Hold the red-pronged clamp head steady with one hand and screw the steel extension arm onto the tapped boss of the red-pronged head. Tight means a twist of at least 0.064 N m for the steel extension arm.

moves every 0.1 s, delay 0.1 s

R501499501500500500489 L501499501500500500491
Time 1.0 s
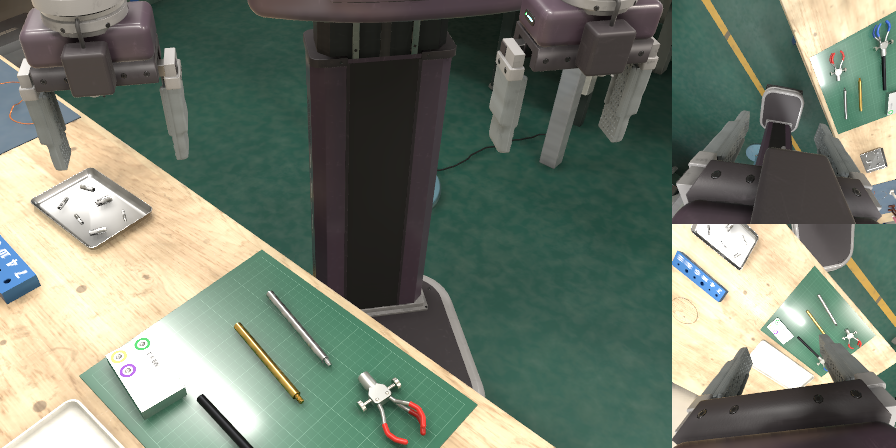C543 R452593369500600501599500514094e467483412 L549590370500600501401500486094e562483418

R504503501500499500500 L499500502499500502500
R508509501500497500490 L496502503497500505492
R516517501501494500500 L492505504495499509500
R524527501501491500489 L487507506493499514491
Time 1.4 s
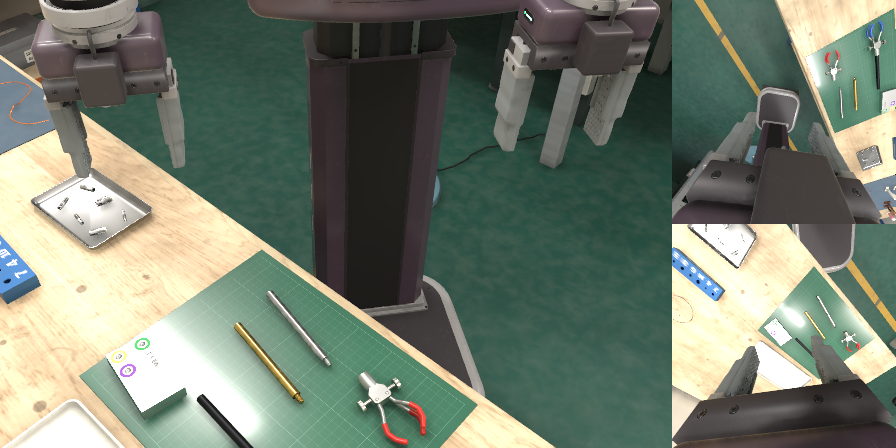C543 R454596369500600501598500518073e467483410 L547591371494600498401494485077e563482418

R529533501501489500500 L484507507492499518500
R532537501501488500490 L484508507491499520491
R533538501501488500500 L484508507490498520500
R533538501501488500492 L483507507490498520491
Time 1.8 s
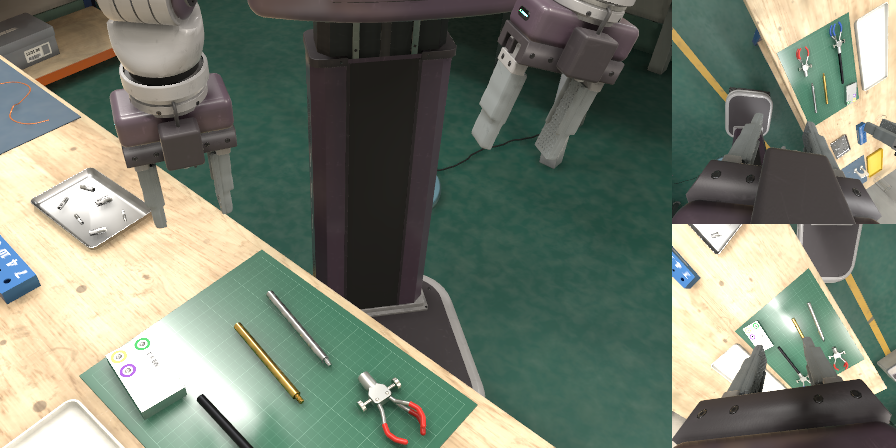C543 R467612369499600504594499534052e472491401 L540595373469594486407467486059e566483421

R533538501501488499500 L483506507490498520500
R532538501501488499500 L483506507490499520496
R532537500500489499500 L484506507490499520500
R530536500500492499500 L485505506491499519500
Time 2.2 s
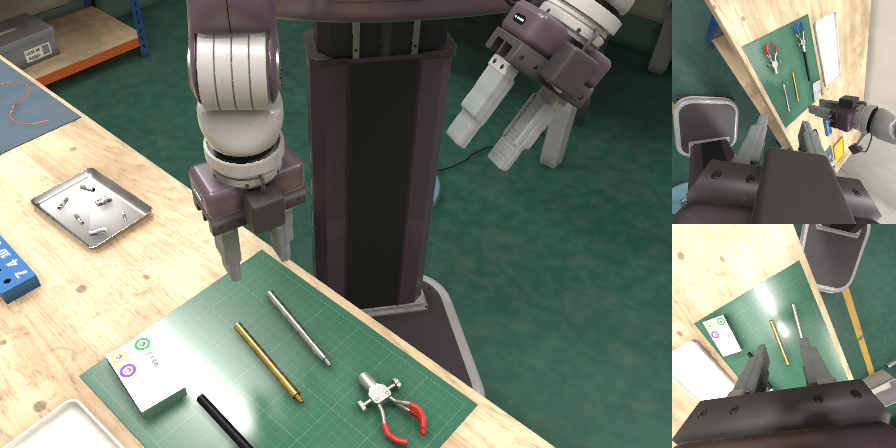C543 R481629369499600507586498550044e480504390 L532598376444578473421440490046e569491426

R524529500500495499500 L489503505492499515500e504518496
R517520501e508512494 L492502504494499511500e503514495
R509511501 L495501503497499507500
hold
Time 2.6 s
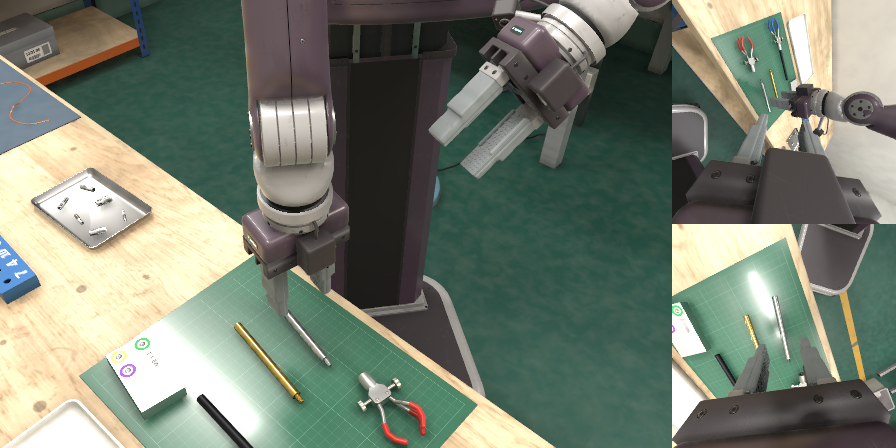C543 R490641368499600507583497556044e488516385 L528600378430563465435424495046e571500426

hold
L500499501
hold
hold
hold
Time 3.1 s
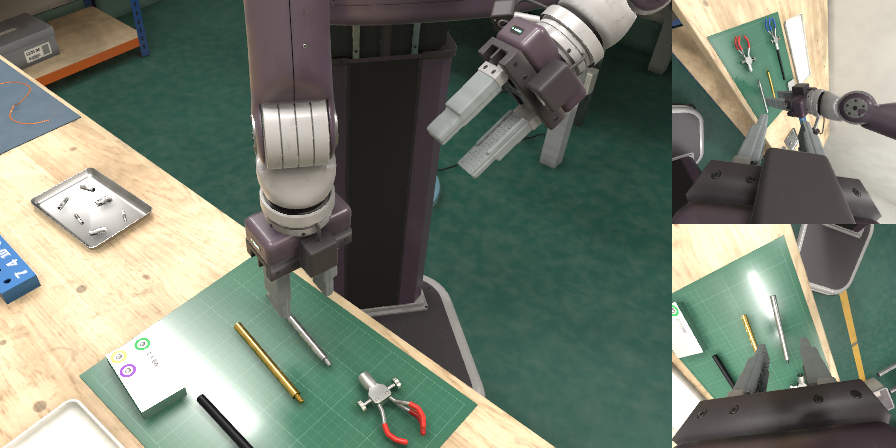C543 R490641368499600507583497555044e488517384 L528600378430561464436423495046e571501426

L500499502
hold
hold
R501499501500500500490
R500503501500499500500
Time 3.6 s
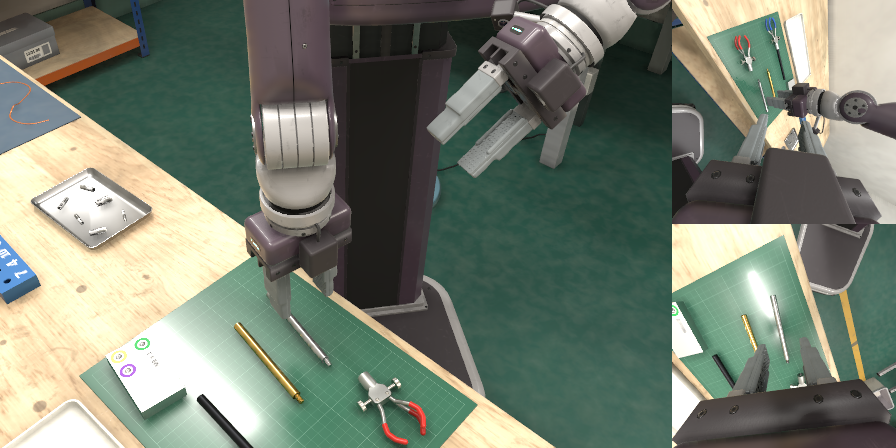C543 R490641368499600507583497555044e488517384 L528600378430561464436423495046e571501426

R500509501500499500494
R500516500
R499521500500499500500
R499522501
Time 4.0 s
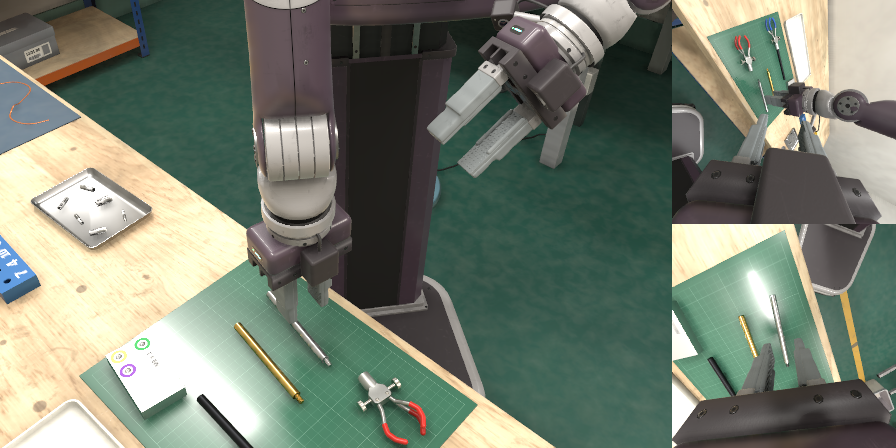C543 R490645368499600507583497556030e489521383 L528600378430561464436423495046e571501426

R500520501 L500499501
R500514501
R500509501
R500504501
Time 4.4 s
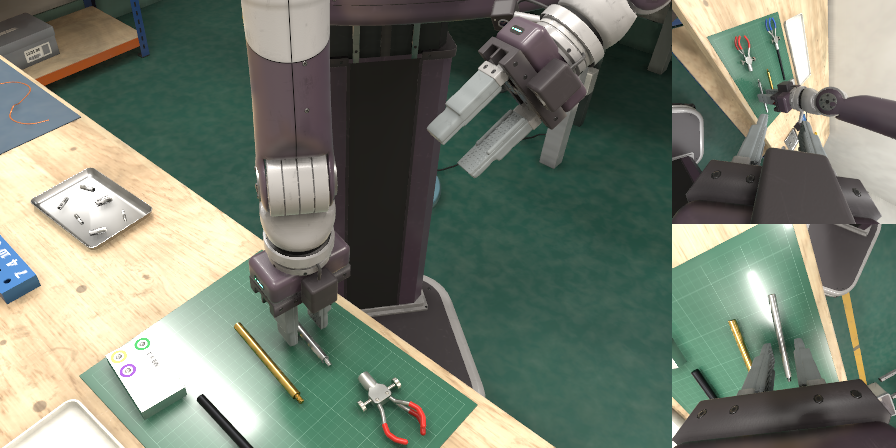C543 R490654368499600508582496557030e489529380 L528600378430561464436424495046e571501426

R500501500499499500470
hold
R500500501
hold
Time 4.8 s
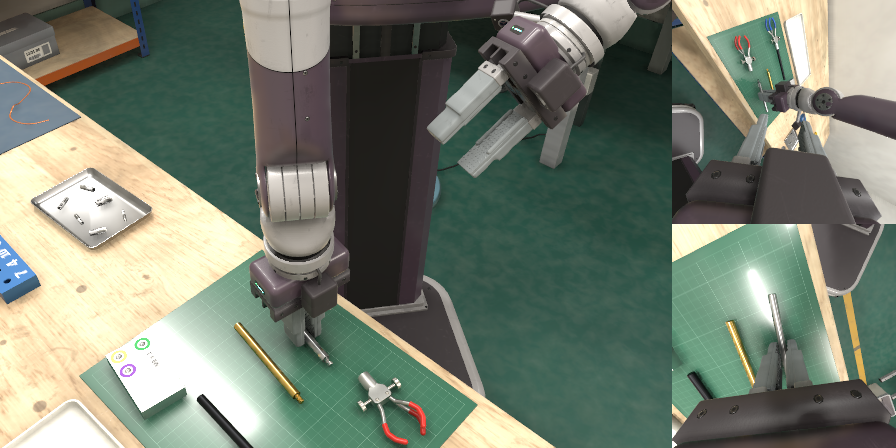C543 R490655368499600507582497558009e489530380 L528600378430561464436423495046e571501426

R500499501
R500493501
R501485501500502499500
R503477501500507498500
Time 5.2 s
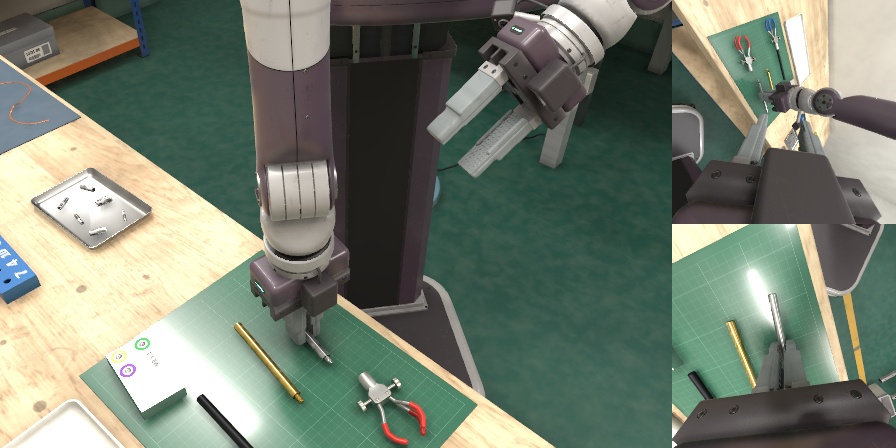C543 R490655368499600507582497558009e489529380 L528600378430561464436423495046e571501426

R505473502501513496500
R509474503503522492500
R512478502504529489500
R513479501505533488500
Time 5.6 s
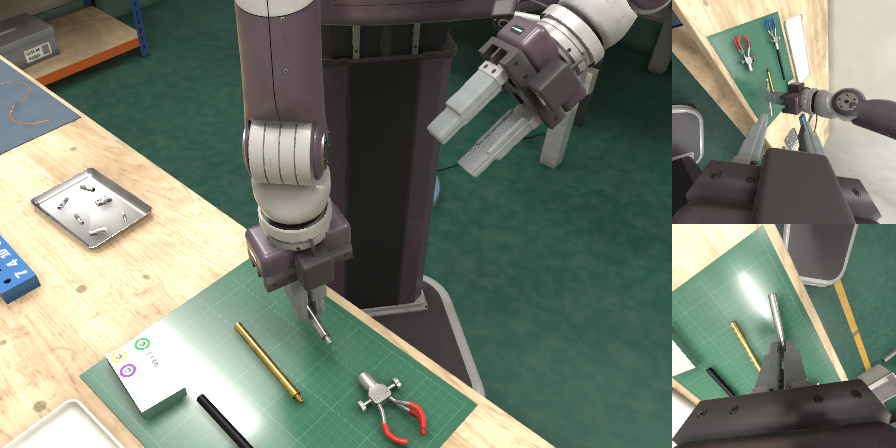C543 R492644369507599507591491539009e487520384 L528600378429561464436423495046e571501426

R514479501507534487500
R514480502510534487500
R514480502512534487500
R514479502513534487500
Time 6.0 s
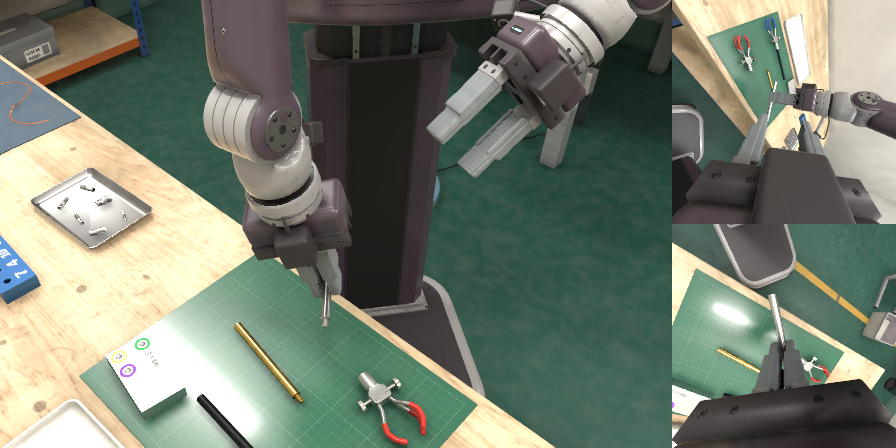C543 R498635369529596508595473488009e481515387 L528600378429561464436423495046e571501426

R514479502515533487500
R514478501517532487500
R514479501518530487500
R513480502519528488500 L498502500
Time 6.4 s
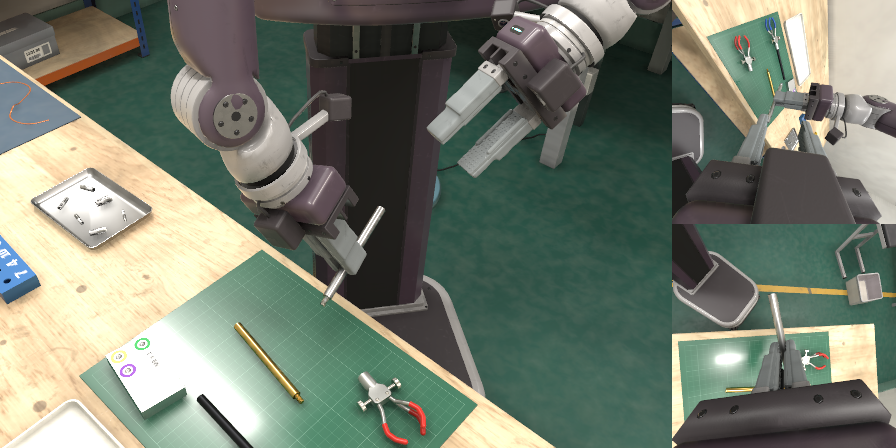C543 R504626369550586508570465437009e477511388 L528600378430561464436423495046e571501426

R512481502519526489500 L495505498
R509485501515519491500 L489510495
R506490501510512494500 L484514493
R503495501505506497500 L482516492
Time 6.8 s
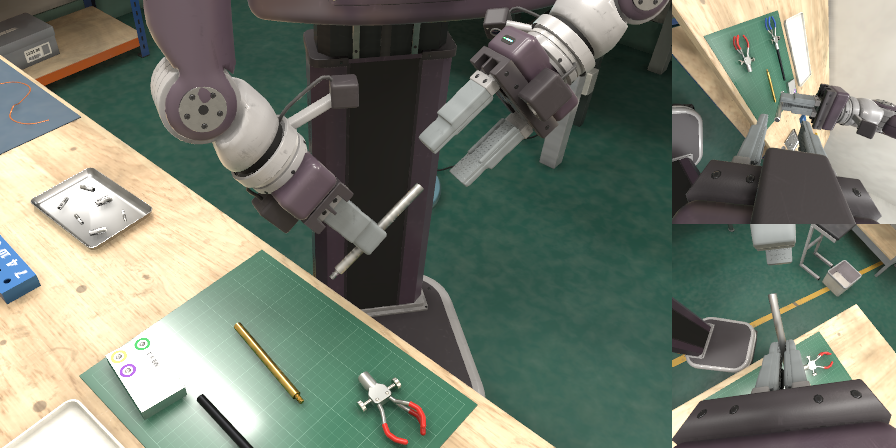C543 R509618369566575507536478409009e473510388 L525603377430561465436424495046e570503424

L481515491
L485512493
L491508496
L496503499
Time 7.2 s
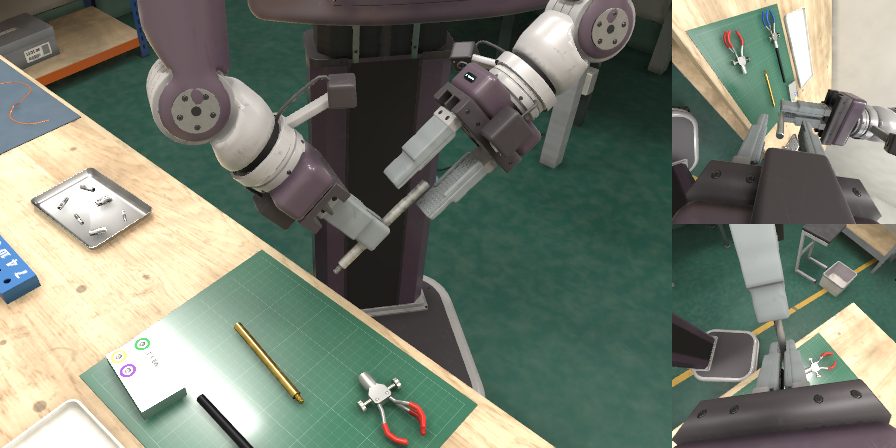C543 R510617369568573507530481407009e473510388 L517610373430562465436424495046e565510420

hold
hold
hold
hold
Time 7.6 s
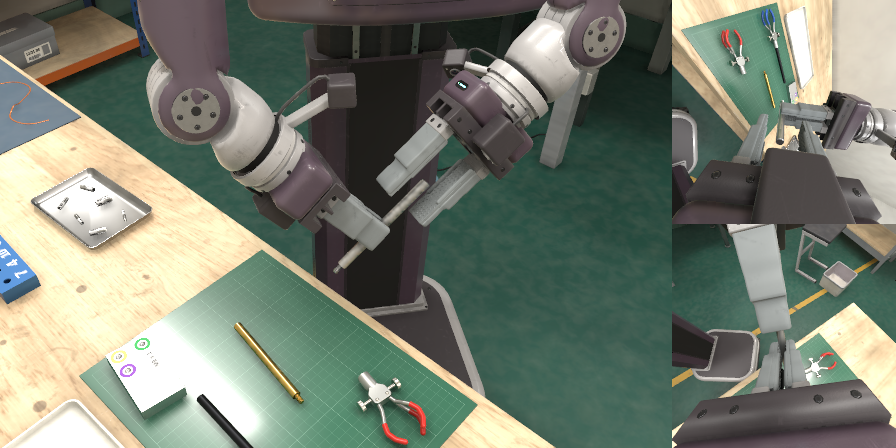C543 R510617369568573507530481407009e473510388 L516611372430562464436424495046e564511419

L502500502500500500486
L503501502500500500475
hold
L502500502499500501479
hold
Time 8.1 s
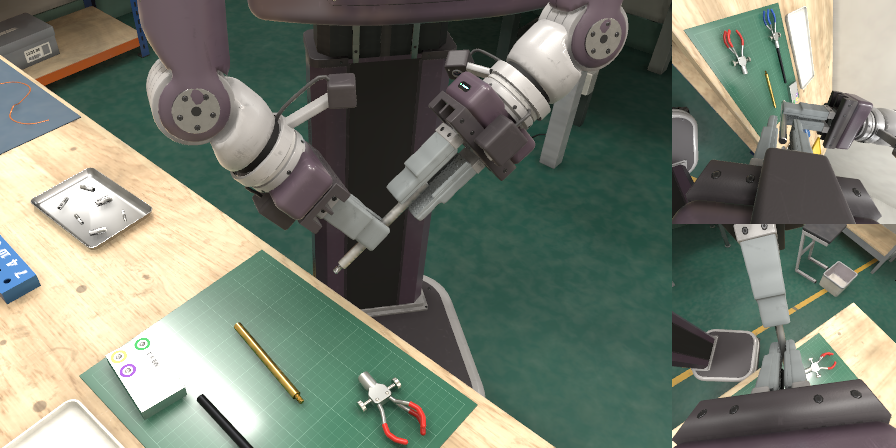C543 R510617369568573507530481407009e473510388 L517611373430562465436424495021e564511419

hold
hold
R500499501500500499517
hold
hold
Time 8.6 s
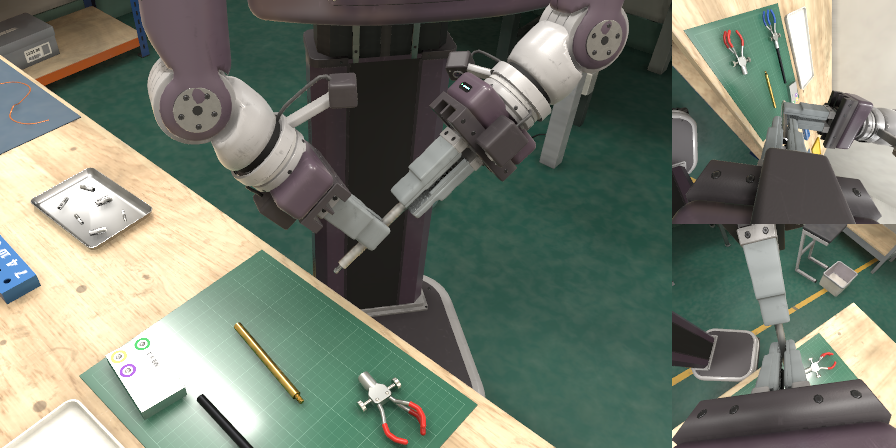C543 R510617369568573507531480407014e473510388 L517611373429561464436423495009e564512419

R501499501
R500498501500500500514
R494495499
R485493497
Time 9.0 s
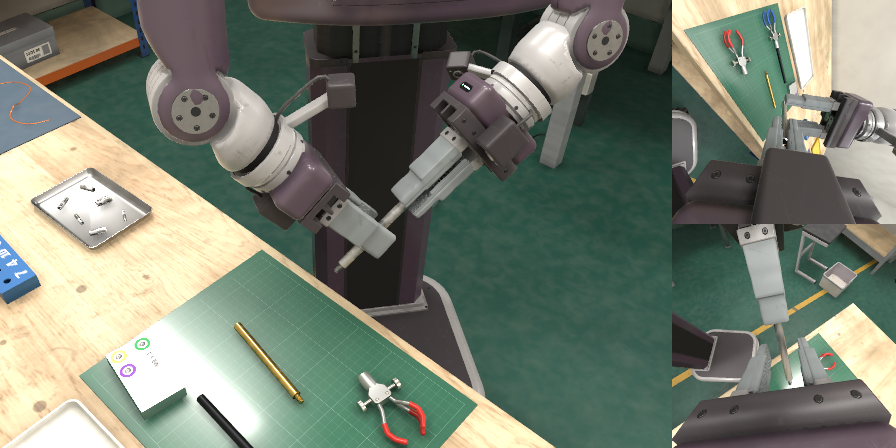C543 R510617369568573507530480407040e473510388 L517611373429561464436423495009e564512419

R473491492
R464491486 L500499501501500500500
R462496483498498501500 L503498501505496501500
R467501483495495503505 L507497502509491503500
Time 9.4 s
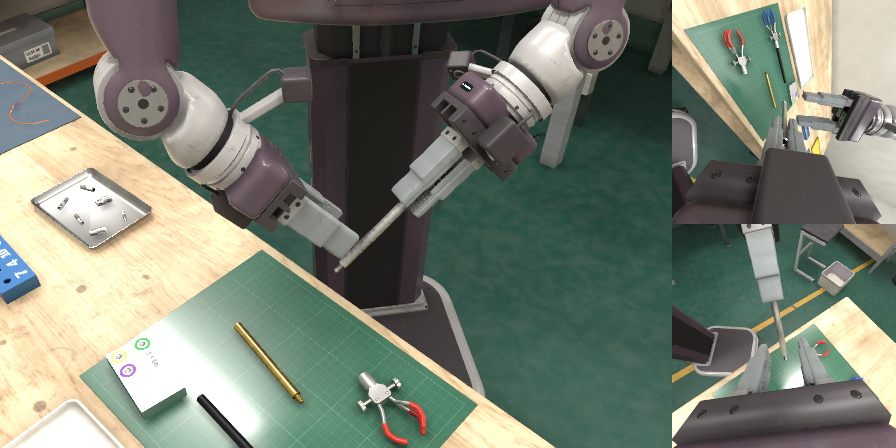C543 R499614365569572507530480407040e465509389 L517611373429561465436423495009e564512419

R482506487490488506500 L512495503515484505500
R497511492485482509500 L517495505522478507500
R508514495481477511500 L521493505525474508500
R513515497479473512505 L522493505526471509500
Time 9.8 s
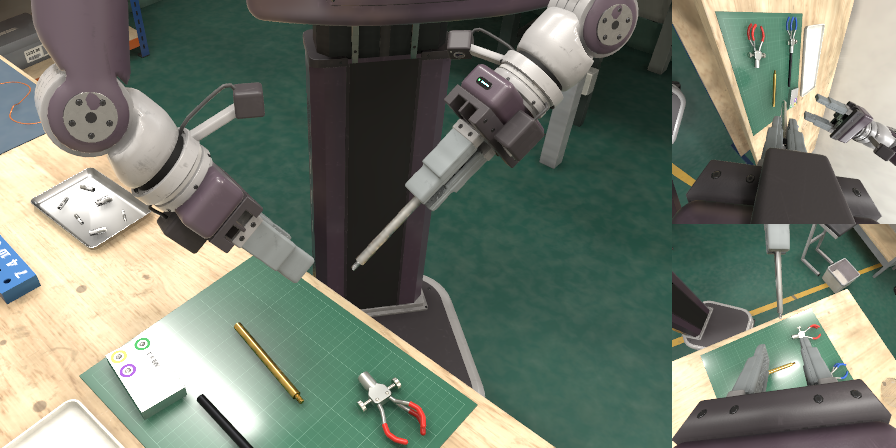C543 R489617359562579507547471417045e463511387 L522610374434565463446424463009e566507420

R514515499480471513500 L521493505525470509500
R514515499482470513503 L520494506525470509500
R514515499484469513500 L520494506524469510500
R514515498486468513500 L520493505523468510500
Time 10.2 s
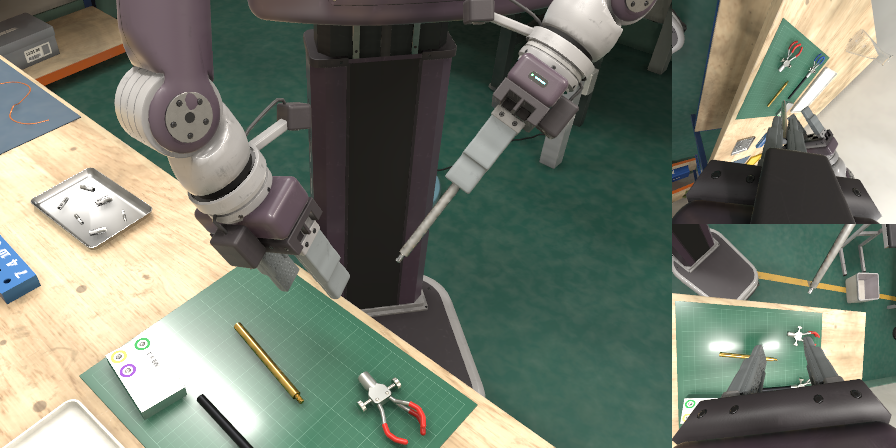C543 R495624358543590505583464457053e474511387 L531607376442572462483444419009e568500421

R514515498487468513500 L519494504523467510500
R514515499489468514505 L517495504522467511500
R514514499491467514500 L515495504521467512500
R514514498493468513500 L513495504520466512500
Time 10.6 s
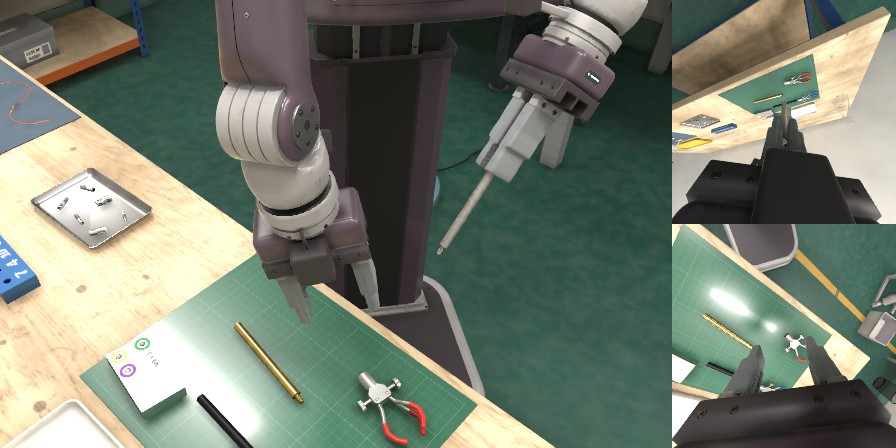C543 R501632356521598503597479510058e486513386 L539604377450577461535477409009e571494421

R512516495495472511500 L511496504520466513500
R510518492496478509500 L511496503519466513500
R506516492498487506500 L511496503518467512500
R503512493499494503500 L509497503516470511500
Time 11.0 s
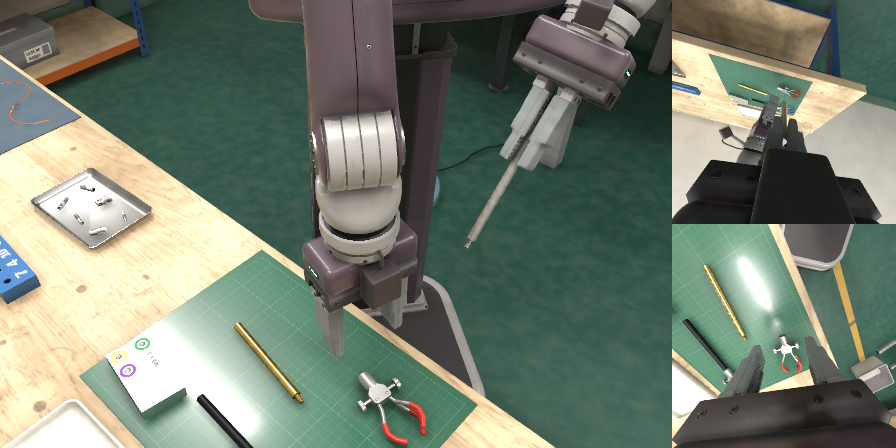C543 R507639354503600501586497552058e497519383 L545603378456581461578512438009e572489421

R501506497 L507497503512477509500
L504498503508485506500
L502498502504493502500
hold
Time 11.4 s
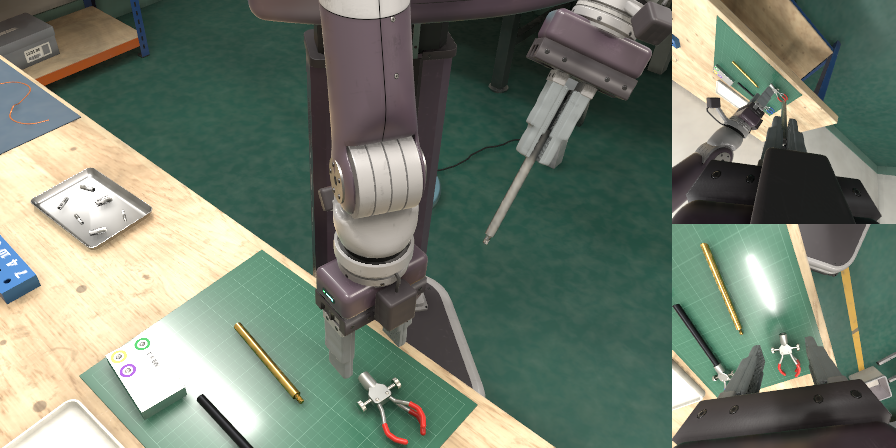C543 R507643351500600500582500557058e499523382 L548602379459583462591533474009e573487420

hold
hold
R499503501500500500477
R499508501500501500472
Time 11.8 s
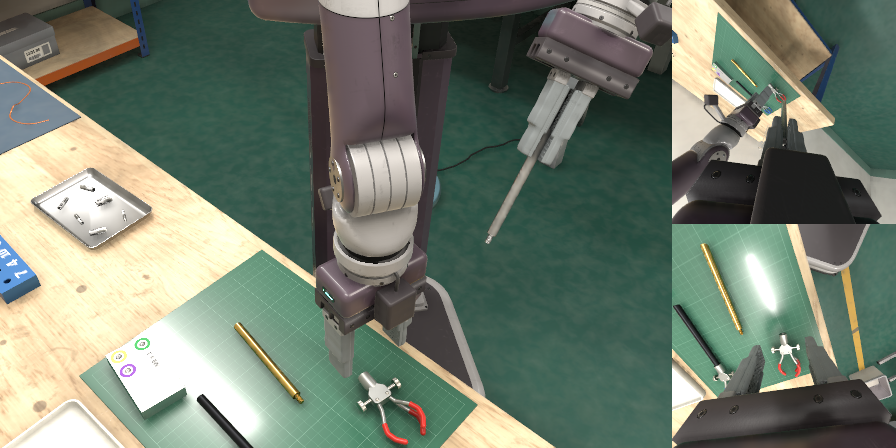C543 R507643351500600500583500556058e499523382 L549602379460583462591533476009e573487421

R499514501
R499518502
R499519502
R499518501499501500500
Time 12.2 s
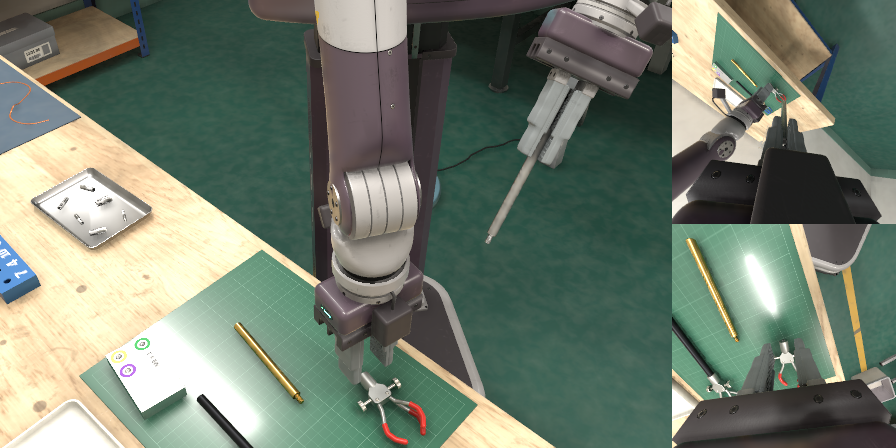C543 R507650352500600500583500556030e499528380 L549602379460583462591533475009e573487421

R499513501
R500507502
R500504501500500500500
R500502501500500500470
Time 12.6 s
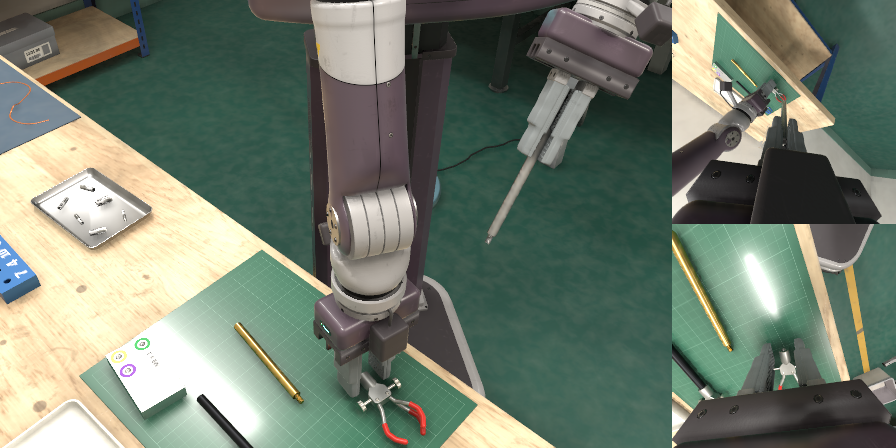C543 R507655352500600500584500555030e500534379 L549602379460583462591533475009e573487421

hold
hold
hold
R500498500
R500493501
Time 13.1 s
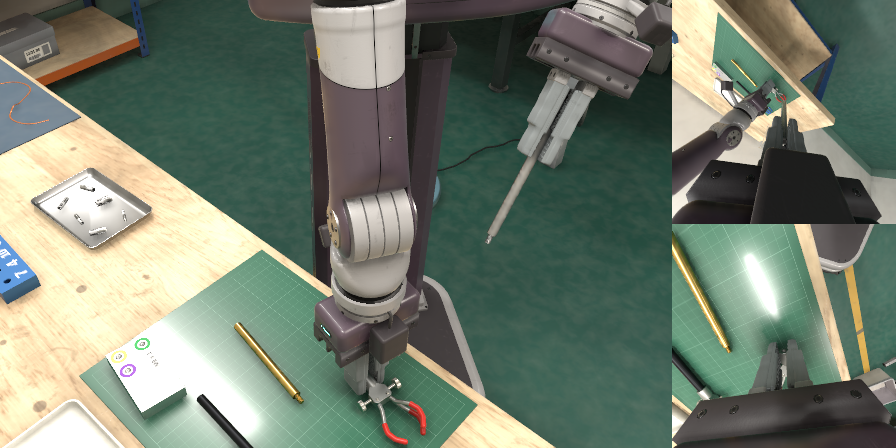C543 R507656352500600500584500555013e500534379 L549602379460583462591533475009e573487421

R500486501
R499479502500504498500
R498475503501510496500 L499500501500499501500
R496478505502518493500 L496501500502495504500
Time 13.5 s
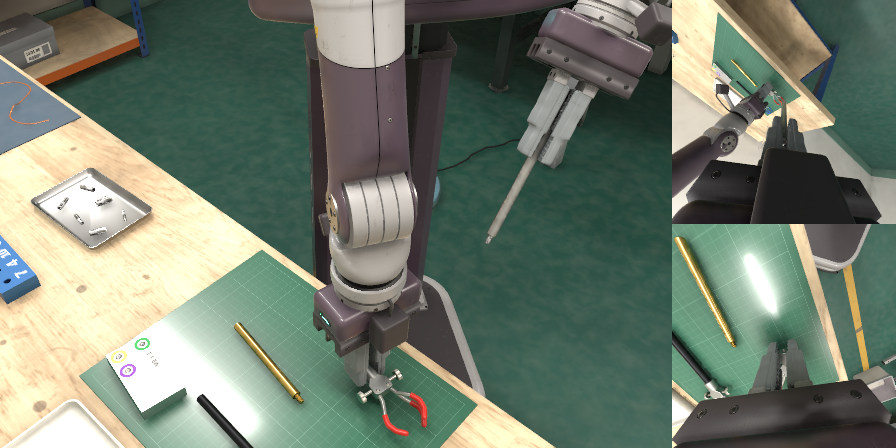C543 R507650352501600500585499553013e499529380 L549602379460583462591533475009e573487421

R493484505504525490500 L491502499505489508500
R491488505506530488500 L484503498510482515500
R490491506507532487500 L478505496514476520500
R490492506508533487500 L476507495517473523500
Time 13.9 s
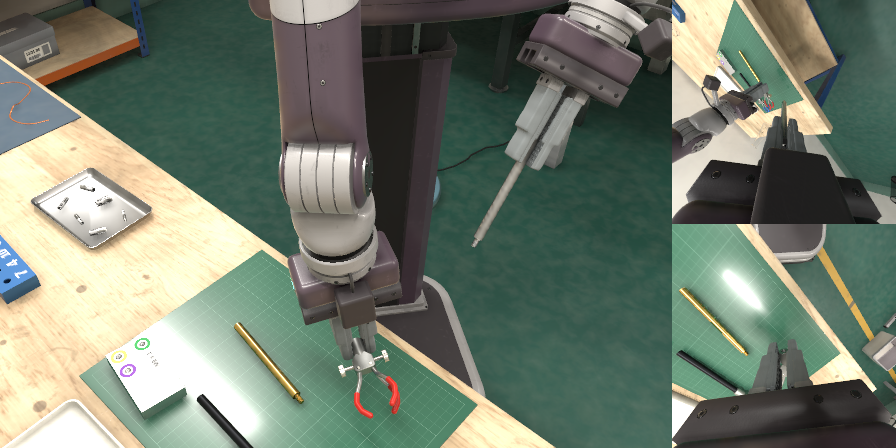C543 R504643354515599502597485519013e491523382 L545603378456581462589546494009e572488417

R490491506510533487500 L475507496518472524500
R491491506512532487500 L475506496520472524500
R491491506514531487500 L475506497521473524500
R491491506516531487500 L475506496522474525500
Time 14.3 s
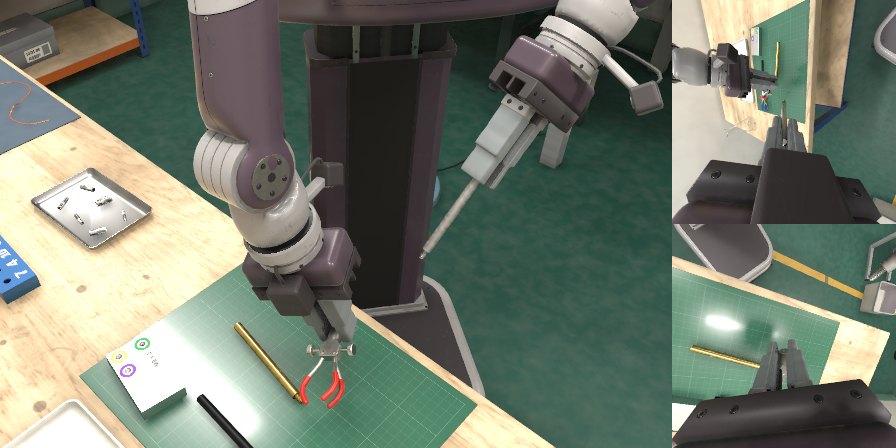C543 R500639356536593504588468466013e480522383 L533606376445575463560567544009e568495409

R491491507517530488500 L475506496524474525500
R491491506518528488500 L476506496524476523500
R492490507519526489500 L478505497522479521500
R497488507516521491500 L484504498517485516500
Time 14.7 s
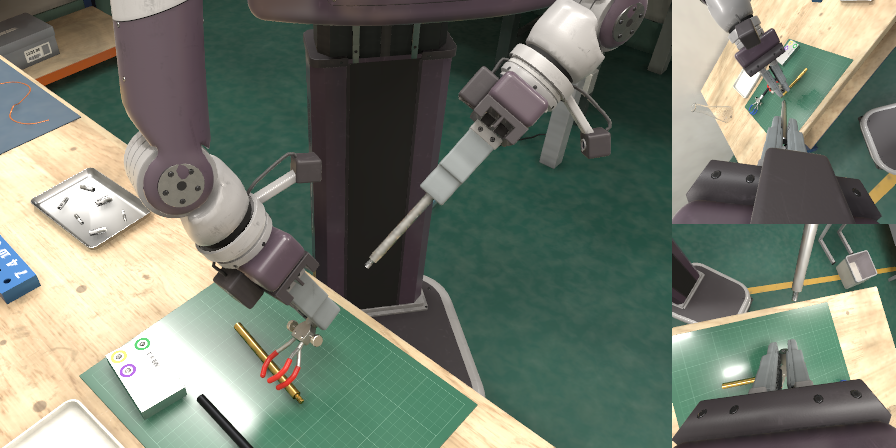C543 R496636359555583505555469423013e469523382 L522610374434566464511556582009e562503402

R503487508512516493500 L490502500512490511500
R506488508507509496500 L496500501506495506500
R507492506503503498500
R505495504
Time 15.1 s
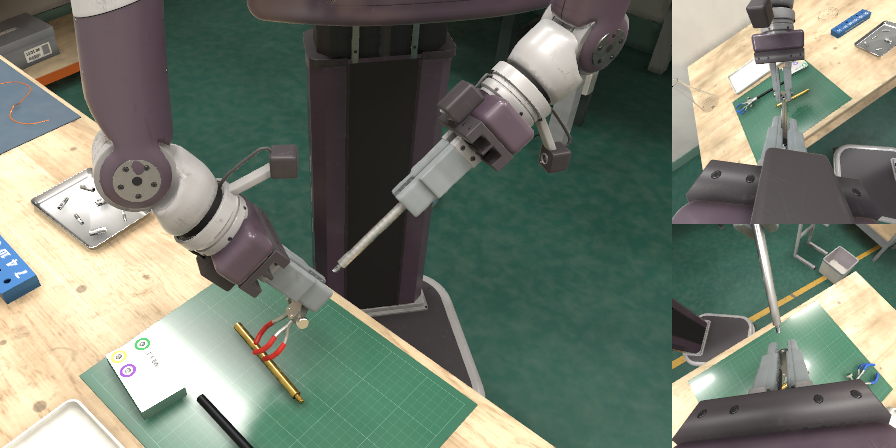C543 R496631361565576505530480407013e464522383 L517611373429561465488539591009e560507399

L501500501500500500500
hold
hold
L499501500
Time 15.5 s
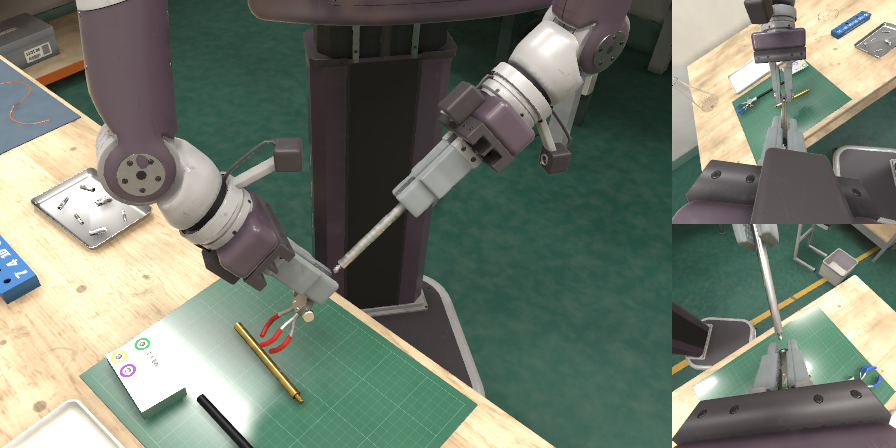C543 R497630362566575506530481407013e464521383 L517611373429561465488538591009e560507399

L497503499
L496504499
L496503499
L497502499
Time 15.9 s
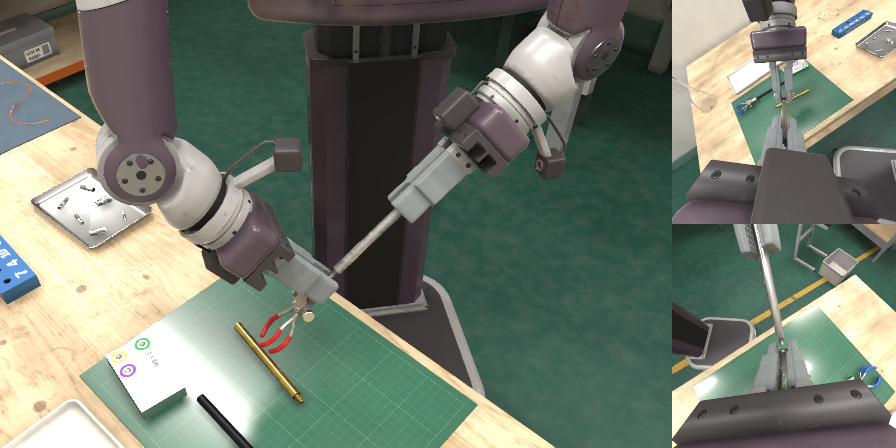C543 R497630362566575506530481407013e464521383 L515613372429561465488538591009e559509398

L498501499
L499501500
L499501501
L499500501
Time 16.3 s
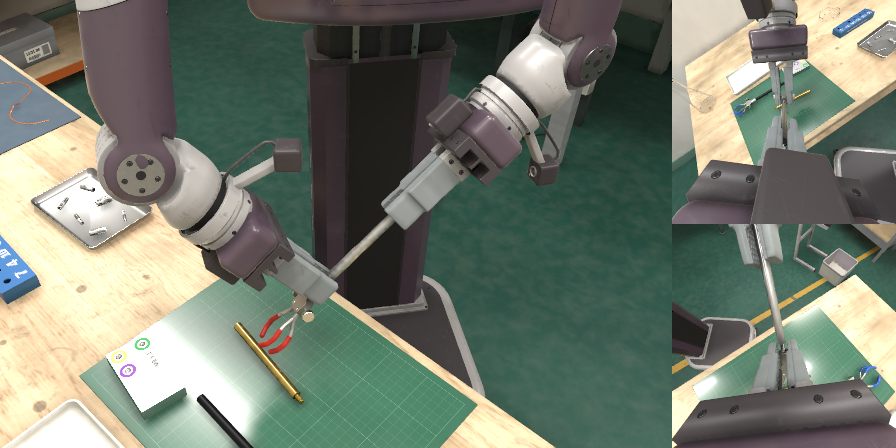C543 R497630362566575506530481407013e464521383 L514614371429561465488539591009e557510398

L499500500
R501499501
hold
hold
L500499501485513492500
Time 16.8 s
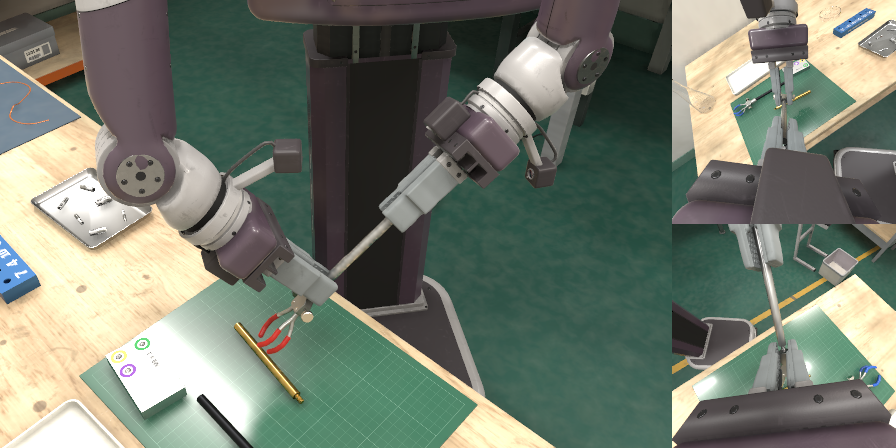C543 R497630362566575506530481407013e464522383 L514615371429561465488539591009e557510398

L500499501469527484500
L500499502464531482500
L500500502464531482500
L500499501464531482500
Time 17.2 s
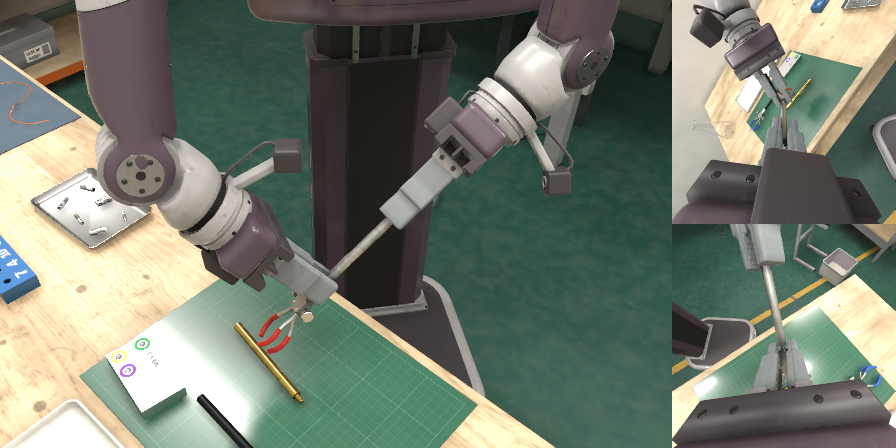C543 R497630362566575506530481406013e464522383 L514614371429561465525568569009e557510399

L500499501464531481500
L500499501464531482500
L500500501464531482500e500502499
L500500501463532481500
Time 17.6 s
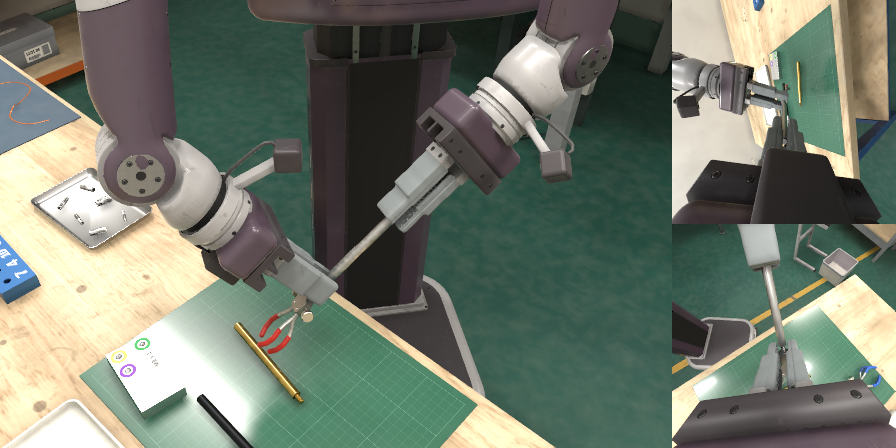C543 R497630362566575506530481407013e464522383 L513614371429561465564576504009e558510400

L500500501464532481500
L500500502464531482500
L500499502464531482500
L500499501464531481500
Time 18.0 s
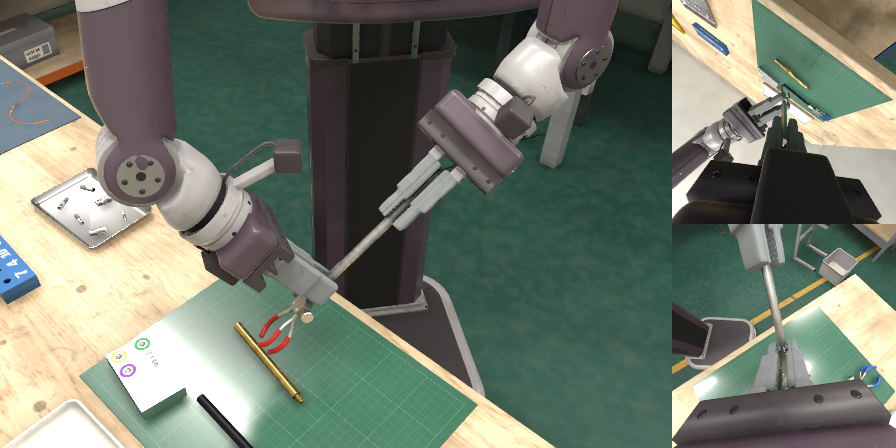C543 R497630362566575506530481407013e464521383 L513615371429561464566539436009e558511401

L500499501464532481500
L500500501464532481500
L500500501464531482500
L501499501464531482500
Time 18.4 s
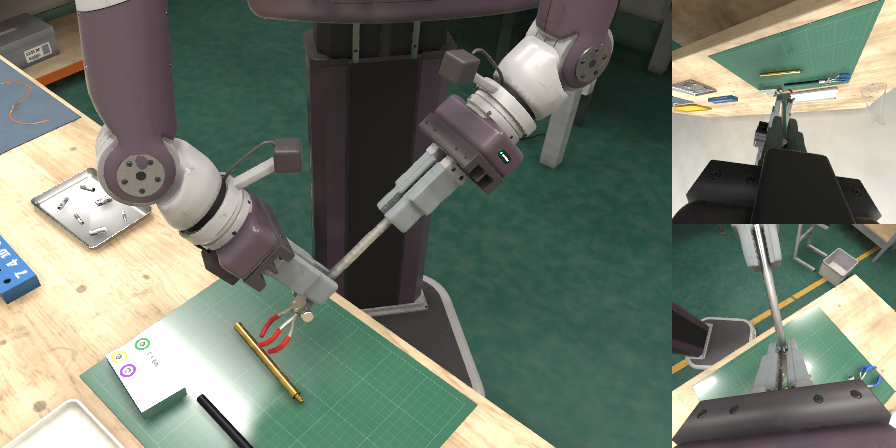C543 R497630362566575506530481407013e464521383 L513615371429561465528478406009e558511404

L501499502464531481500
L500499502464531481500
L500499501463531482500
L500499501464531482500
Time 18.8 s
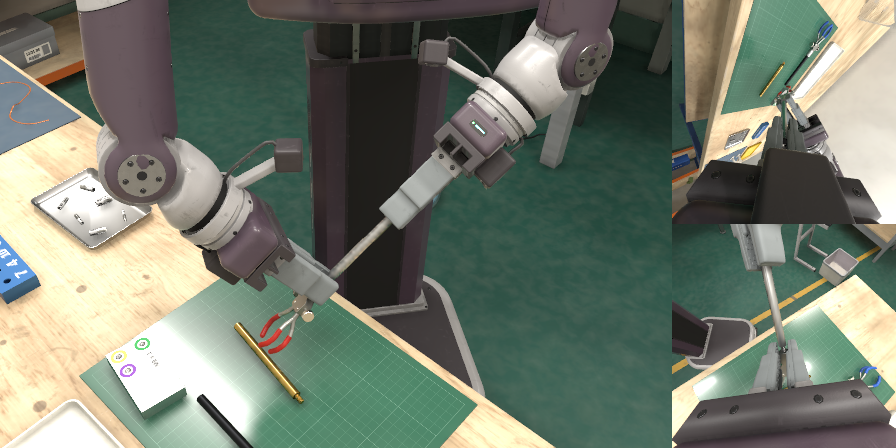C543 R497630362566575506530481407013e465521383 L513614371430561465473431433009e559511407

L500499501464531481500
L500499501464531481500
L500499501464531482500e501502503
L501499501464531482500
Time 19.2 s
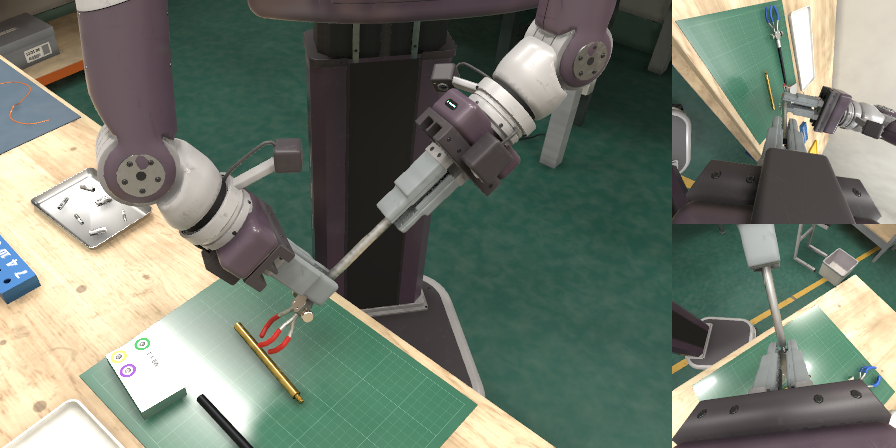C543 R497630362566575506530481407013e464521383 L513614371429561464434424500009e560512410

L501499501464531482500
L500499501464531482500
L500499502466528483500
Re500501499 L501499502479518489500e502503509
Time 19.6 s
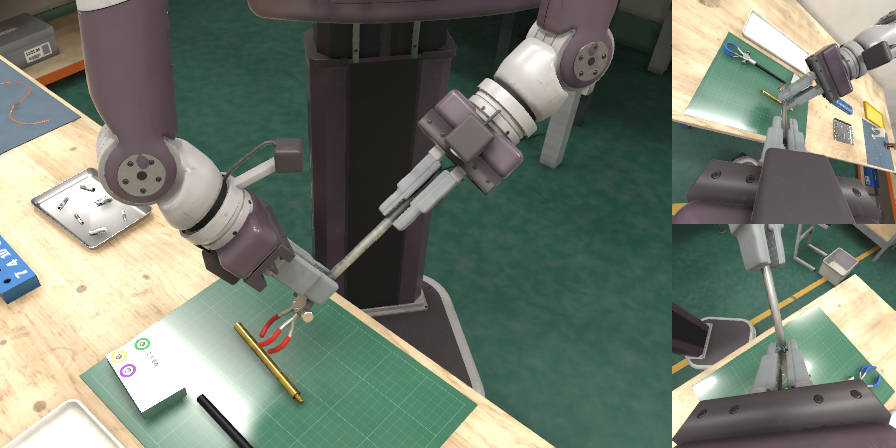C543 R497630362566575506530481407013e465521383 L513615371429561465435463566009e561513413

L502498502
L502497502499501500500
L503497502
hold
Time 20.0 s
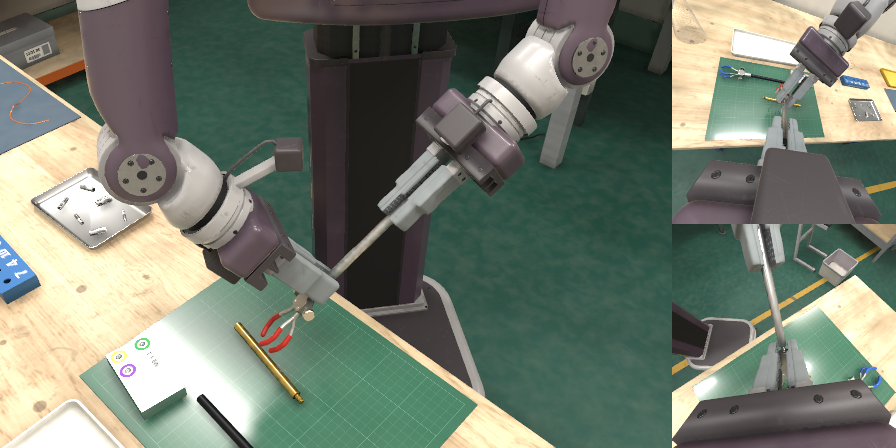C543 R497629362566575506530481407013e465521383 L514614371429561465444483581009e562514415

hold
L502498502500500501510
hold
hold
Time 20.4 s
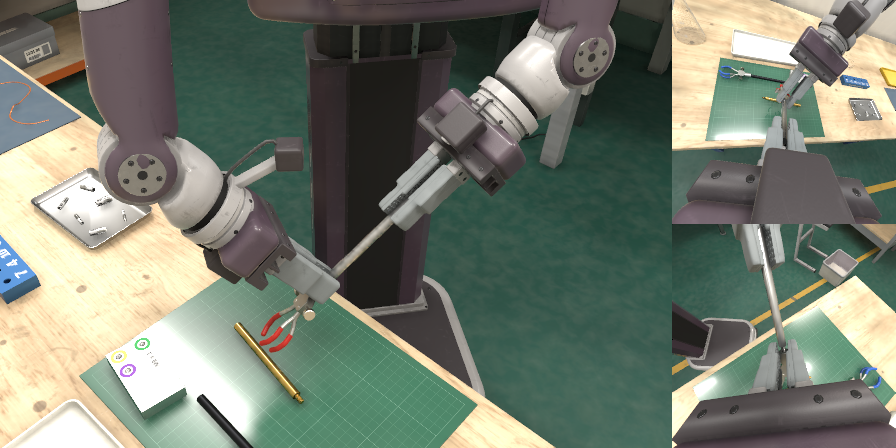C543 R497630362566575506530481407013e465521383 L514614371429561465445483582019e562514415

hold
L501499501503497502500
L500499501516486508500
L500499502529475515500
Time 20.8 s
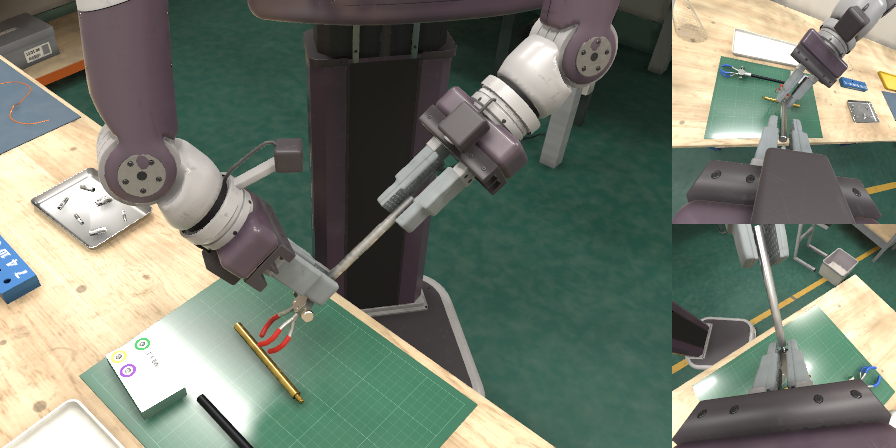C543 R497630362566575506530481407013e465521383 L514614371429561465441477578019e562514415

L500499501535470518500
L501500501536469519500
L501500501535469519500
L500499501535470519500
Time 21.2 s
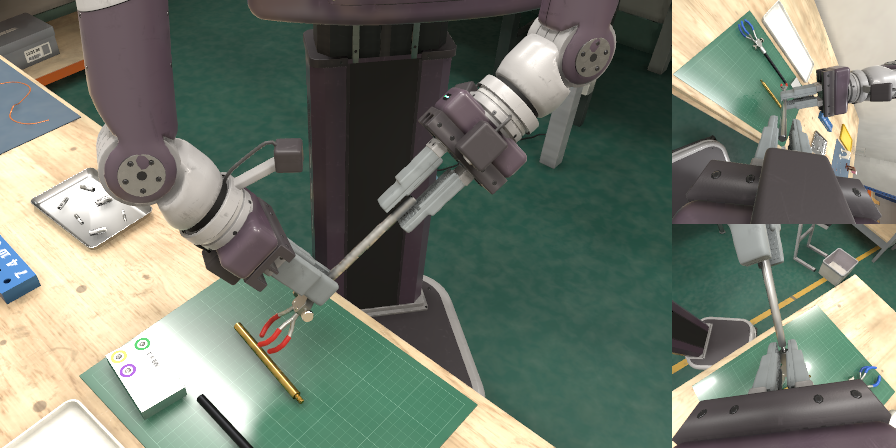C543 R497630362566575506530481407013e465521383 L514614371429561464430432521019e561512412

L500499501536470519500
L501499501536469519500
L501499501536469519500
L500499501536469519500
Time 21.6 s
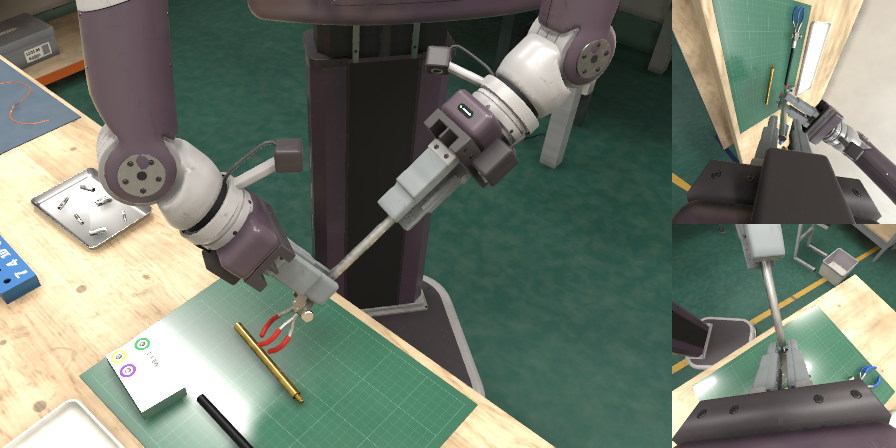C543 R497630362566575506530481407013e465521383 L514614371429561465459424450019e560511409

L500500501536469519500
L500499501535470519500
L501499501536469519500
L501500501536469519500
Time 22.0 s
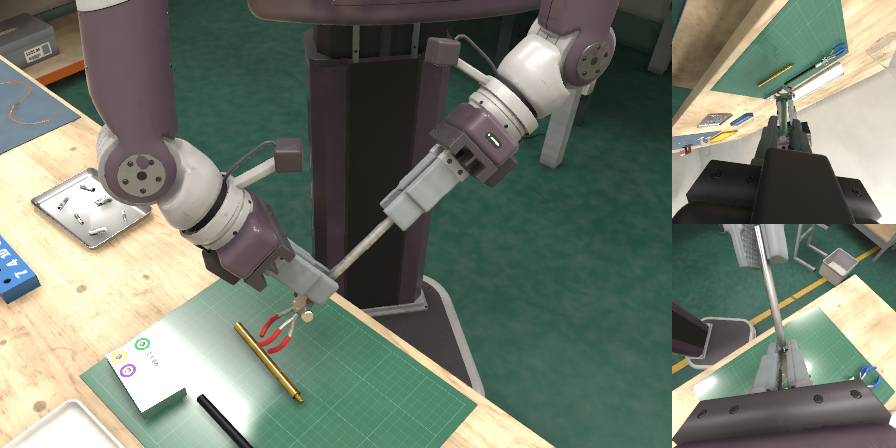C543 R497630362566575506530481407013e465521383 L514614371429561465512461409019e559511406

L500500501535469519500
L500499502536469519500
L501499502536470519500
L501499501535470518500
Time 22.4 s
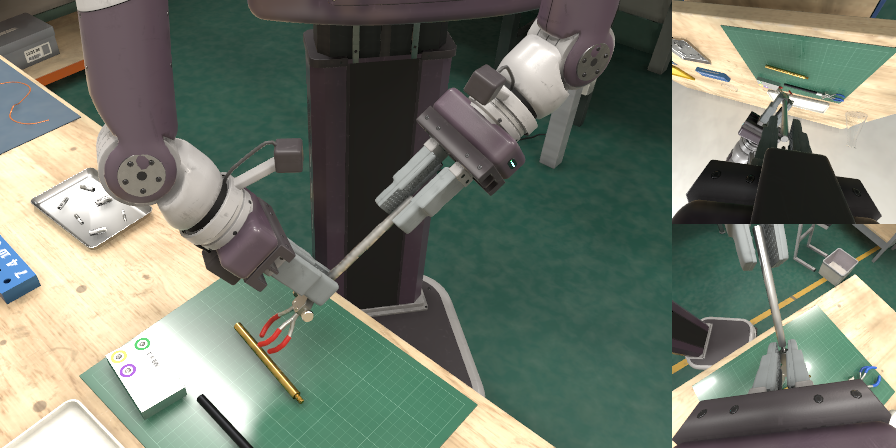C543 R497630362566575506530481407013e465521383 L514614371429561465558522422019e559511403

L500499501536469518500
L500500501536469519500
L501499501536469519500
L501499501535470519500
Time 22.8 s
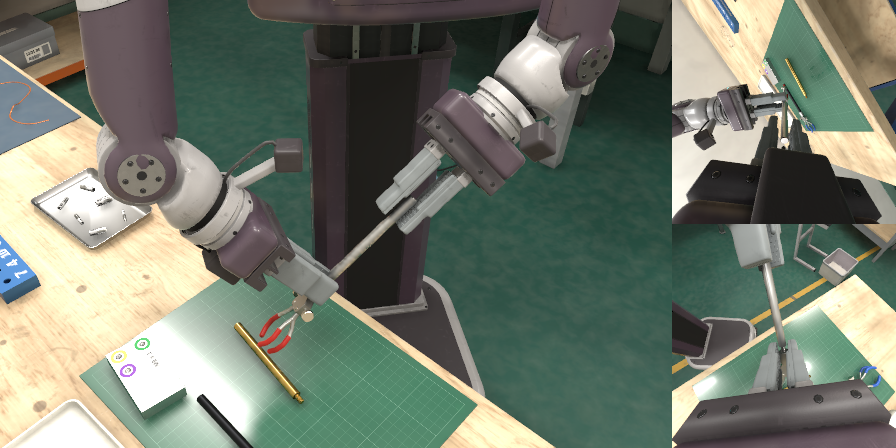C543 R497630362566575506530481407013e465521383 L514614371429561465569569481019e558510401

L500499501536469519500
L500499501536470518500
L501499501536470518500
L501500501536469518500
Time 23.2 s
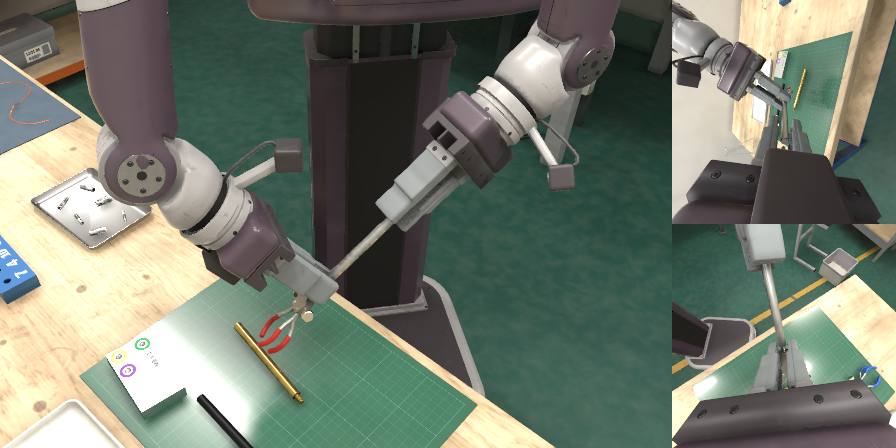C543 R497630362566575506530481407013e465521383 L513614371429561465540576551019e558510400

L500499501535469519500
L500499502536469519500
L501499501536469519500
L501500501533472517500
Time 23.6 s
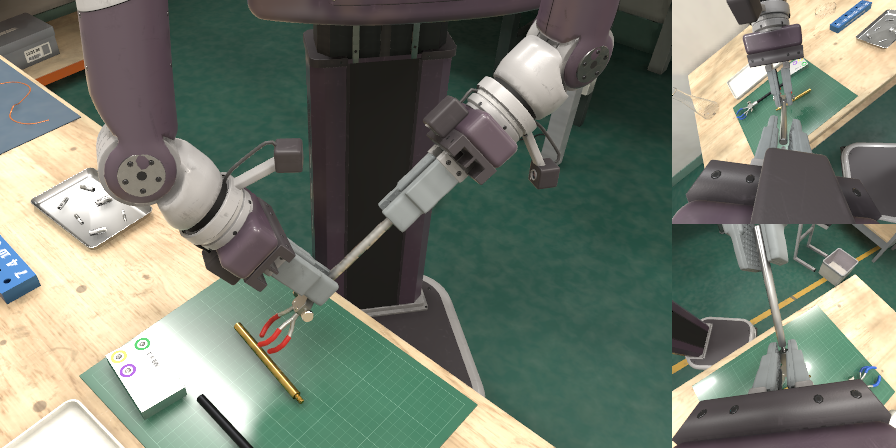C543 R497630362566575506530481407013e465521383 L513614371429561465486537592019e557510398

L501499501520483511500
hold
hold
L500500502500500500481
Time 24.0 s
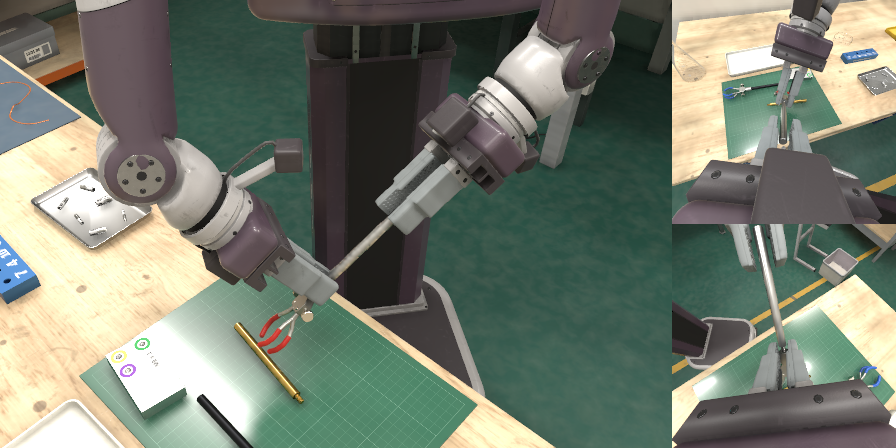C543 R497630362566575506530481407013e465521383 L514614371429561465463511592019e557510398

hold
L501499501
hold
L501499501497503498500
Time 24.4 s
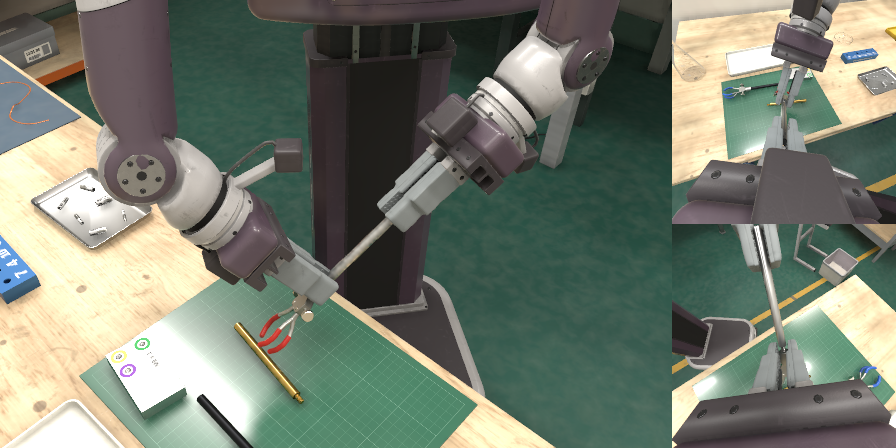C543 R497630362566575506530481407013e465521383 L513614371429561465463511592009e557510398

L501499502483514491500
L501499502469526484500
L501499501464532481500
L501499501463532481500
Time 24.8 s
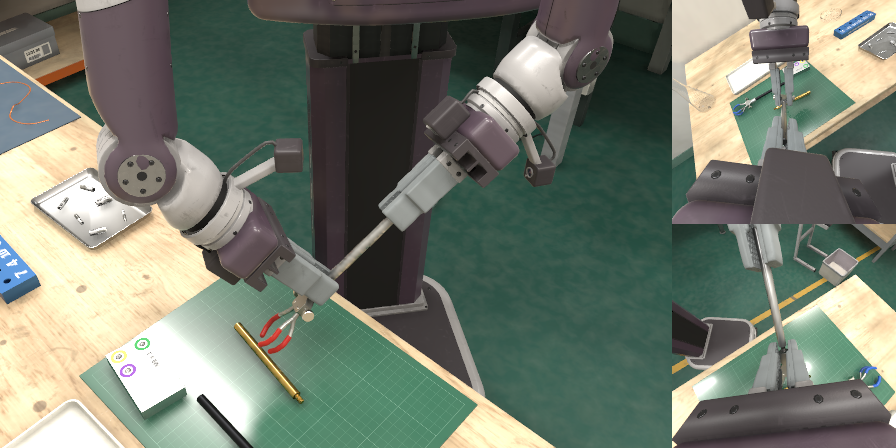C543 R497630362566575506530481407013e465521383 L513614371429561465493544590009e557510398

L501499501462532481500
L500499501462532480500
L500499501462532480500e500500500
L501499501462532481500
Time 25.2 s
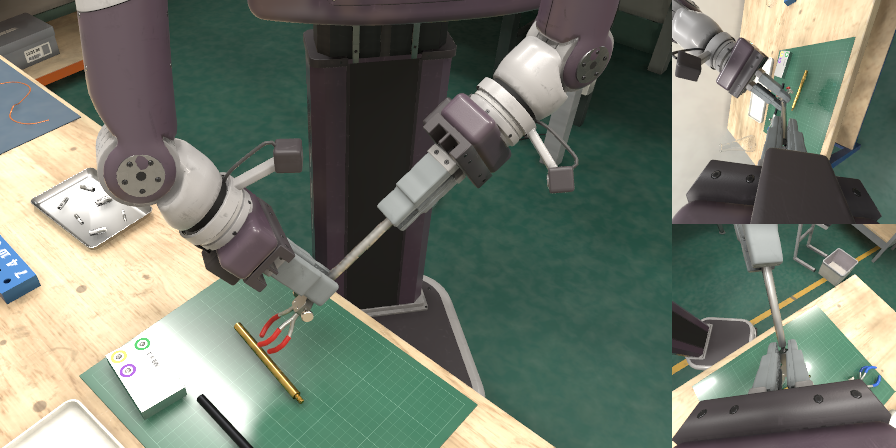C543 R497630362566575506530481407013e464521383 L513614371429561465548578541009e557510400

L501499501462532481500
L501499501462532481500
L501498501462532481500
L500498501462532481500
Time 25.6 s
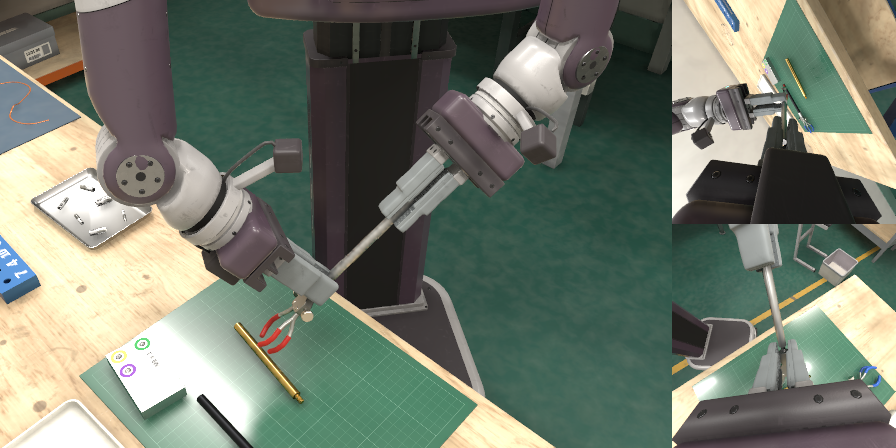C543 R497630362566575506530481407013e464521383 L513615371429561465571562466009e558510401

L500498501462532481500
L500499501462533481500
L500499501462533481500
L501499501462532481500
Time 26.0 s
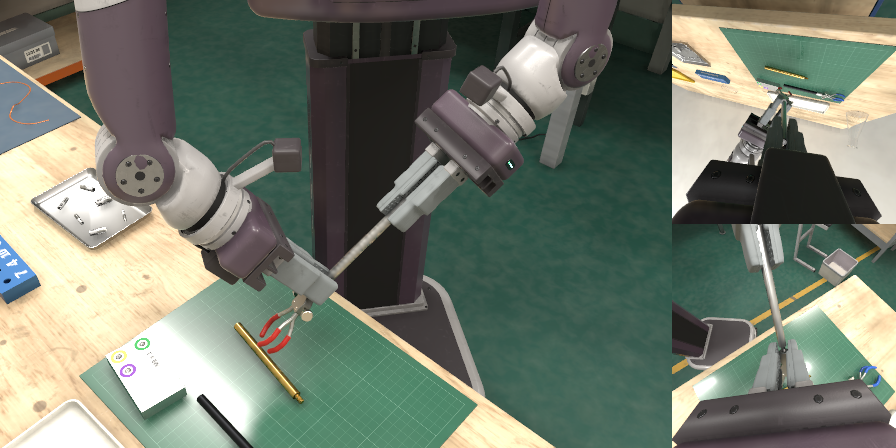C543 R497630362566575506530481407013e464521383 L513615371430562465548505413009e558511403

L501498501462532481500
L500498501463533481500
L500499501462533481500
L500499502462532482500
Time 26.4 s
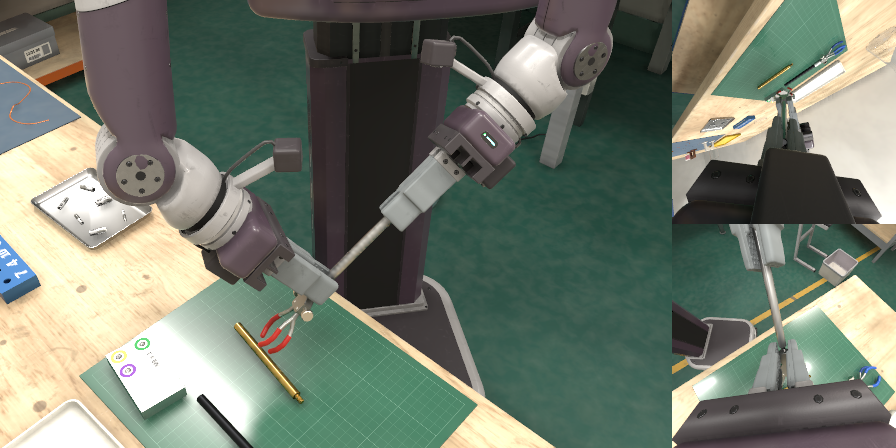C543 R497630362566575506530481407013e464521383 L513614371430562465494446416009e559511406

L501499502463532481500
L501498502462533481500
L500499502462533481500
L500499501463533481500
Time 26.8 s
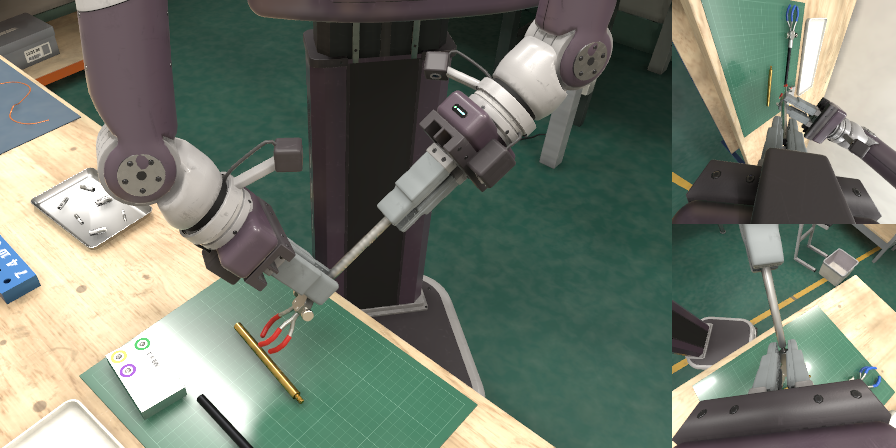C543 R497630362566575506530481407013e464521383 L513614371429561464444421474009e560512409

L501499502462533481500e502502504
L501499502462532481500
L500499501463532481500
L500499502462533480500
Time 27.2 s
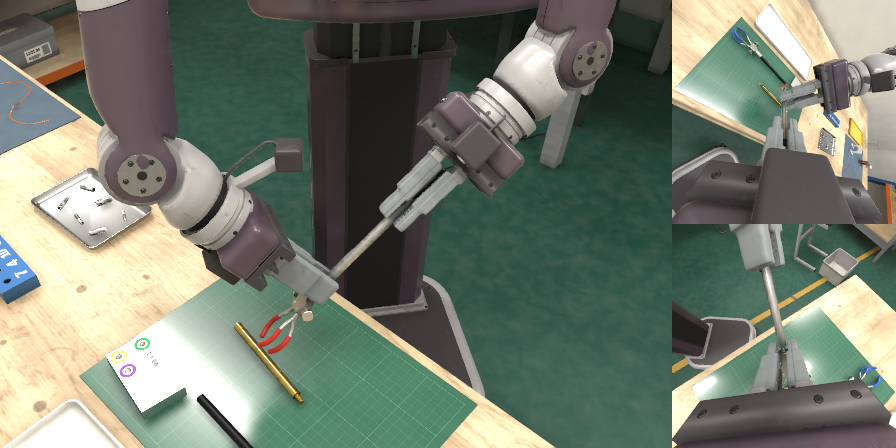C543 R497630362566575506530481407013e465521383 L513615371429561464430447549009e561513412

L501499502462532481500
L501499502466530483510
L501499501479519489500
Re500501499 L501499501493506496500e502503507
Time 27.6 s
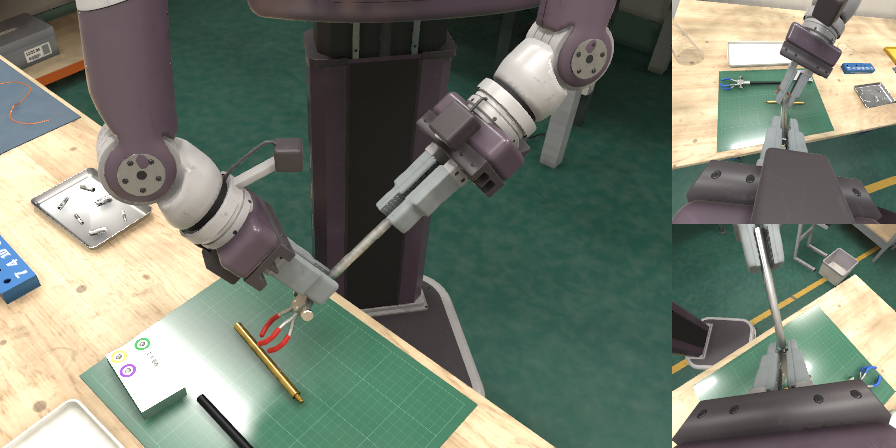C543 R497630362566575506530481407013e464521383 L513615371429561465457502590019e562515416

hold
hold
hold
hold
L500499501516486509500
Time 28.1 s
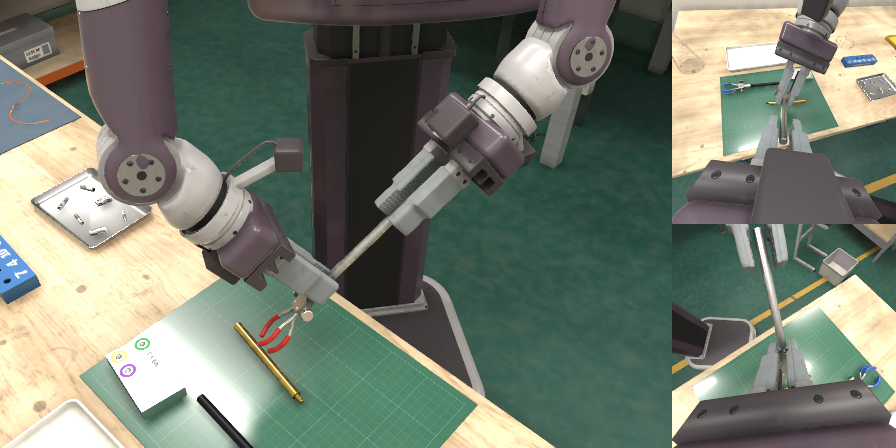C543 R497630362566575506530481407013e464521383 L513614371429561465459505591019e562516418

L500499501532472517500
L501499501537468519500
L501499502537468519500
L501499501537468520500
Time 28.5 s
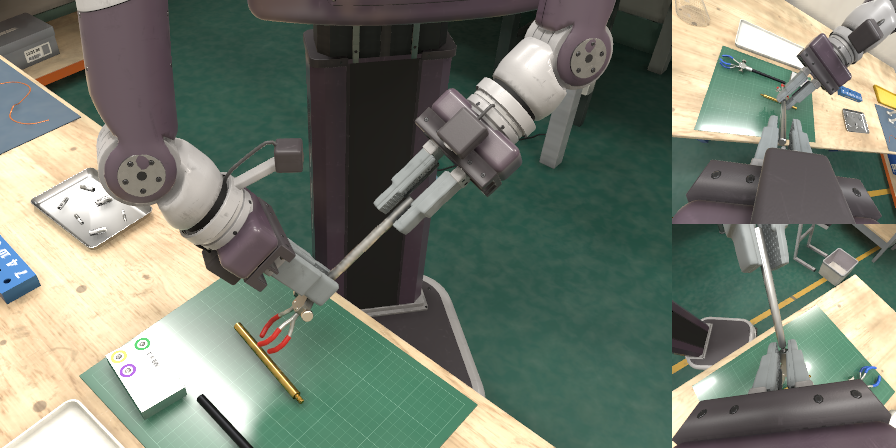C543 R497630362566575506530481407013e464521383 L513614371429561465435463566019e562514416

L500499501537468520500
L500500501537468520500
L501500502537468520500
L501499501537468520500
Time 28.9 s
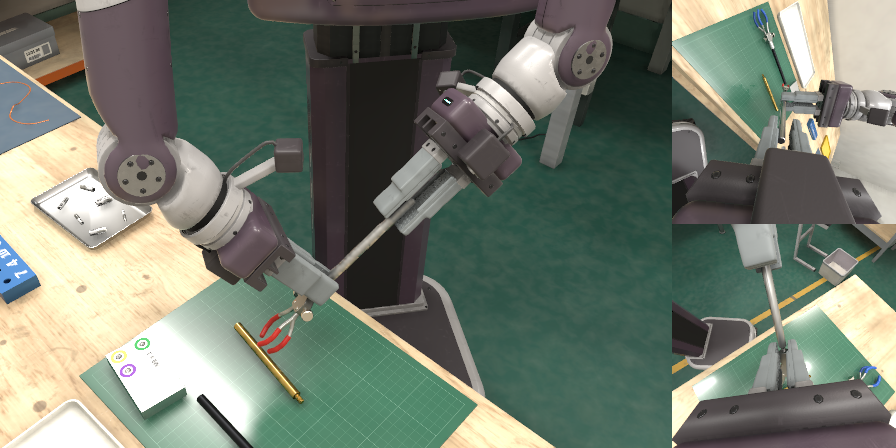C543 R497630362566575506530481407013e464521383 L513615371429561464436423496019e560513412

L501498501538468520500
L501499501538468520500
L500500501537468519500
L500499501537468519500
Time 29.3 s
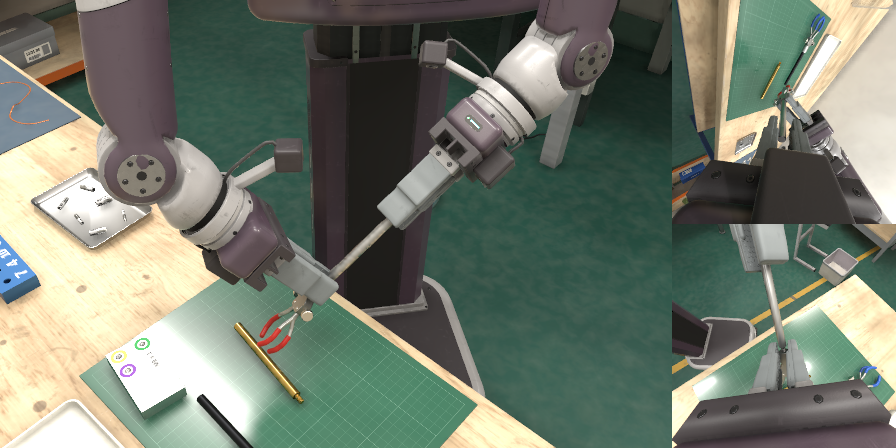C543 R497630362566575506530481407013e464521383 L513614371429561465478433429019e560512408

L501499502537468520500
L501499501537468520500
L501499501537468520500
L501499501537468520500
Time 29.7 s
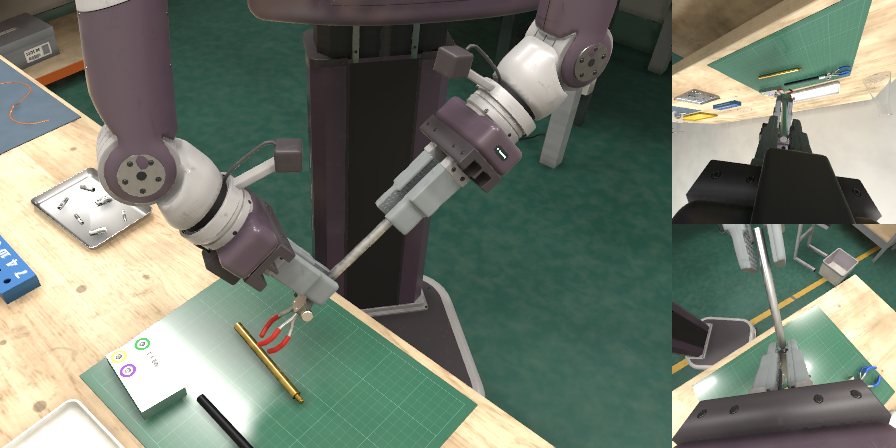C543 R497630362566575506530481407013e464521383 L513614371429561465534486407019e559511405

L500499501537468520500
L500499501537468519500
L501499501538468519500
L501499501538468520500
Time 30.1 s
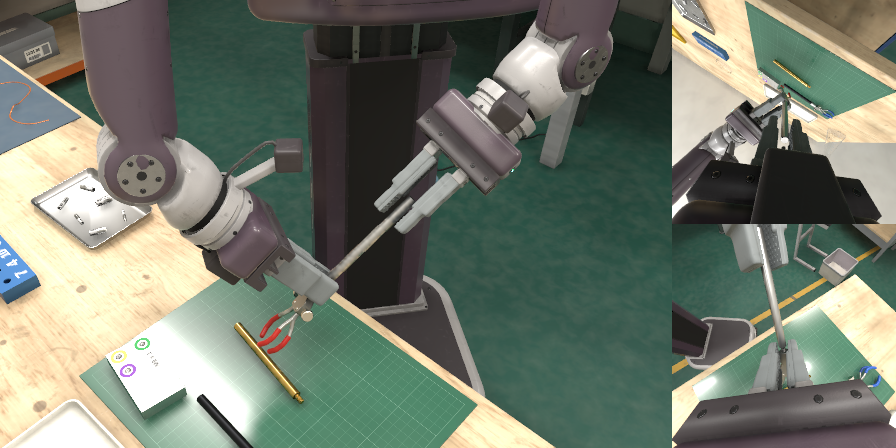C543 R497630362566575506530481407013e464521383 L513615371429561465568547444019e558511403

L501499501537468520500
L501499501537468519500
L500499502537468519500
L500499502538468520500
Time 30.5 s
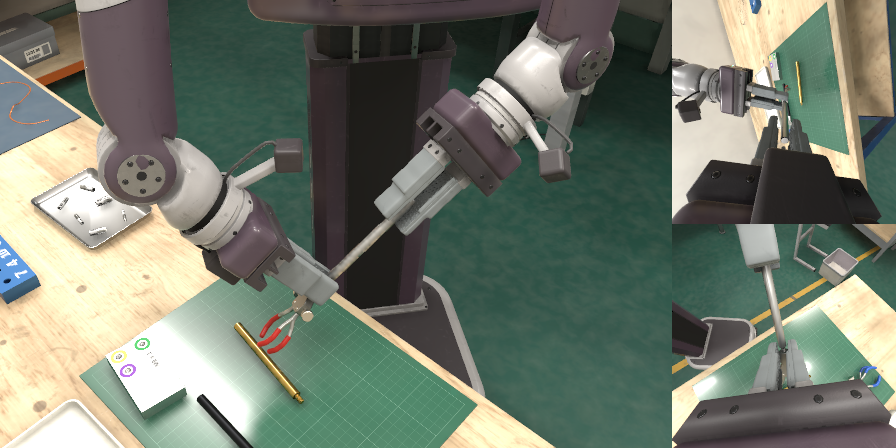C543 R497630362566575506530481407013e464521383 L513614371429561465559579517019e558510401

L501499501538468520500
L501499501537468519500
L501500501537468519500
L501499501537468520500
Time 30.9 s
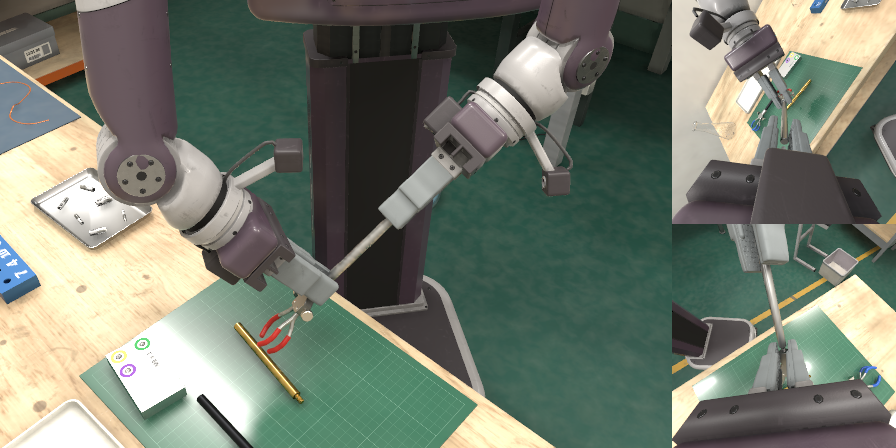C543 R497630362566575506530481407013e464521383 L513614371429561465512560579019e557510399

L501499502535470518500
L500499501522482511500
hold
hold
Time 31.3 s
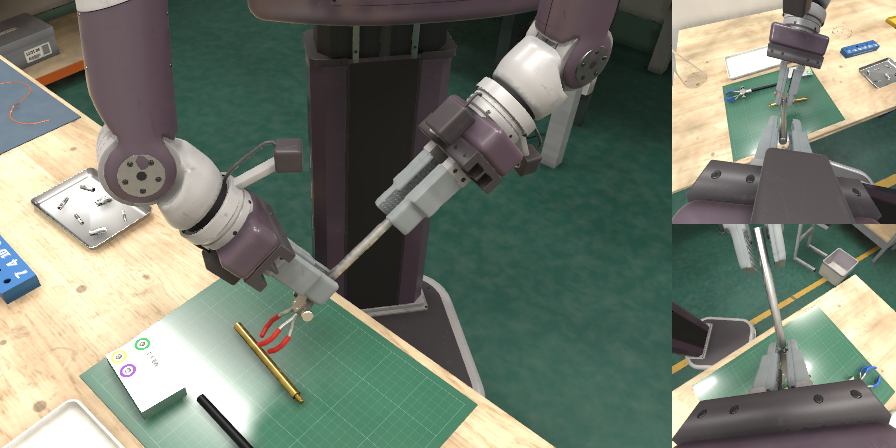C543 R497630362566575506530481407013e464521383 L513614371429561465466514593019e557510398

L501499501499500500481
hold
hold
hold
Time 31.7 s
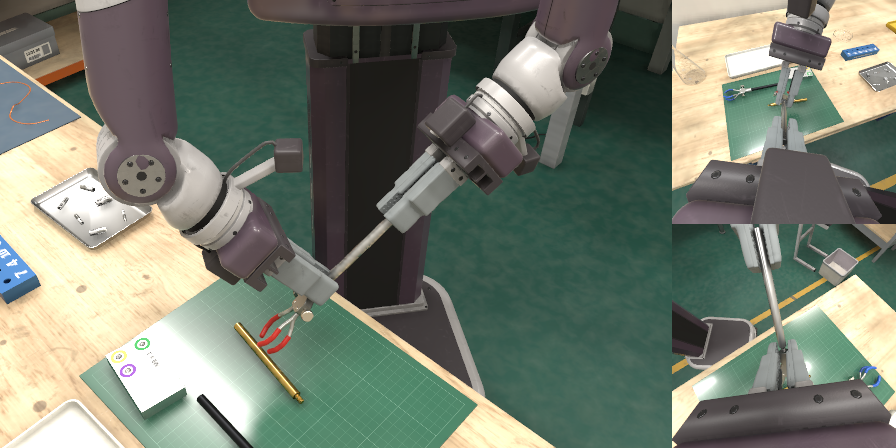C543 R497630362566575506530481407013e464521383 L513615371429561464465514593009e557510398

L501499501497502499500
L501499501484514492500
L501499501469527484500
L501499502463532481500e500500499
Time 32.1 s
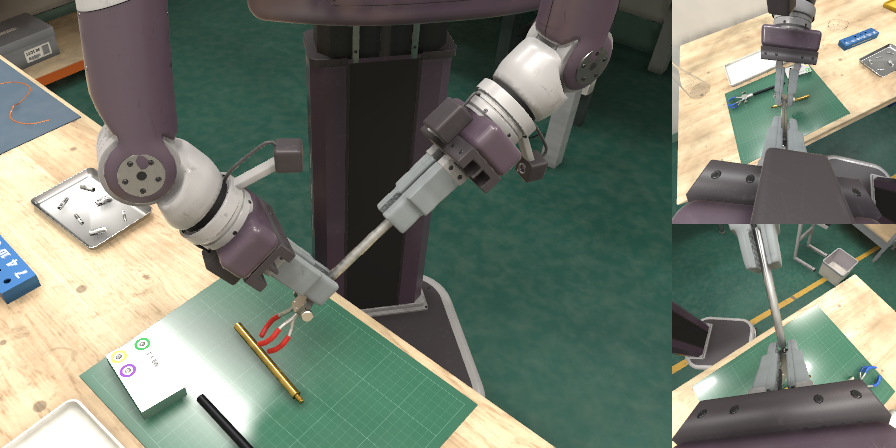C543 R497630362566575506530481406013e464521383 L513615371429561465482532593009e557510398

Re501501502 L501499502462532481500e500500497
L500499501462532481500
L500499501462533480500
L500498501462533480500
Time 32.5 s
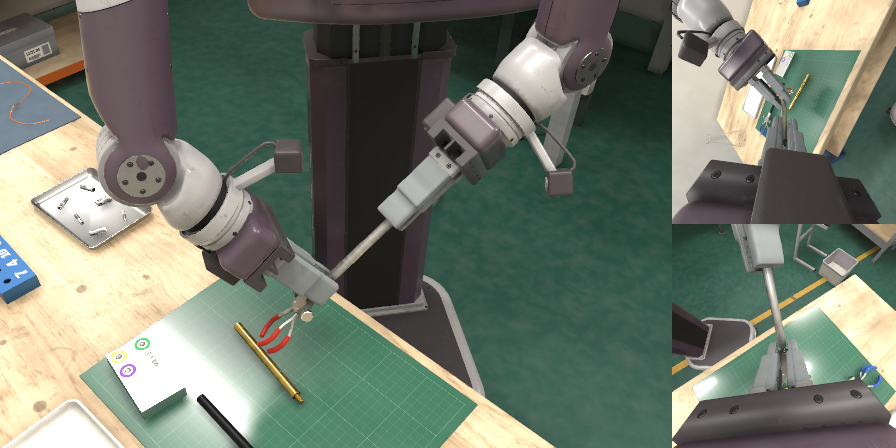C543 R497630362566575506530481406013e465522383 L513615371429561465538575554009e557510398

L501499501462532481500
L501499501462532481500
L501499501462533481500
L501499501462533481500
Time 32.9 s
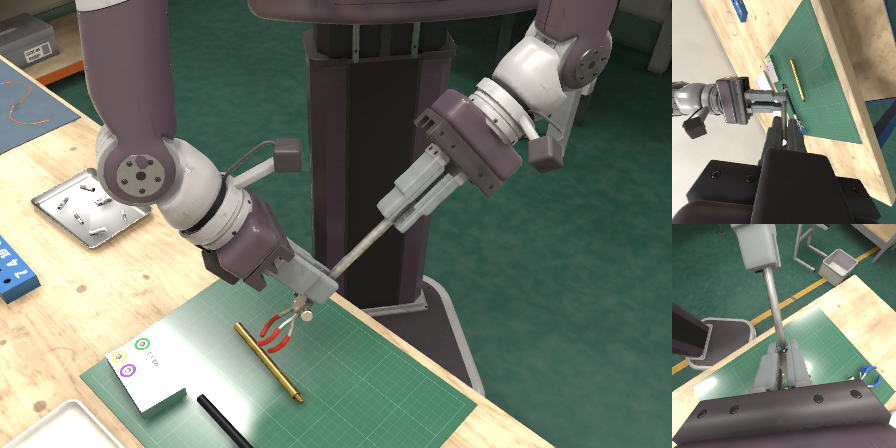C543 R497630362566575506530481406013e464522383 L513615371429562465570569480009e557510400

L500499501462532481500
L500498501462532481500
L500498501462533481500
L500499501461533481500
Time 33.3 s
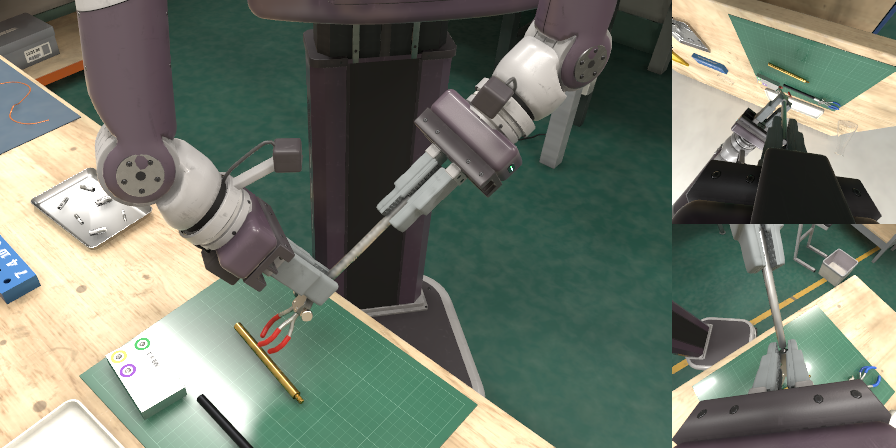C543 R497630362566575506530481407013e464522383 L513615371430562465556518419009e558511402

L501499502462533481500
L501498501462533481500
L500499501462533481500
L500499502462533481500
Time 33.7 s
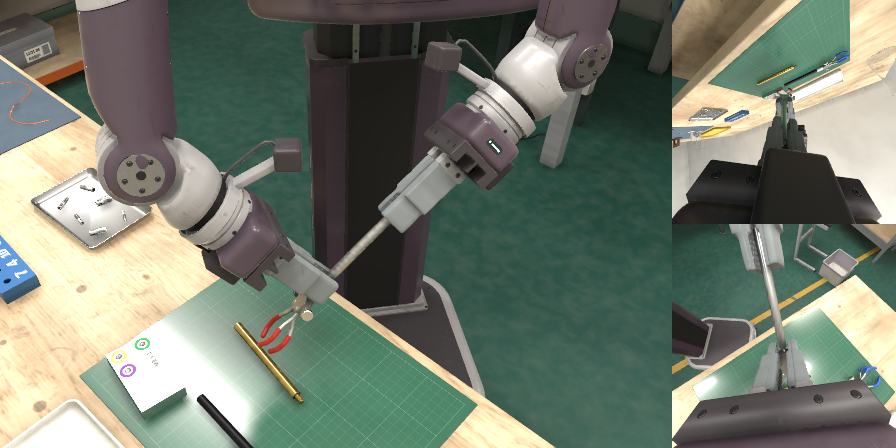C543 R497630362566575506530481407013e464522383 L513615371429562465505455411009e559511405

L500499502462533481500
L500499502462533481500
L501499502462532481500
L501499502462533481500
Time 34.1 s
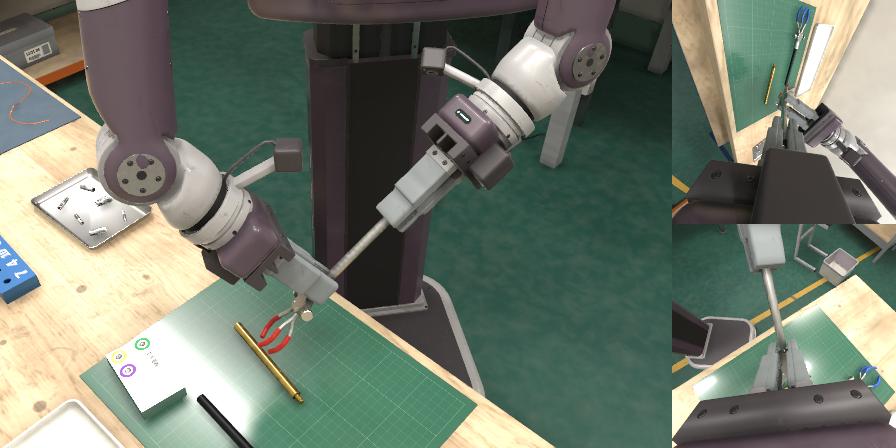C543 R497630362566575506531481407013e465521383 L513615371430561464451422462009e559512408

L501499501462533481500
L500499501462533481500
L500498502462532481500
L500498502462532480500
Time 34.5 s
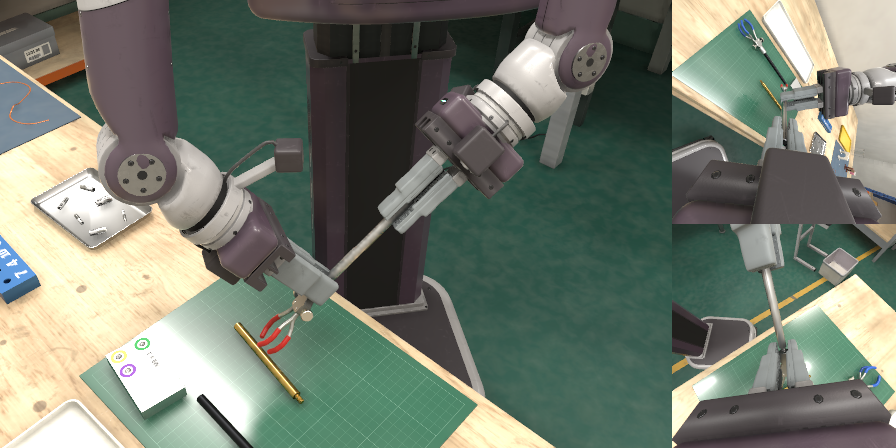C543 R497630362566575506530481407013e465521383 L513615371429561465429440537009e561514412

L501499502462533480500
L501499501462533481500
L501499501465530482510
L501499502478518489500
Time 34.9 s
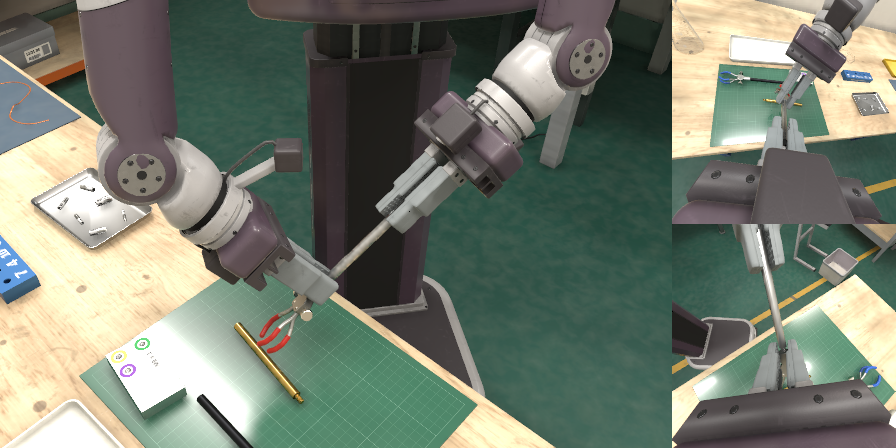C543 R497630362566575506530481407013e465521383 L513615371429561465453497588009e562515417

Re500500499 L501499502493506497500e502503505
hold
L500499501500500500500
hold
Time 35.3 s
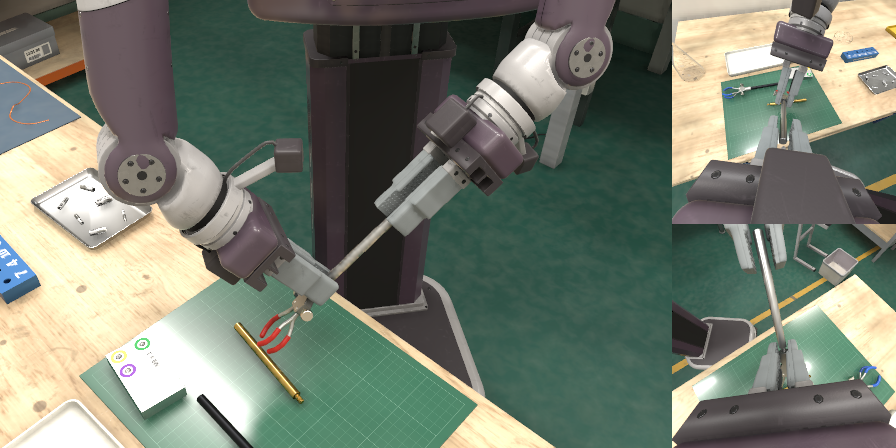C543 R497630362566575506530481407013e465521383 L513615371429561465463511592019e563516419

hold
L501499501
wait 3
L501499501516486509500
L501499501533472517500
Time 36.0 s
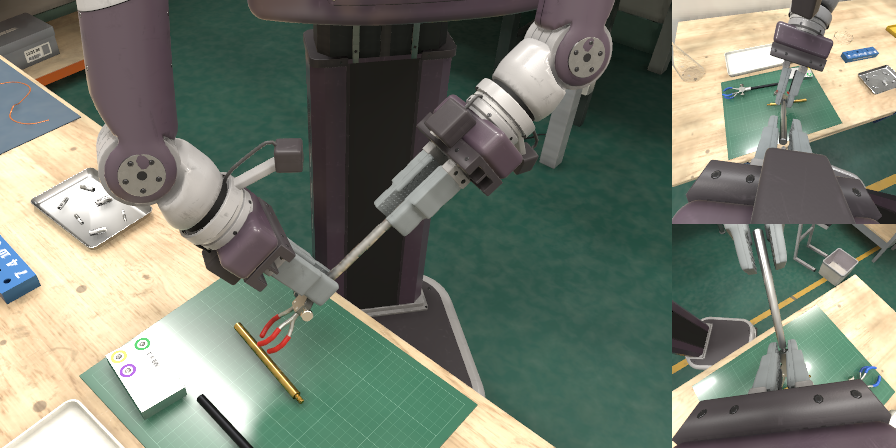C543 R497630362566575506530481407013e465521383 L513615371429561465460507592019e562516419

L500499501538468520500
L500499501538468520500
L501499501538468520500
L501499502538467520500
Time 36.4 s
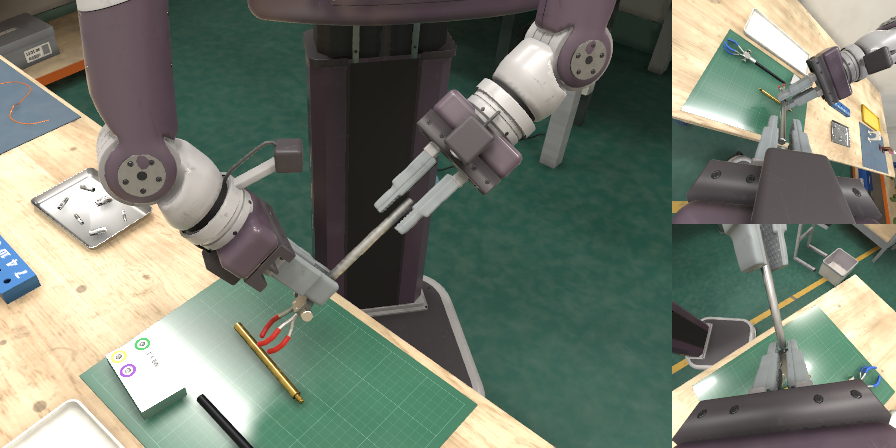C543 R497630362566575506530481407013e465521383 L513615371429561465430447548019e561515415

L501500502538467519500
L500500501537468519500
L500499501537468520500
L501499501538468520500
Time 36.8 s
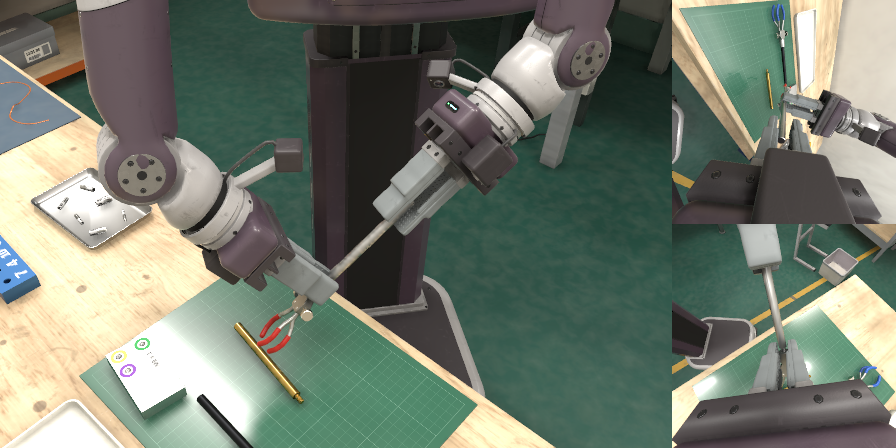C543 R497630362566575506530481407013e465521383 L513615371430561464445421473019e560513412

L501499501538468520500
L501499501537468520500
L501499501537467520500
L500499502538467520500
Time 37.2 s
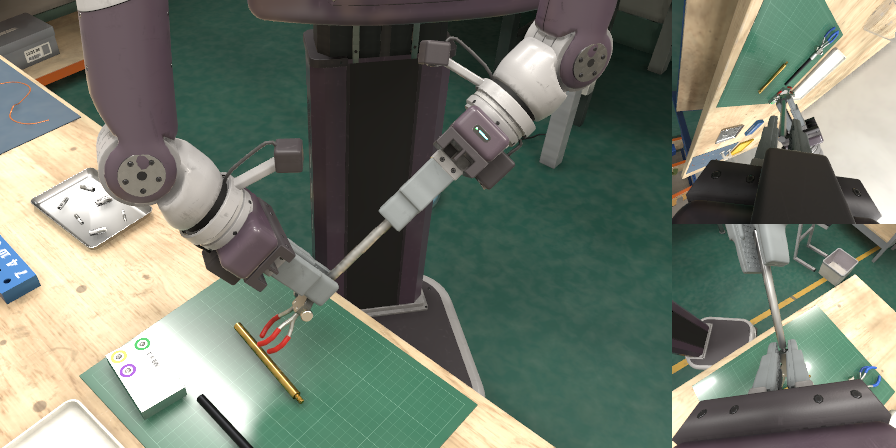C543 R497630362566575506530481407013e465521383 L513615371429561465495446416019e559512408

L500499502538468520500
L501500501538468520500
L501500501538467520500
L501499501538467519500
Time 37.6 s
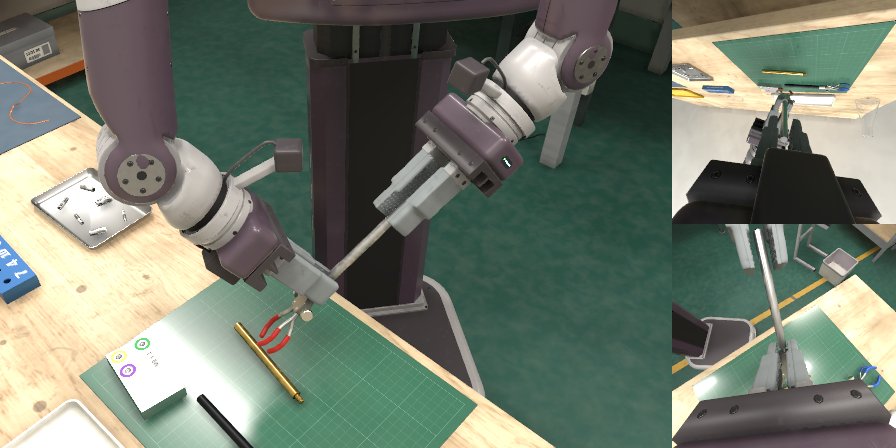C543 R497630362566575506530481407013e465521383 L513615371429561465549507413019e559511405

L500499502538468520500
L500499502537468520500
L501499501538467519500
L501499501538467519500
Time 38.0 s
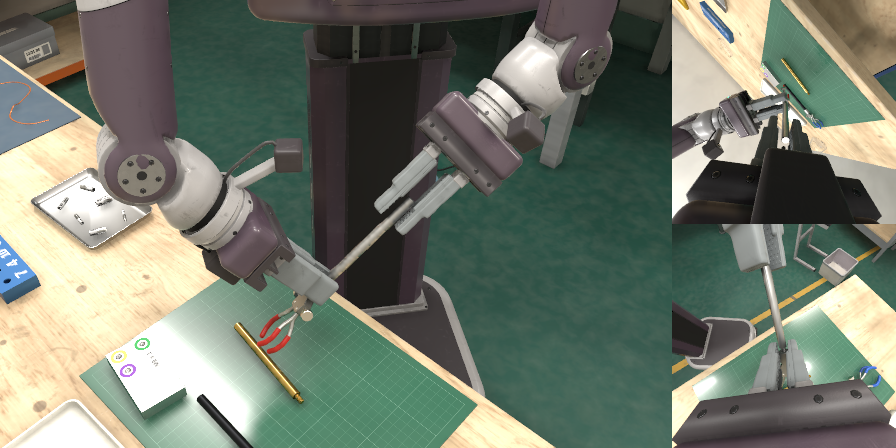C543 R497630362566575506530481407013e465521383 L513615371429561465570563467019e558511403

L501499501538467520500
L501500501538468520500
L501499501537468520500
L501499501537468520500
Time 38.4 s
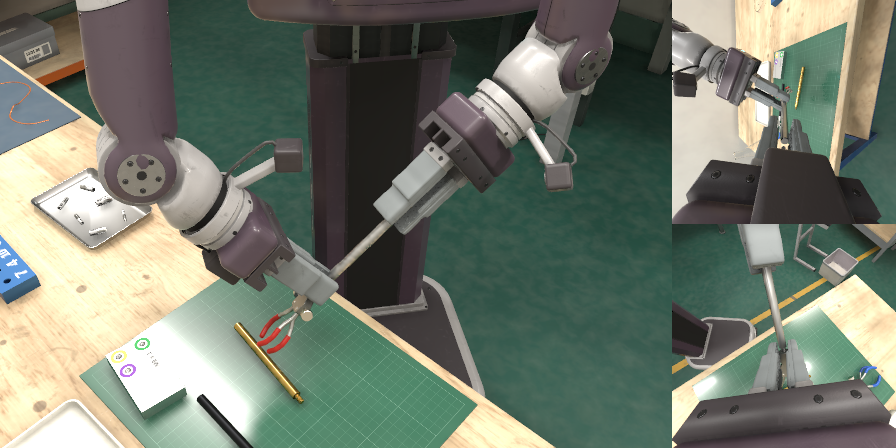C543 R497630362566575506530481407013e465521383 L513615371429561465546578543019e558511401

L500499501538468520500
L500499502538468519500
L501499502538468519500
L501499501535470518500
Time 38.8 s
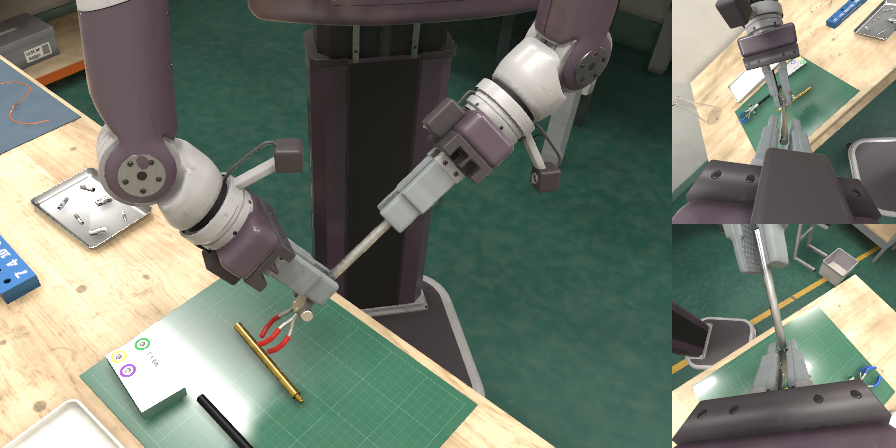C543 R497630362566575506530481407013e465521383 L513615371429561465492542590019e557510399

L501499500522481512500
hold
hold
L500499502499500500481
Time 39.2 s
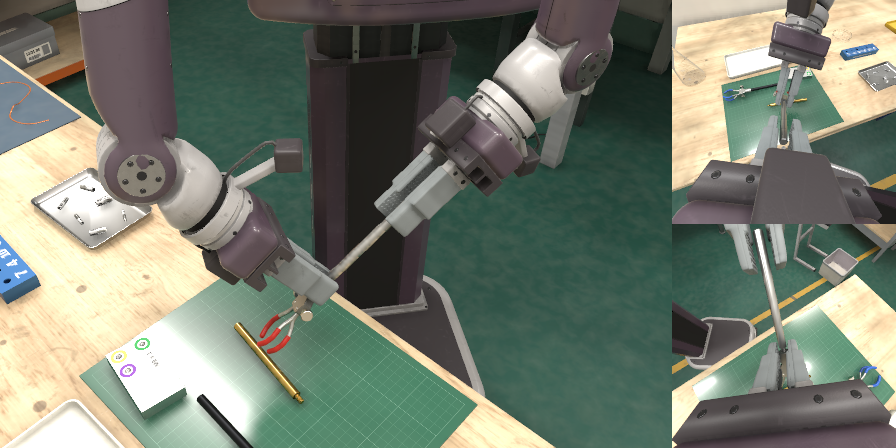C543 R497630362566575506530481407013e465521383 L513615371429561465466514593019e557511398

hold
hold
L501499501
L501499501498503499500
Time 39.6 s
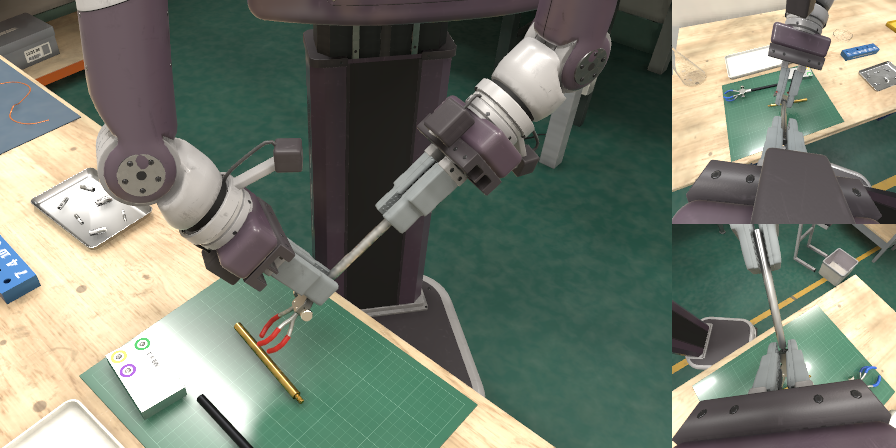C543 R497630362566575506530481407013e464521383 L513615371429561464466515593009e557511398

L501499501484514491500
L501499502469526484500
L501499502463532481500
L501499501462533480500
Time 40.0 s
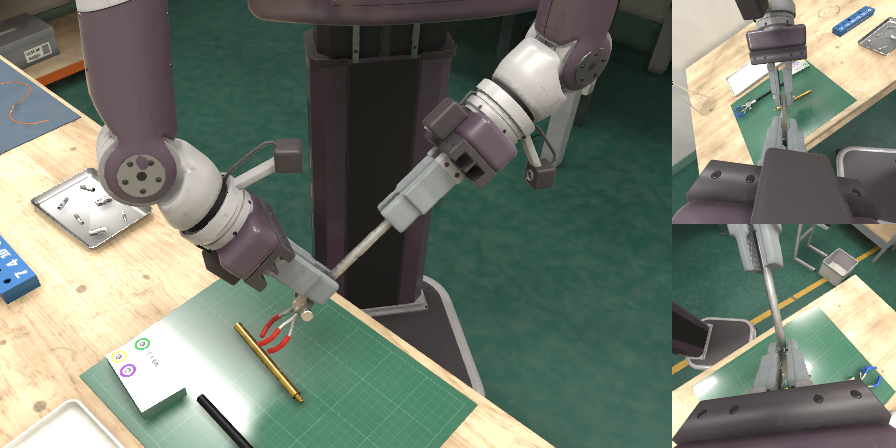C543 R497630362566575506530481407013e465521383 L513615371429561465496547588009e557511399

L501499501462532480500e500500500
L501499501462532480500
L500499501462532481500
L500499501462533481500
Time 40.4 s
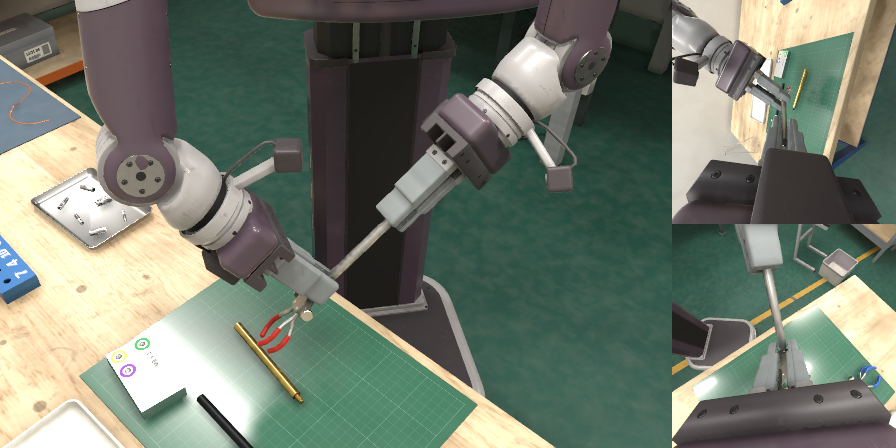C543 R497630362566575506530481406013e464521383 L513615371429561465550579536009e557510400

L501498501462533480500
L501499501462533481500
L501499501461533481500
L500499501462532481500
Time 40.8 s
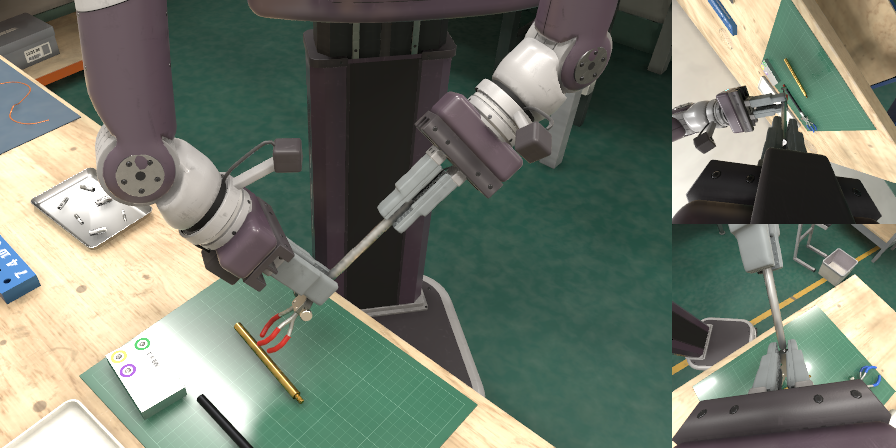C543 R497630362566575506530481406013e464521383 L513615371429561465571559461009e558511402

L500498501462532481500
L500498501462533481500
L500499501461533481500
L501499501461533481500
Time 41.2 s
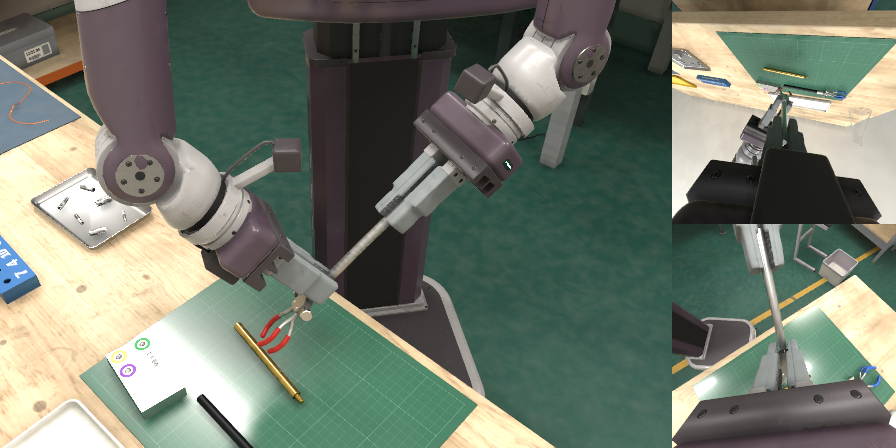C543 R497630362566575506530481407013e464521383 L513615371430562465545500411009e558511404

L501498501462533481500
L500499502462533481500
L500499502462533481500
L500499502462533481500
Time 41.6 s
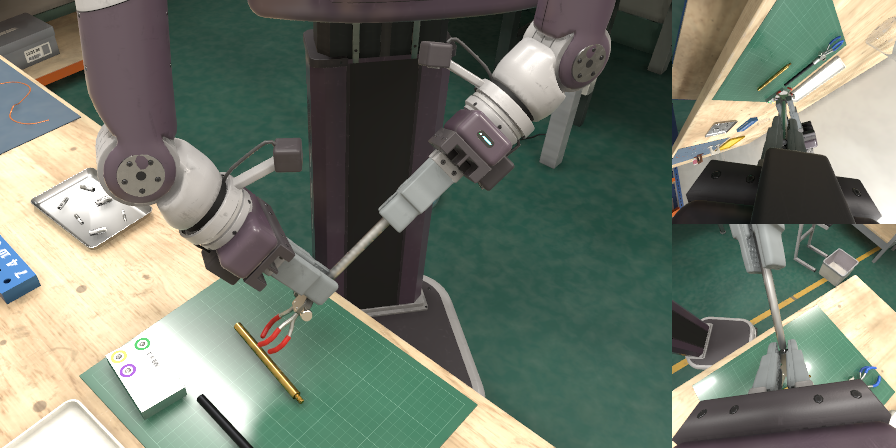C543 R497630362566575506530481407013e464521383 L513615371430561464490442419009e559512407

L500499502462533481500
L501499502462533481500
L501499502463532481500
L500499502462533481500e502502504
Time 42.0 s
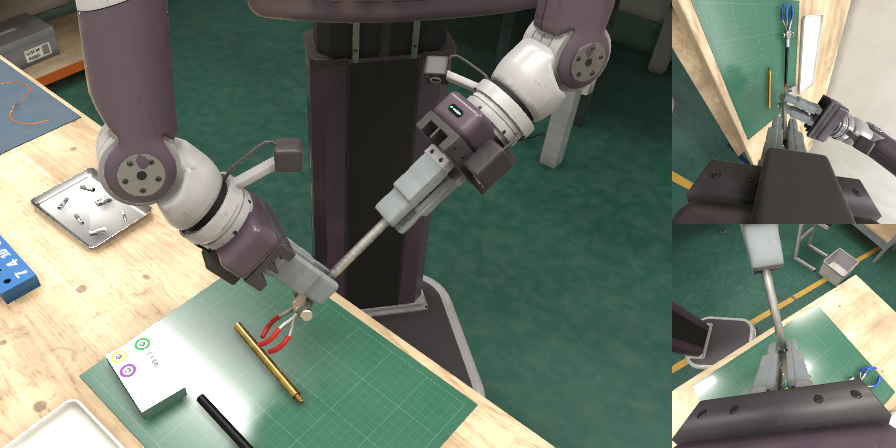C543 R497630362566575506530481407013e464521383 L513615371429561464441421481009e560513411

L500499502462533481500
L501499501462533481500
L501499501462533480500
L501499502462532480500
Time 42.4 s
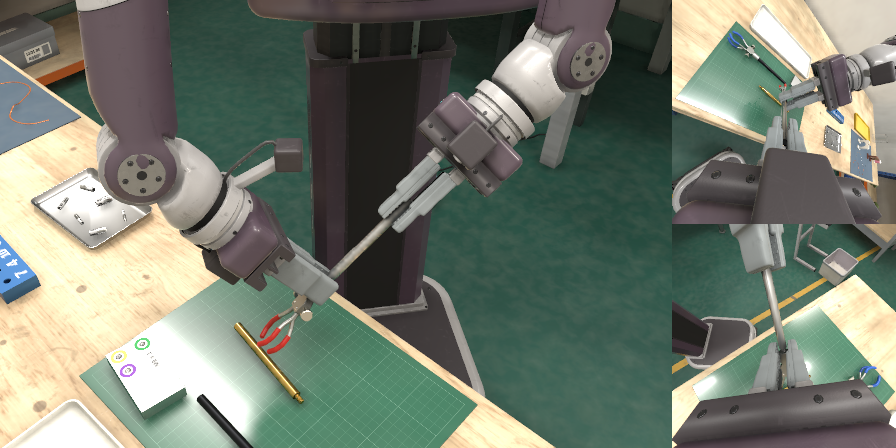C543 R497630362566575506530481407013e465521383 L513615370429561465432452555009e561514414

L500499502462532481500
L501499502465530482510
L501499501478519489500
hold
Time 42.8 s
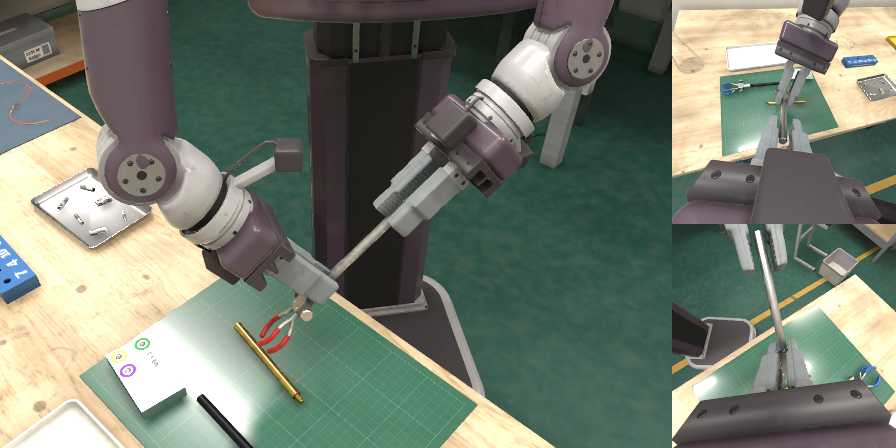C543 R497630362566575506530481407013e465521383 L513615371429561465462509592019e562516419

L500499501
L500499501500500500500
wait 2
L501499502
hold
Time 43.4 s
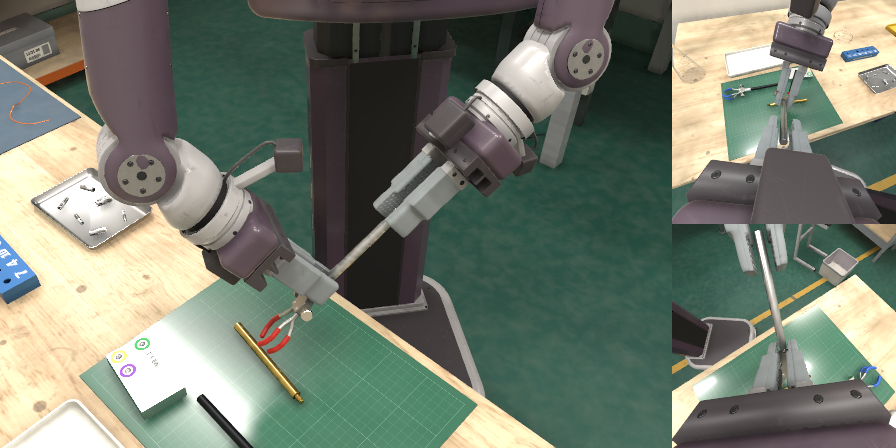C543 R497630362566575506530481407013e464521383 L513615371429561465464512593019e562517419

L501499501509492505500
L501499501524479513500
L501499501535470518500
L500499501538468520500
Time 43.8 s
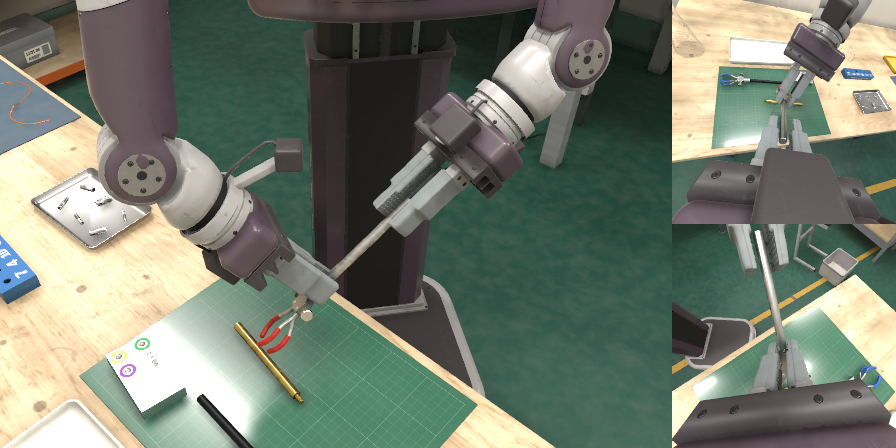C543 R497630362566575506530481407013e465521383 L513615371429561464445484582019e562516418

L500499501538468520500
L501499501538468520500
L501499501538467520500
L500499501538468520500
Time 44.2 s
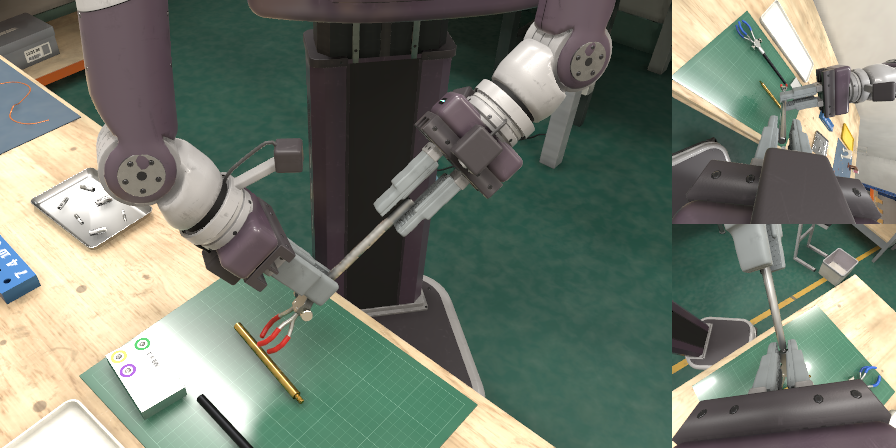C543 R497630362566575506530481407013e465521383 L513615371429561465430432522019e561514414

L500499502538468520500
L501499501537468519500
L501499501537468520500
L501499501538467520500
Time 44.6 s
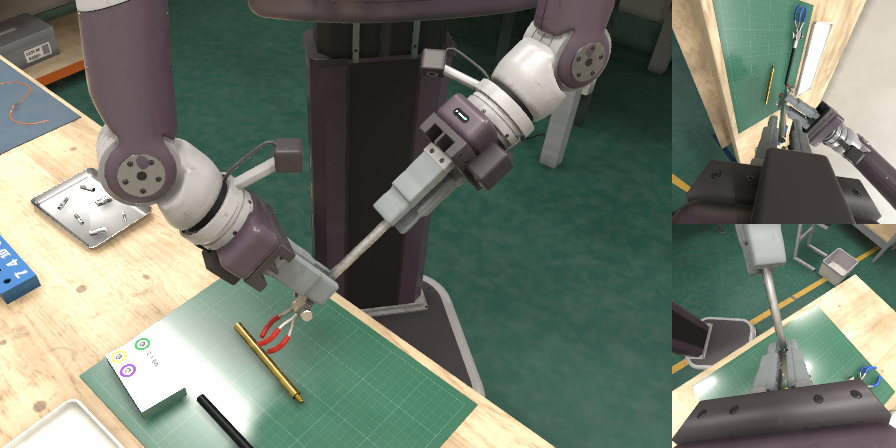C543 R497630362566575506530481407013e465521383 L513615371429561465461424448019e560513410

L501499501538467520500
L500499501538468520500
L500499501537468520500
L501500502537467520500
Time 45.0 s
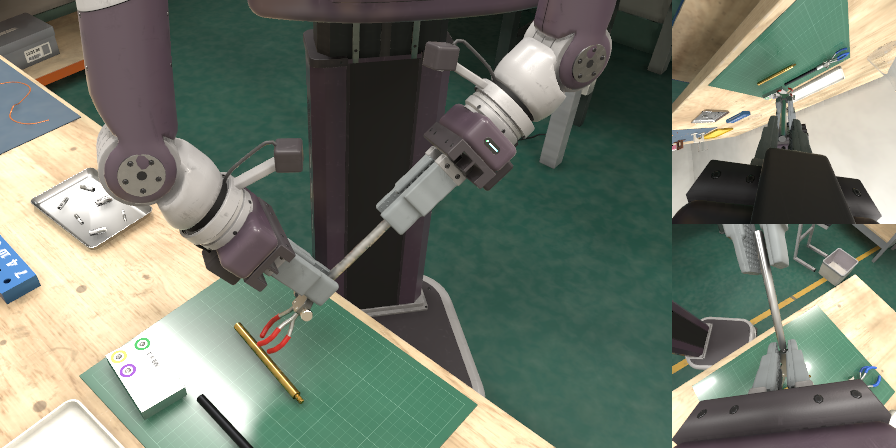C543 R497630362566575506530481407013e465521383 L513615371429561465517467407019e559512407

L501500502538467520500
L501499501538468520500
L501499501538468520500
L501499501538468520500
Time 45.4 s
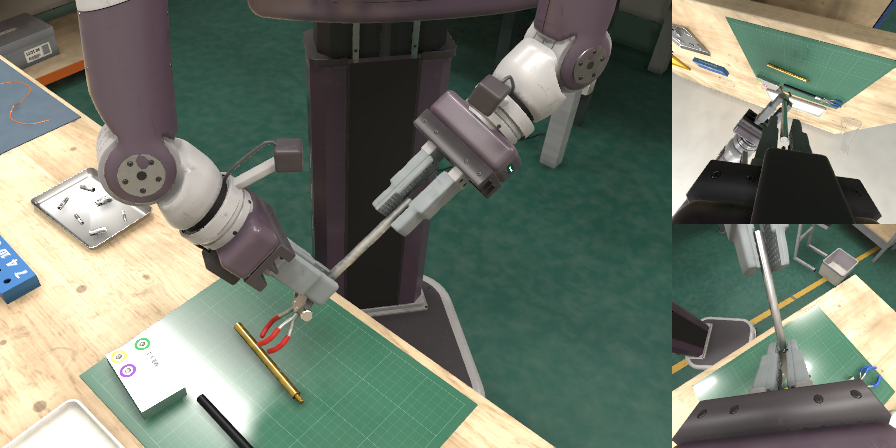C543 R497630362566575506530481407013e464521383 L513615371429561465562530428019e558511404

L500499501538467520500
L500499502538467519500
L501499502538468519500
L501500501538468520500
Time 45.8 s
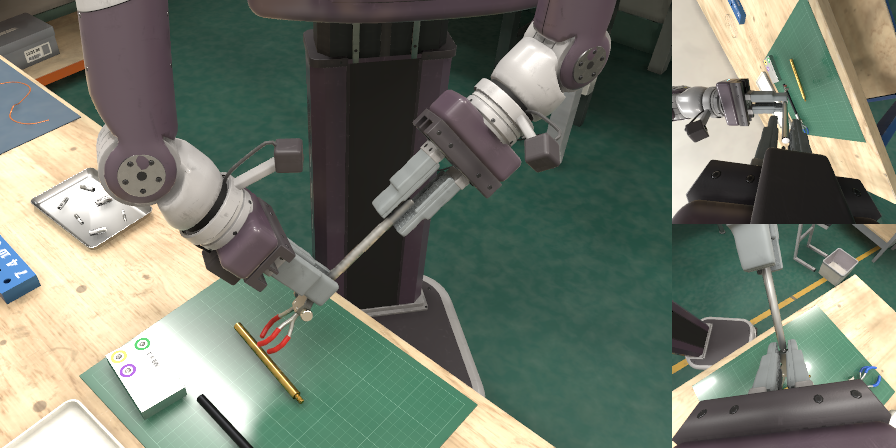C543 R497630362566575506530481407013e464521383 L513615371429561465567574495019e557511402

L501499501538467520500
L501499501538467520500
L500499501537468520500
L501499501538468520500
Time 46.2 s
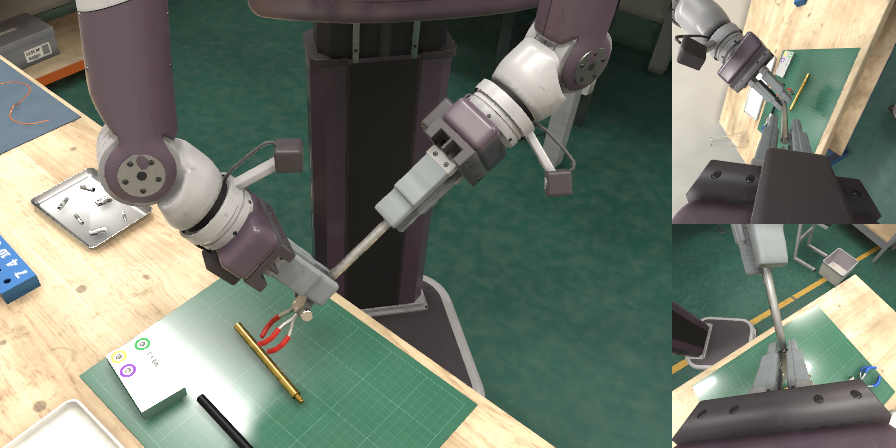C543 R497630362566575506530481407013e464521383 L513615371429561465527570566019e557511400

L501499501538467520500
L501500502538467519500
L500499501529476515500
L500499501513489507500
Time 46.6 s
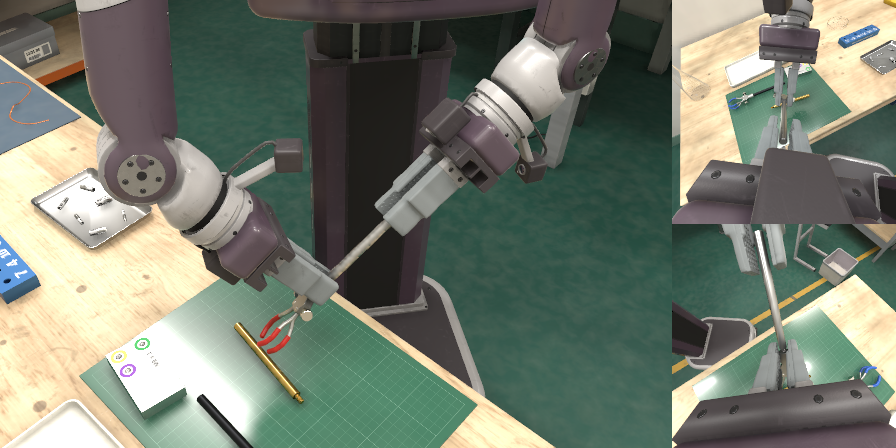C543 R497630362566575506530481407013e464521383 L513615371429561465472522593019e557510398

L501499501503497502500
hold
L501499501499501500481
hold
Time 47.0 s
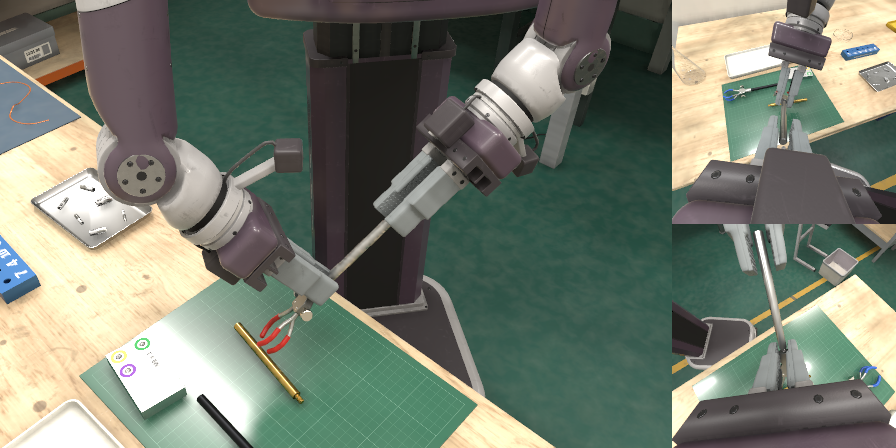C543 R497630362566575506530481407013e464521383 L513615371429561465466514593019e557511398

L501499501500500500500
hold
L501499502491508495500
L501499502475521487500
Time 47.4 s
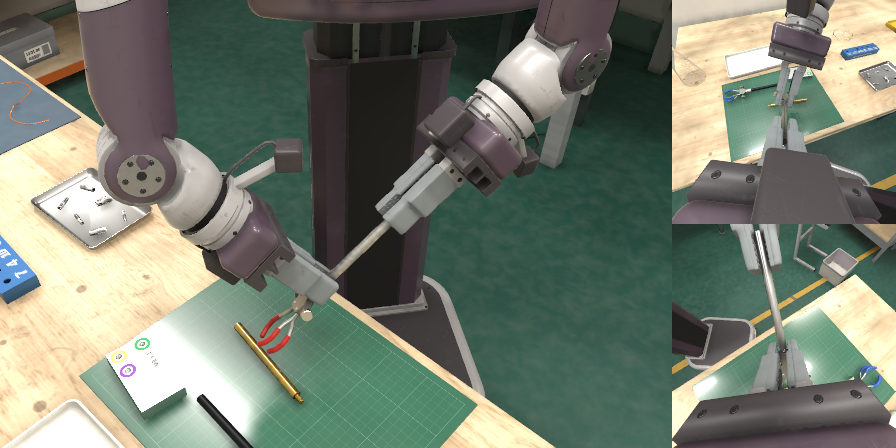C543 R497630362566575506530481407013e465521383 L513615371429561465468517593009e557511398

L500499502465529482500
L501499501463532481500
L501499501463533480500
L501499501462532481500e501501501
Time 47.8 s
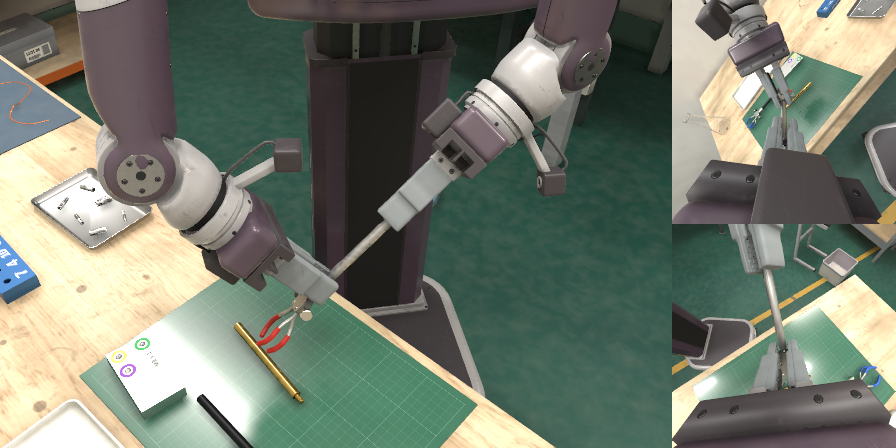C543 R497630362566575506530481406013e464521383 L513615371429561465519564574009e557511399

L501499501462532481500
L501499501462533480500
L500499501461533480500
R501499502499499501500 L500499501461532481500
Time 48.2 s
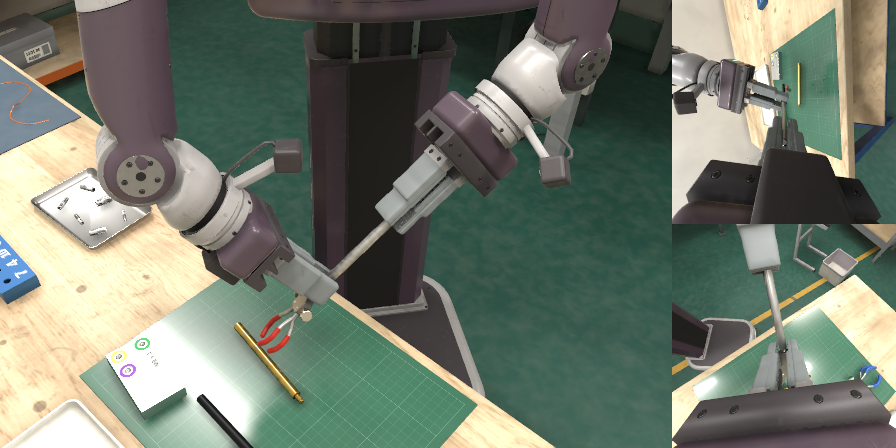C543 R497630362566575506530481406013e464521383 L513615371429562465563577508009e557511400

R501499502 L501499501462532481500
L501498501462533480500
L500498501462533481500
L500499501462533481500
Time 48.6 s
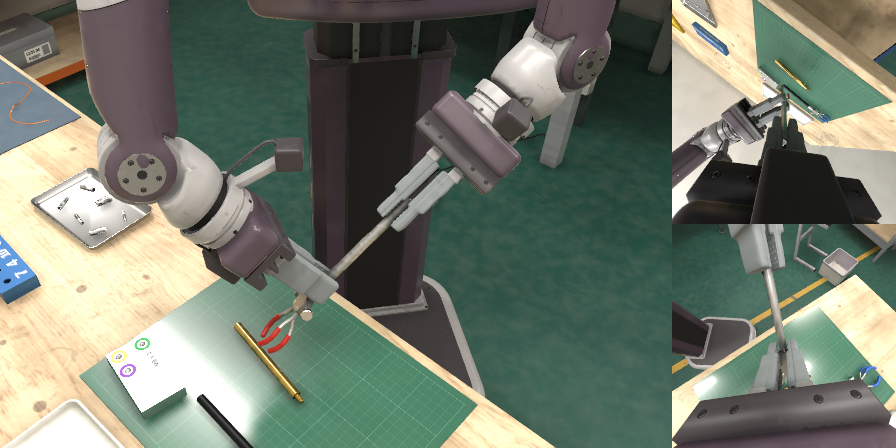C543 R497630362566575506530481407013e465521383 L513615371430562465566539436009e558511403

L500499501462533481500
L500499501462533481500e501502502
L500499501462532481500
L500499501462532481500
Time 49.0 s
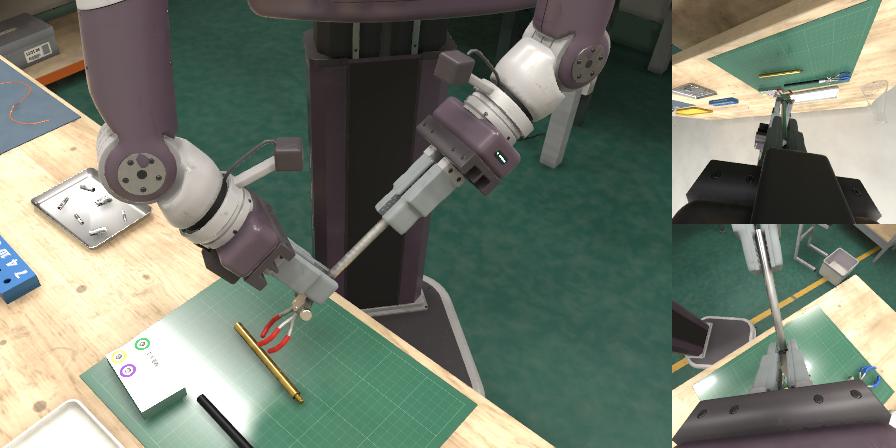C543 R497630362565575506531481407013e465521383 L513615371430562465526476406009e558511405

L501498501462533481500
L501498501462533481500
L500499501462533481500
L500499501462533481500
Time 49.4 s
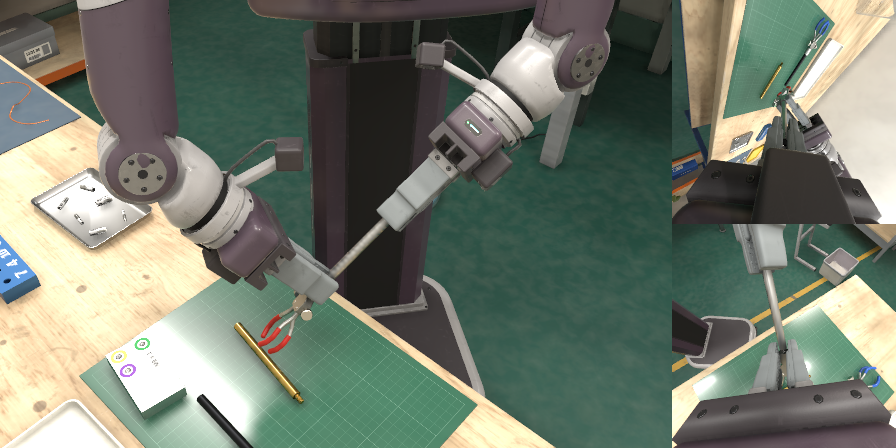C543 R497630362565576506531480407013e465521383 L513615371430562464469428438009e559512408

L500499502462533481500
L500499502462533481500
L500499502462533481500
L501499502462533481500
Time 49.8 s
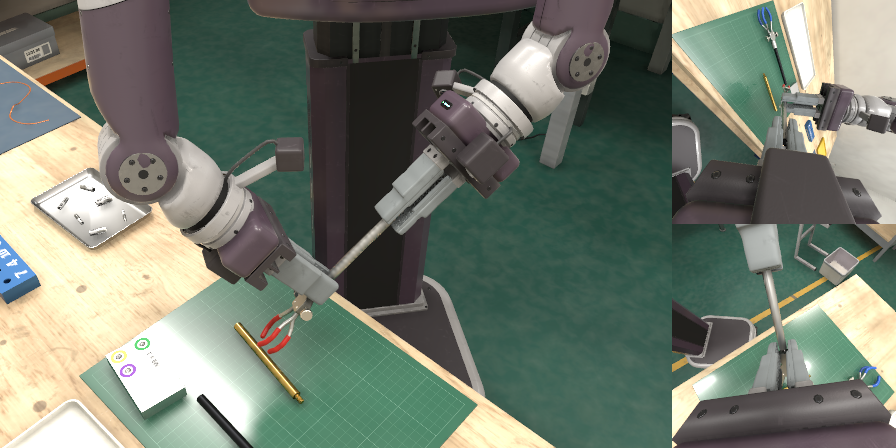C543 R497630362565576506531481407013e465521383 L513615371430561464432428510009e560513412

L501499502462533481500
L500499501462533481500e502503506
L500499501463532481500
L500499502462532481500
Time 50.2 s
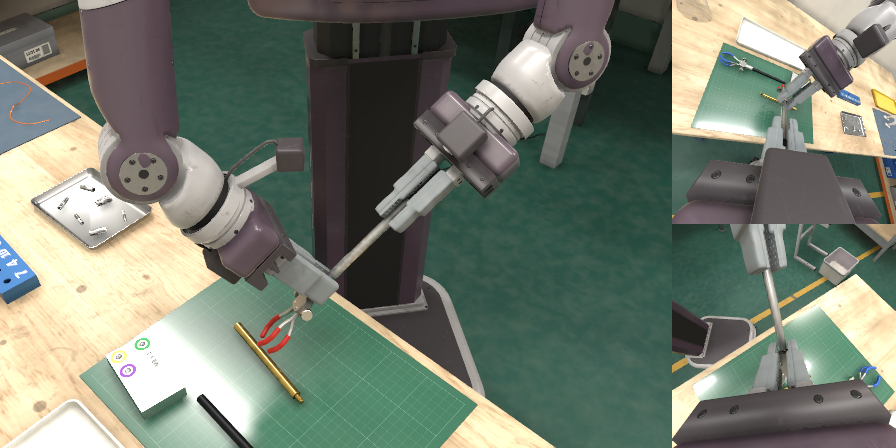C543 R497630362565576506531481407013e465521383 L513615371429561465440474576009e561515415

L501499502471525485510
L501499501486512493500
hold
hold
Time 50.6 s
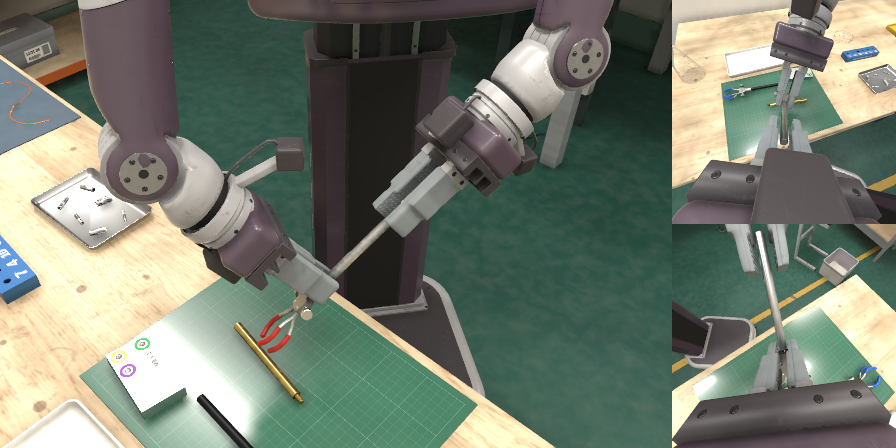C543 R497630362565576506531481407013e465521383 L513615371429561465464512593019e562516419

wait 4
L501499502
hold
hold
hold
L501499501516486508500
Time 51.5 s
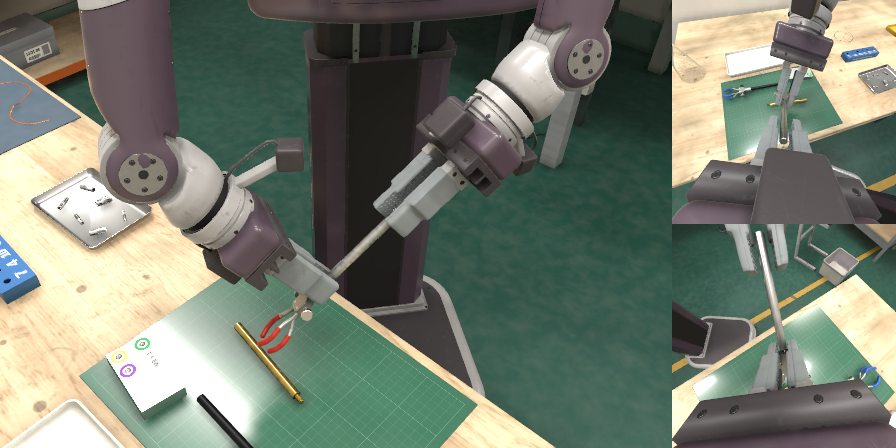C543 R497630362565576506531481407013e465521383 L513615371429561465464512592019e562516419

L501499501533472517500
L500499501537468520500
L500499501537468520500
L501499502538468520500
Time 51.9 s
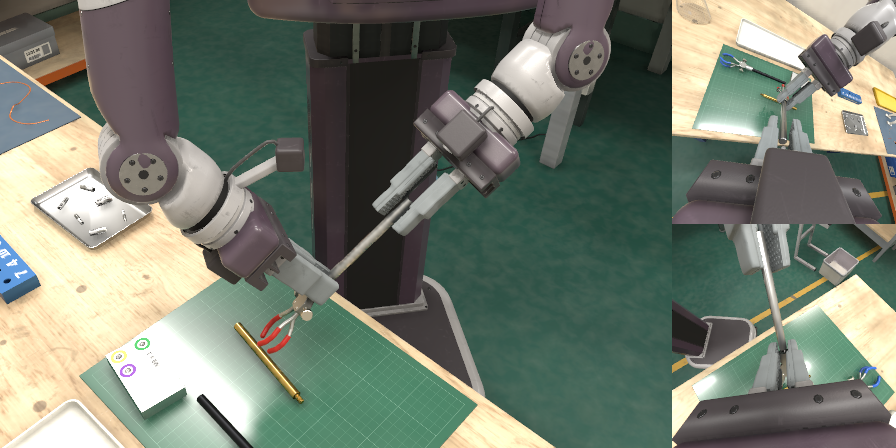C543 R497630362565576506531481407013e465521383 L513615371429561464434461564019e561515416

L501499501538468520500
L500499501538468520500
L500499501538468520500
L501499501538467520500
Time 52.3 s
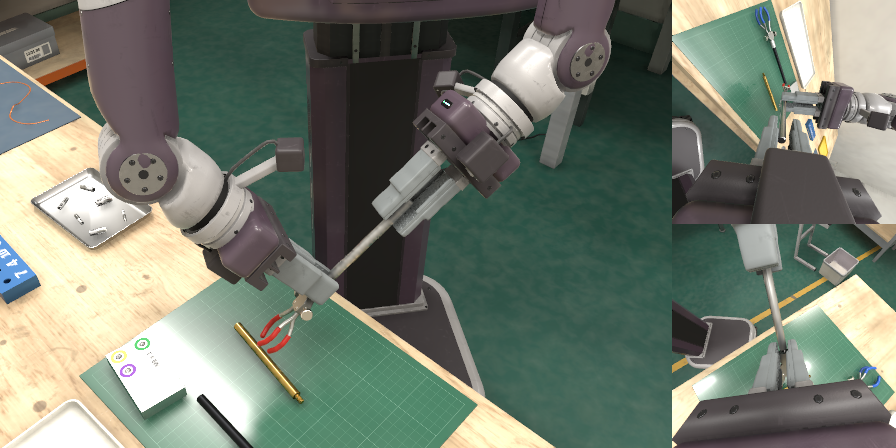C543 R497630362565576506531481407013e465521383 L513615371429561465437423493019e560514412

L501499501538467520500
L500499501537468520500
L501499501537468520500
L501499501537468520500
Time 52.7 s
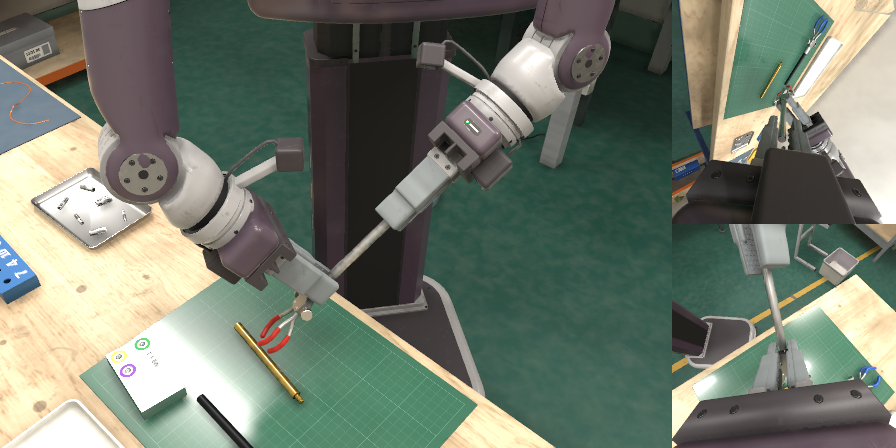C543 R497630362565576506531481407013e465521383 L513615371429561464481435426019e559512408

L501499501538468520500
L500499502538467520500
L500499501538467519500
L501499501538468520500
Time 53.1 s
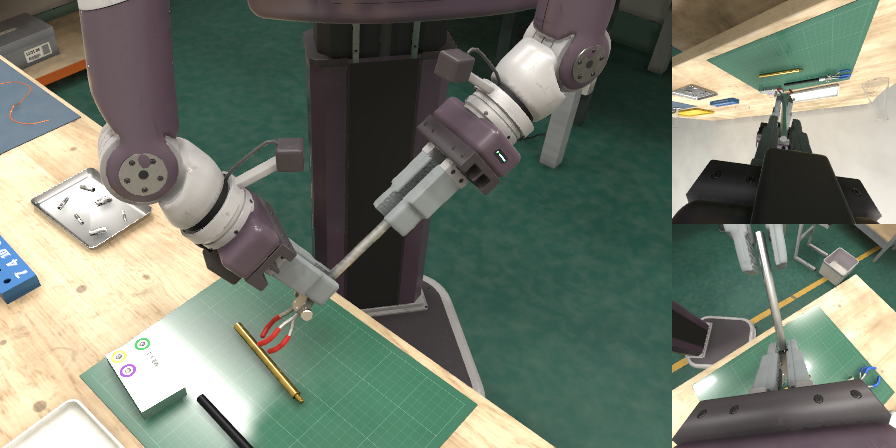C543 R497630362565576506531481407013e465521383 L513615371429561464538490408019e559512406

L501500501538468520500
L501499501537468520500
L501499502538467520500
L501499502538467519500
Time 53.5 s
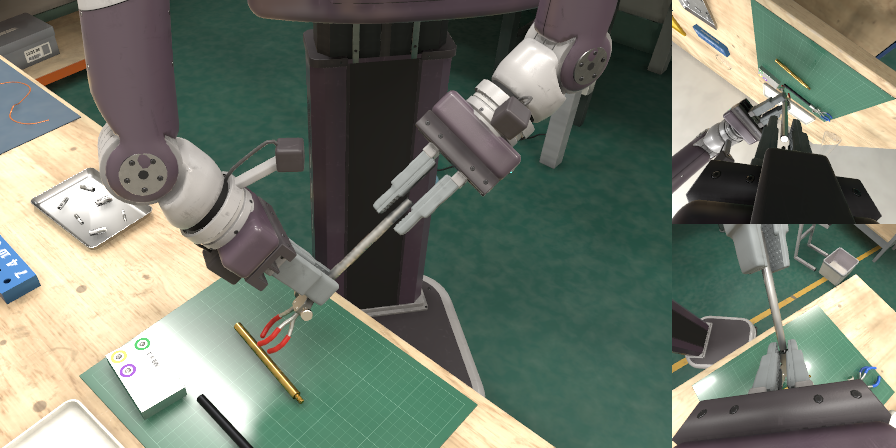C543 R497630362565576506531481407013e465521383 L513615371429561465569551449019e558511403

L500499501538467520500
L500499501538468520500
L501499501538468520500
L501499501538468519500
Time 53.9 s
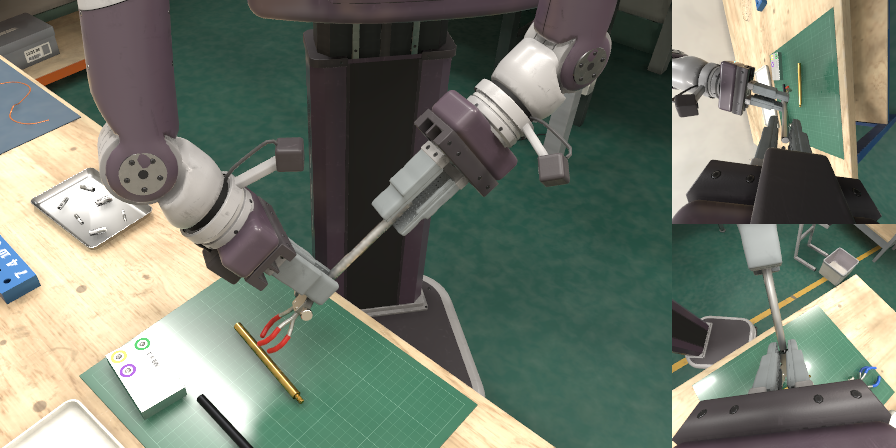C543 R497630362565576506531481407013e465521383 L513615371429561465556579525019e557511401

L501499501537467519500
L501500502537467520500
L500499501538468520500
L500499501538468520500
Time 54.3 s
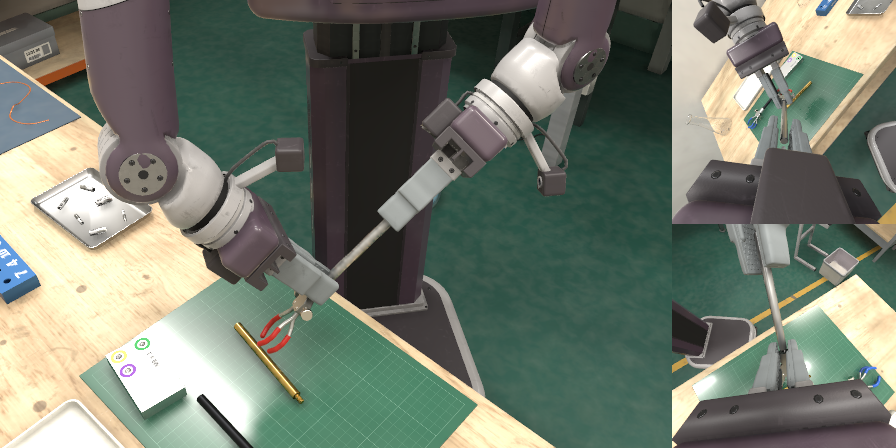C543 R497630362565576506531481407013e465521383 L513615371429561464506555583019e557511399

L501499501535470519500
L501499501521482511500
L501499501507494503500
L501499502501499501500
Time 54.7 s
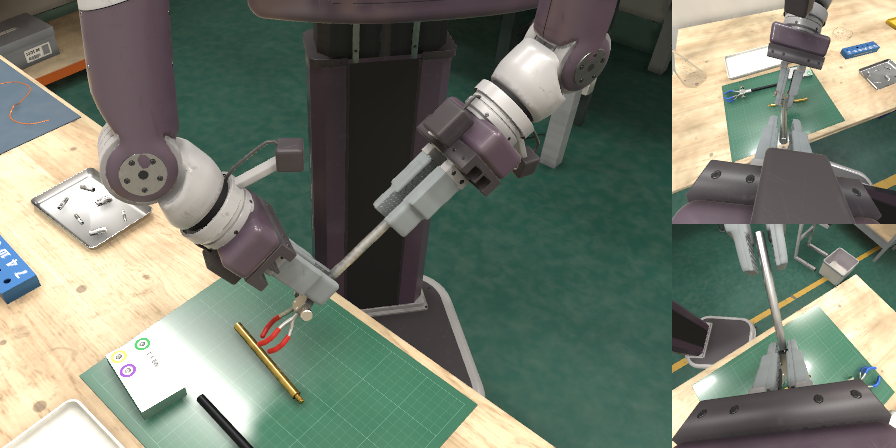C543 R497630362565576506531481407013e465521383 L513615371429561465466515593019e557511398

L501499501500500500481
hold
L500499501
hold
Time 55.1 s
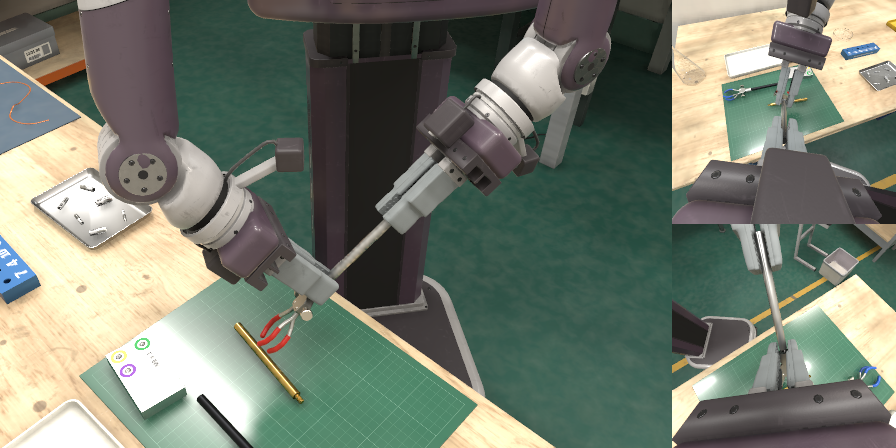C543 R497630362565576506531481407013e465521383 L513615371429561465466514593009e557510398

L500499501497503499500
L501499501483514492500
L501499501469526485500
L500499502463532481500
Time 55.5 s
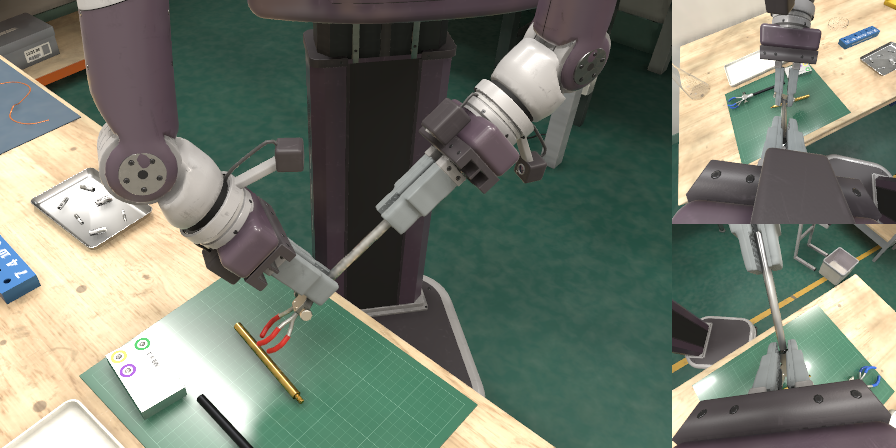C543 R497630362565576506530481407013e465521383 L513615371429561464482533593009e557510398

R501499501500500499500 L500499502462533481500
L500499501462533481500
L501499501462533481500
L501499501462532481500
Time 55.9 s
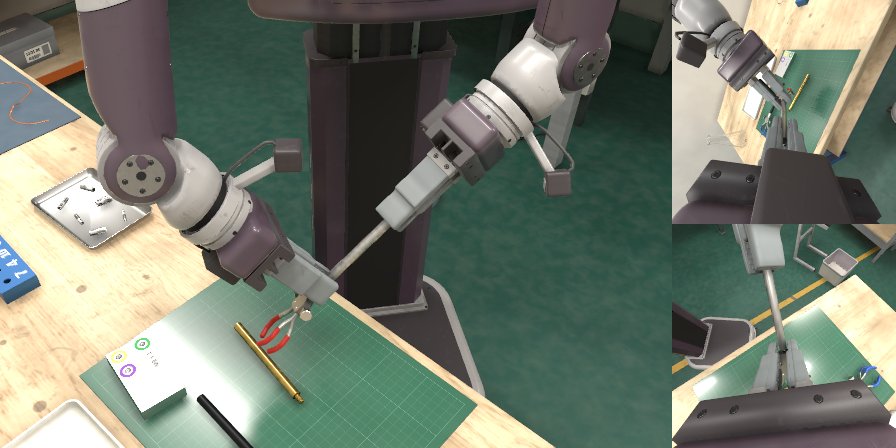C543 R497630362566575506530481407013e464521383 L513615371429561465539575553009e557511400

L500499501462532481500
L500499501462533480500
L500499501462533480500e501500501
L501499502462532481500
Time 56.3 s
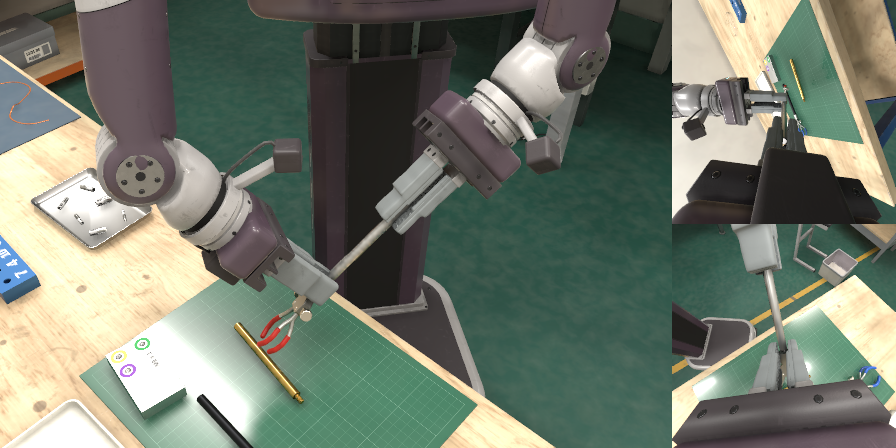C543 R497630362566575506530481407013e464522383 L513615371430562465570568479009e557511402

L500499501462533481500
L500499501462533481500
L500498501461533481500
L500498501462533481500
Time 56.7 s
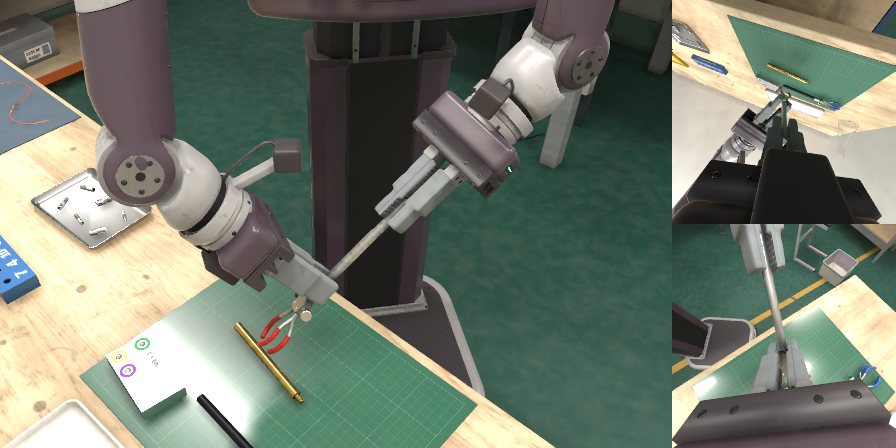C543 R497630362566575506530480407013e464521383 L513615371430562464556517419009e558511404

L501499502462533481500
L501499502462533481500
R501499501 L500499501462533481500
L500499501462533481500
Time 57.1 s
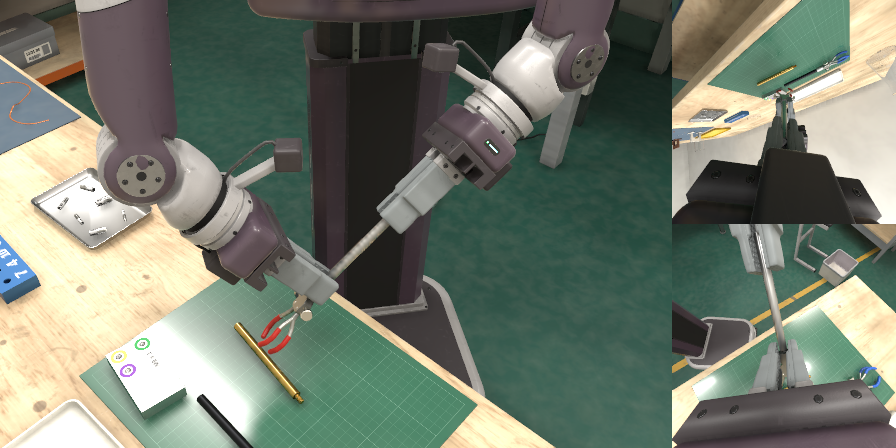C543 R497630362566575506531480407013e464521383 L513615371430562464505454411009e559512407

L500499501462533481500
L501498502462533481500
L501499502462533481500
L500499501462532481500
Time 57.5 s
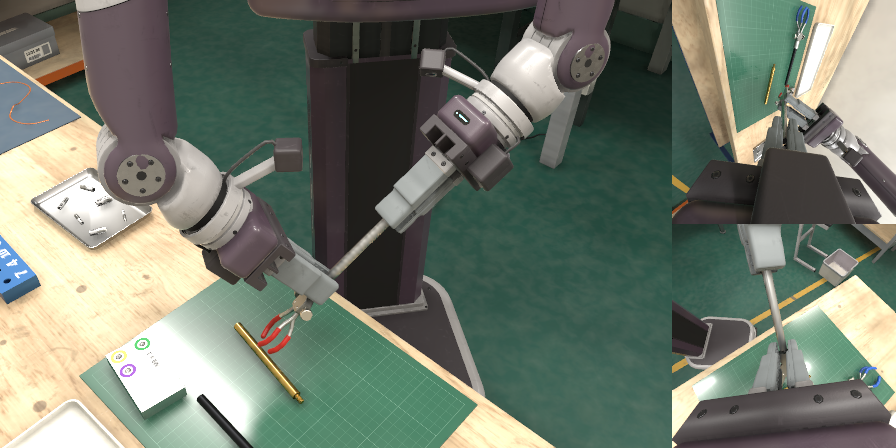C543 R497630362566575506531480407013e464521383 L513615371429561465451422462009e560513410

L500499501462532481500e501502505
L500498502462533480500
L501499502462533480500
L501499502462533481500
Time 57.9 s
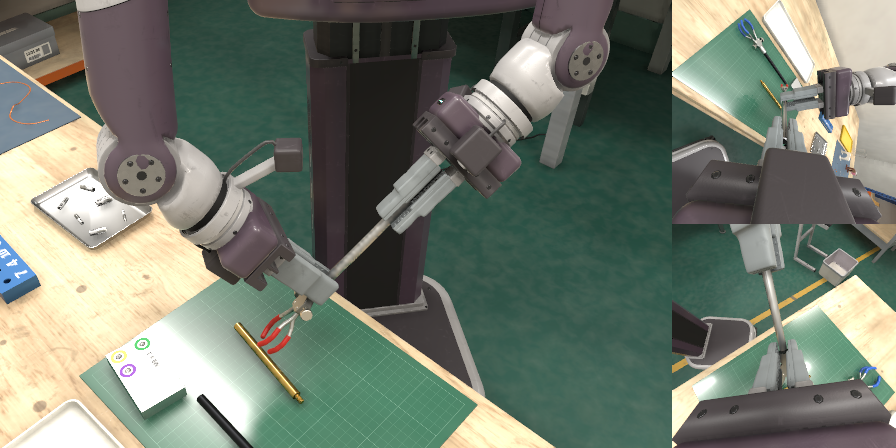C543 R497630362566575506530480407013e464521383 L513615371430562465429441538009e560514413

L501499501462533481500
L500499501462532481500
L500499502465530482510
L501498502479518489500
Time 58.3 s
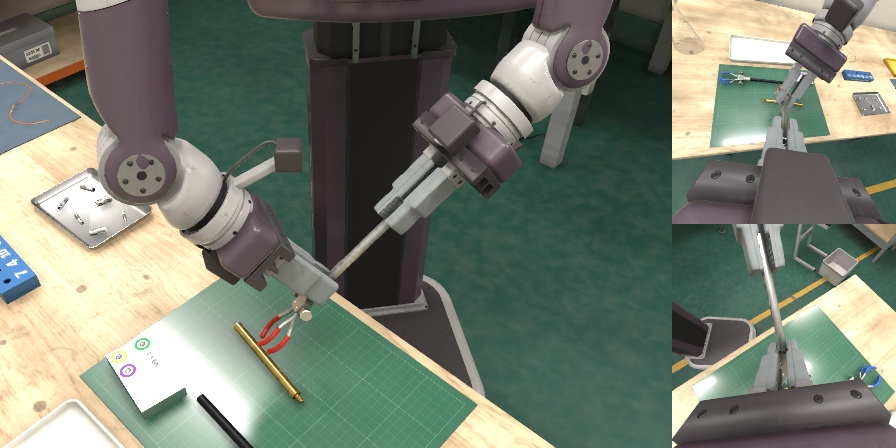C543 R497630362566575506530481407013e464521383 L513615371429561464453497588009e562516418

L501499501493506497500
hold
hold
hold
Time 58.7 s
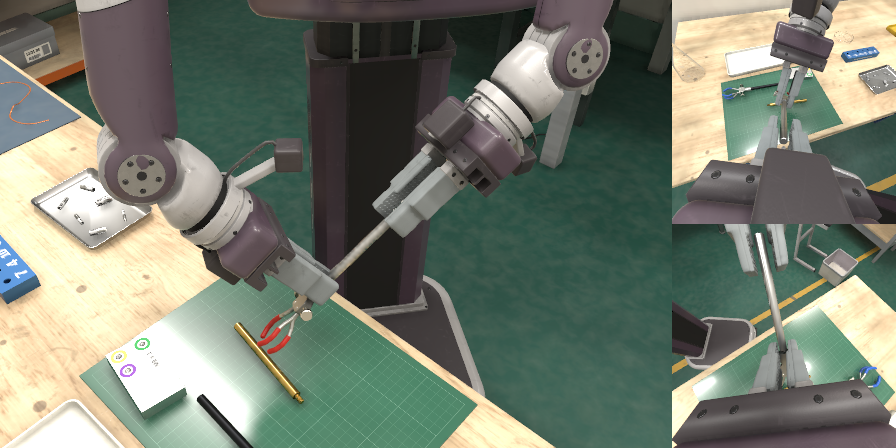C543 R497630362566575506530480407013e464521383 L513615371429561465463511592019e562517419

L501499502516486509500
L501499502532472517500
L500499501538468520500
L500499501538468520500
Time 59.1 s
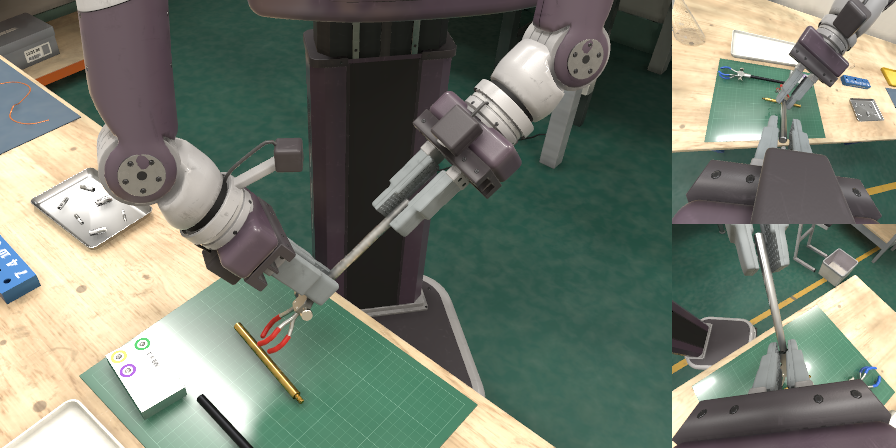C543 R497630362566575506530480407013e464521383 L513615371429561464441476577019e562516418

L501499501538467520500
L501499501538468520500
L500499501538468520500
L500499501538468520500
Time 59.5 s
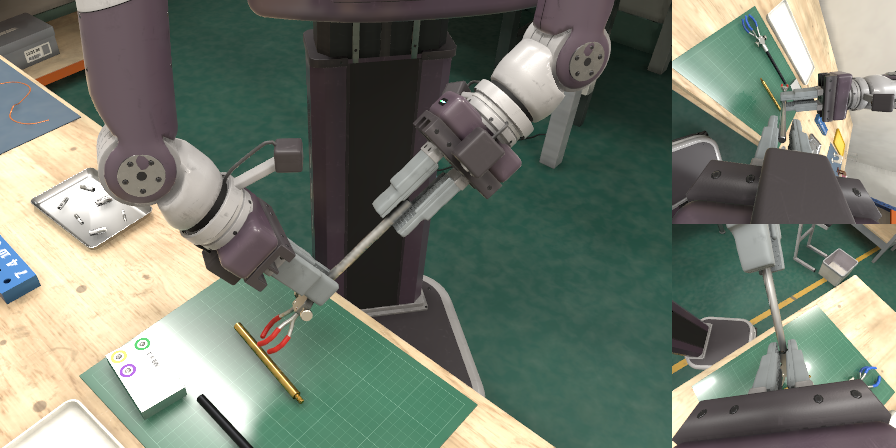C543 R497630362566575506530480407013e464521383 L513615371429561465432428512019e561514413

L501499501537468520500
L501500501537468520500
L501500502538467520500
L501499501538467520500
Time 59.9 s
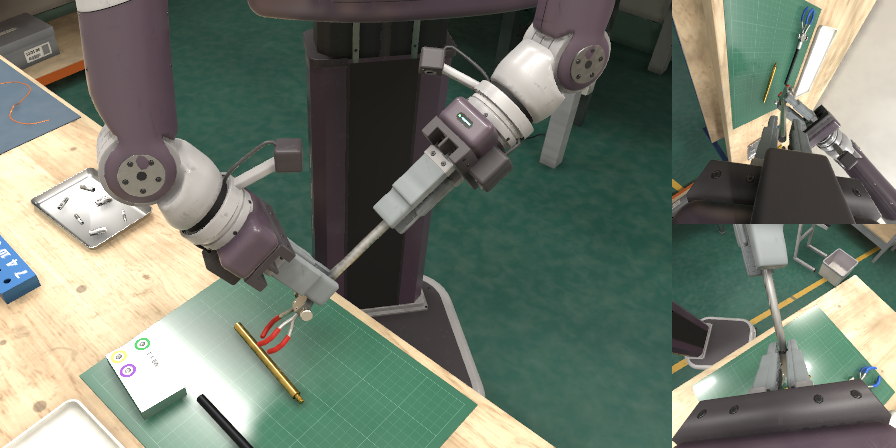C543 R497630362566575506530480407013e464521383 L513615371429561465468427440019e560513410

L500498501538468520500
L500499501538468520500
L501500501537467520500
L501499501537468519500
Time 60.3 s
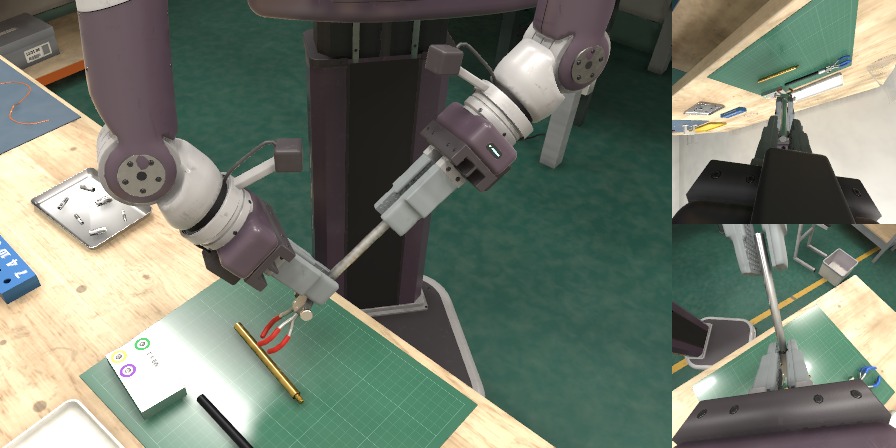C543 R497630362566575506530480407013e464521383 L513615371429561465525474406019e559512406

L501499502538468520500
L501499501538467520500
L500499501537468520500
L500499502538468520500
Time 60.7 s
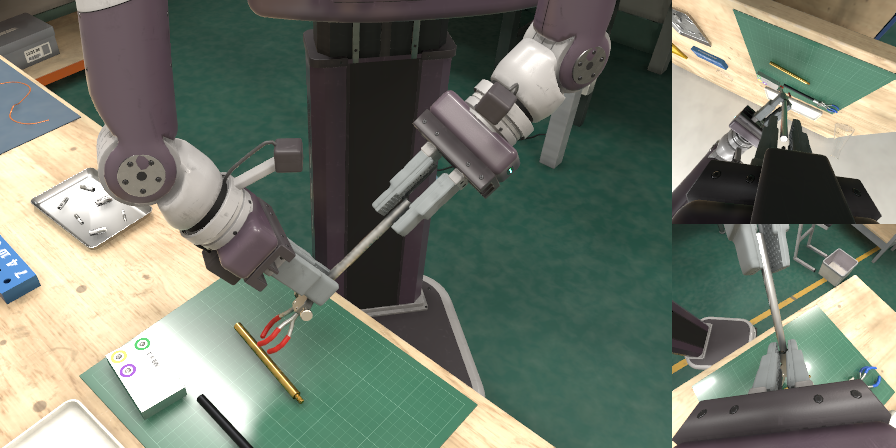C543 R497630362566575506530480407013e464521383 L513615371429561465566538435019e558511404

L501499501538468519500
L501500501538467519500
L501499501538467520500
L501499501537468520500
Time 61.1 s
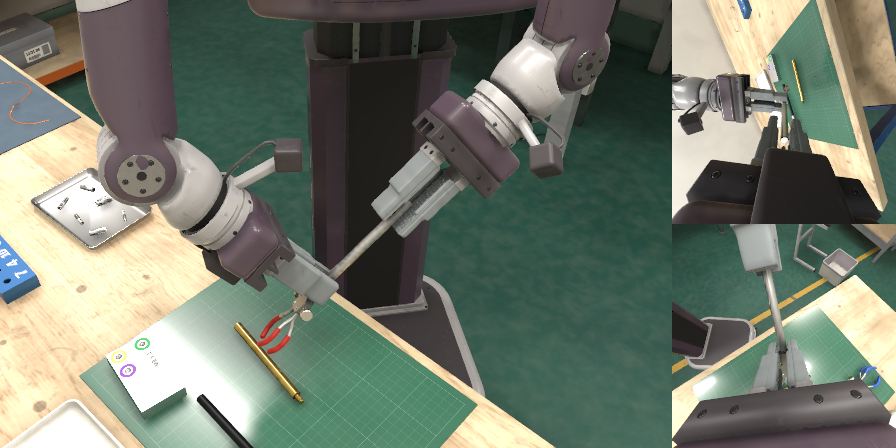C543 R497630362566575506530480407013e464521383 L513615371429561465564577506019e557511401

L501499501538468520500
L500499501538467520500
L500499501537468519500
L501499502538468520500
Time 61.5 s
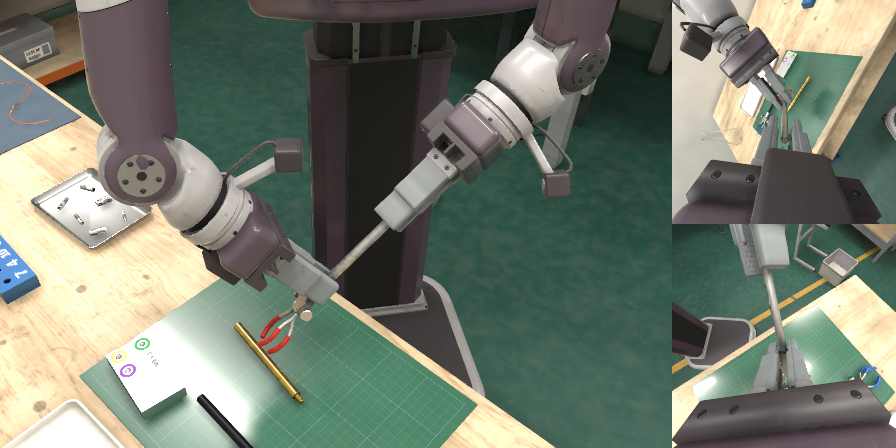C543 R497630362566575506530480407013e464521383 L513615371429561465520566573019e557511400

L501499502538468520500
L501499501536470518500
L501499501522481511500
hold
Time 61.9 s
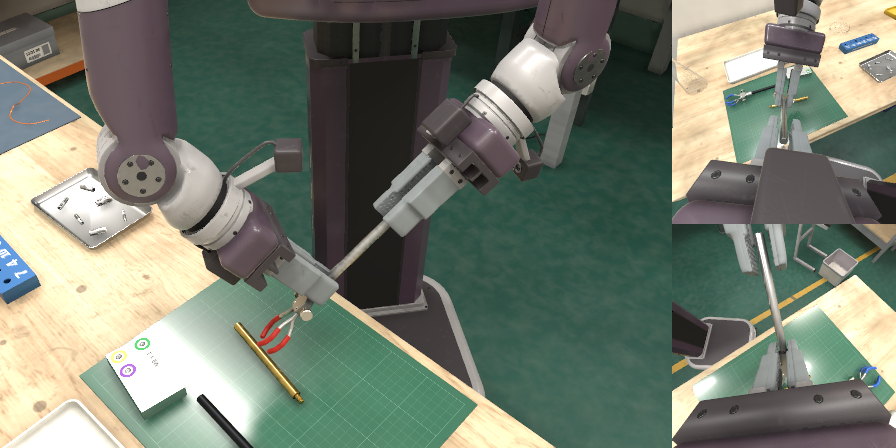C543 R497630362566575506530480407013e464521383 L513615371429561465469517593019e557511398

L500499501500499501500
L500499501500500501481
hold
hold
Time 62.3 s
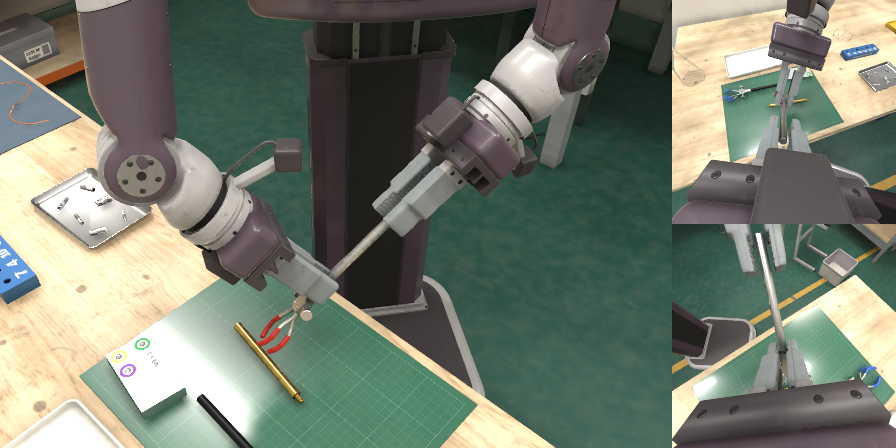C543 R497630362566575506530480407013e464521383 L513615371429561465466514593009e556511398

hold
L501499502497503498500
L501499501483514491500
L501499501469526484500
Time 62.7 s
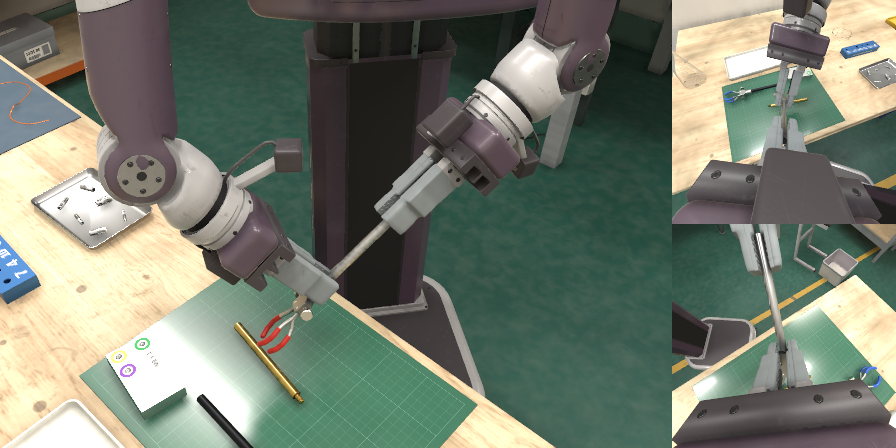C543 R497630362566575506530481407013e464521383 L513615371429561465471520593009e556511398

L501499501463532481500
L501499501462533480500
L501499501462532480500
L501499501462532481500e501501501
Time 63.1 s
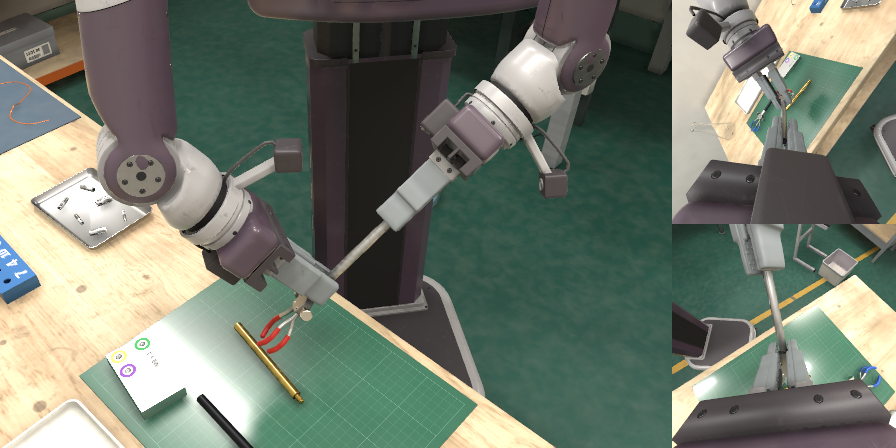C543 R497630362566575506530481407013e464521383 L513615371429561465526569568009e557511399

L501499501461533480500
L501499501462532481500
L500499501462532481500
L500498501461533480500
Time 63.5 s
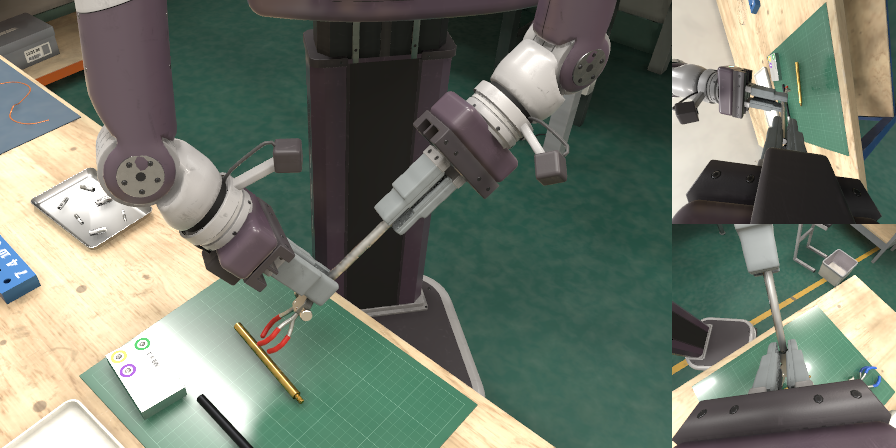C543 R497630362566575506530481407013e464521383 L513615371429561465566575499009e557511401

L501498501461533481500
L501499501462533481500
L500499501462532481500
L500498501462532482500
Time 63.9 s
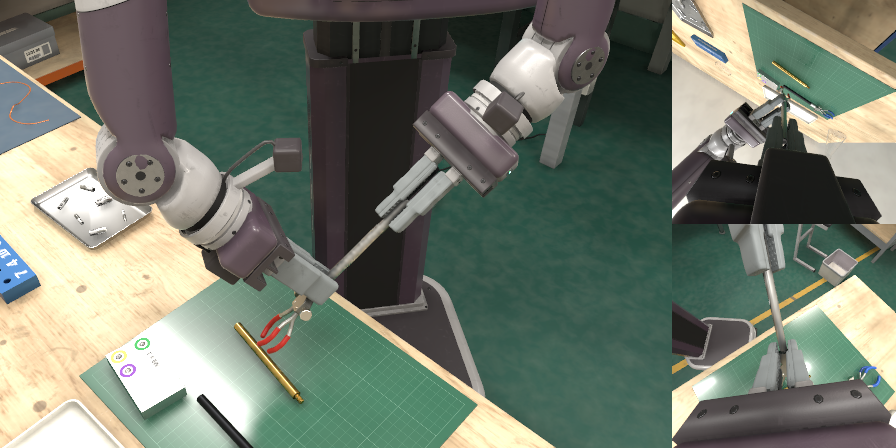C543 R497630362566575506530481407013e464521383 L513615371430562465563532429009e558511403

L500498501462533481500
L500499501462533481500e501503503
L501499501462533481500
L501499501462533481500
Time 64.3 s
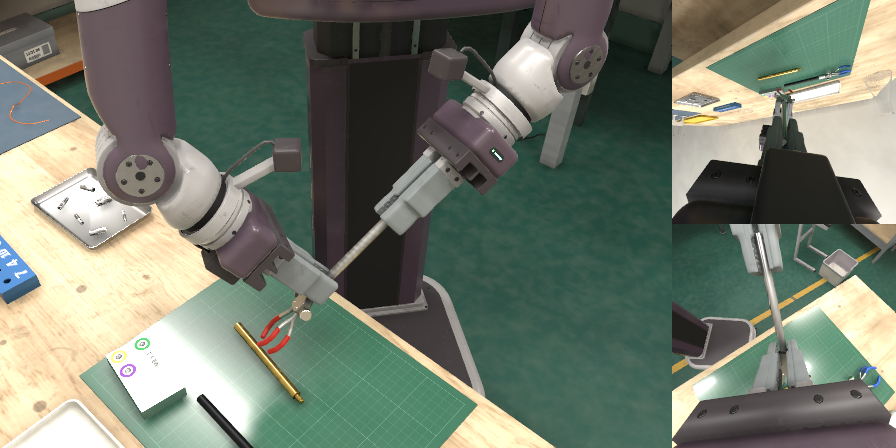C543 R497630362566575506530480407013e464521383 L513615371430562464519468407009e558512406

L500499502462533481500
L500499502462533481500
L500498502462533481500
L501499502462533481500
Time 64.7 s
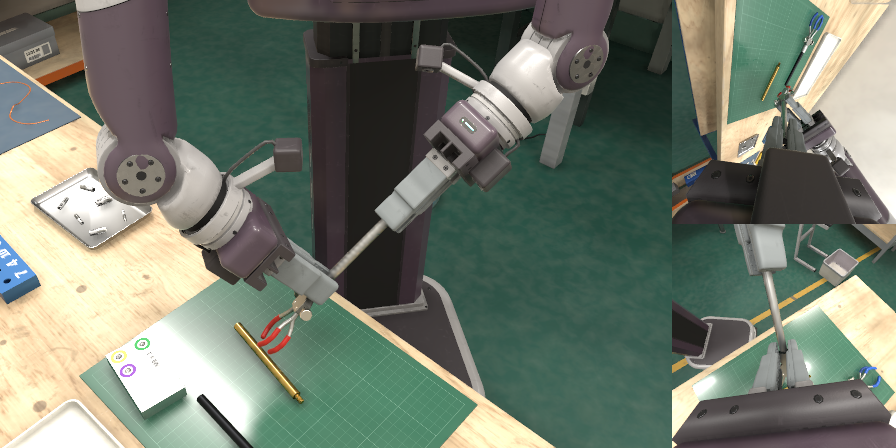C543 R497630362566575506531480407013e464521383 L513615371430561464462425445009e559513409

L501499501462533481500
L500499501462533481500e502502505
L500499502462533480500
L500499502462532481500
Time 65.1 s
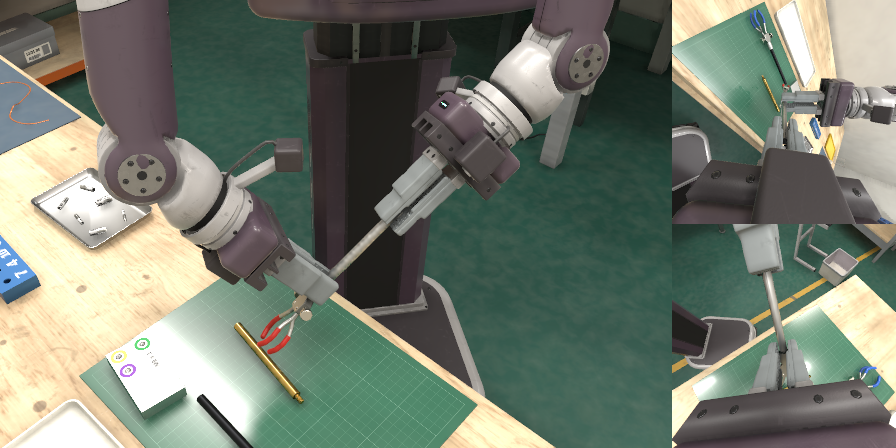C543 R497630362566575506531480407013e464521383 L513615370429561465430431520009e560514412

L501499502462533481500
L501499502462533481500
L501499502462533481500
L500499501465530482510
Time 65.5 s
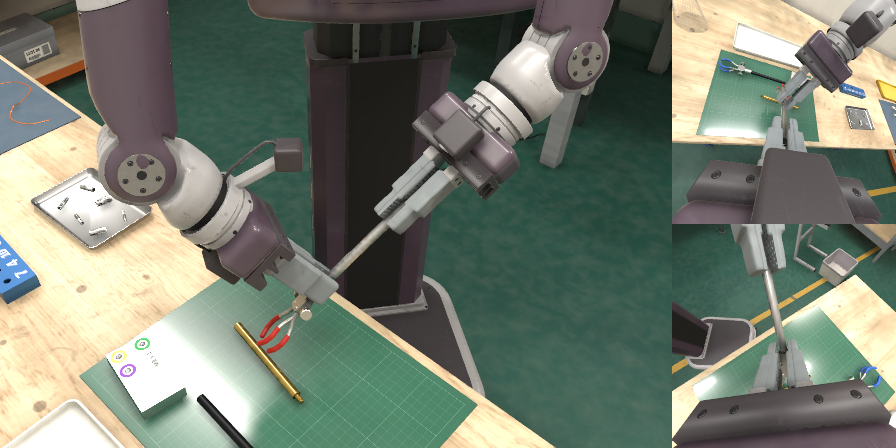C543 R497630362566575506530481407013e464521383 L513615371429561464444482581009e561516416

L500499501479518489500
L501498501492506496500
hold
hold
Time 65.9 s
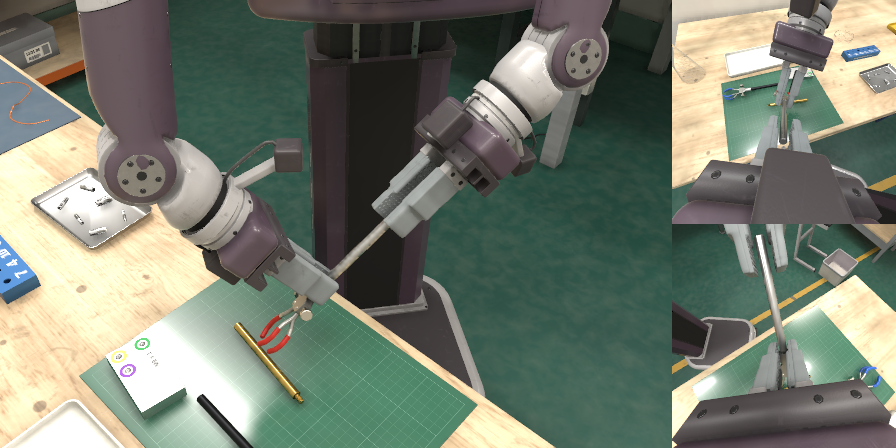C543 R497630362566575506530480407013e464521383 L513615371429561464464513592019e562517419

hold
L500499501517486509500
L500499501533472518500
L501500502537468520500
L501500502538468520500
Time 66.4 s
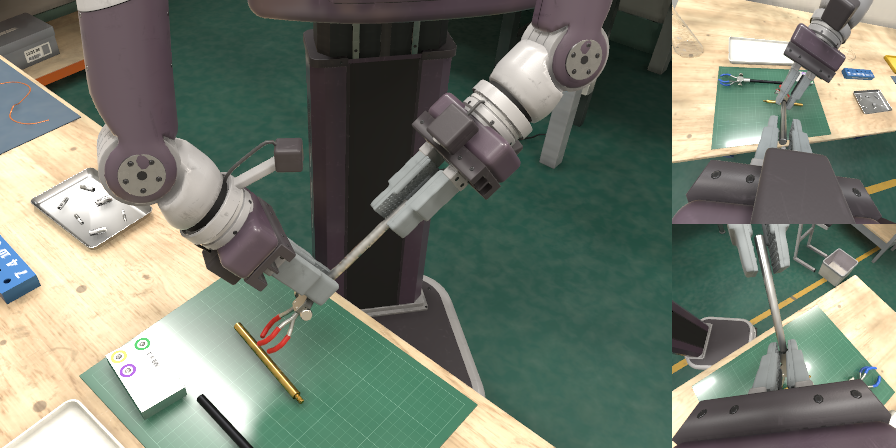C543 R497630362566575506530480407013e464521383 L512615370429561464445484582019e561516417

L501499501538468520500
L501499501537468520500
L500499501538468520500
L500499501538468520500
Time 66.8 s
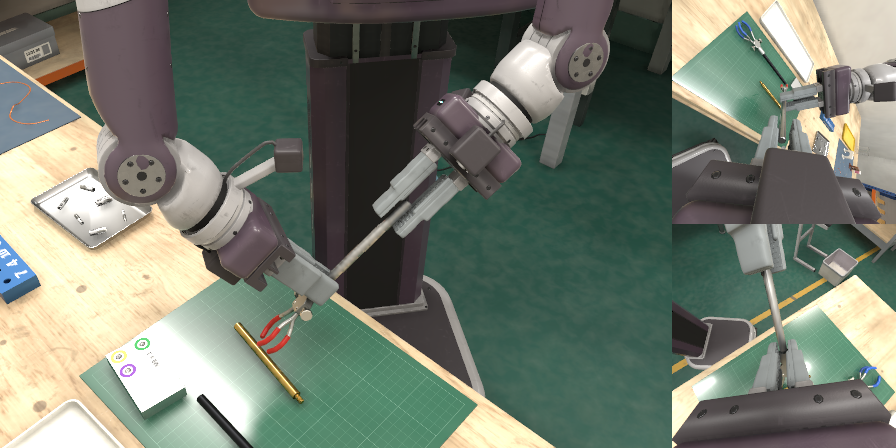C543 R497630362566575506530480407013e464521383 L513615371429561464430432523019e561514413

L501499501538467520500
L501499502538467520500
L500500502537468520500
L500500501537468520500
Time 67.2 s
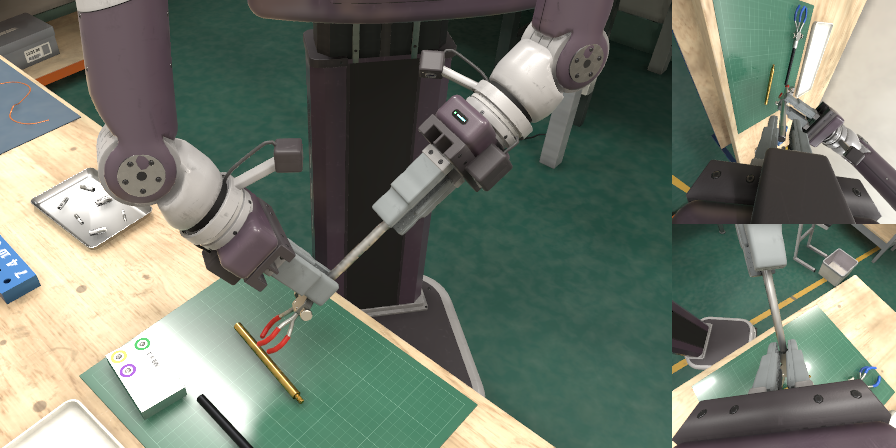C543 R497630362566575506530480407013e464521383 L513615371429561464461424447019e559513410

L501499501538468520500
L501499501538468520500
L501499501538467520500
L501499501538467520500
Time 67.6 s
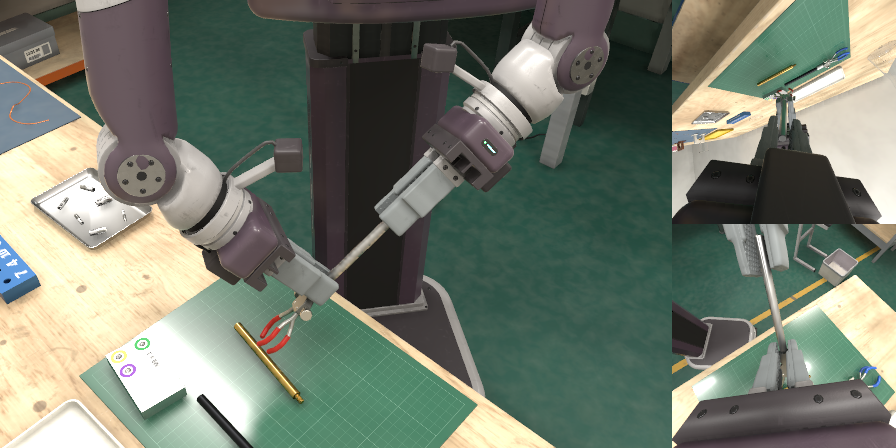C543 R497630362566575506530480407013e464521383 L513615371429561465517466407019e559512406

L501499502537468520500
L501499501538467520500
L500499501537468520500
L500499501538468520500
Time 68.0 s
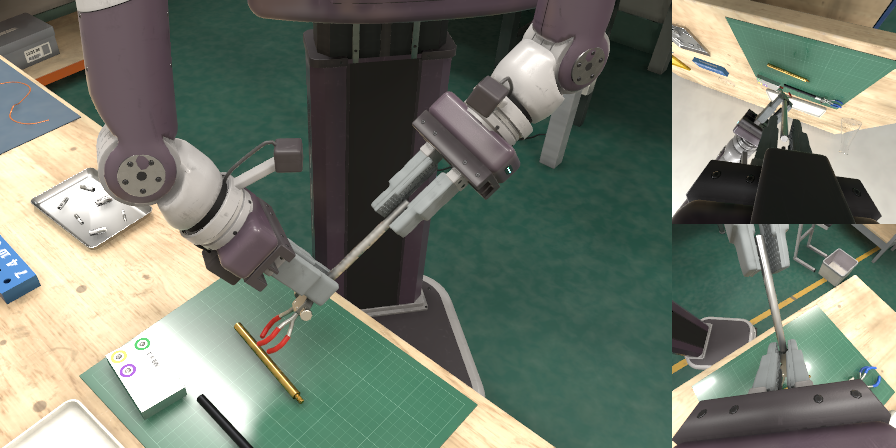C543 R497630362566575506530480407013e464521383 L513615371429561465562530428019e558512404

L501499501538468519500
L501499501538467519500
L500499501538467520500
L500499501537468520500
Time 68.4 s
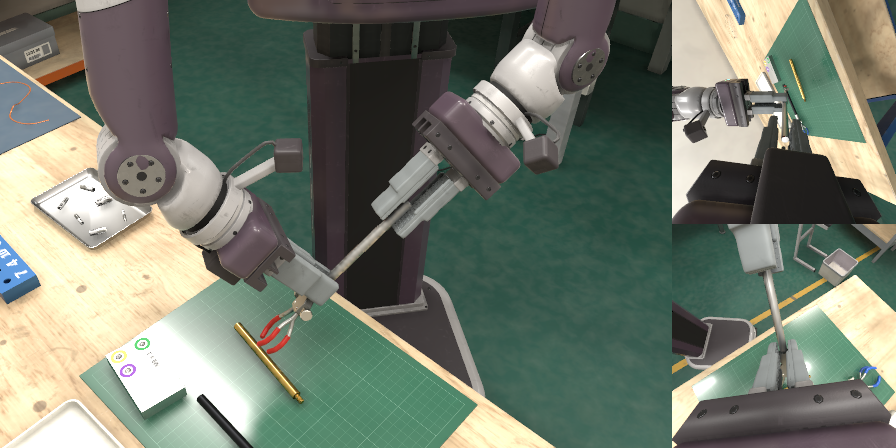C543 R497630362566575506530480407013e464521383 L513615371429561465567574496019e557511402

L501499501537468520500
L501499502538467520500
L501499501538467520500
L501499501538468520500
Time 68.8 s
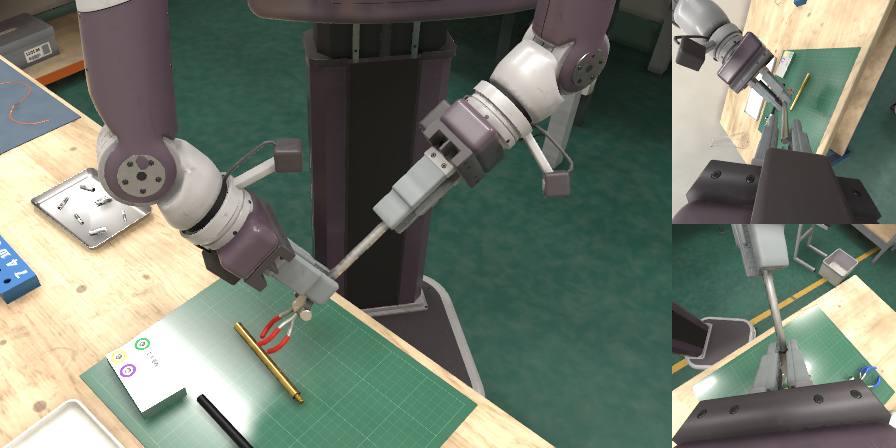C543 R497630362566575506530480407013e464521383 L513615371429561464527570566019e557511400

L501499501538468520500
L501499502535470518500
L500499501522482511500
L500500501507494504500
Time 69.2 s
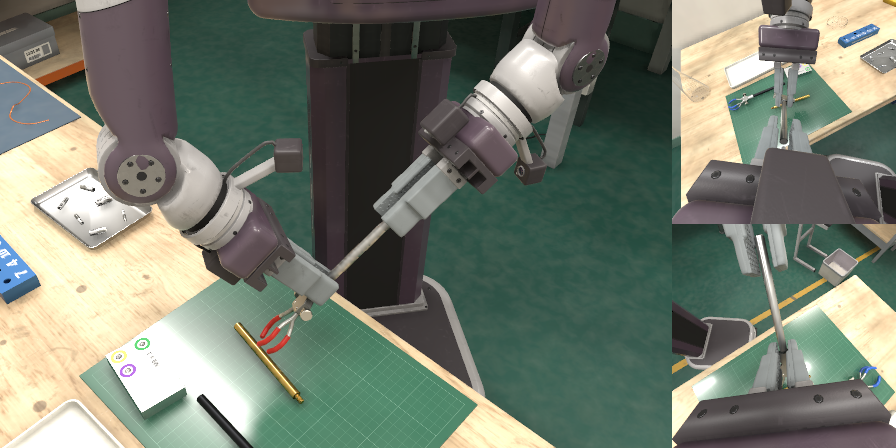C543 R497630362566575506530481407013e464521383 L513615371429561464472522593019e556511398

hold
L501499501499500500481
hold
hold
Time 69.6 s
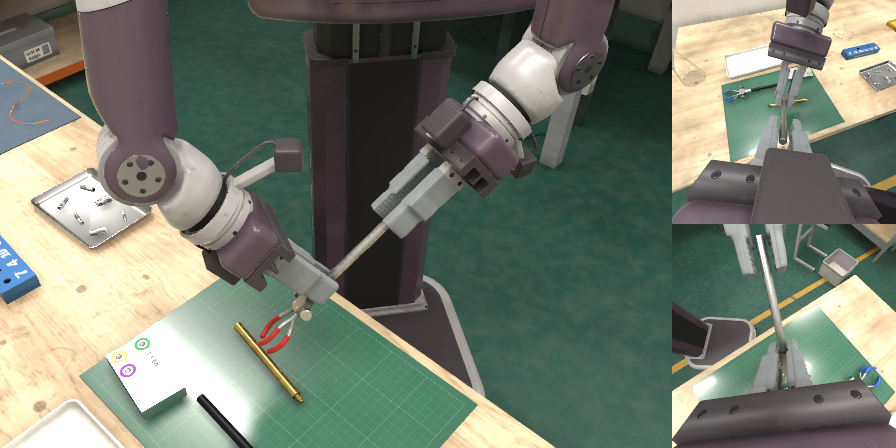C543 R497630362566575506530480407013e464521383 L512615371429561464466515593011e556511398

hold
L501499502497503499500
L501499502484514492500
L501499501470526484500
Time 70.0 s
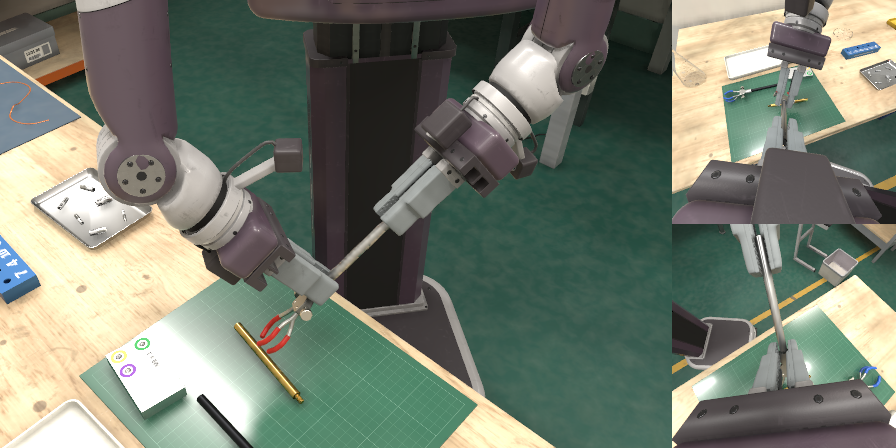C543 R497630362566575506530481407013e464521383 L512615371429561464467517593009e556511398

L501499501463532481500
L501499501462533480500
L501498502462532480500
L501499502462532481500
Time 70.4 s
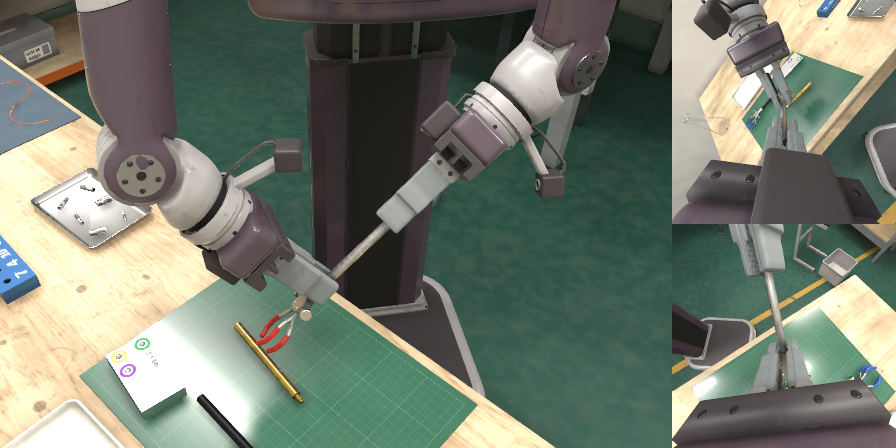C543 R497630362566575506530481407013e464521383 L513615371429561465519564574009e557511399

L501499501462533480500
L501499501462533480500e501500501
L501499501462532481500
L500499501462532481500
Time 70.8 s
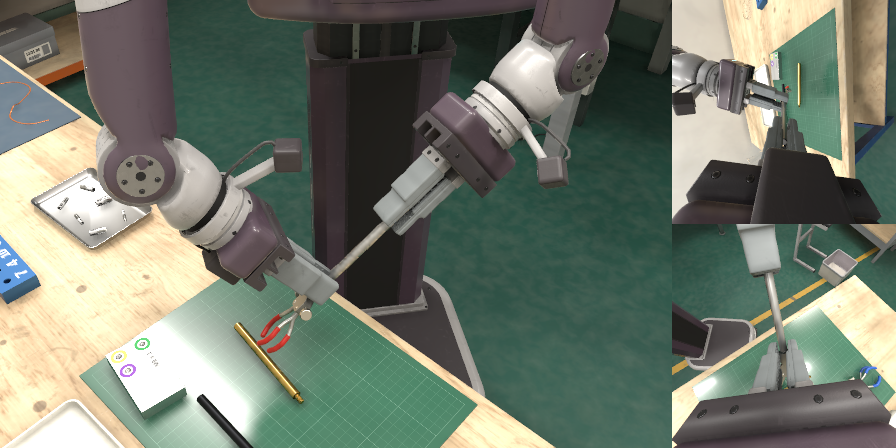C543 R497630362566575506530481407013e464521383 L513615371429562465563577508009e557511401

R501499502499500501500 L500498501462533480500
L501498501462533480500
L501499501461533481500
R501499501 L501499501462533481500
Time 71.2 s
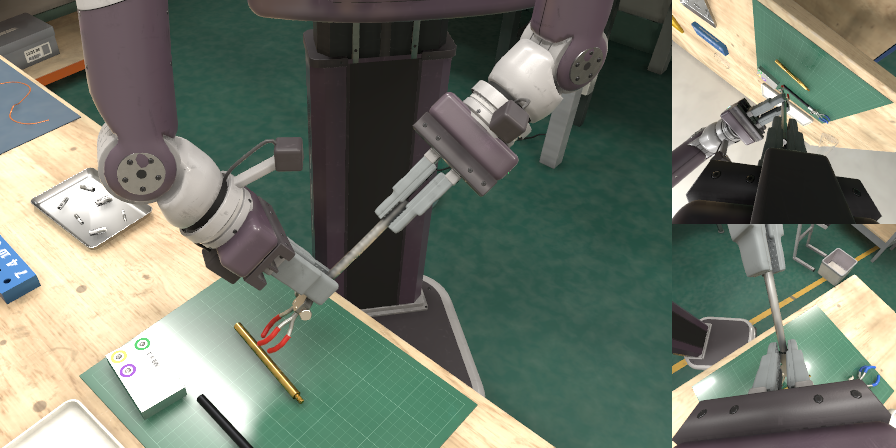C543 R497630362566575505530480407013e464521383 L513615371430562465567539437009e557511403

L500498501462532481500
L500499501462533481500
L500499501462533481500
L501499502462533481500
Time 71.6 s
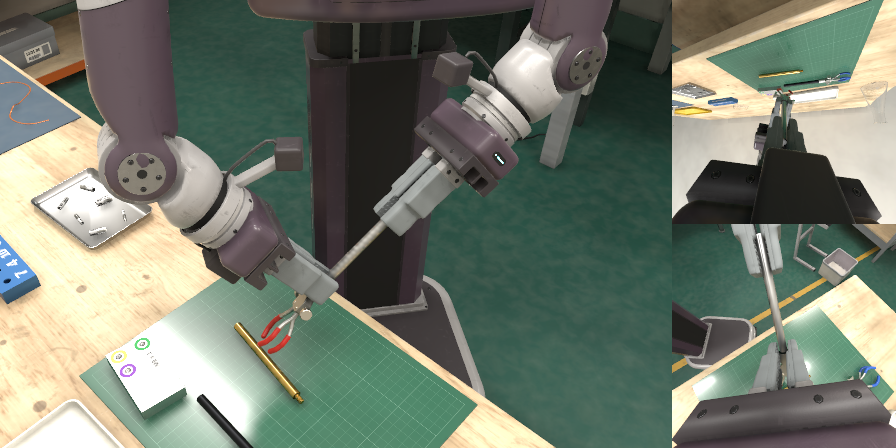C543 R497630362566575505530480407013e465521383 L512615370430562465526476407009e558512406

L501498502462532481500
L500498501463532481500
L500499501463533481500
L500499502462533481500e502503504
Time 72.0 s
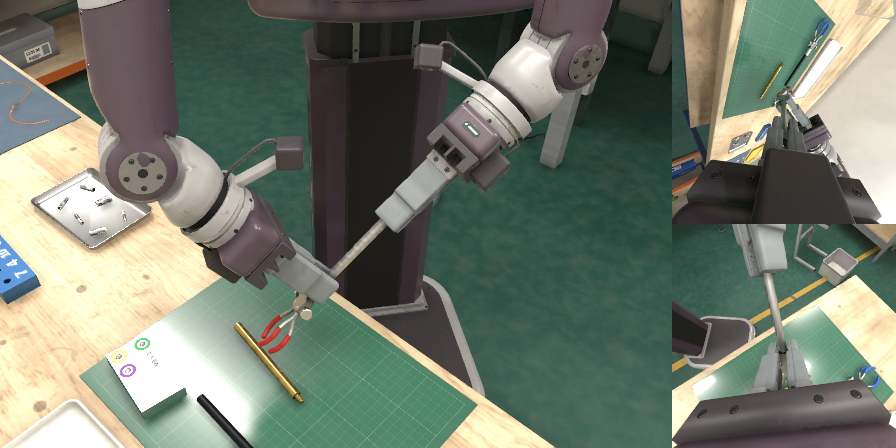C543 R497630362565575505530480407013e465521383 L512615370430562464469429437009e559513409

L501499502462533481500
L501499502462533481500
L501499502462533481500
L500499502462533480500
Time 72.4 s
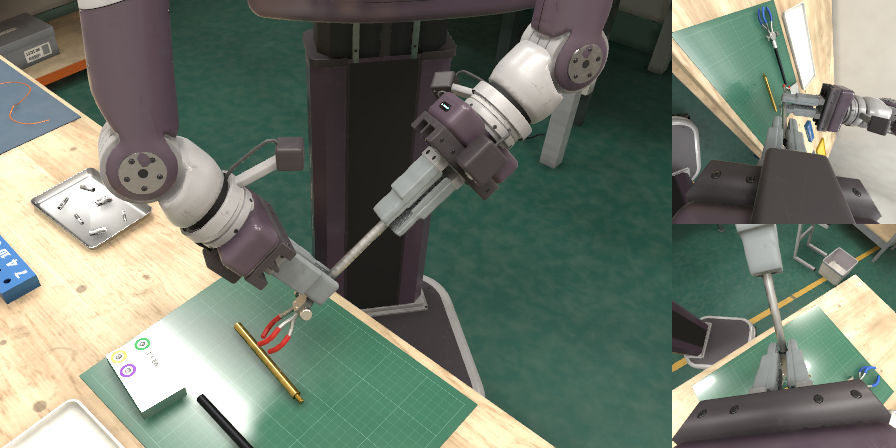C543 R497630362565576505530480407013e465521383 L512615370429561464432427509009e560514412

L500499502462533480500
L501499502462533481500
L501499501463532481500
L501499501465530482510
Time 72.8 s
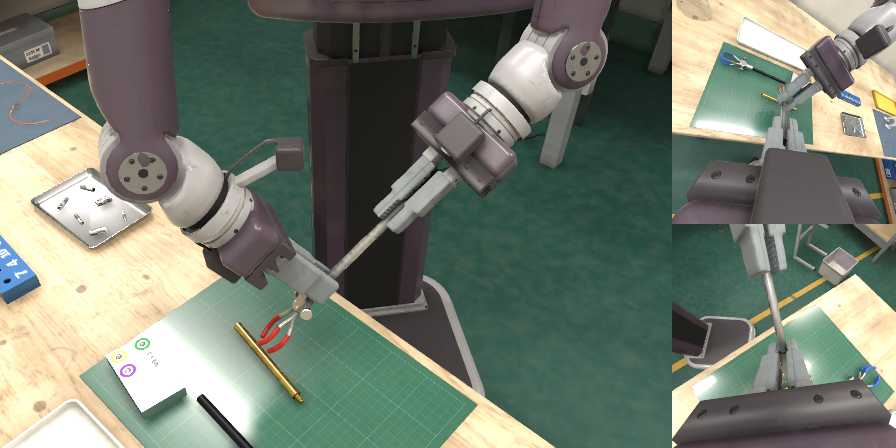C543 R497630362565576505530480407013e465521383 L512615370429561464440474575009e561516417

L501499502478519489500
hold
hold
L500499500500500500500
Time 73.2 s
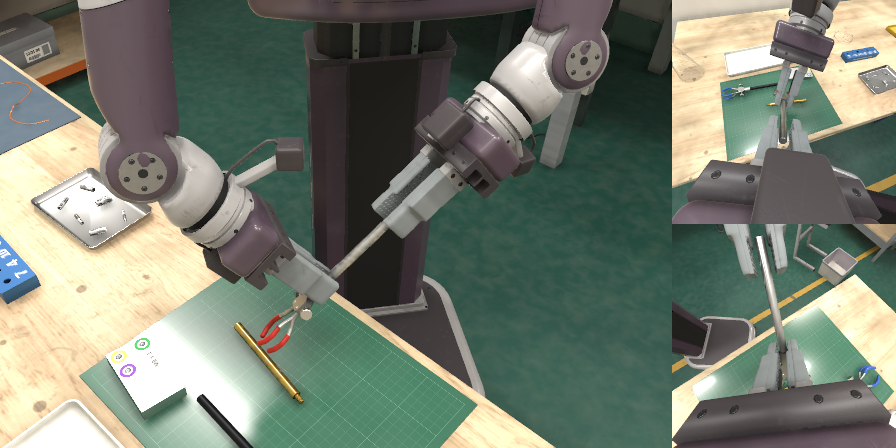C543 R497630362565575505530480407013e465521383 L513615371429561465464511592019e562517419

L500499501
hold
hold
hold
L501499501515486508500
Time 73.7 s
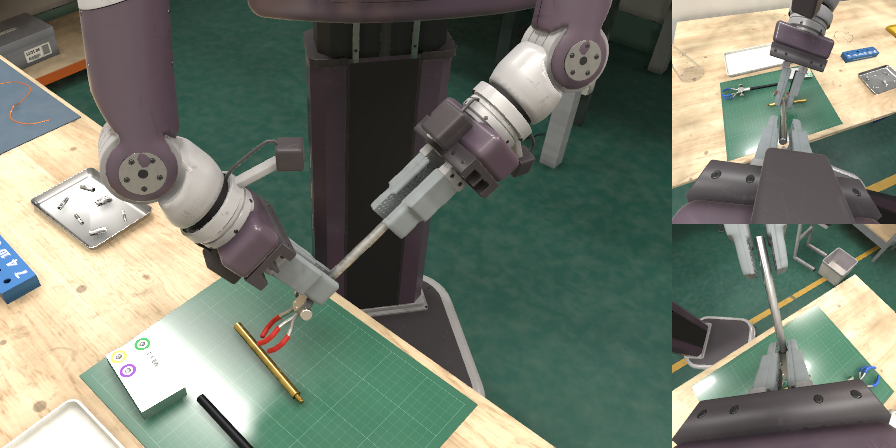C543 R497630362565575505530480407013e465521383 L512615371429561465464511593019e562517419

R500499501501500500500 L501499501531473516500
L501499501536470519500
L500499501536469519500
L500500501536469519500
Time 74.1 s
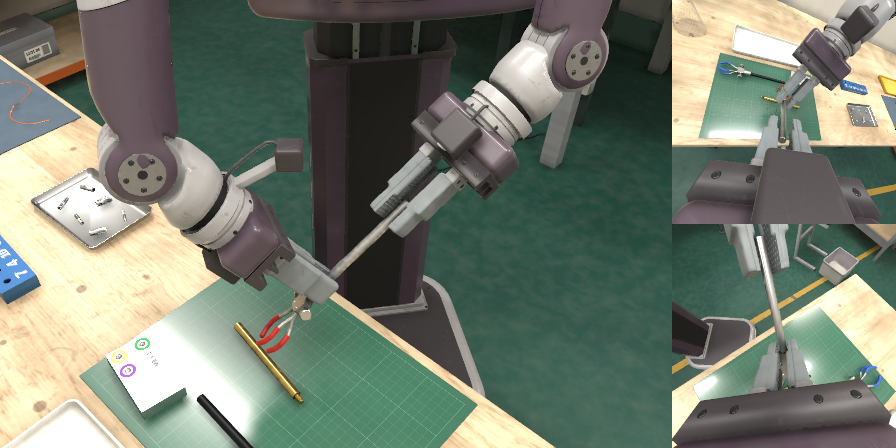C543 R497630362565575506530481407013e465521383 L512615371429561465438470573019e561516417

L501500502535470519500
L501499501536469519500
R501498501 L501499501536469519500
L501499501536470519500
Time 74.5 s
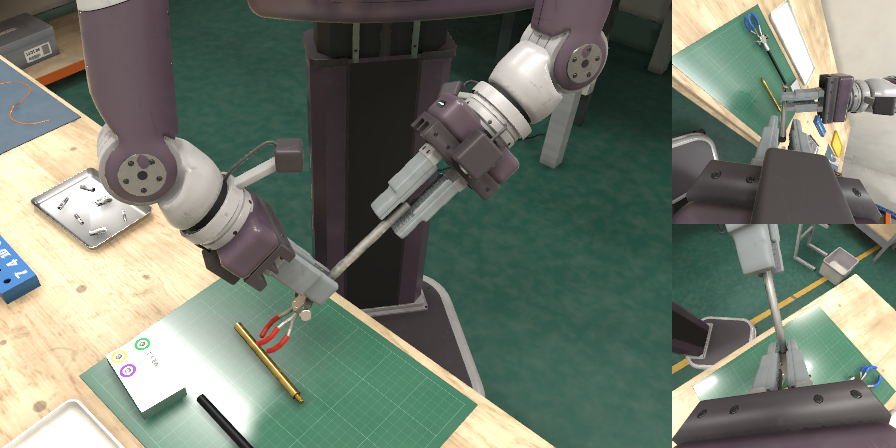C543 R497630362565575506530481407013e465521383 L512615371429561464432427509019e560514413

L501499501536470519500
L500499501536469519500
L500499502535469519500
L501499502536469519500
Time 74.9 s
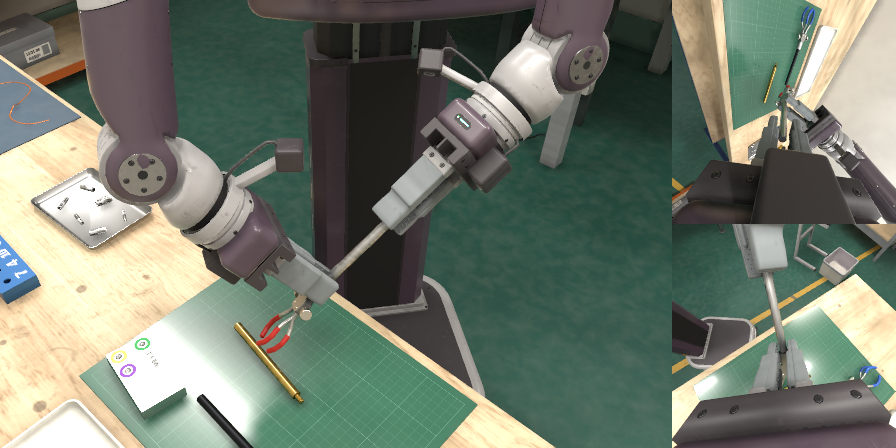C543 R497630362565575506530481407013e465521383 L512615370429561465467427440019e559513409

L501499501535470518500
L501500501535470518500
L501500501536469519500
L501499501536469519500
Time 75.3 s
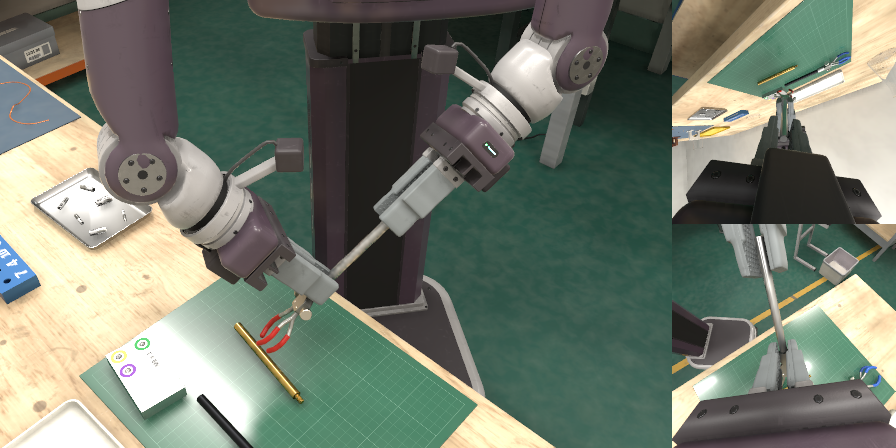C543 R497630362565575506530481407013e465521383 L512615371430562465520470407019e558512407

L500499501535469519500
L500499501536469519500
L501499502536469519500
L501499502535469519500
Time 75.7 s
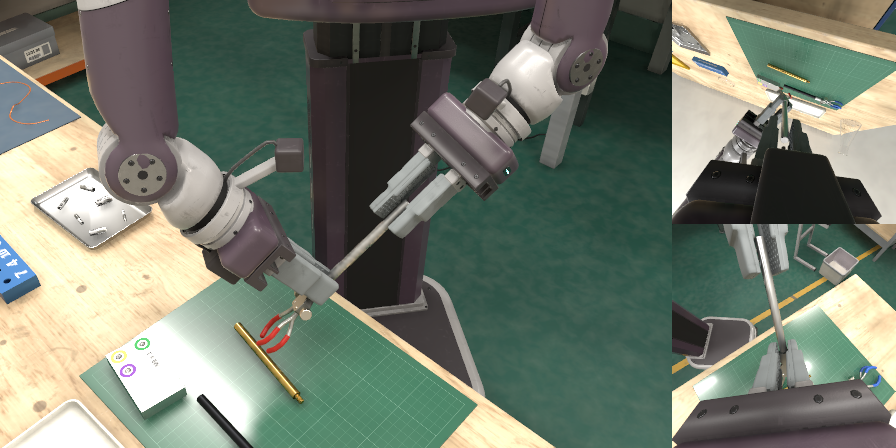C543 R497630362565575506530481407013e465521383 L512615370429561465562531428019e558512404

L501499501535470519500
L501500501536470518500
L500499501536469518500
L500499502535469519500
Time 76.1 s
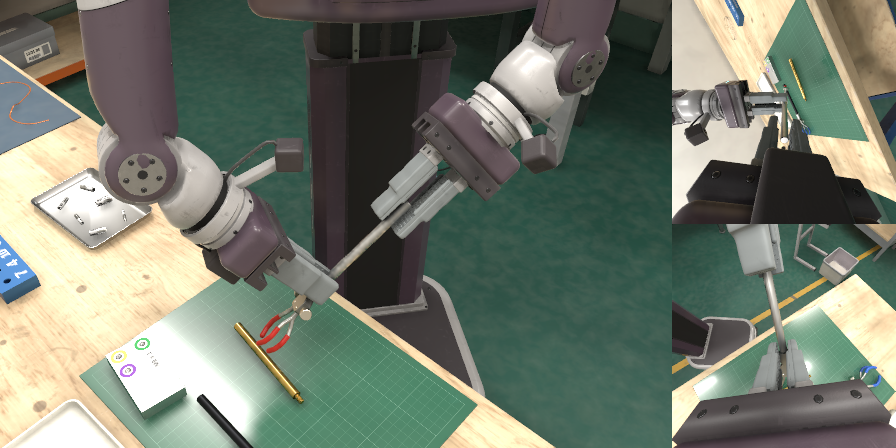C543 R497630362565575506530481407013e465521383 L512615370429561465567573492019e557511402

L501499501535469519500
L501499501536470519500
L501499501536470519500
L501499501536469519500
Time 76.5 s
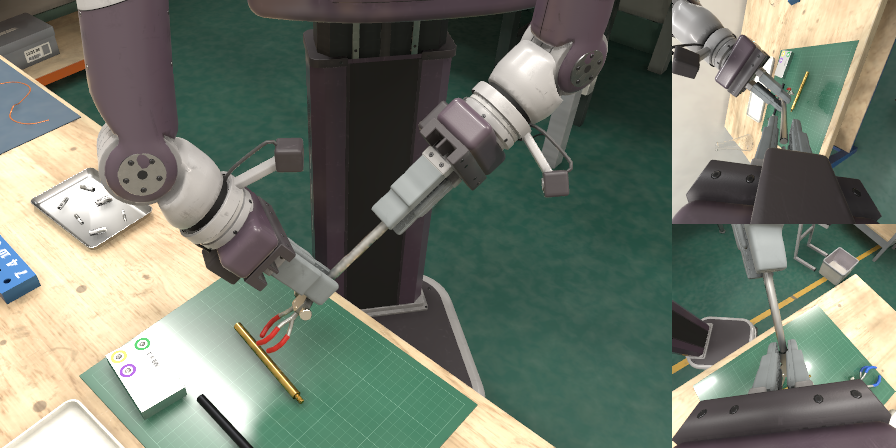C543 R497630362565575506530481407013e465521383 L512615371429561465533573560019e557511400

L501499501533471517500
L500499501521483511500
L500499501507495504500
L501499501
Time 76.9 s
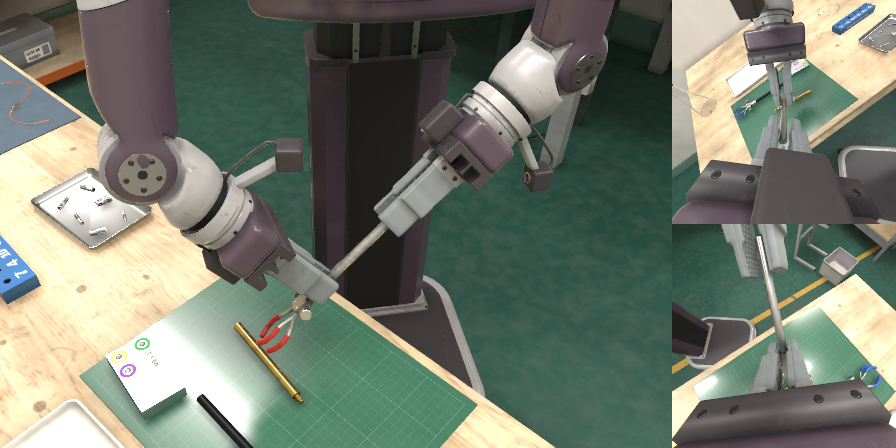C543 R497630362565575506530481407013e465521383 L512615371429561465489539591019e556511399

L501499502499500500481
hold
hold
hold
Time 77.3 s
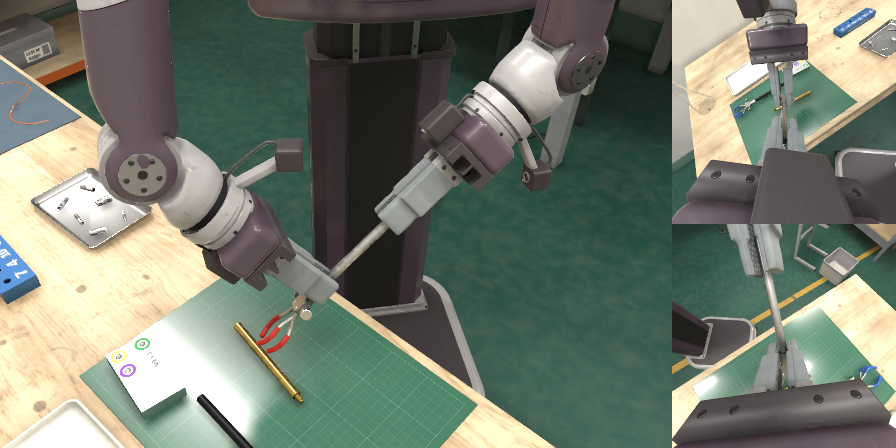C543 R497630362565575506530481407013e465521383 L512615371429561464488539591009e556511399

L501499501498503499500
L501499501485514492500
L501499501470525485500
L501499502465529482500e500500501
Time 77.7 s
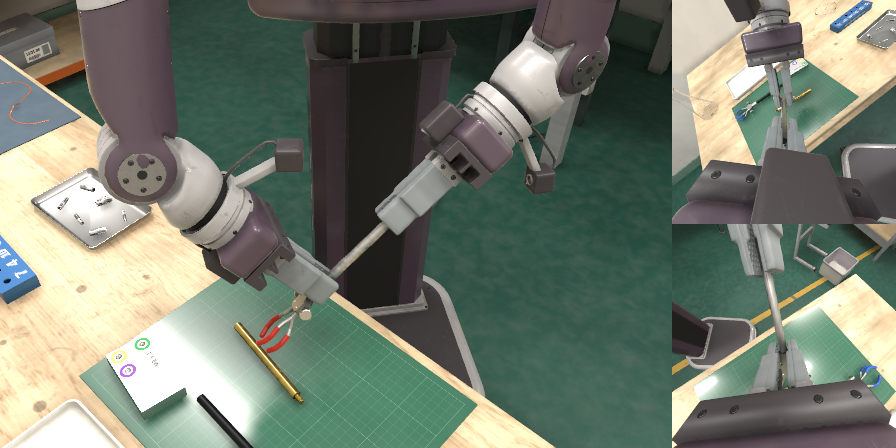C543 R497630362565575506530481406013e465521383 L512615370429561465499549587009e557511399

L500499501464530481500
L500499501464531481500
R501499501499500500500 L501499501464531481500
R501499501 L501499501464531482500
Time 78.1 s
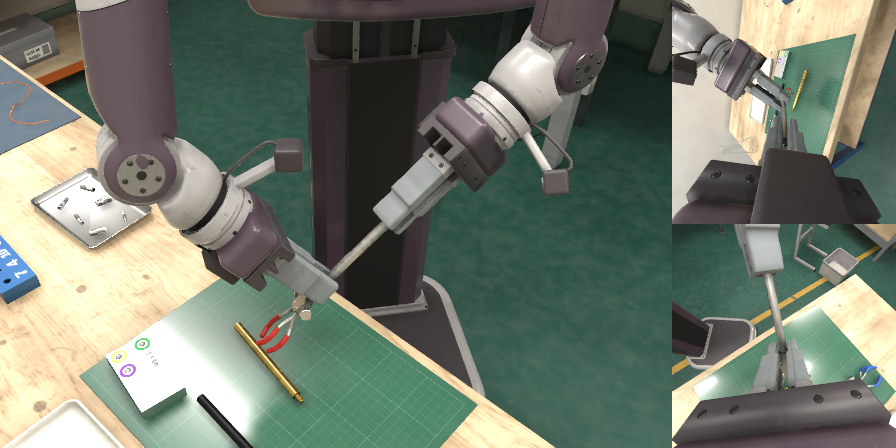C543 R497630362566575506530481406013e464521383 L512615371429561465549578539009e557511400

L501499501464531482500
L501499501464531482500
L500499501464531482500
L500499501464531481500
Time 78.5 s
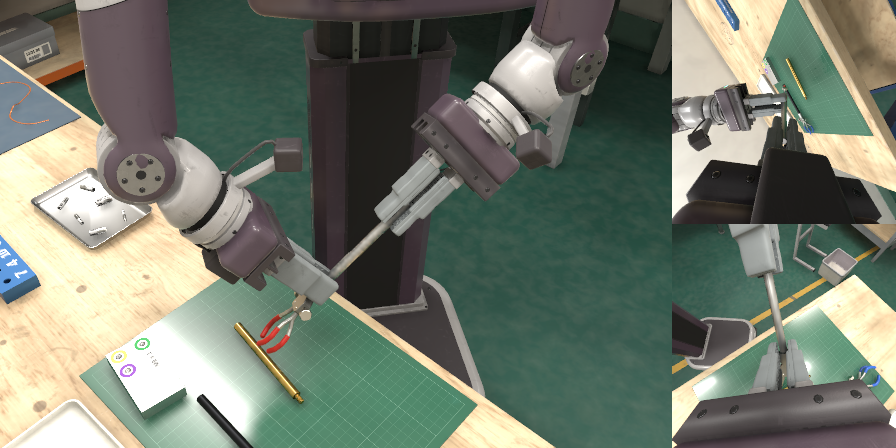C543 R497630362566575505530481407013e464521383 L512615370429561465571563467009e557512402

L500498502464531481500
L501499502464531482500
L501499501464532482500
R501499501 L501499501464532482500e502503502
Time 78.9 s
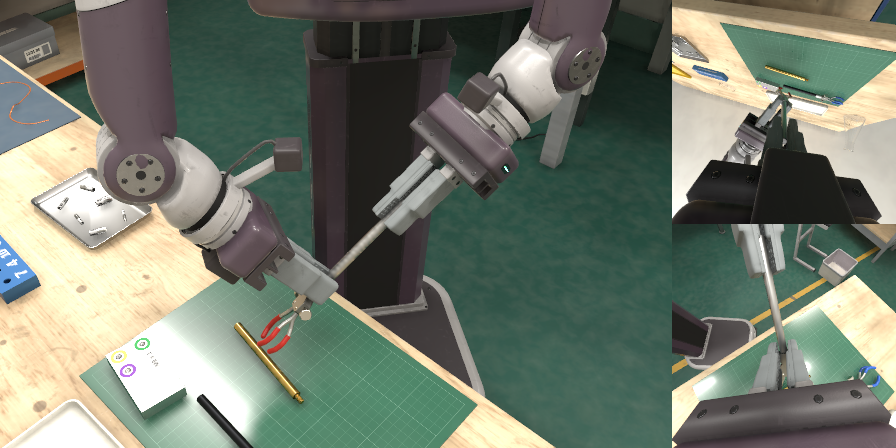C543 R497630362566575505530480407013e464521383 L512615371430562464551509415009e558512405

L500499501464531482500
L500499502464531482500
L500498502464531482500
L500499502464532482500
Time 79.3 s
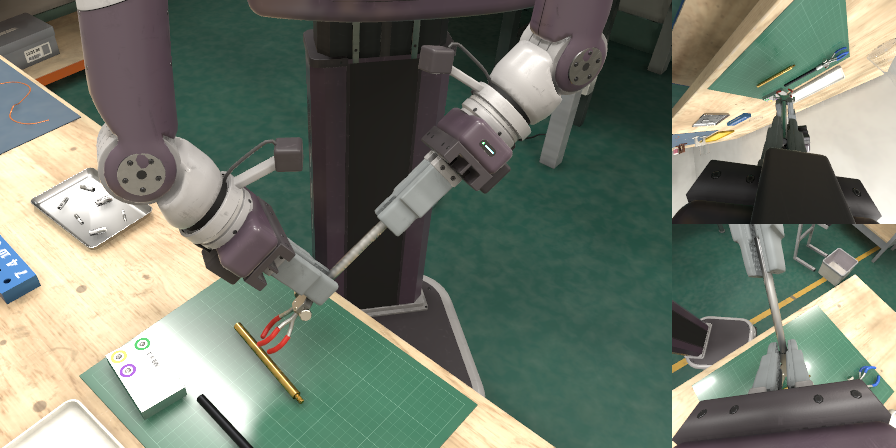C543 R497630362566575505530480407013e464521383 L512616370430562464501451413009e558512407

L500499502464531482500
L501499501464531482500
L501499501464531481500
L501499502464531481500
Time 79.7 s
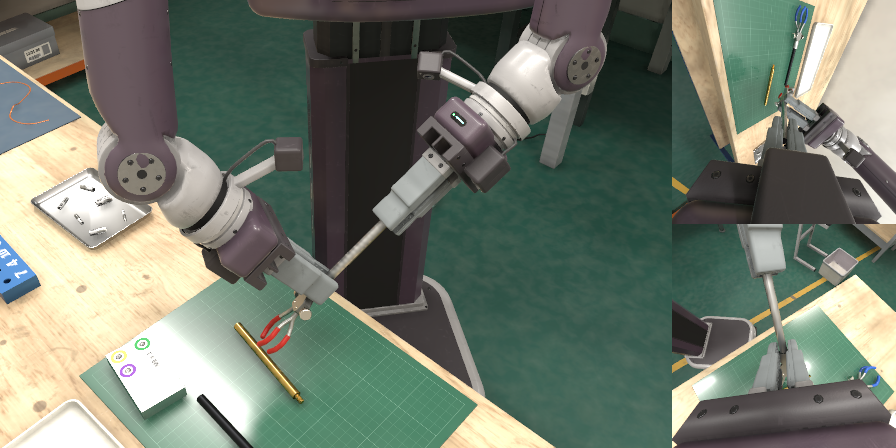C543 R497630362565575505530480407013e465521383 L512615370429561464451421463009e559514410

L500499502464531482500e502502504
L500499502464531482500
L501499501464531481500
L501499501464531481500
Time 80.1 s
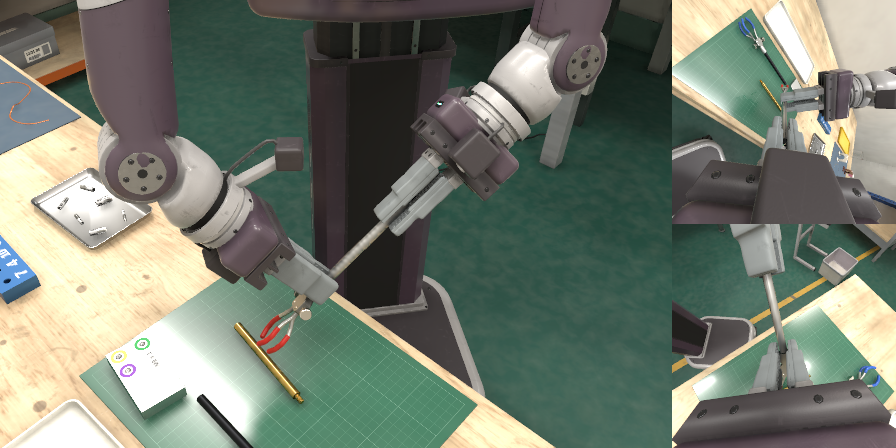C543 R497630362565576505530480407013e465521383 L512616370429561464429439535009e560515413

L501499502464532481500
L500498502464531481500
L500499502466529483510
L501499501479518490500
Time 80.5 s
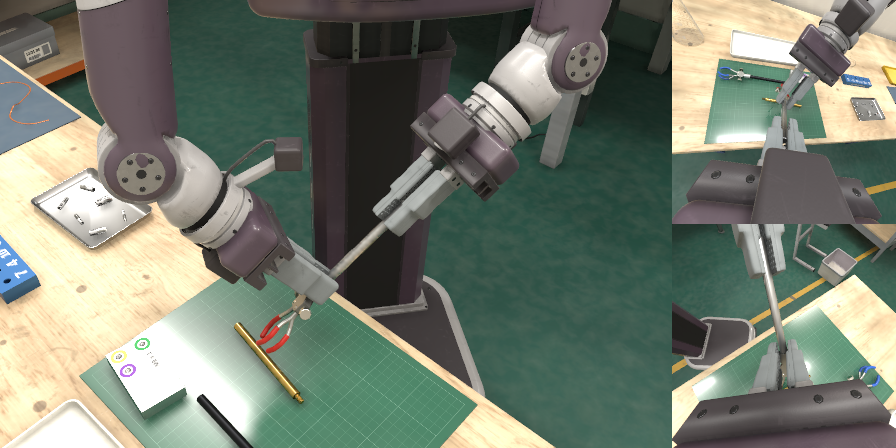C543 R497630362566575505530480407013e464521383 L512616370430561464450492586010e561516417

L501499501
hold
L501499501500500500500
hold
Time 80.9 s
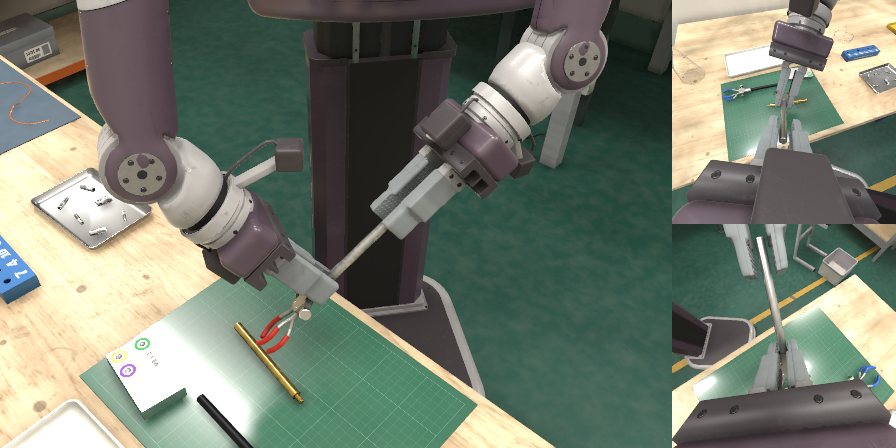C543 R497630362566575505530480407013e465521383 L512615370429561464465513593020e562517419

hold
hold
L500499502500500500516
hold
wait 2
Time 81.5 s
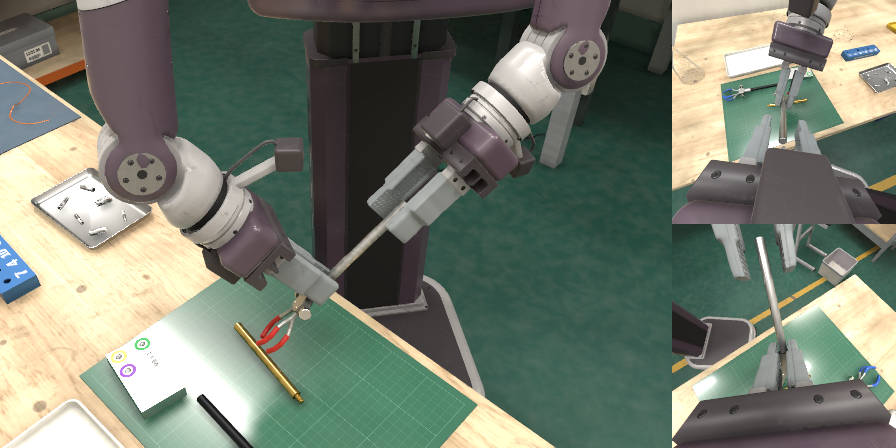C543 R497630362566575505530480407013e465521383 L512615371429561465465513593036e562517419

L504497502
L508493505
L515487509
L523480512500500499500
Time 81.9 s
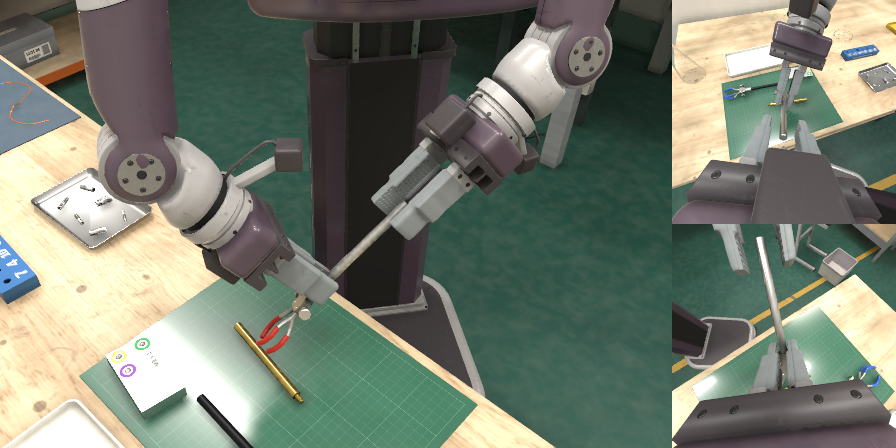C543 R497630362566575505530480407013e465521383 L514614371429561464464513593036e563516420

R501500502502502502500 L528475513501498498500
R502502502504505505500 L530474512503497497500
R502506501508511510500 L526478509503497496500
R503510501512517515500 L518484505503497496500
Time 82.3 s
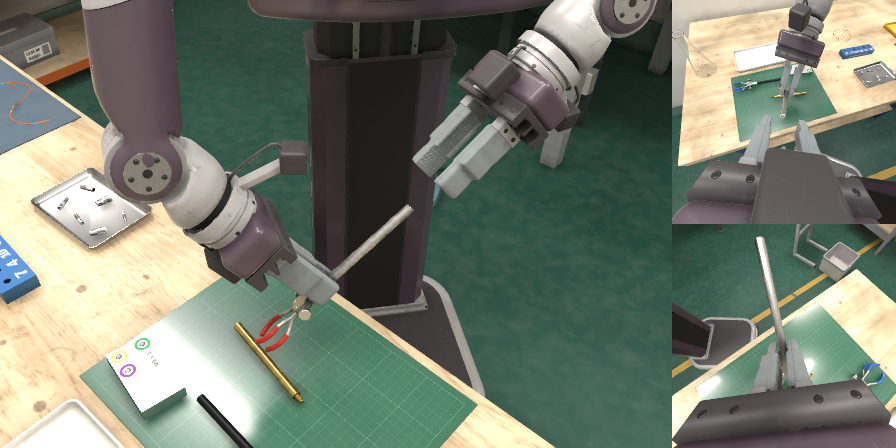C543 R497630362563577506527485405013e466521383 L525604376432564464462512592036e569505427

R503512501513521518500 L510490502502498497500
R503512501513524520500
R503512502512526521500 L501499501
R503512502510526521500
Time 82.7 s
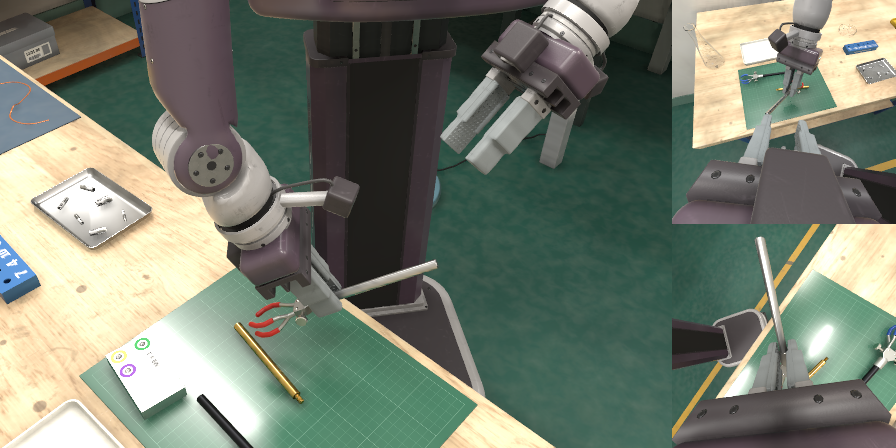C543 R498636362543590506497508400013e475518381 L530600377436568463460512591036e571499431

R503512502507526520500 L501499501
R503513502505526519500
R502516502503521516500
R502521501502514511500
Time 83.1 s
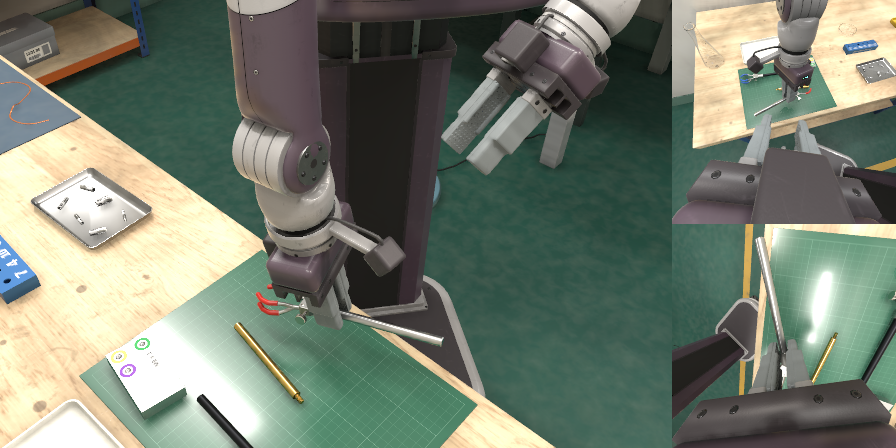C543 R499642363515599507454513412013e488518377 L531600377436568463460512591036e571499430

R501521501501508506500
R500517501
R500511501499501500500
R499507501
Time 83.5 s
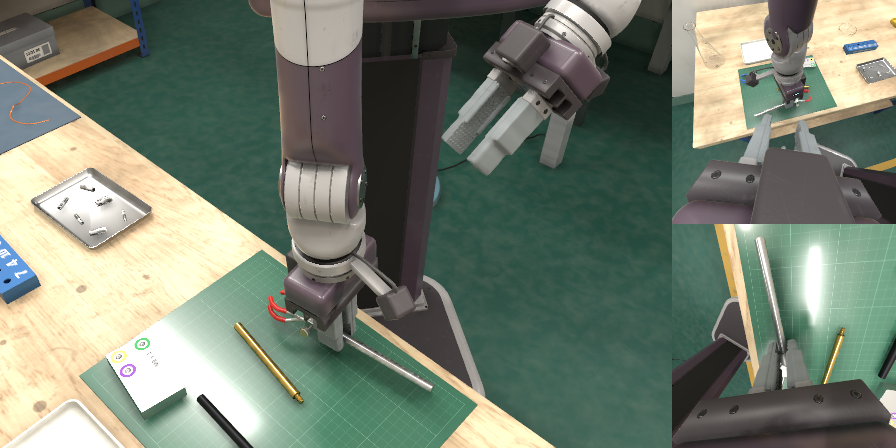C543 R500652363505600508441510420013e494526373 L531600377436568463460512591036e571499430

R499505501
R500504501
R500502501
R500500501
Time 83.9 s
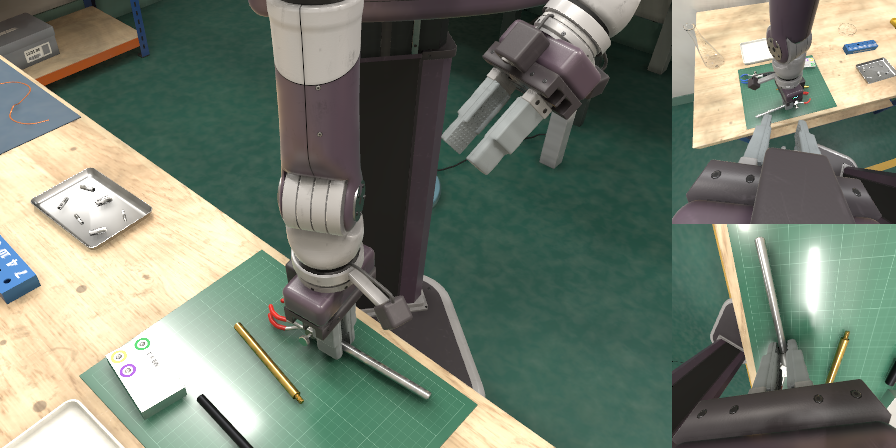C543 R500655363506600507441509420013e494529373 L531600377436568463460512591036e571499430

hold
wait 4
L499499501
R500499501
hold
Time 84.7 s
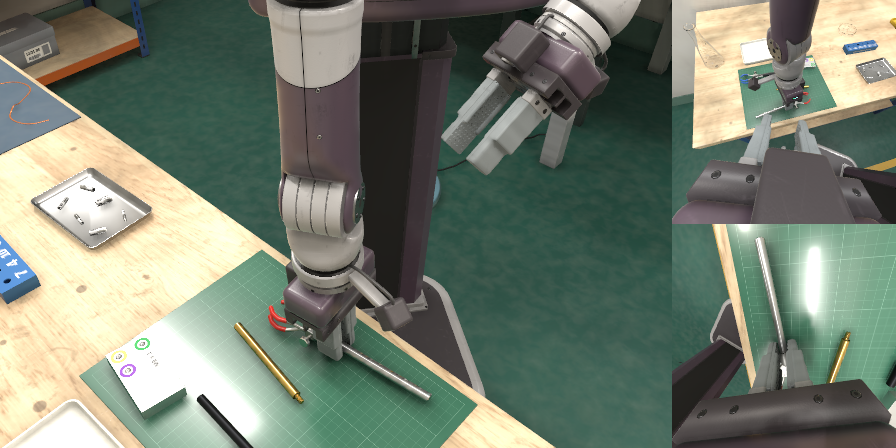C543 R500655363506600507441509420013e494529373 L530600377436568463460512591036e571499430

hold
R500499501500500500517
hold
hold
hold
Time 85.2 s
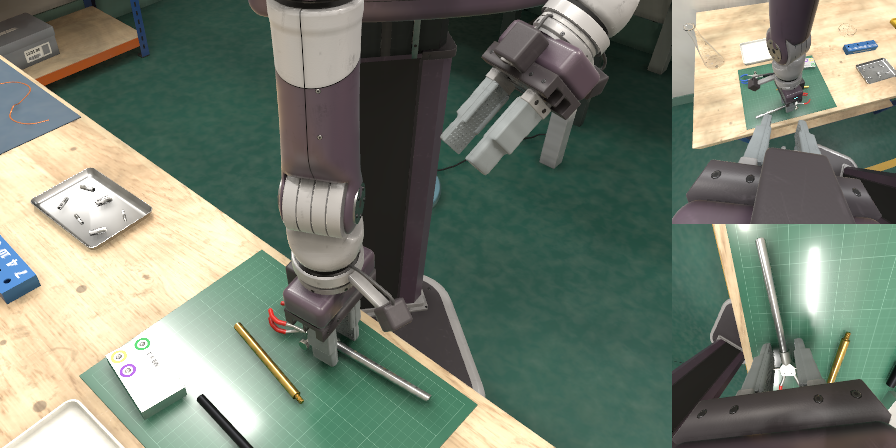C543 R500655363506600507441509420030e494529373 L530600377436568463460512591036e571499430

R500496501
R500491501
R500481501
R500468501
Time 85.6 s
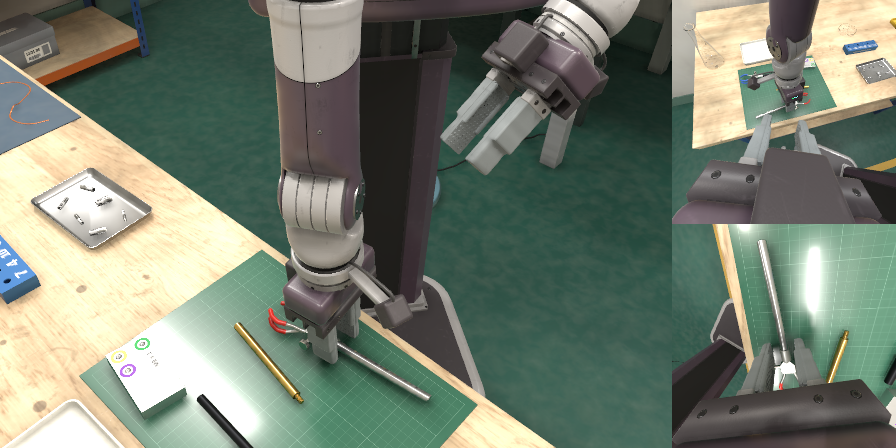C543 R500653363506600507441509420030e494528373 L530600377436568463460512591036e571499430

R500460501
R500457502
R500461502
R500471501
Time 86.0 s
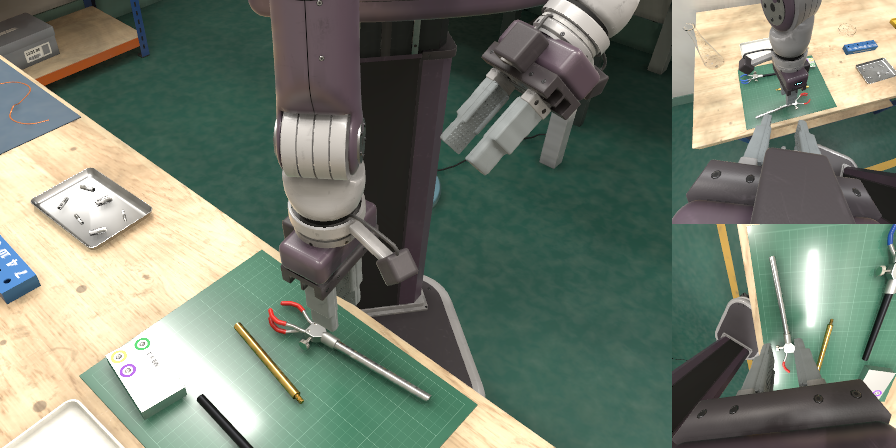C543 R500637363506600507441509420030e493513378 L530600377436568463460512591036e571499430

R500484501
R500493501
hold
hold
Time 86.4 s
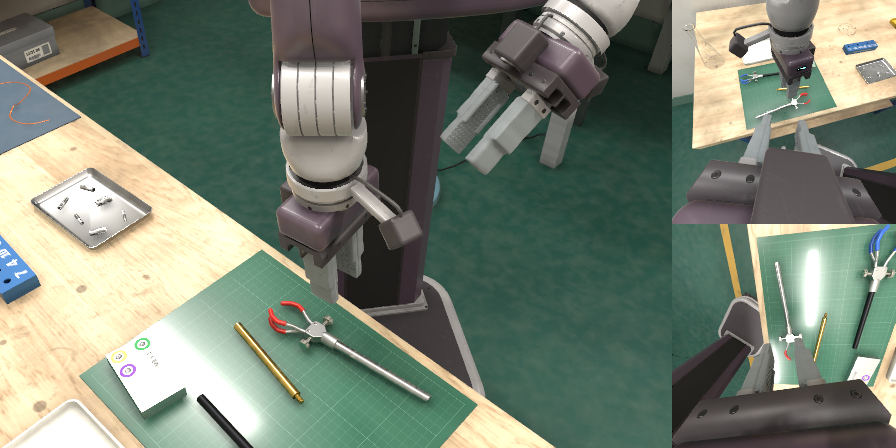C543 R500629363506600507441509420030e493505381 L530600377436568463460512591036e571499430

hold
hold
hold
hold
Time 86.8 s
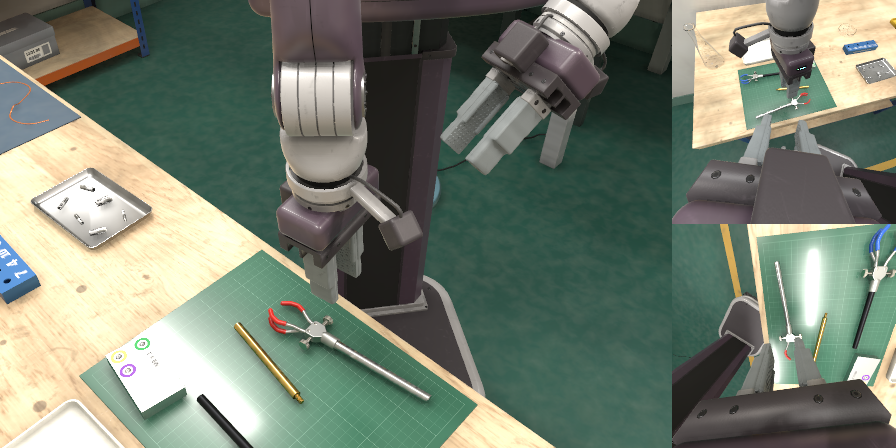C543 R500629363506600507441509420030e493505381 L530600377436568463460512591036e571499430

hold
hold
hold
hold
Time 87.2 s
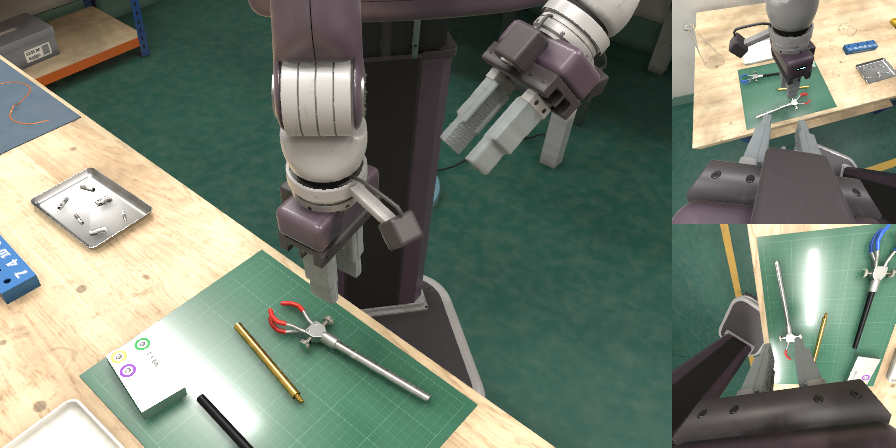C543 R500629363506600507441509420030e493506381 L530600377436568463460512591036e571499430

done
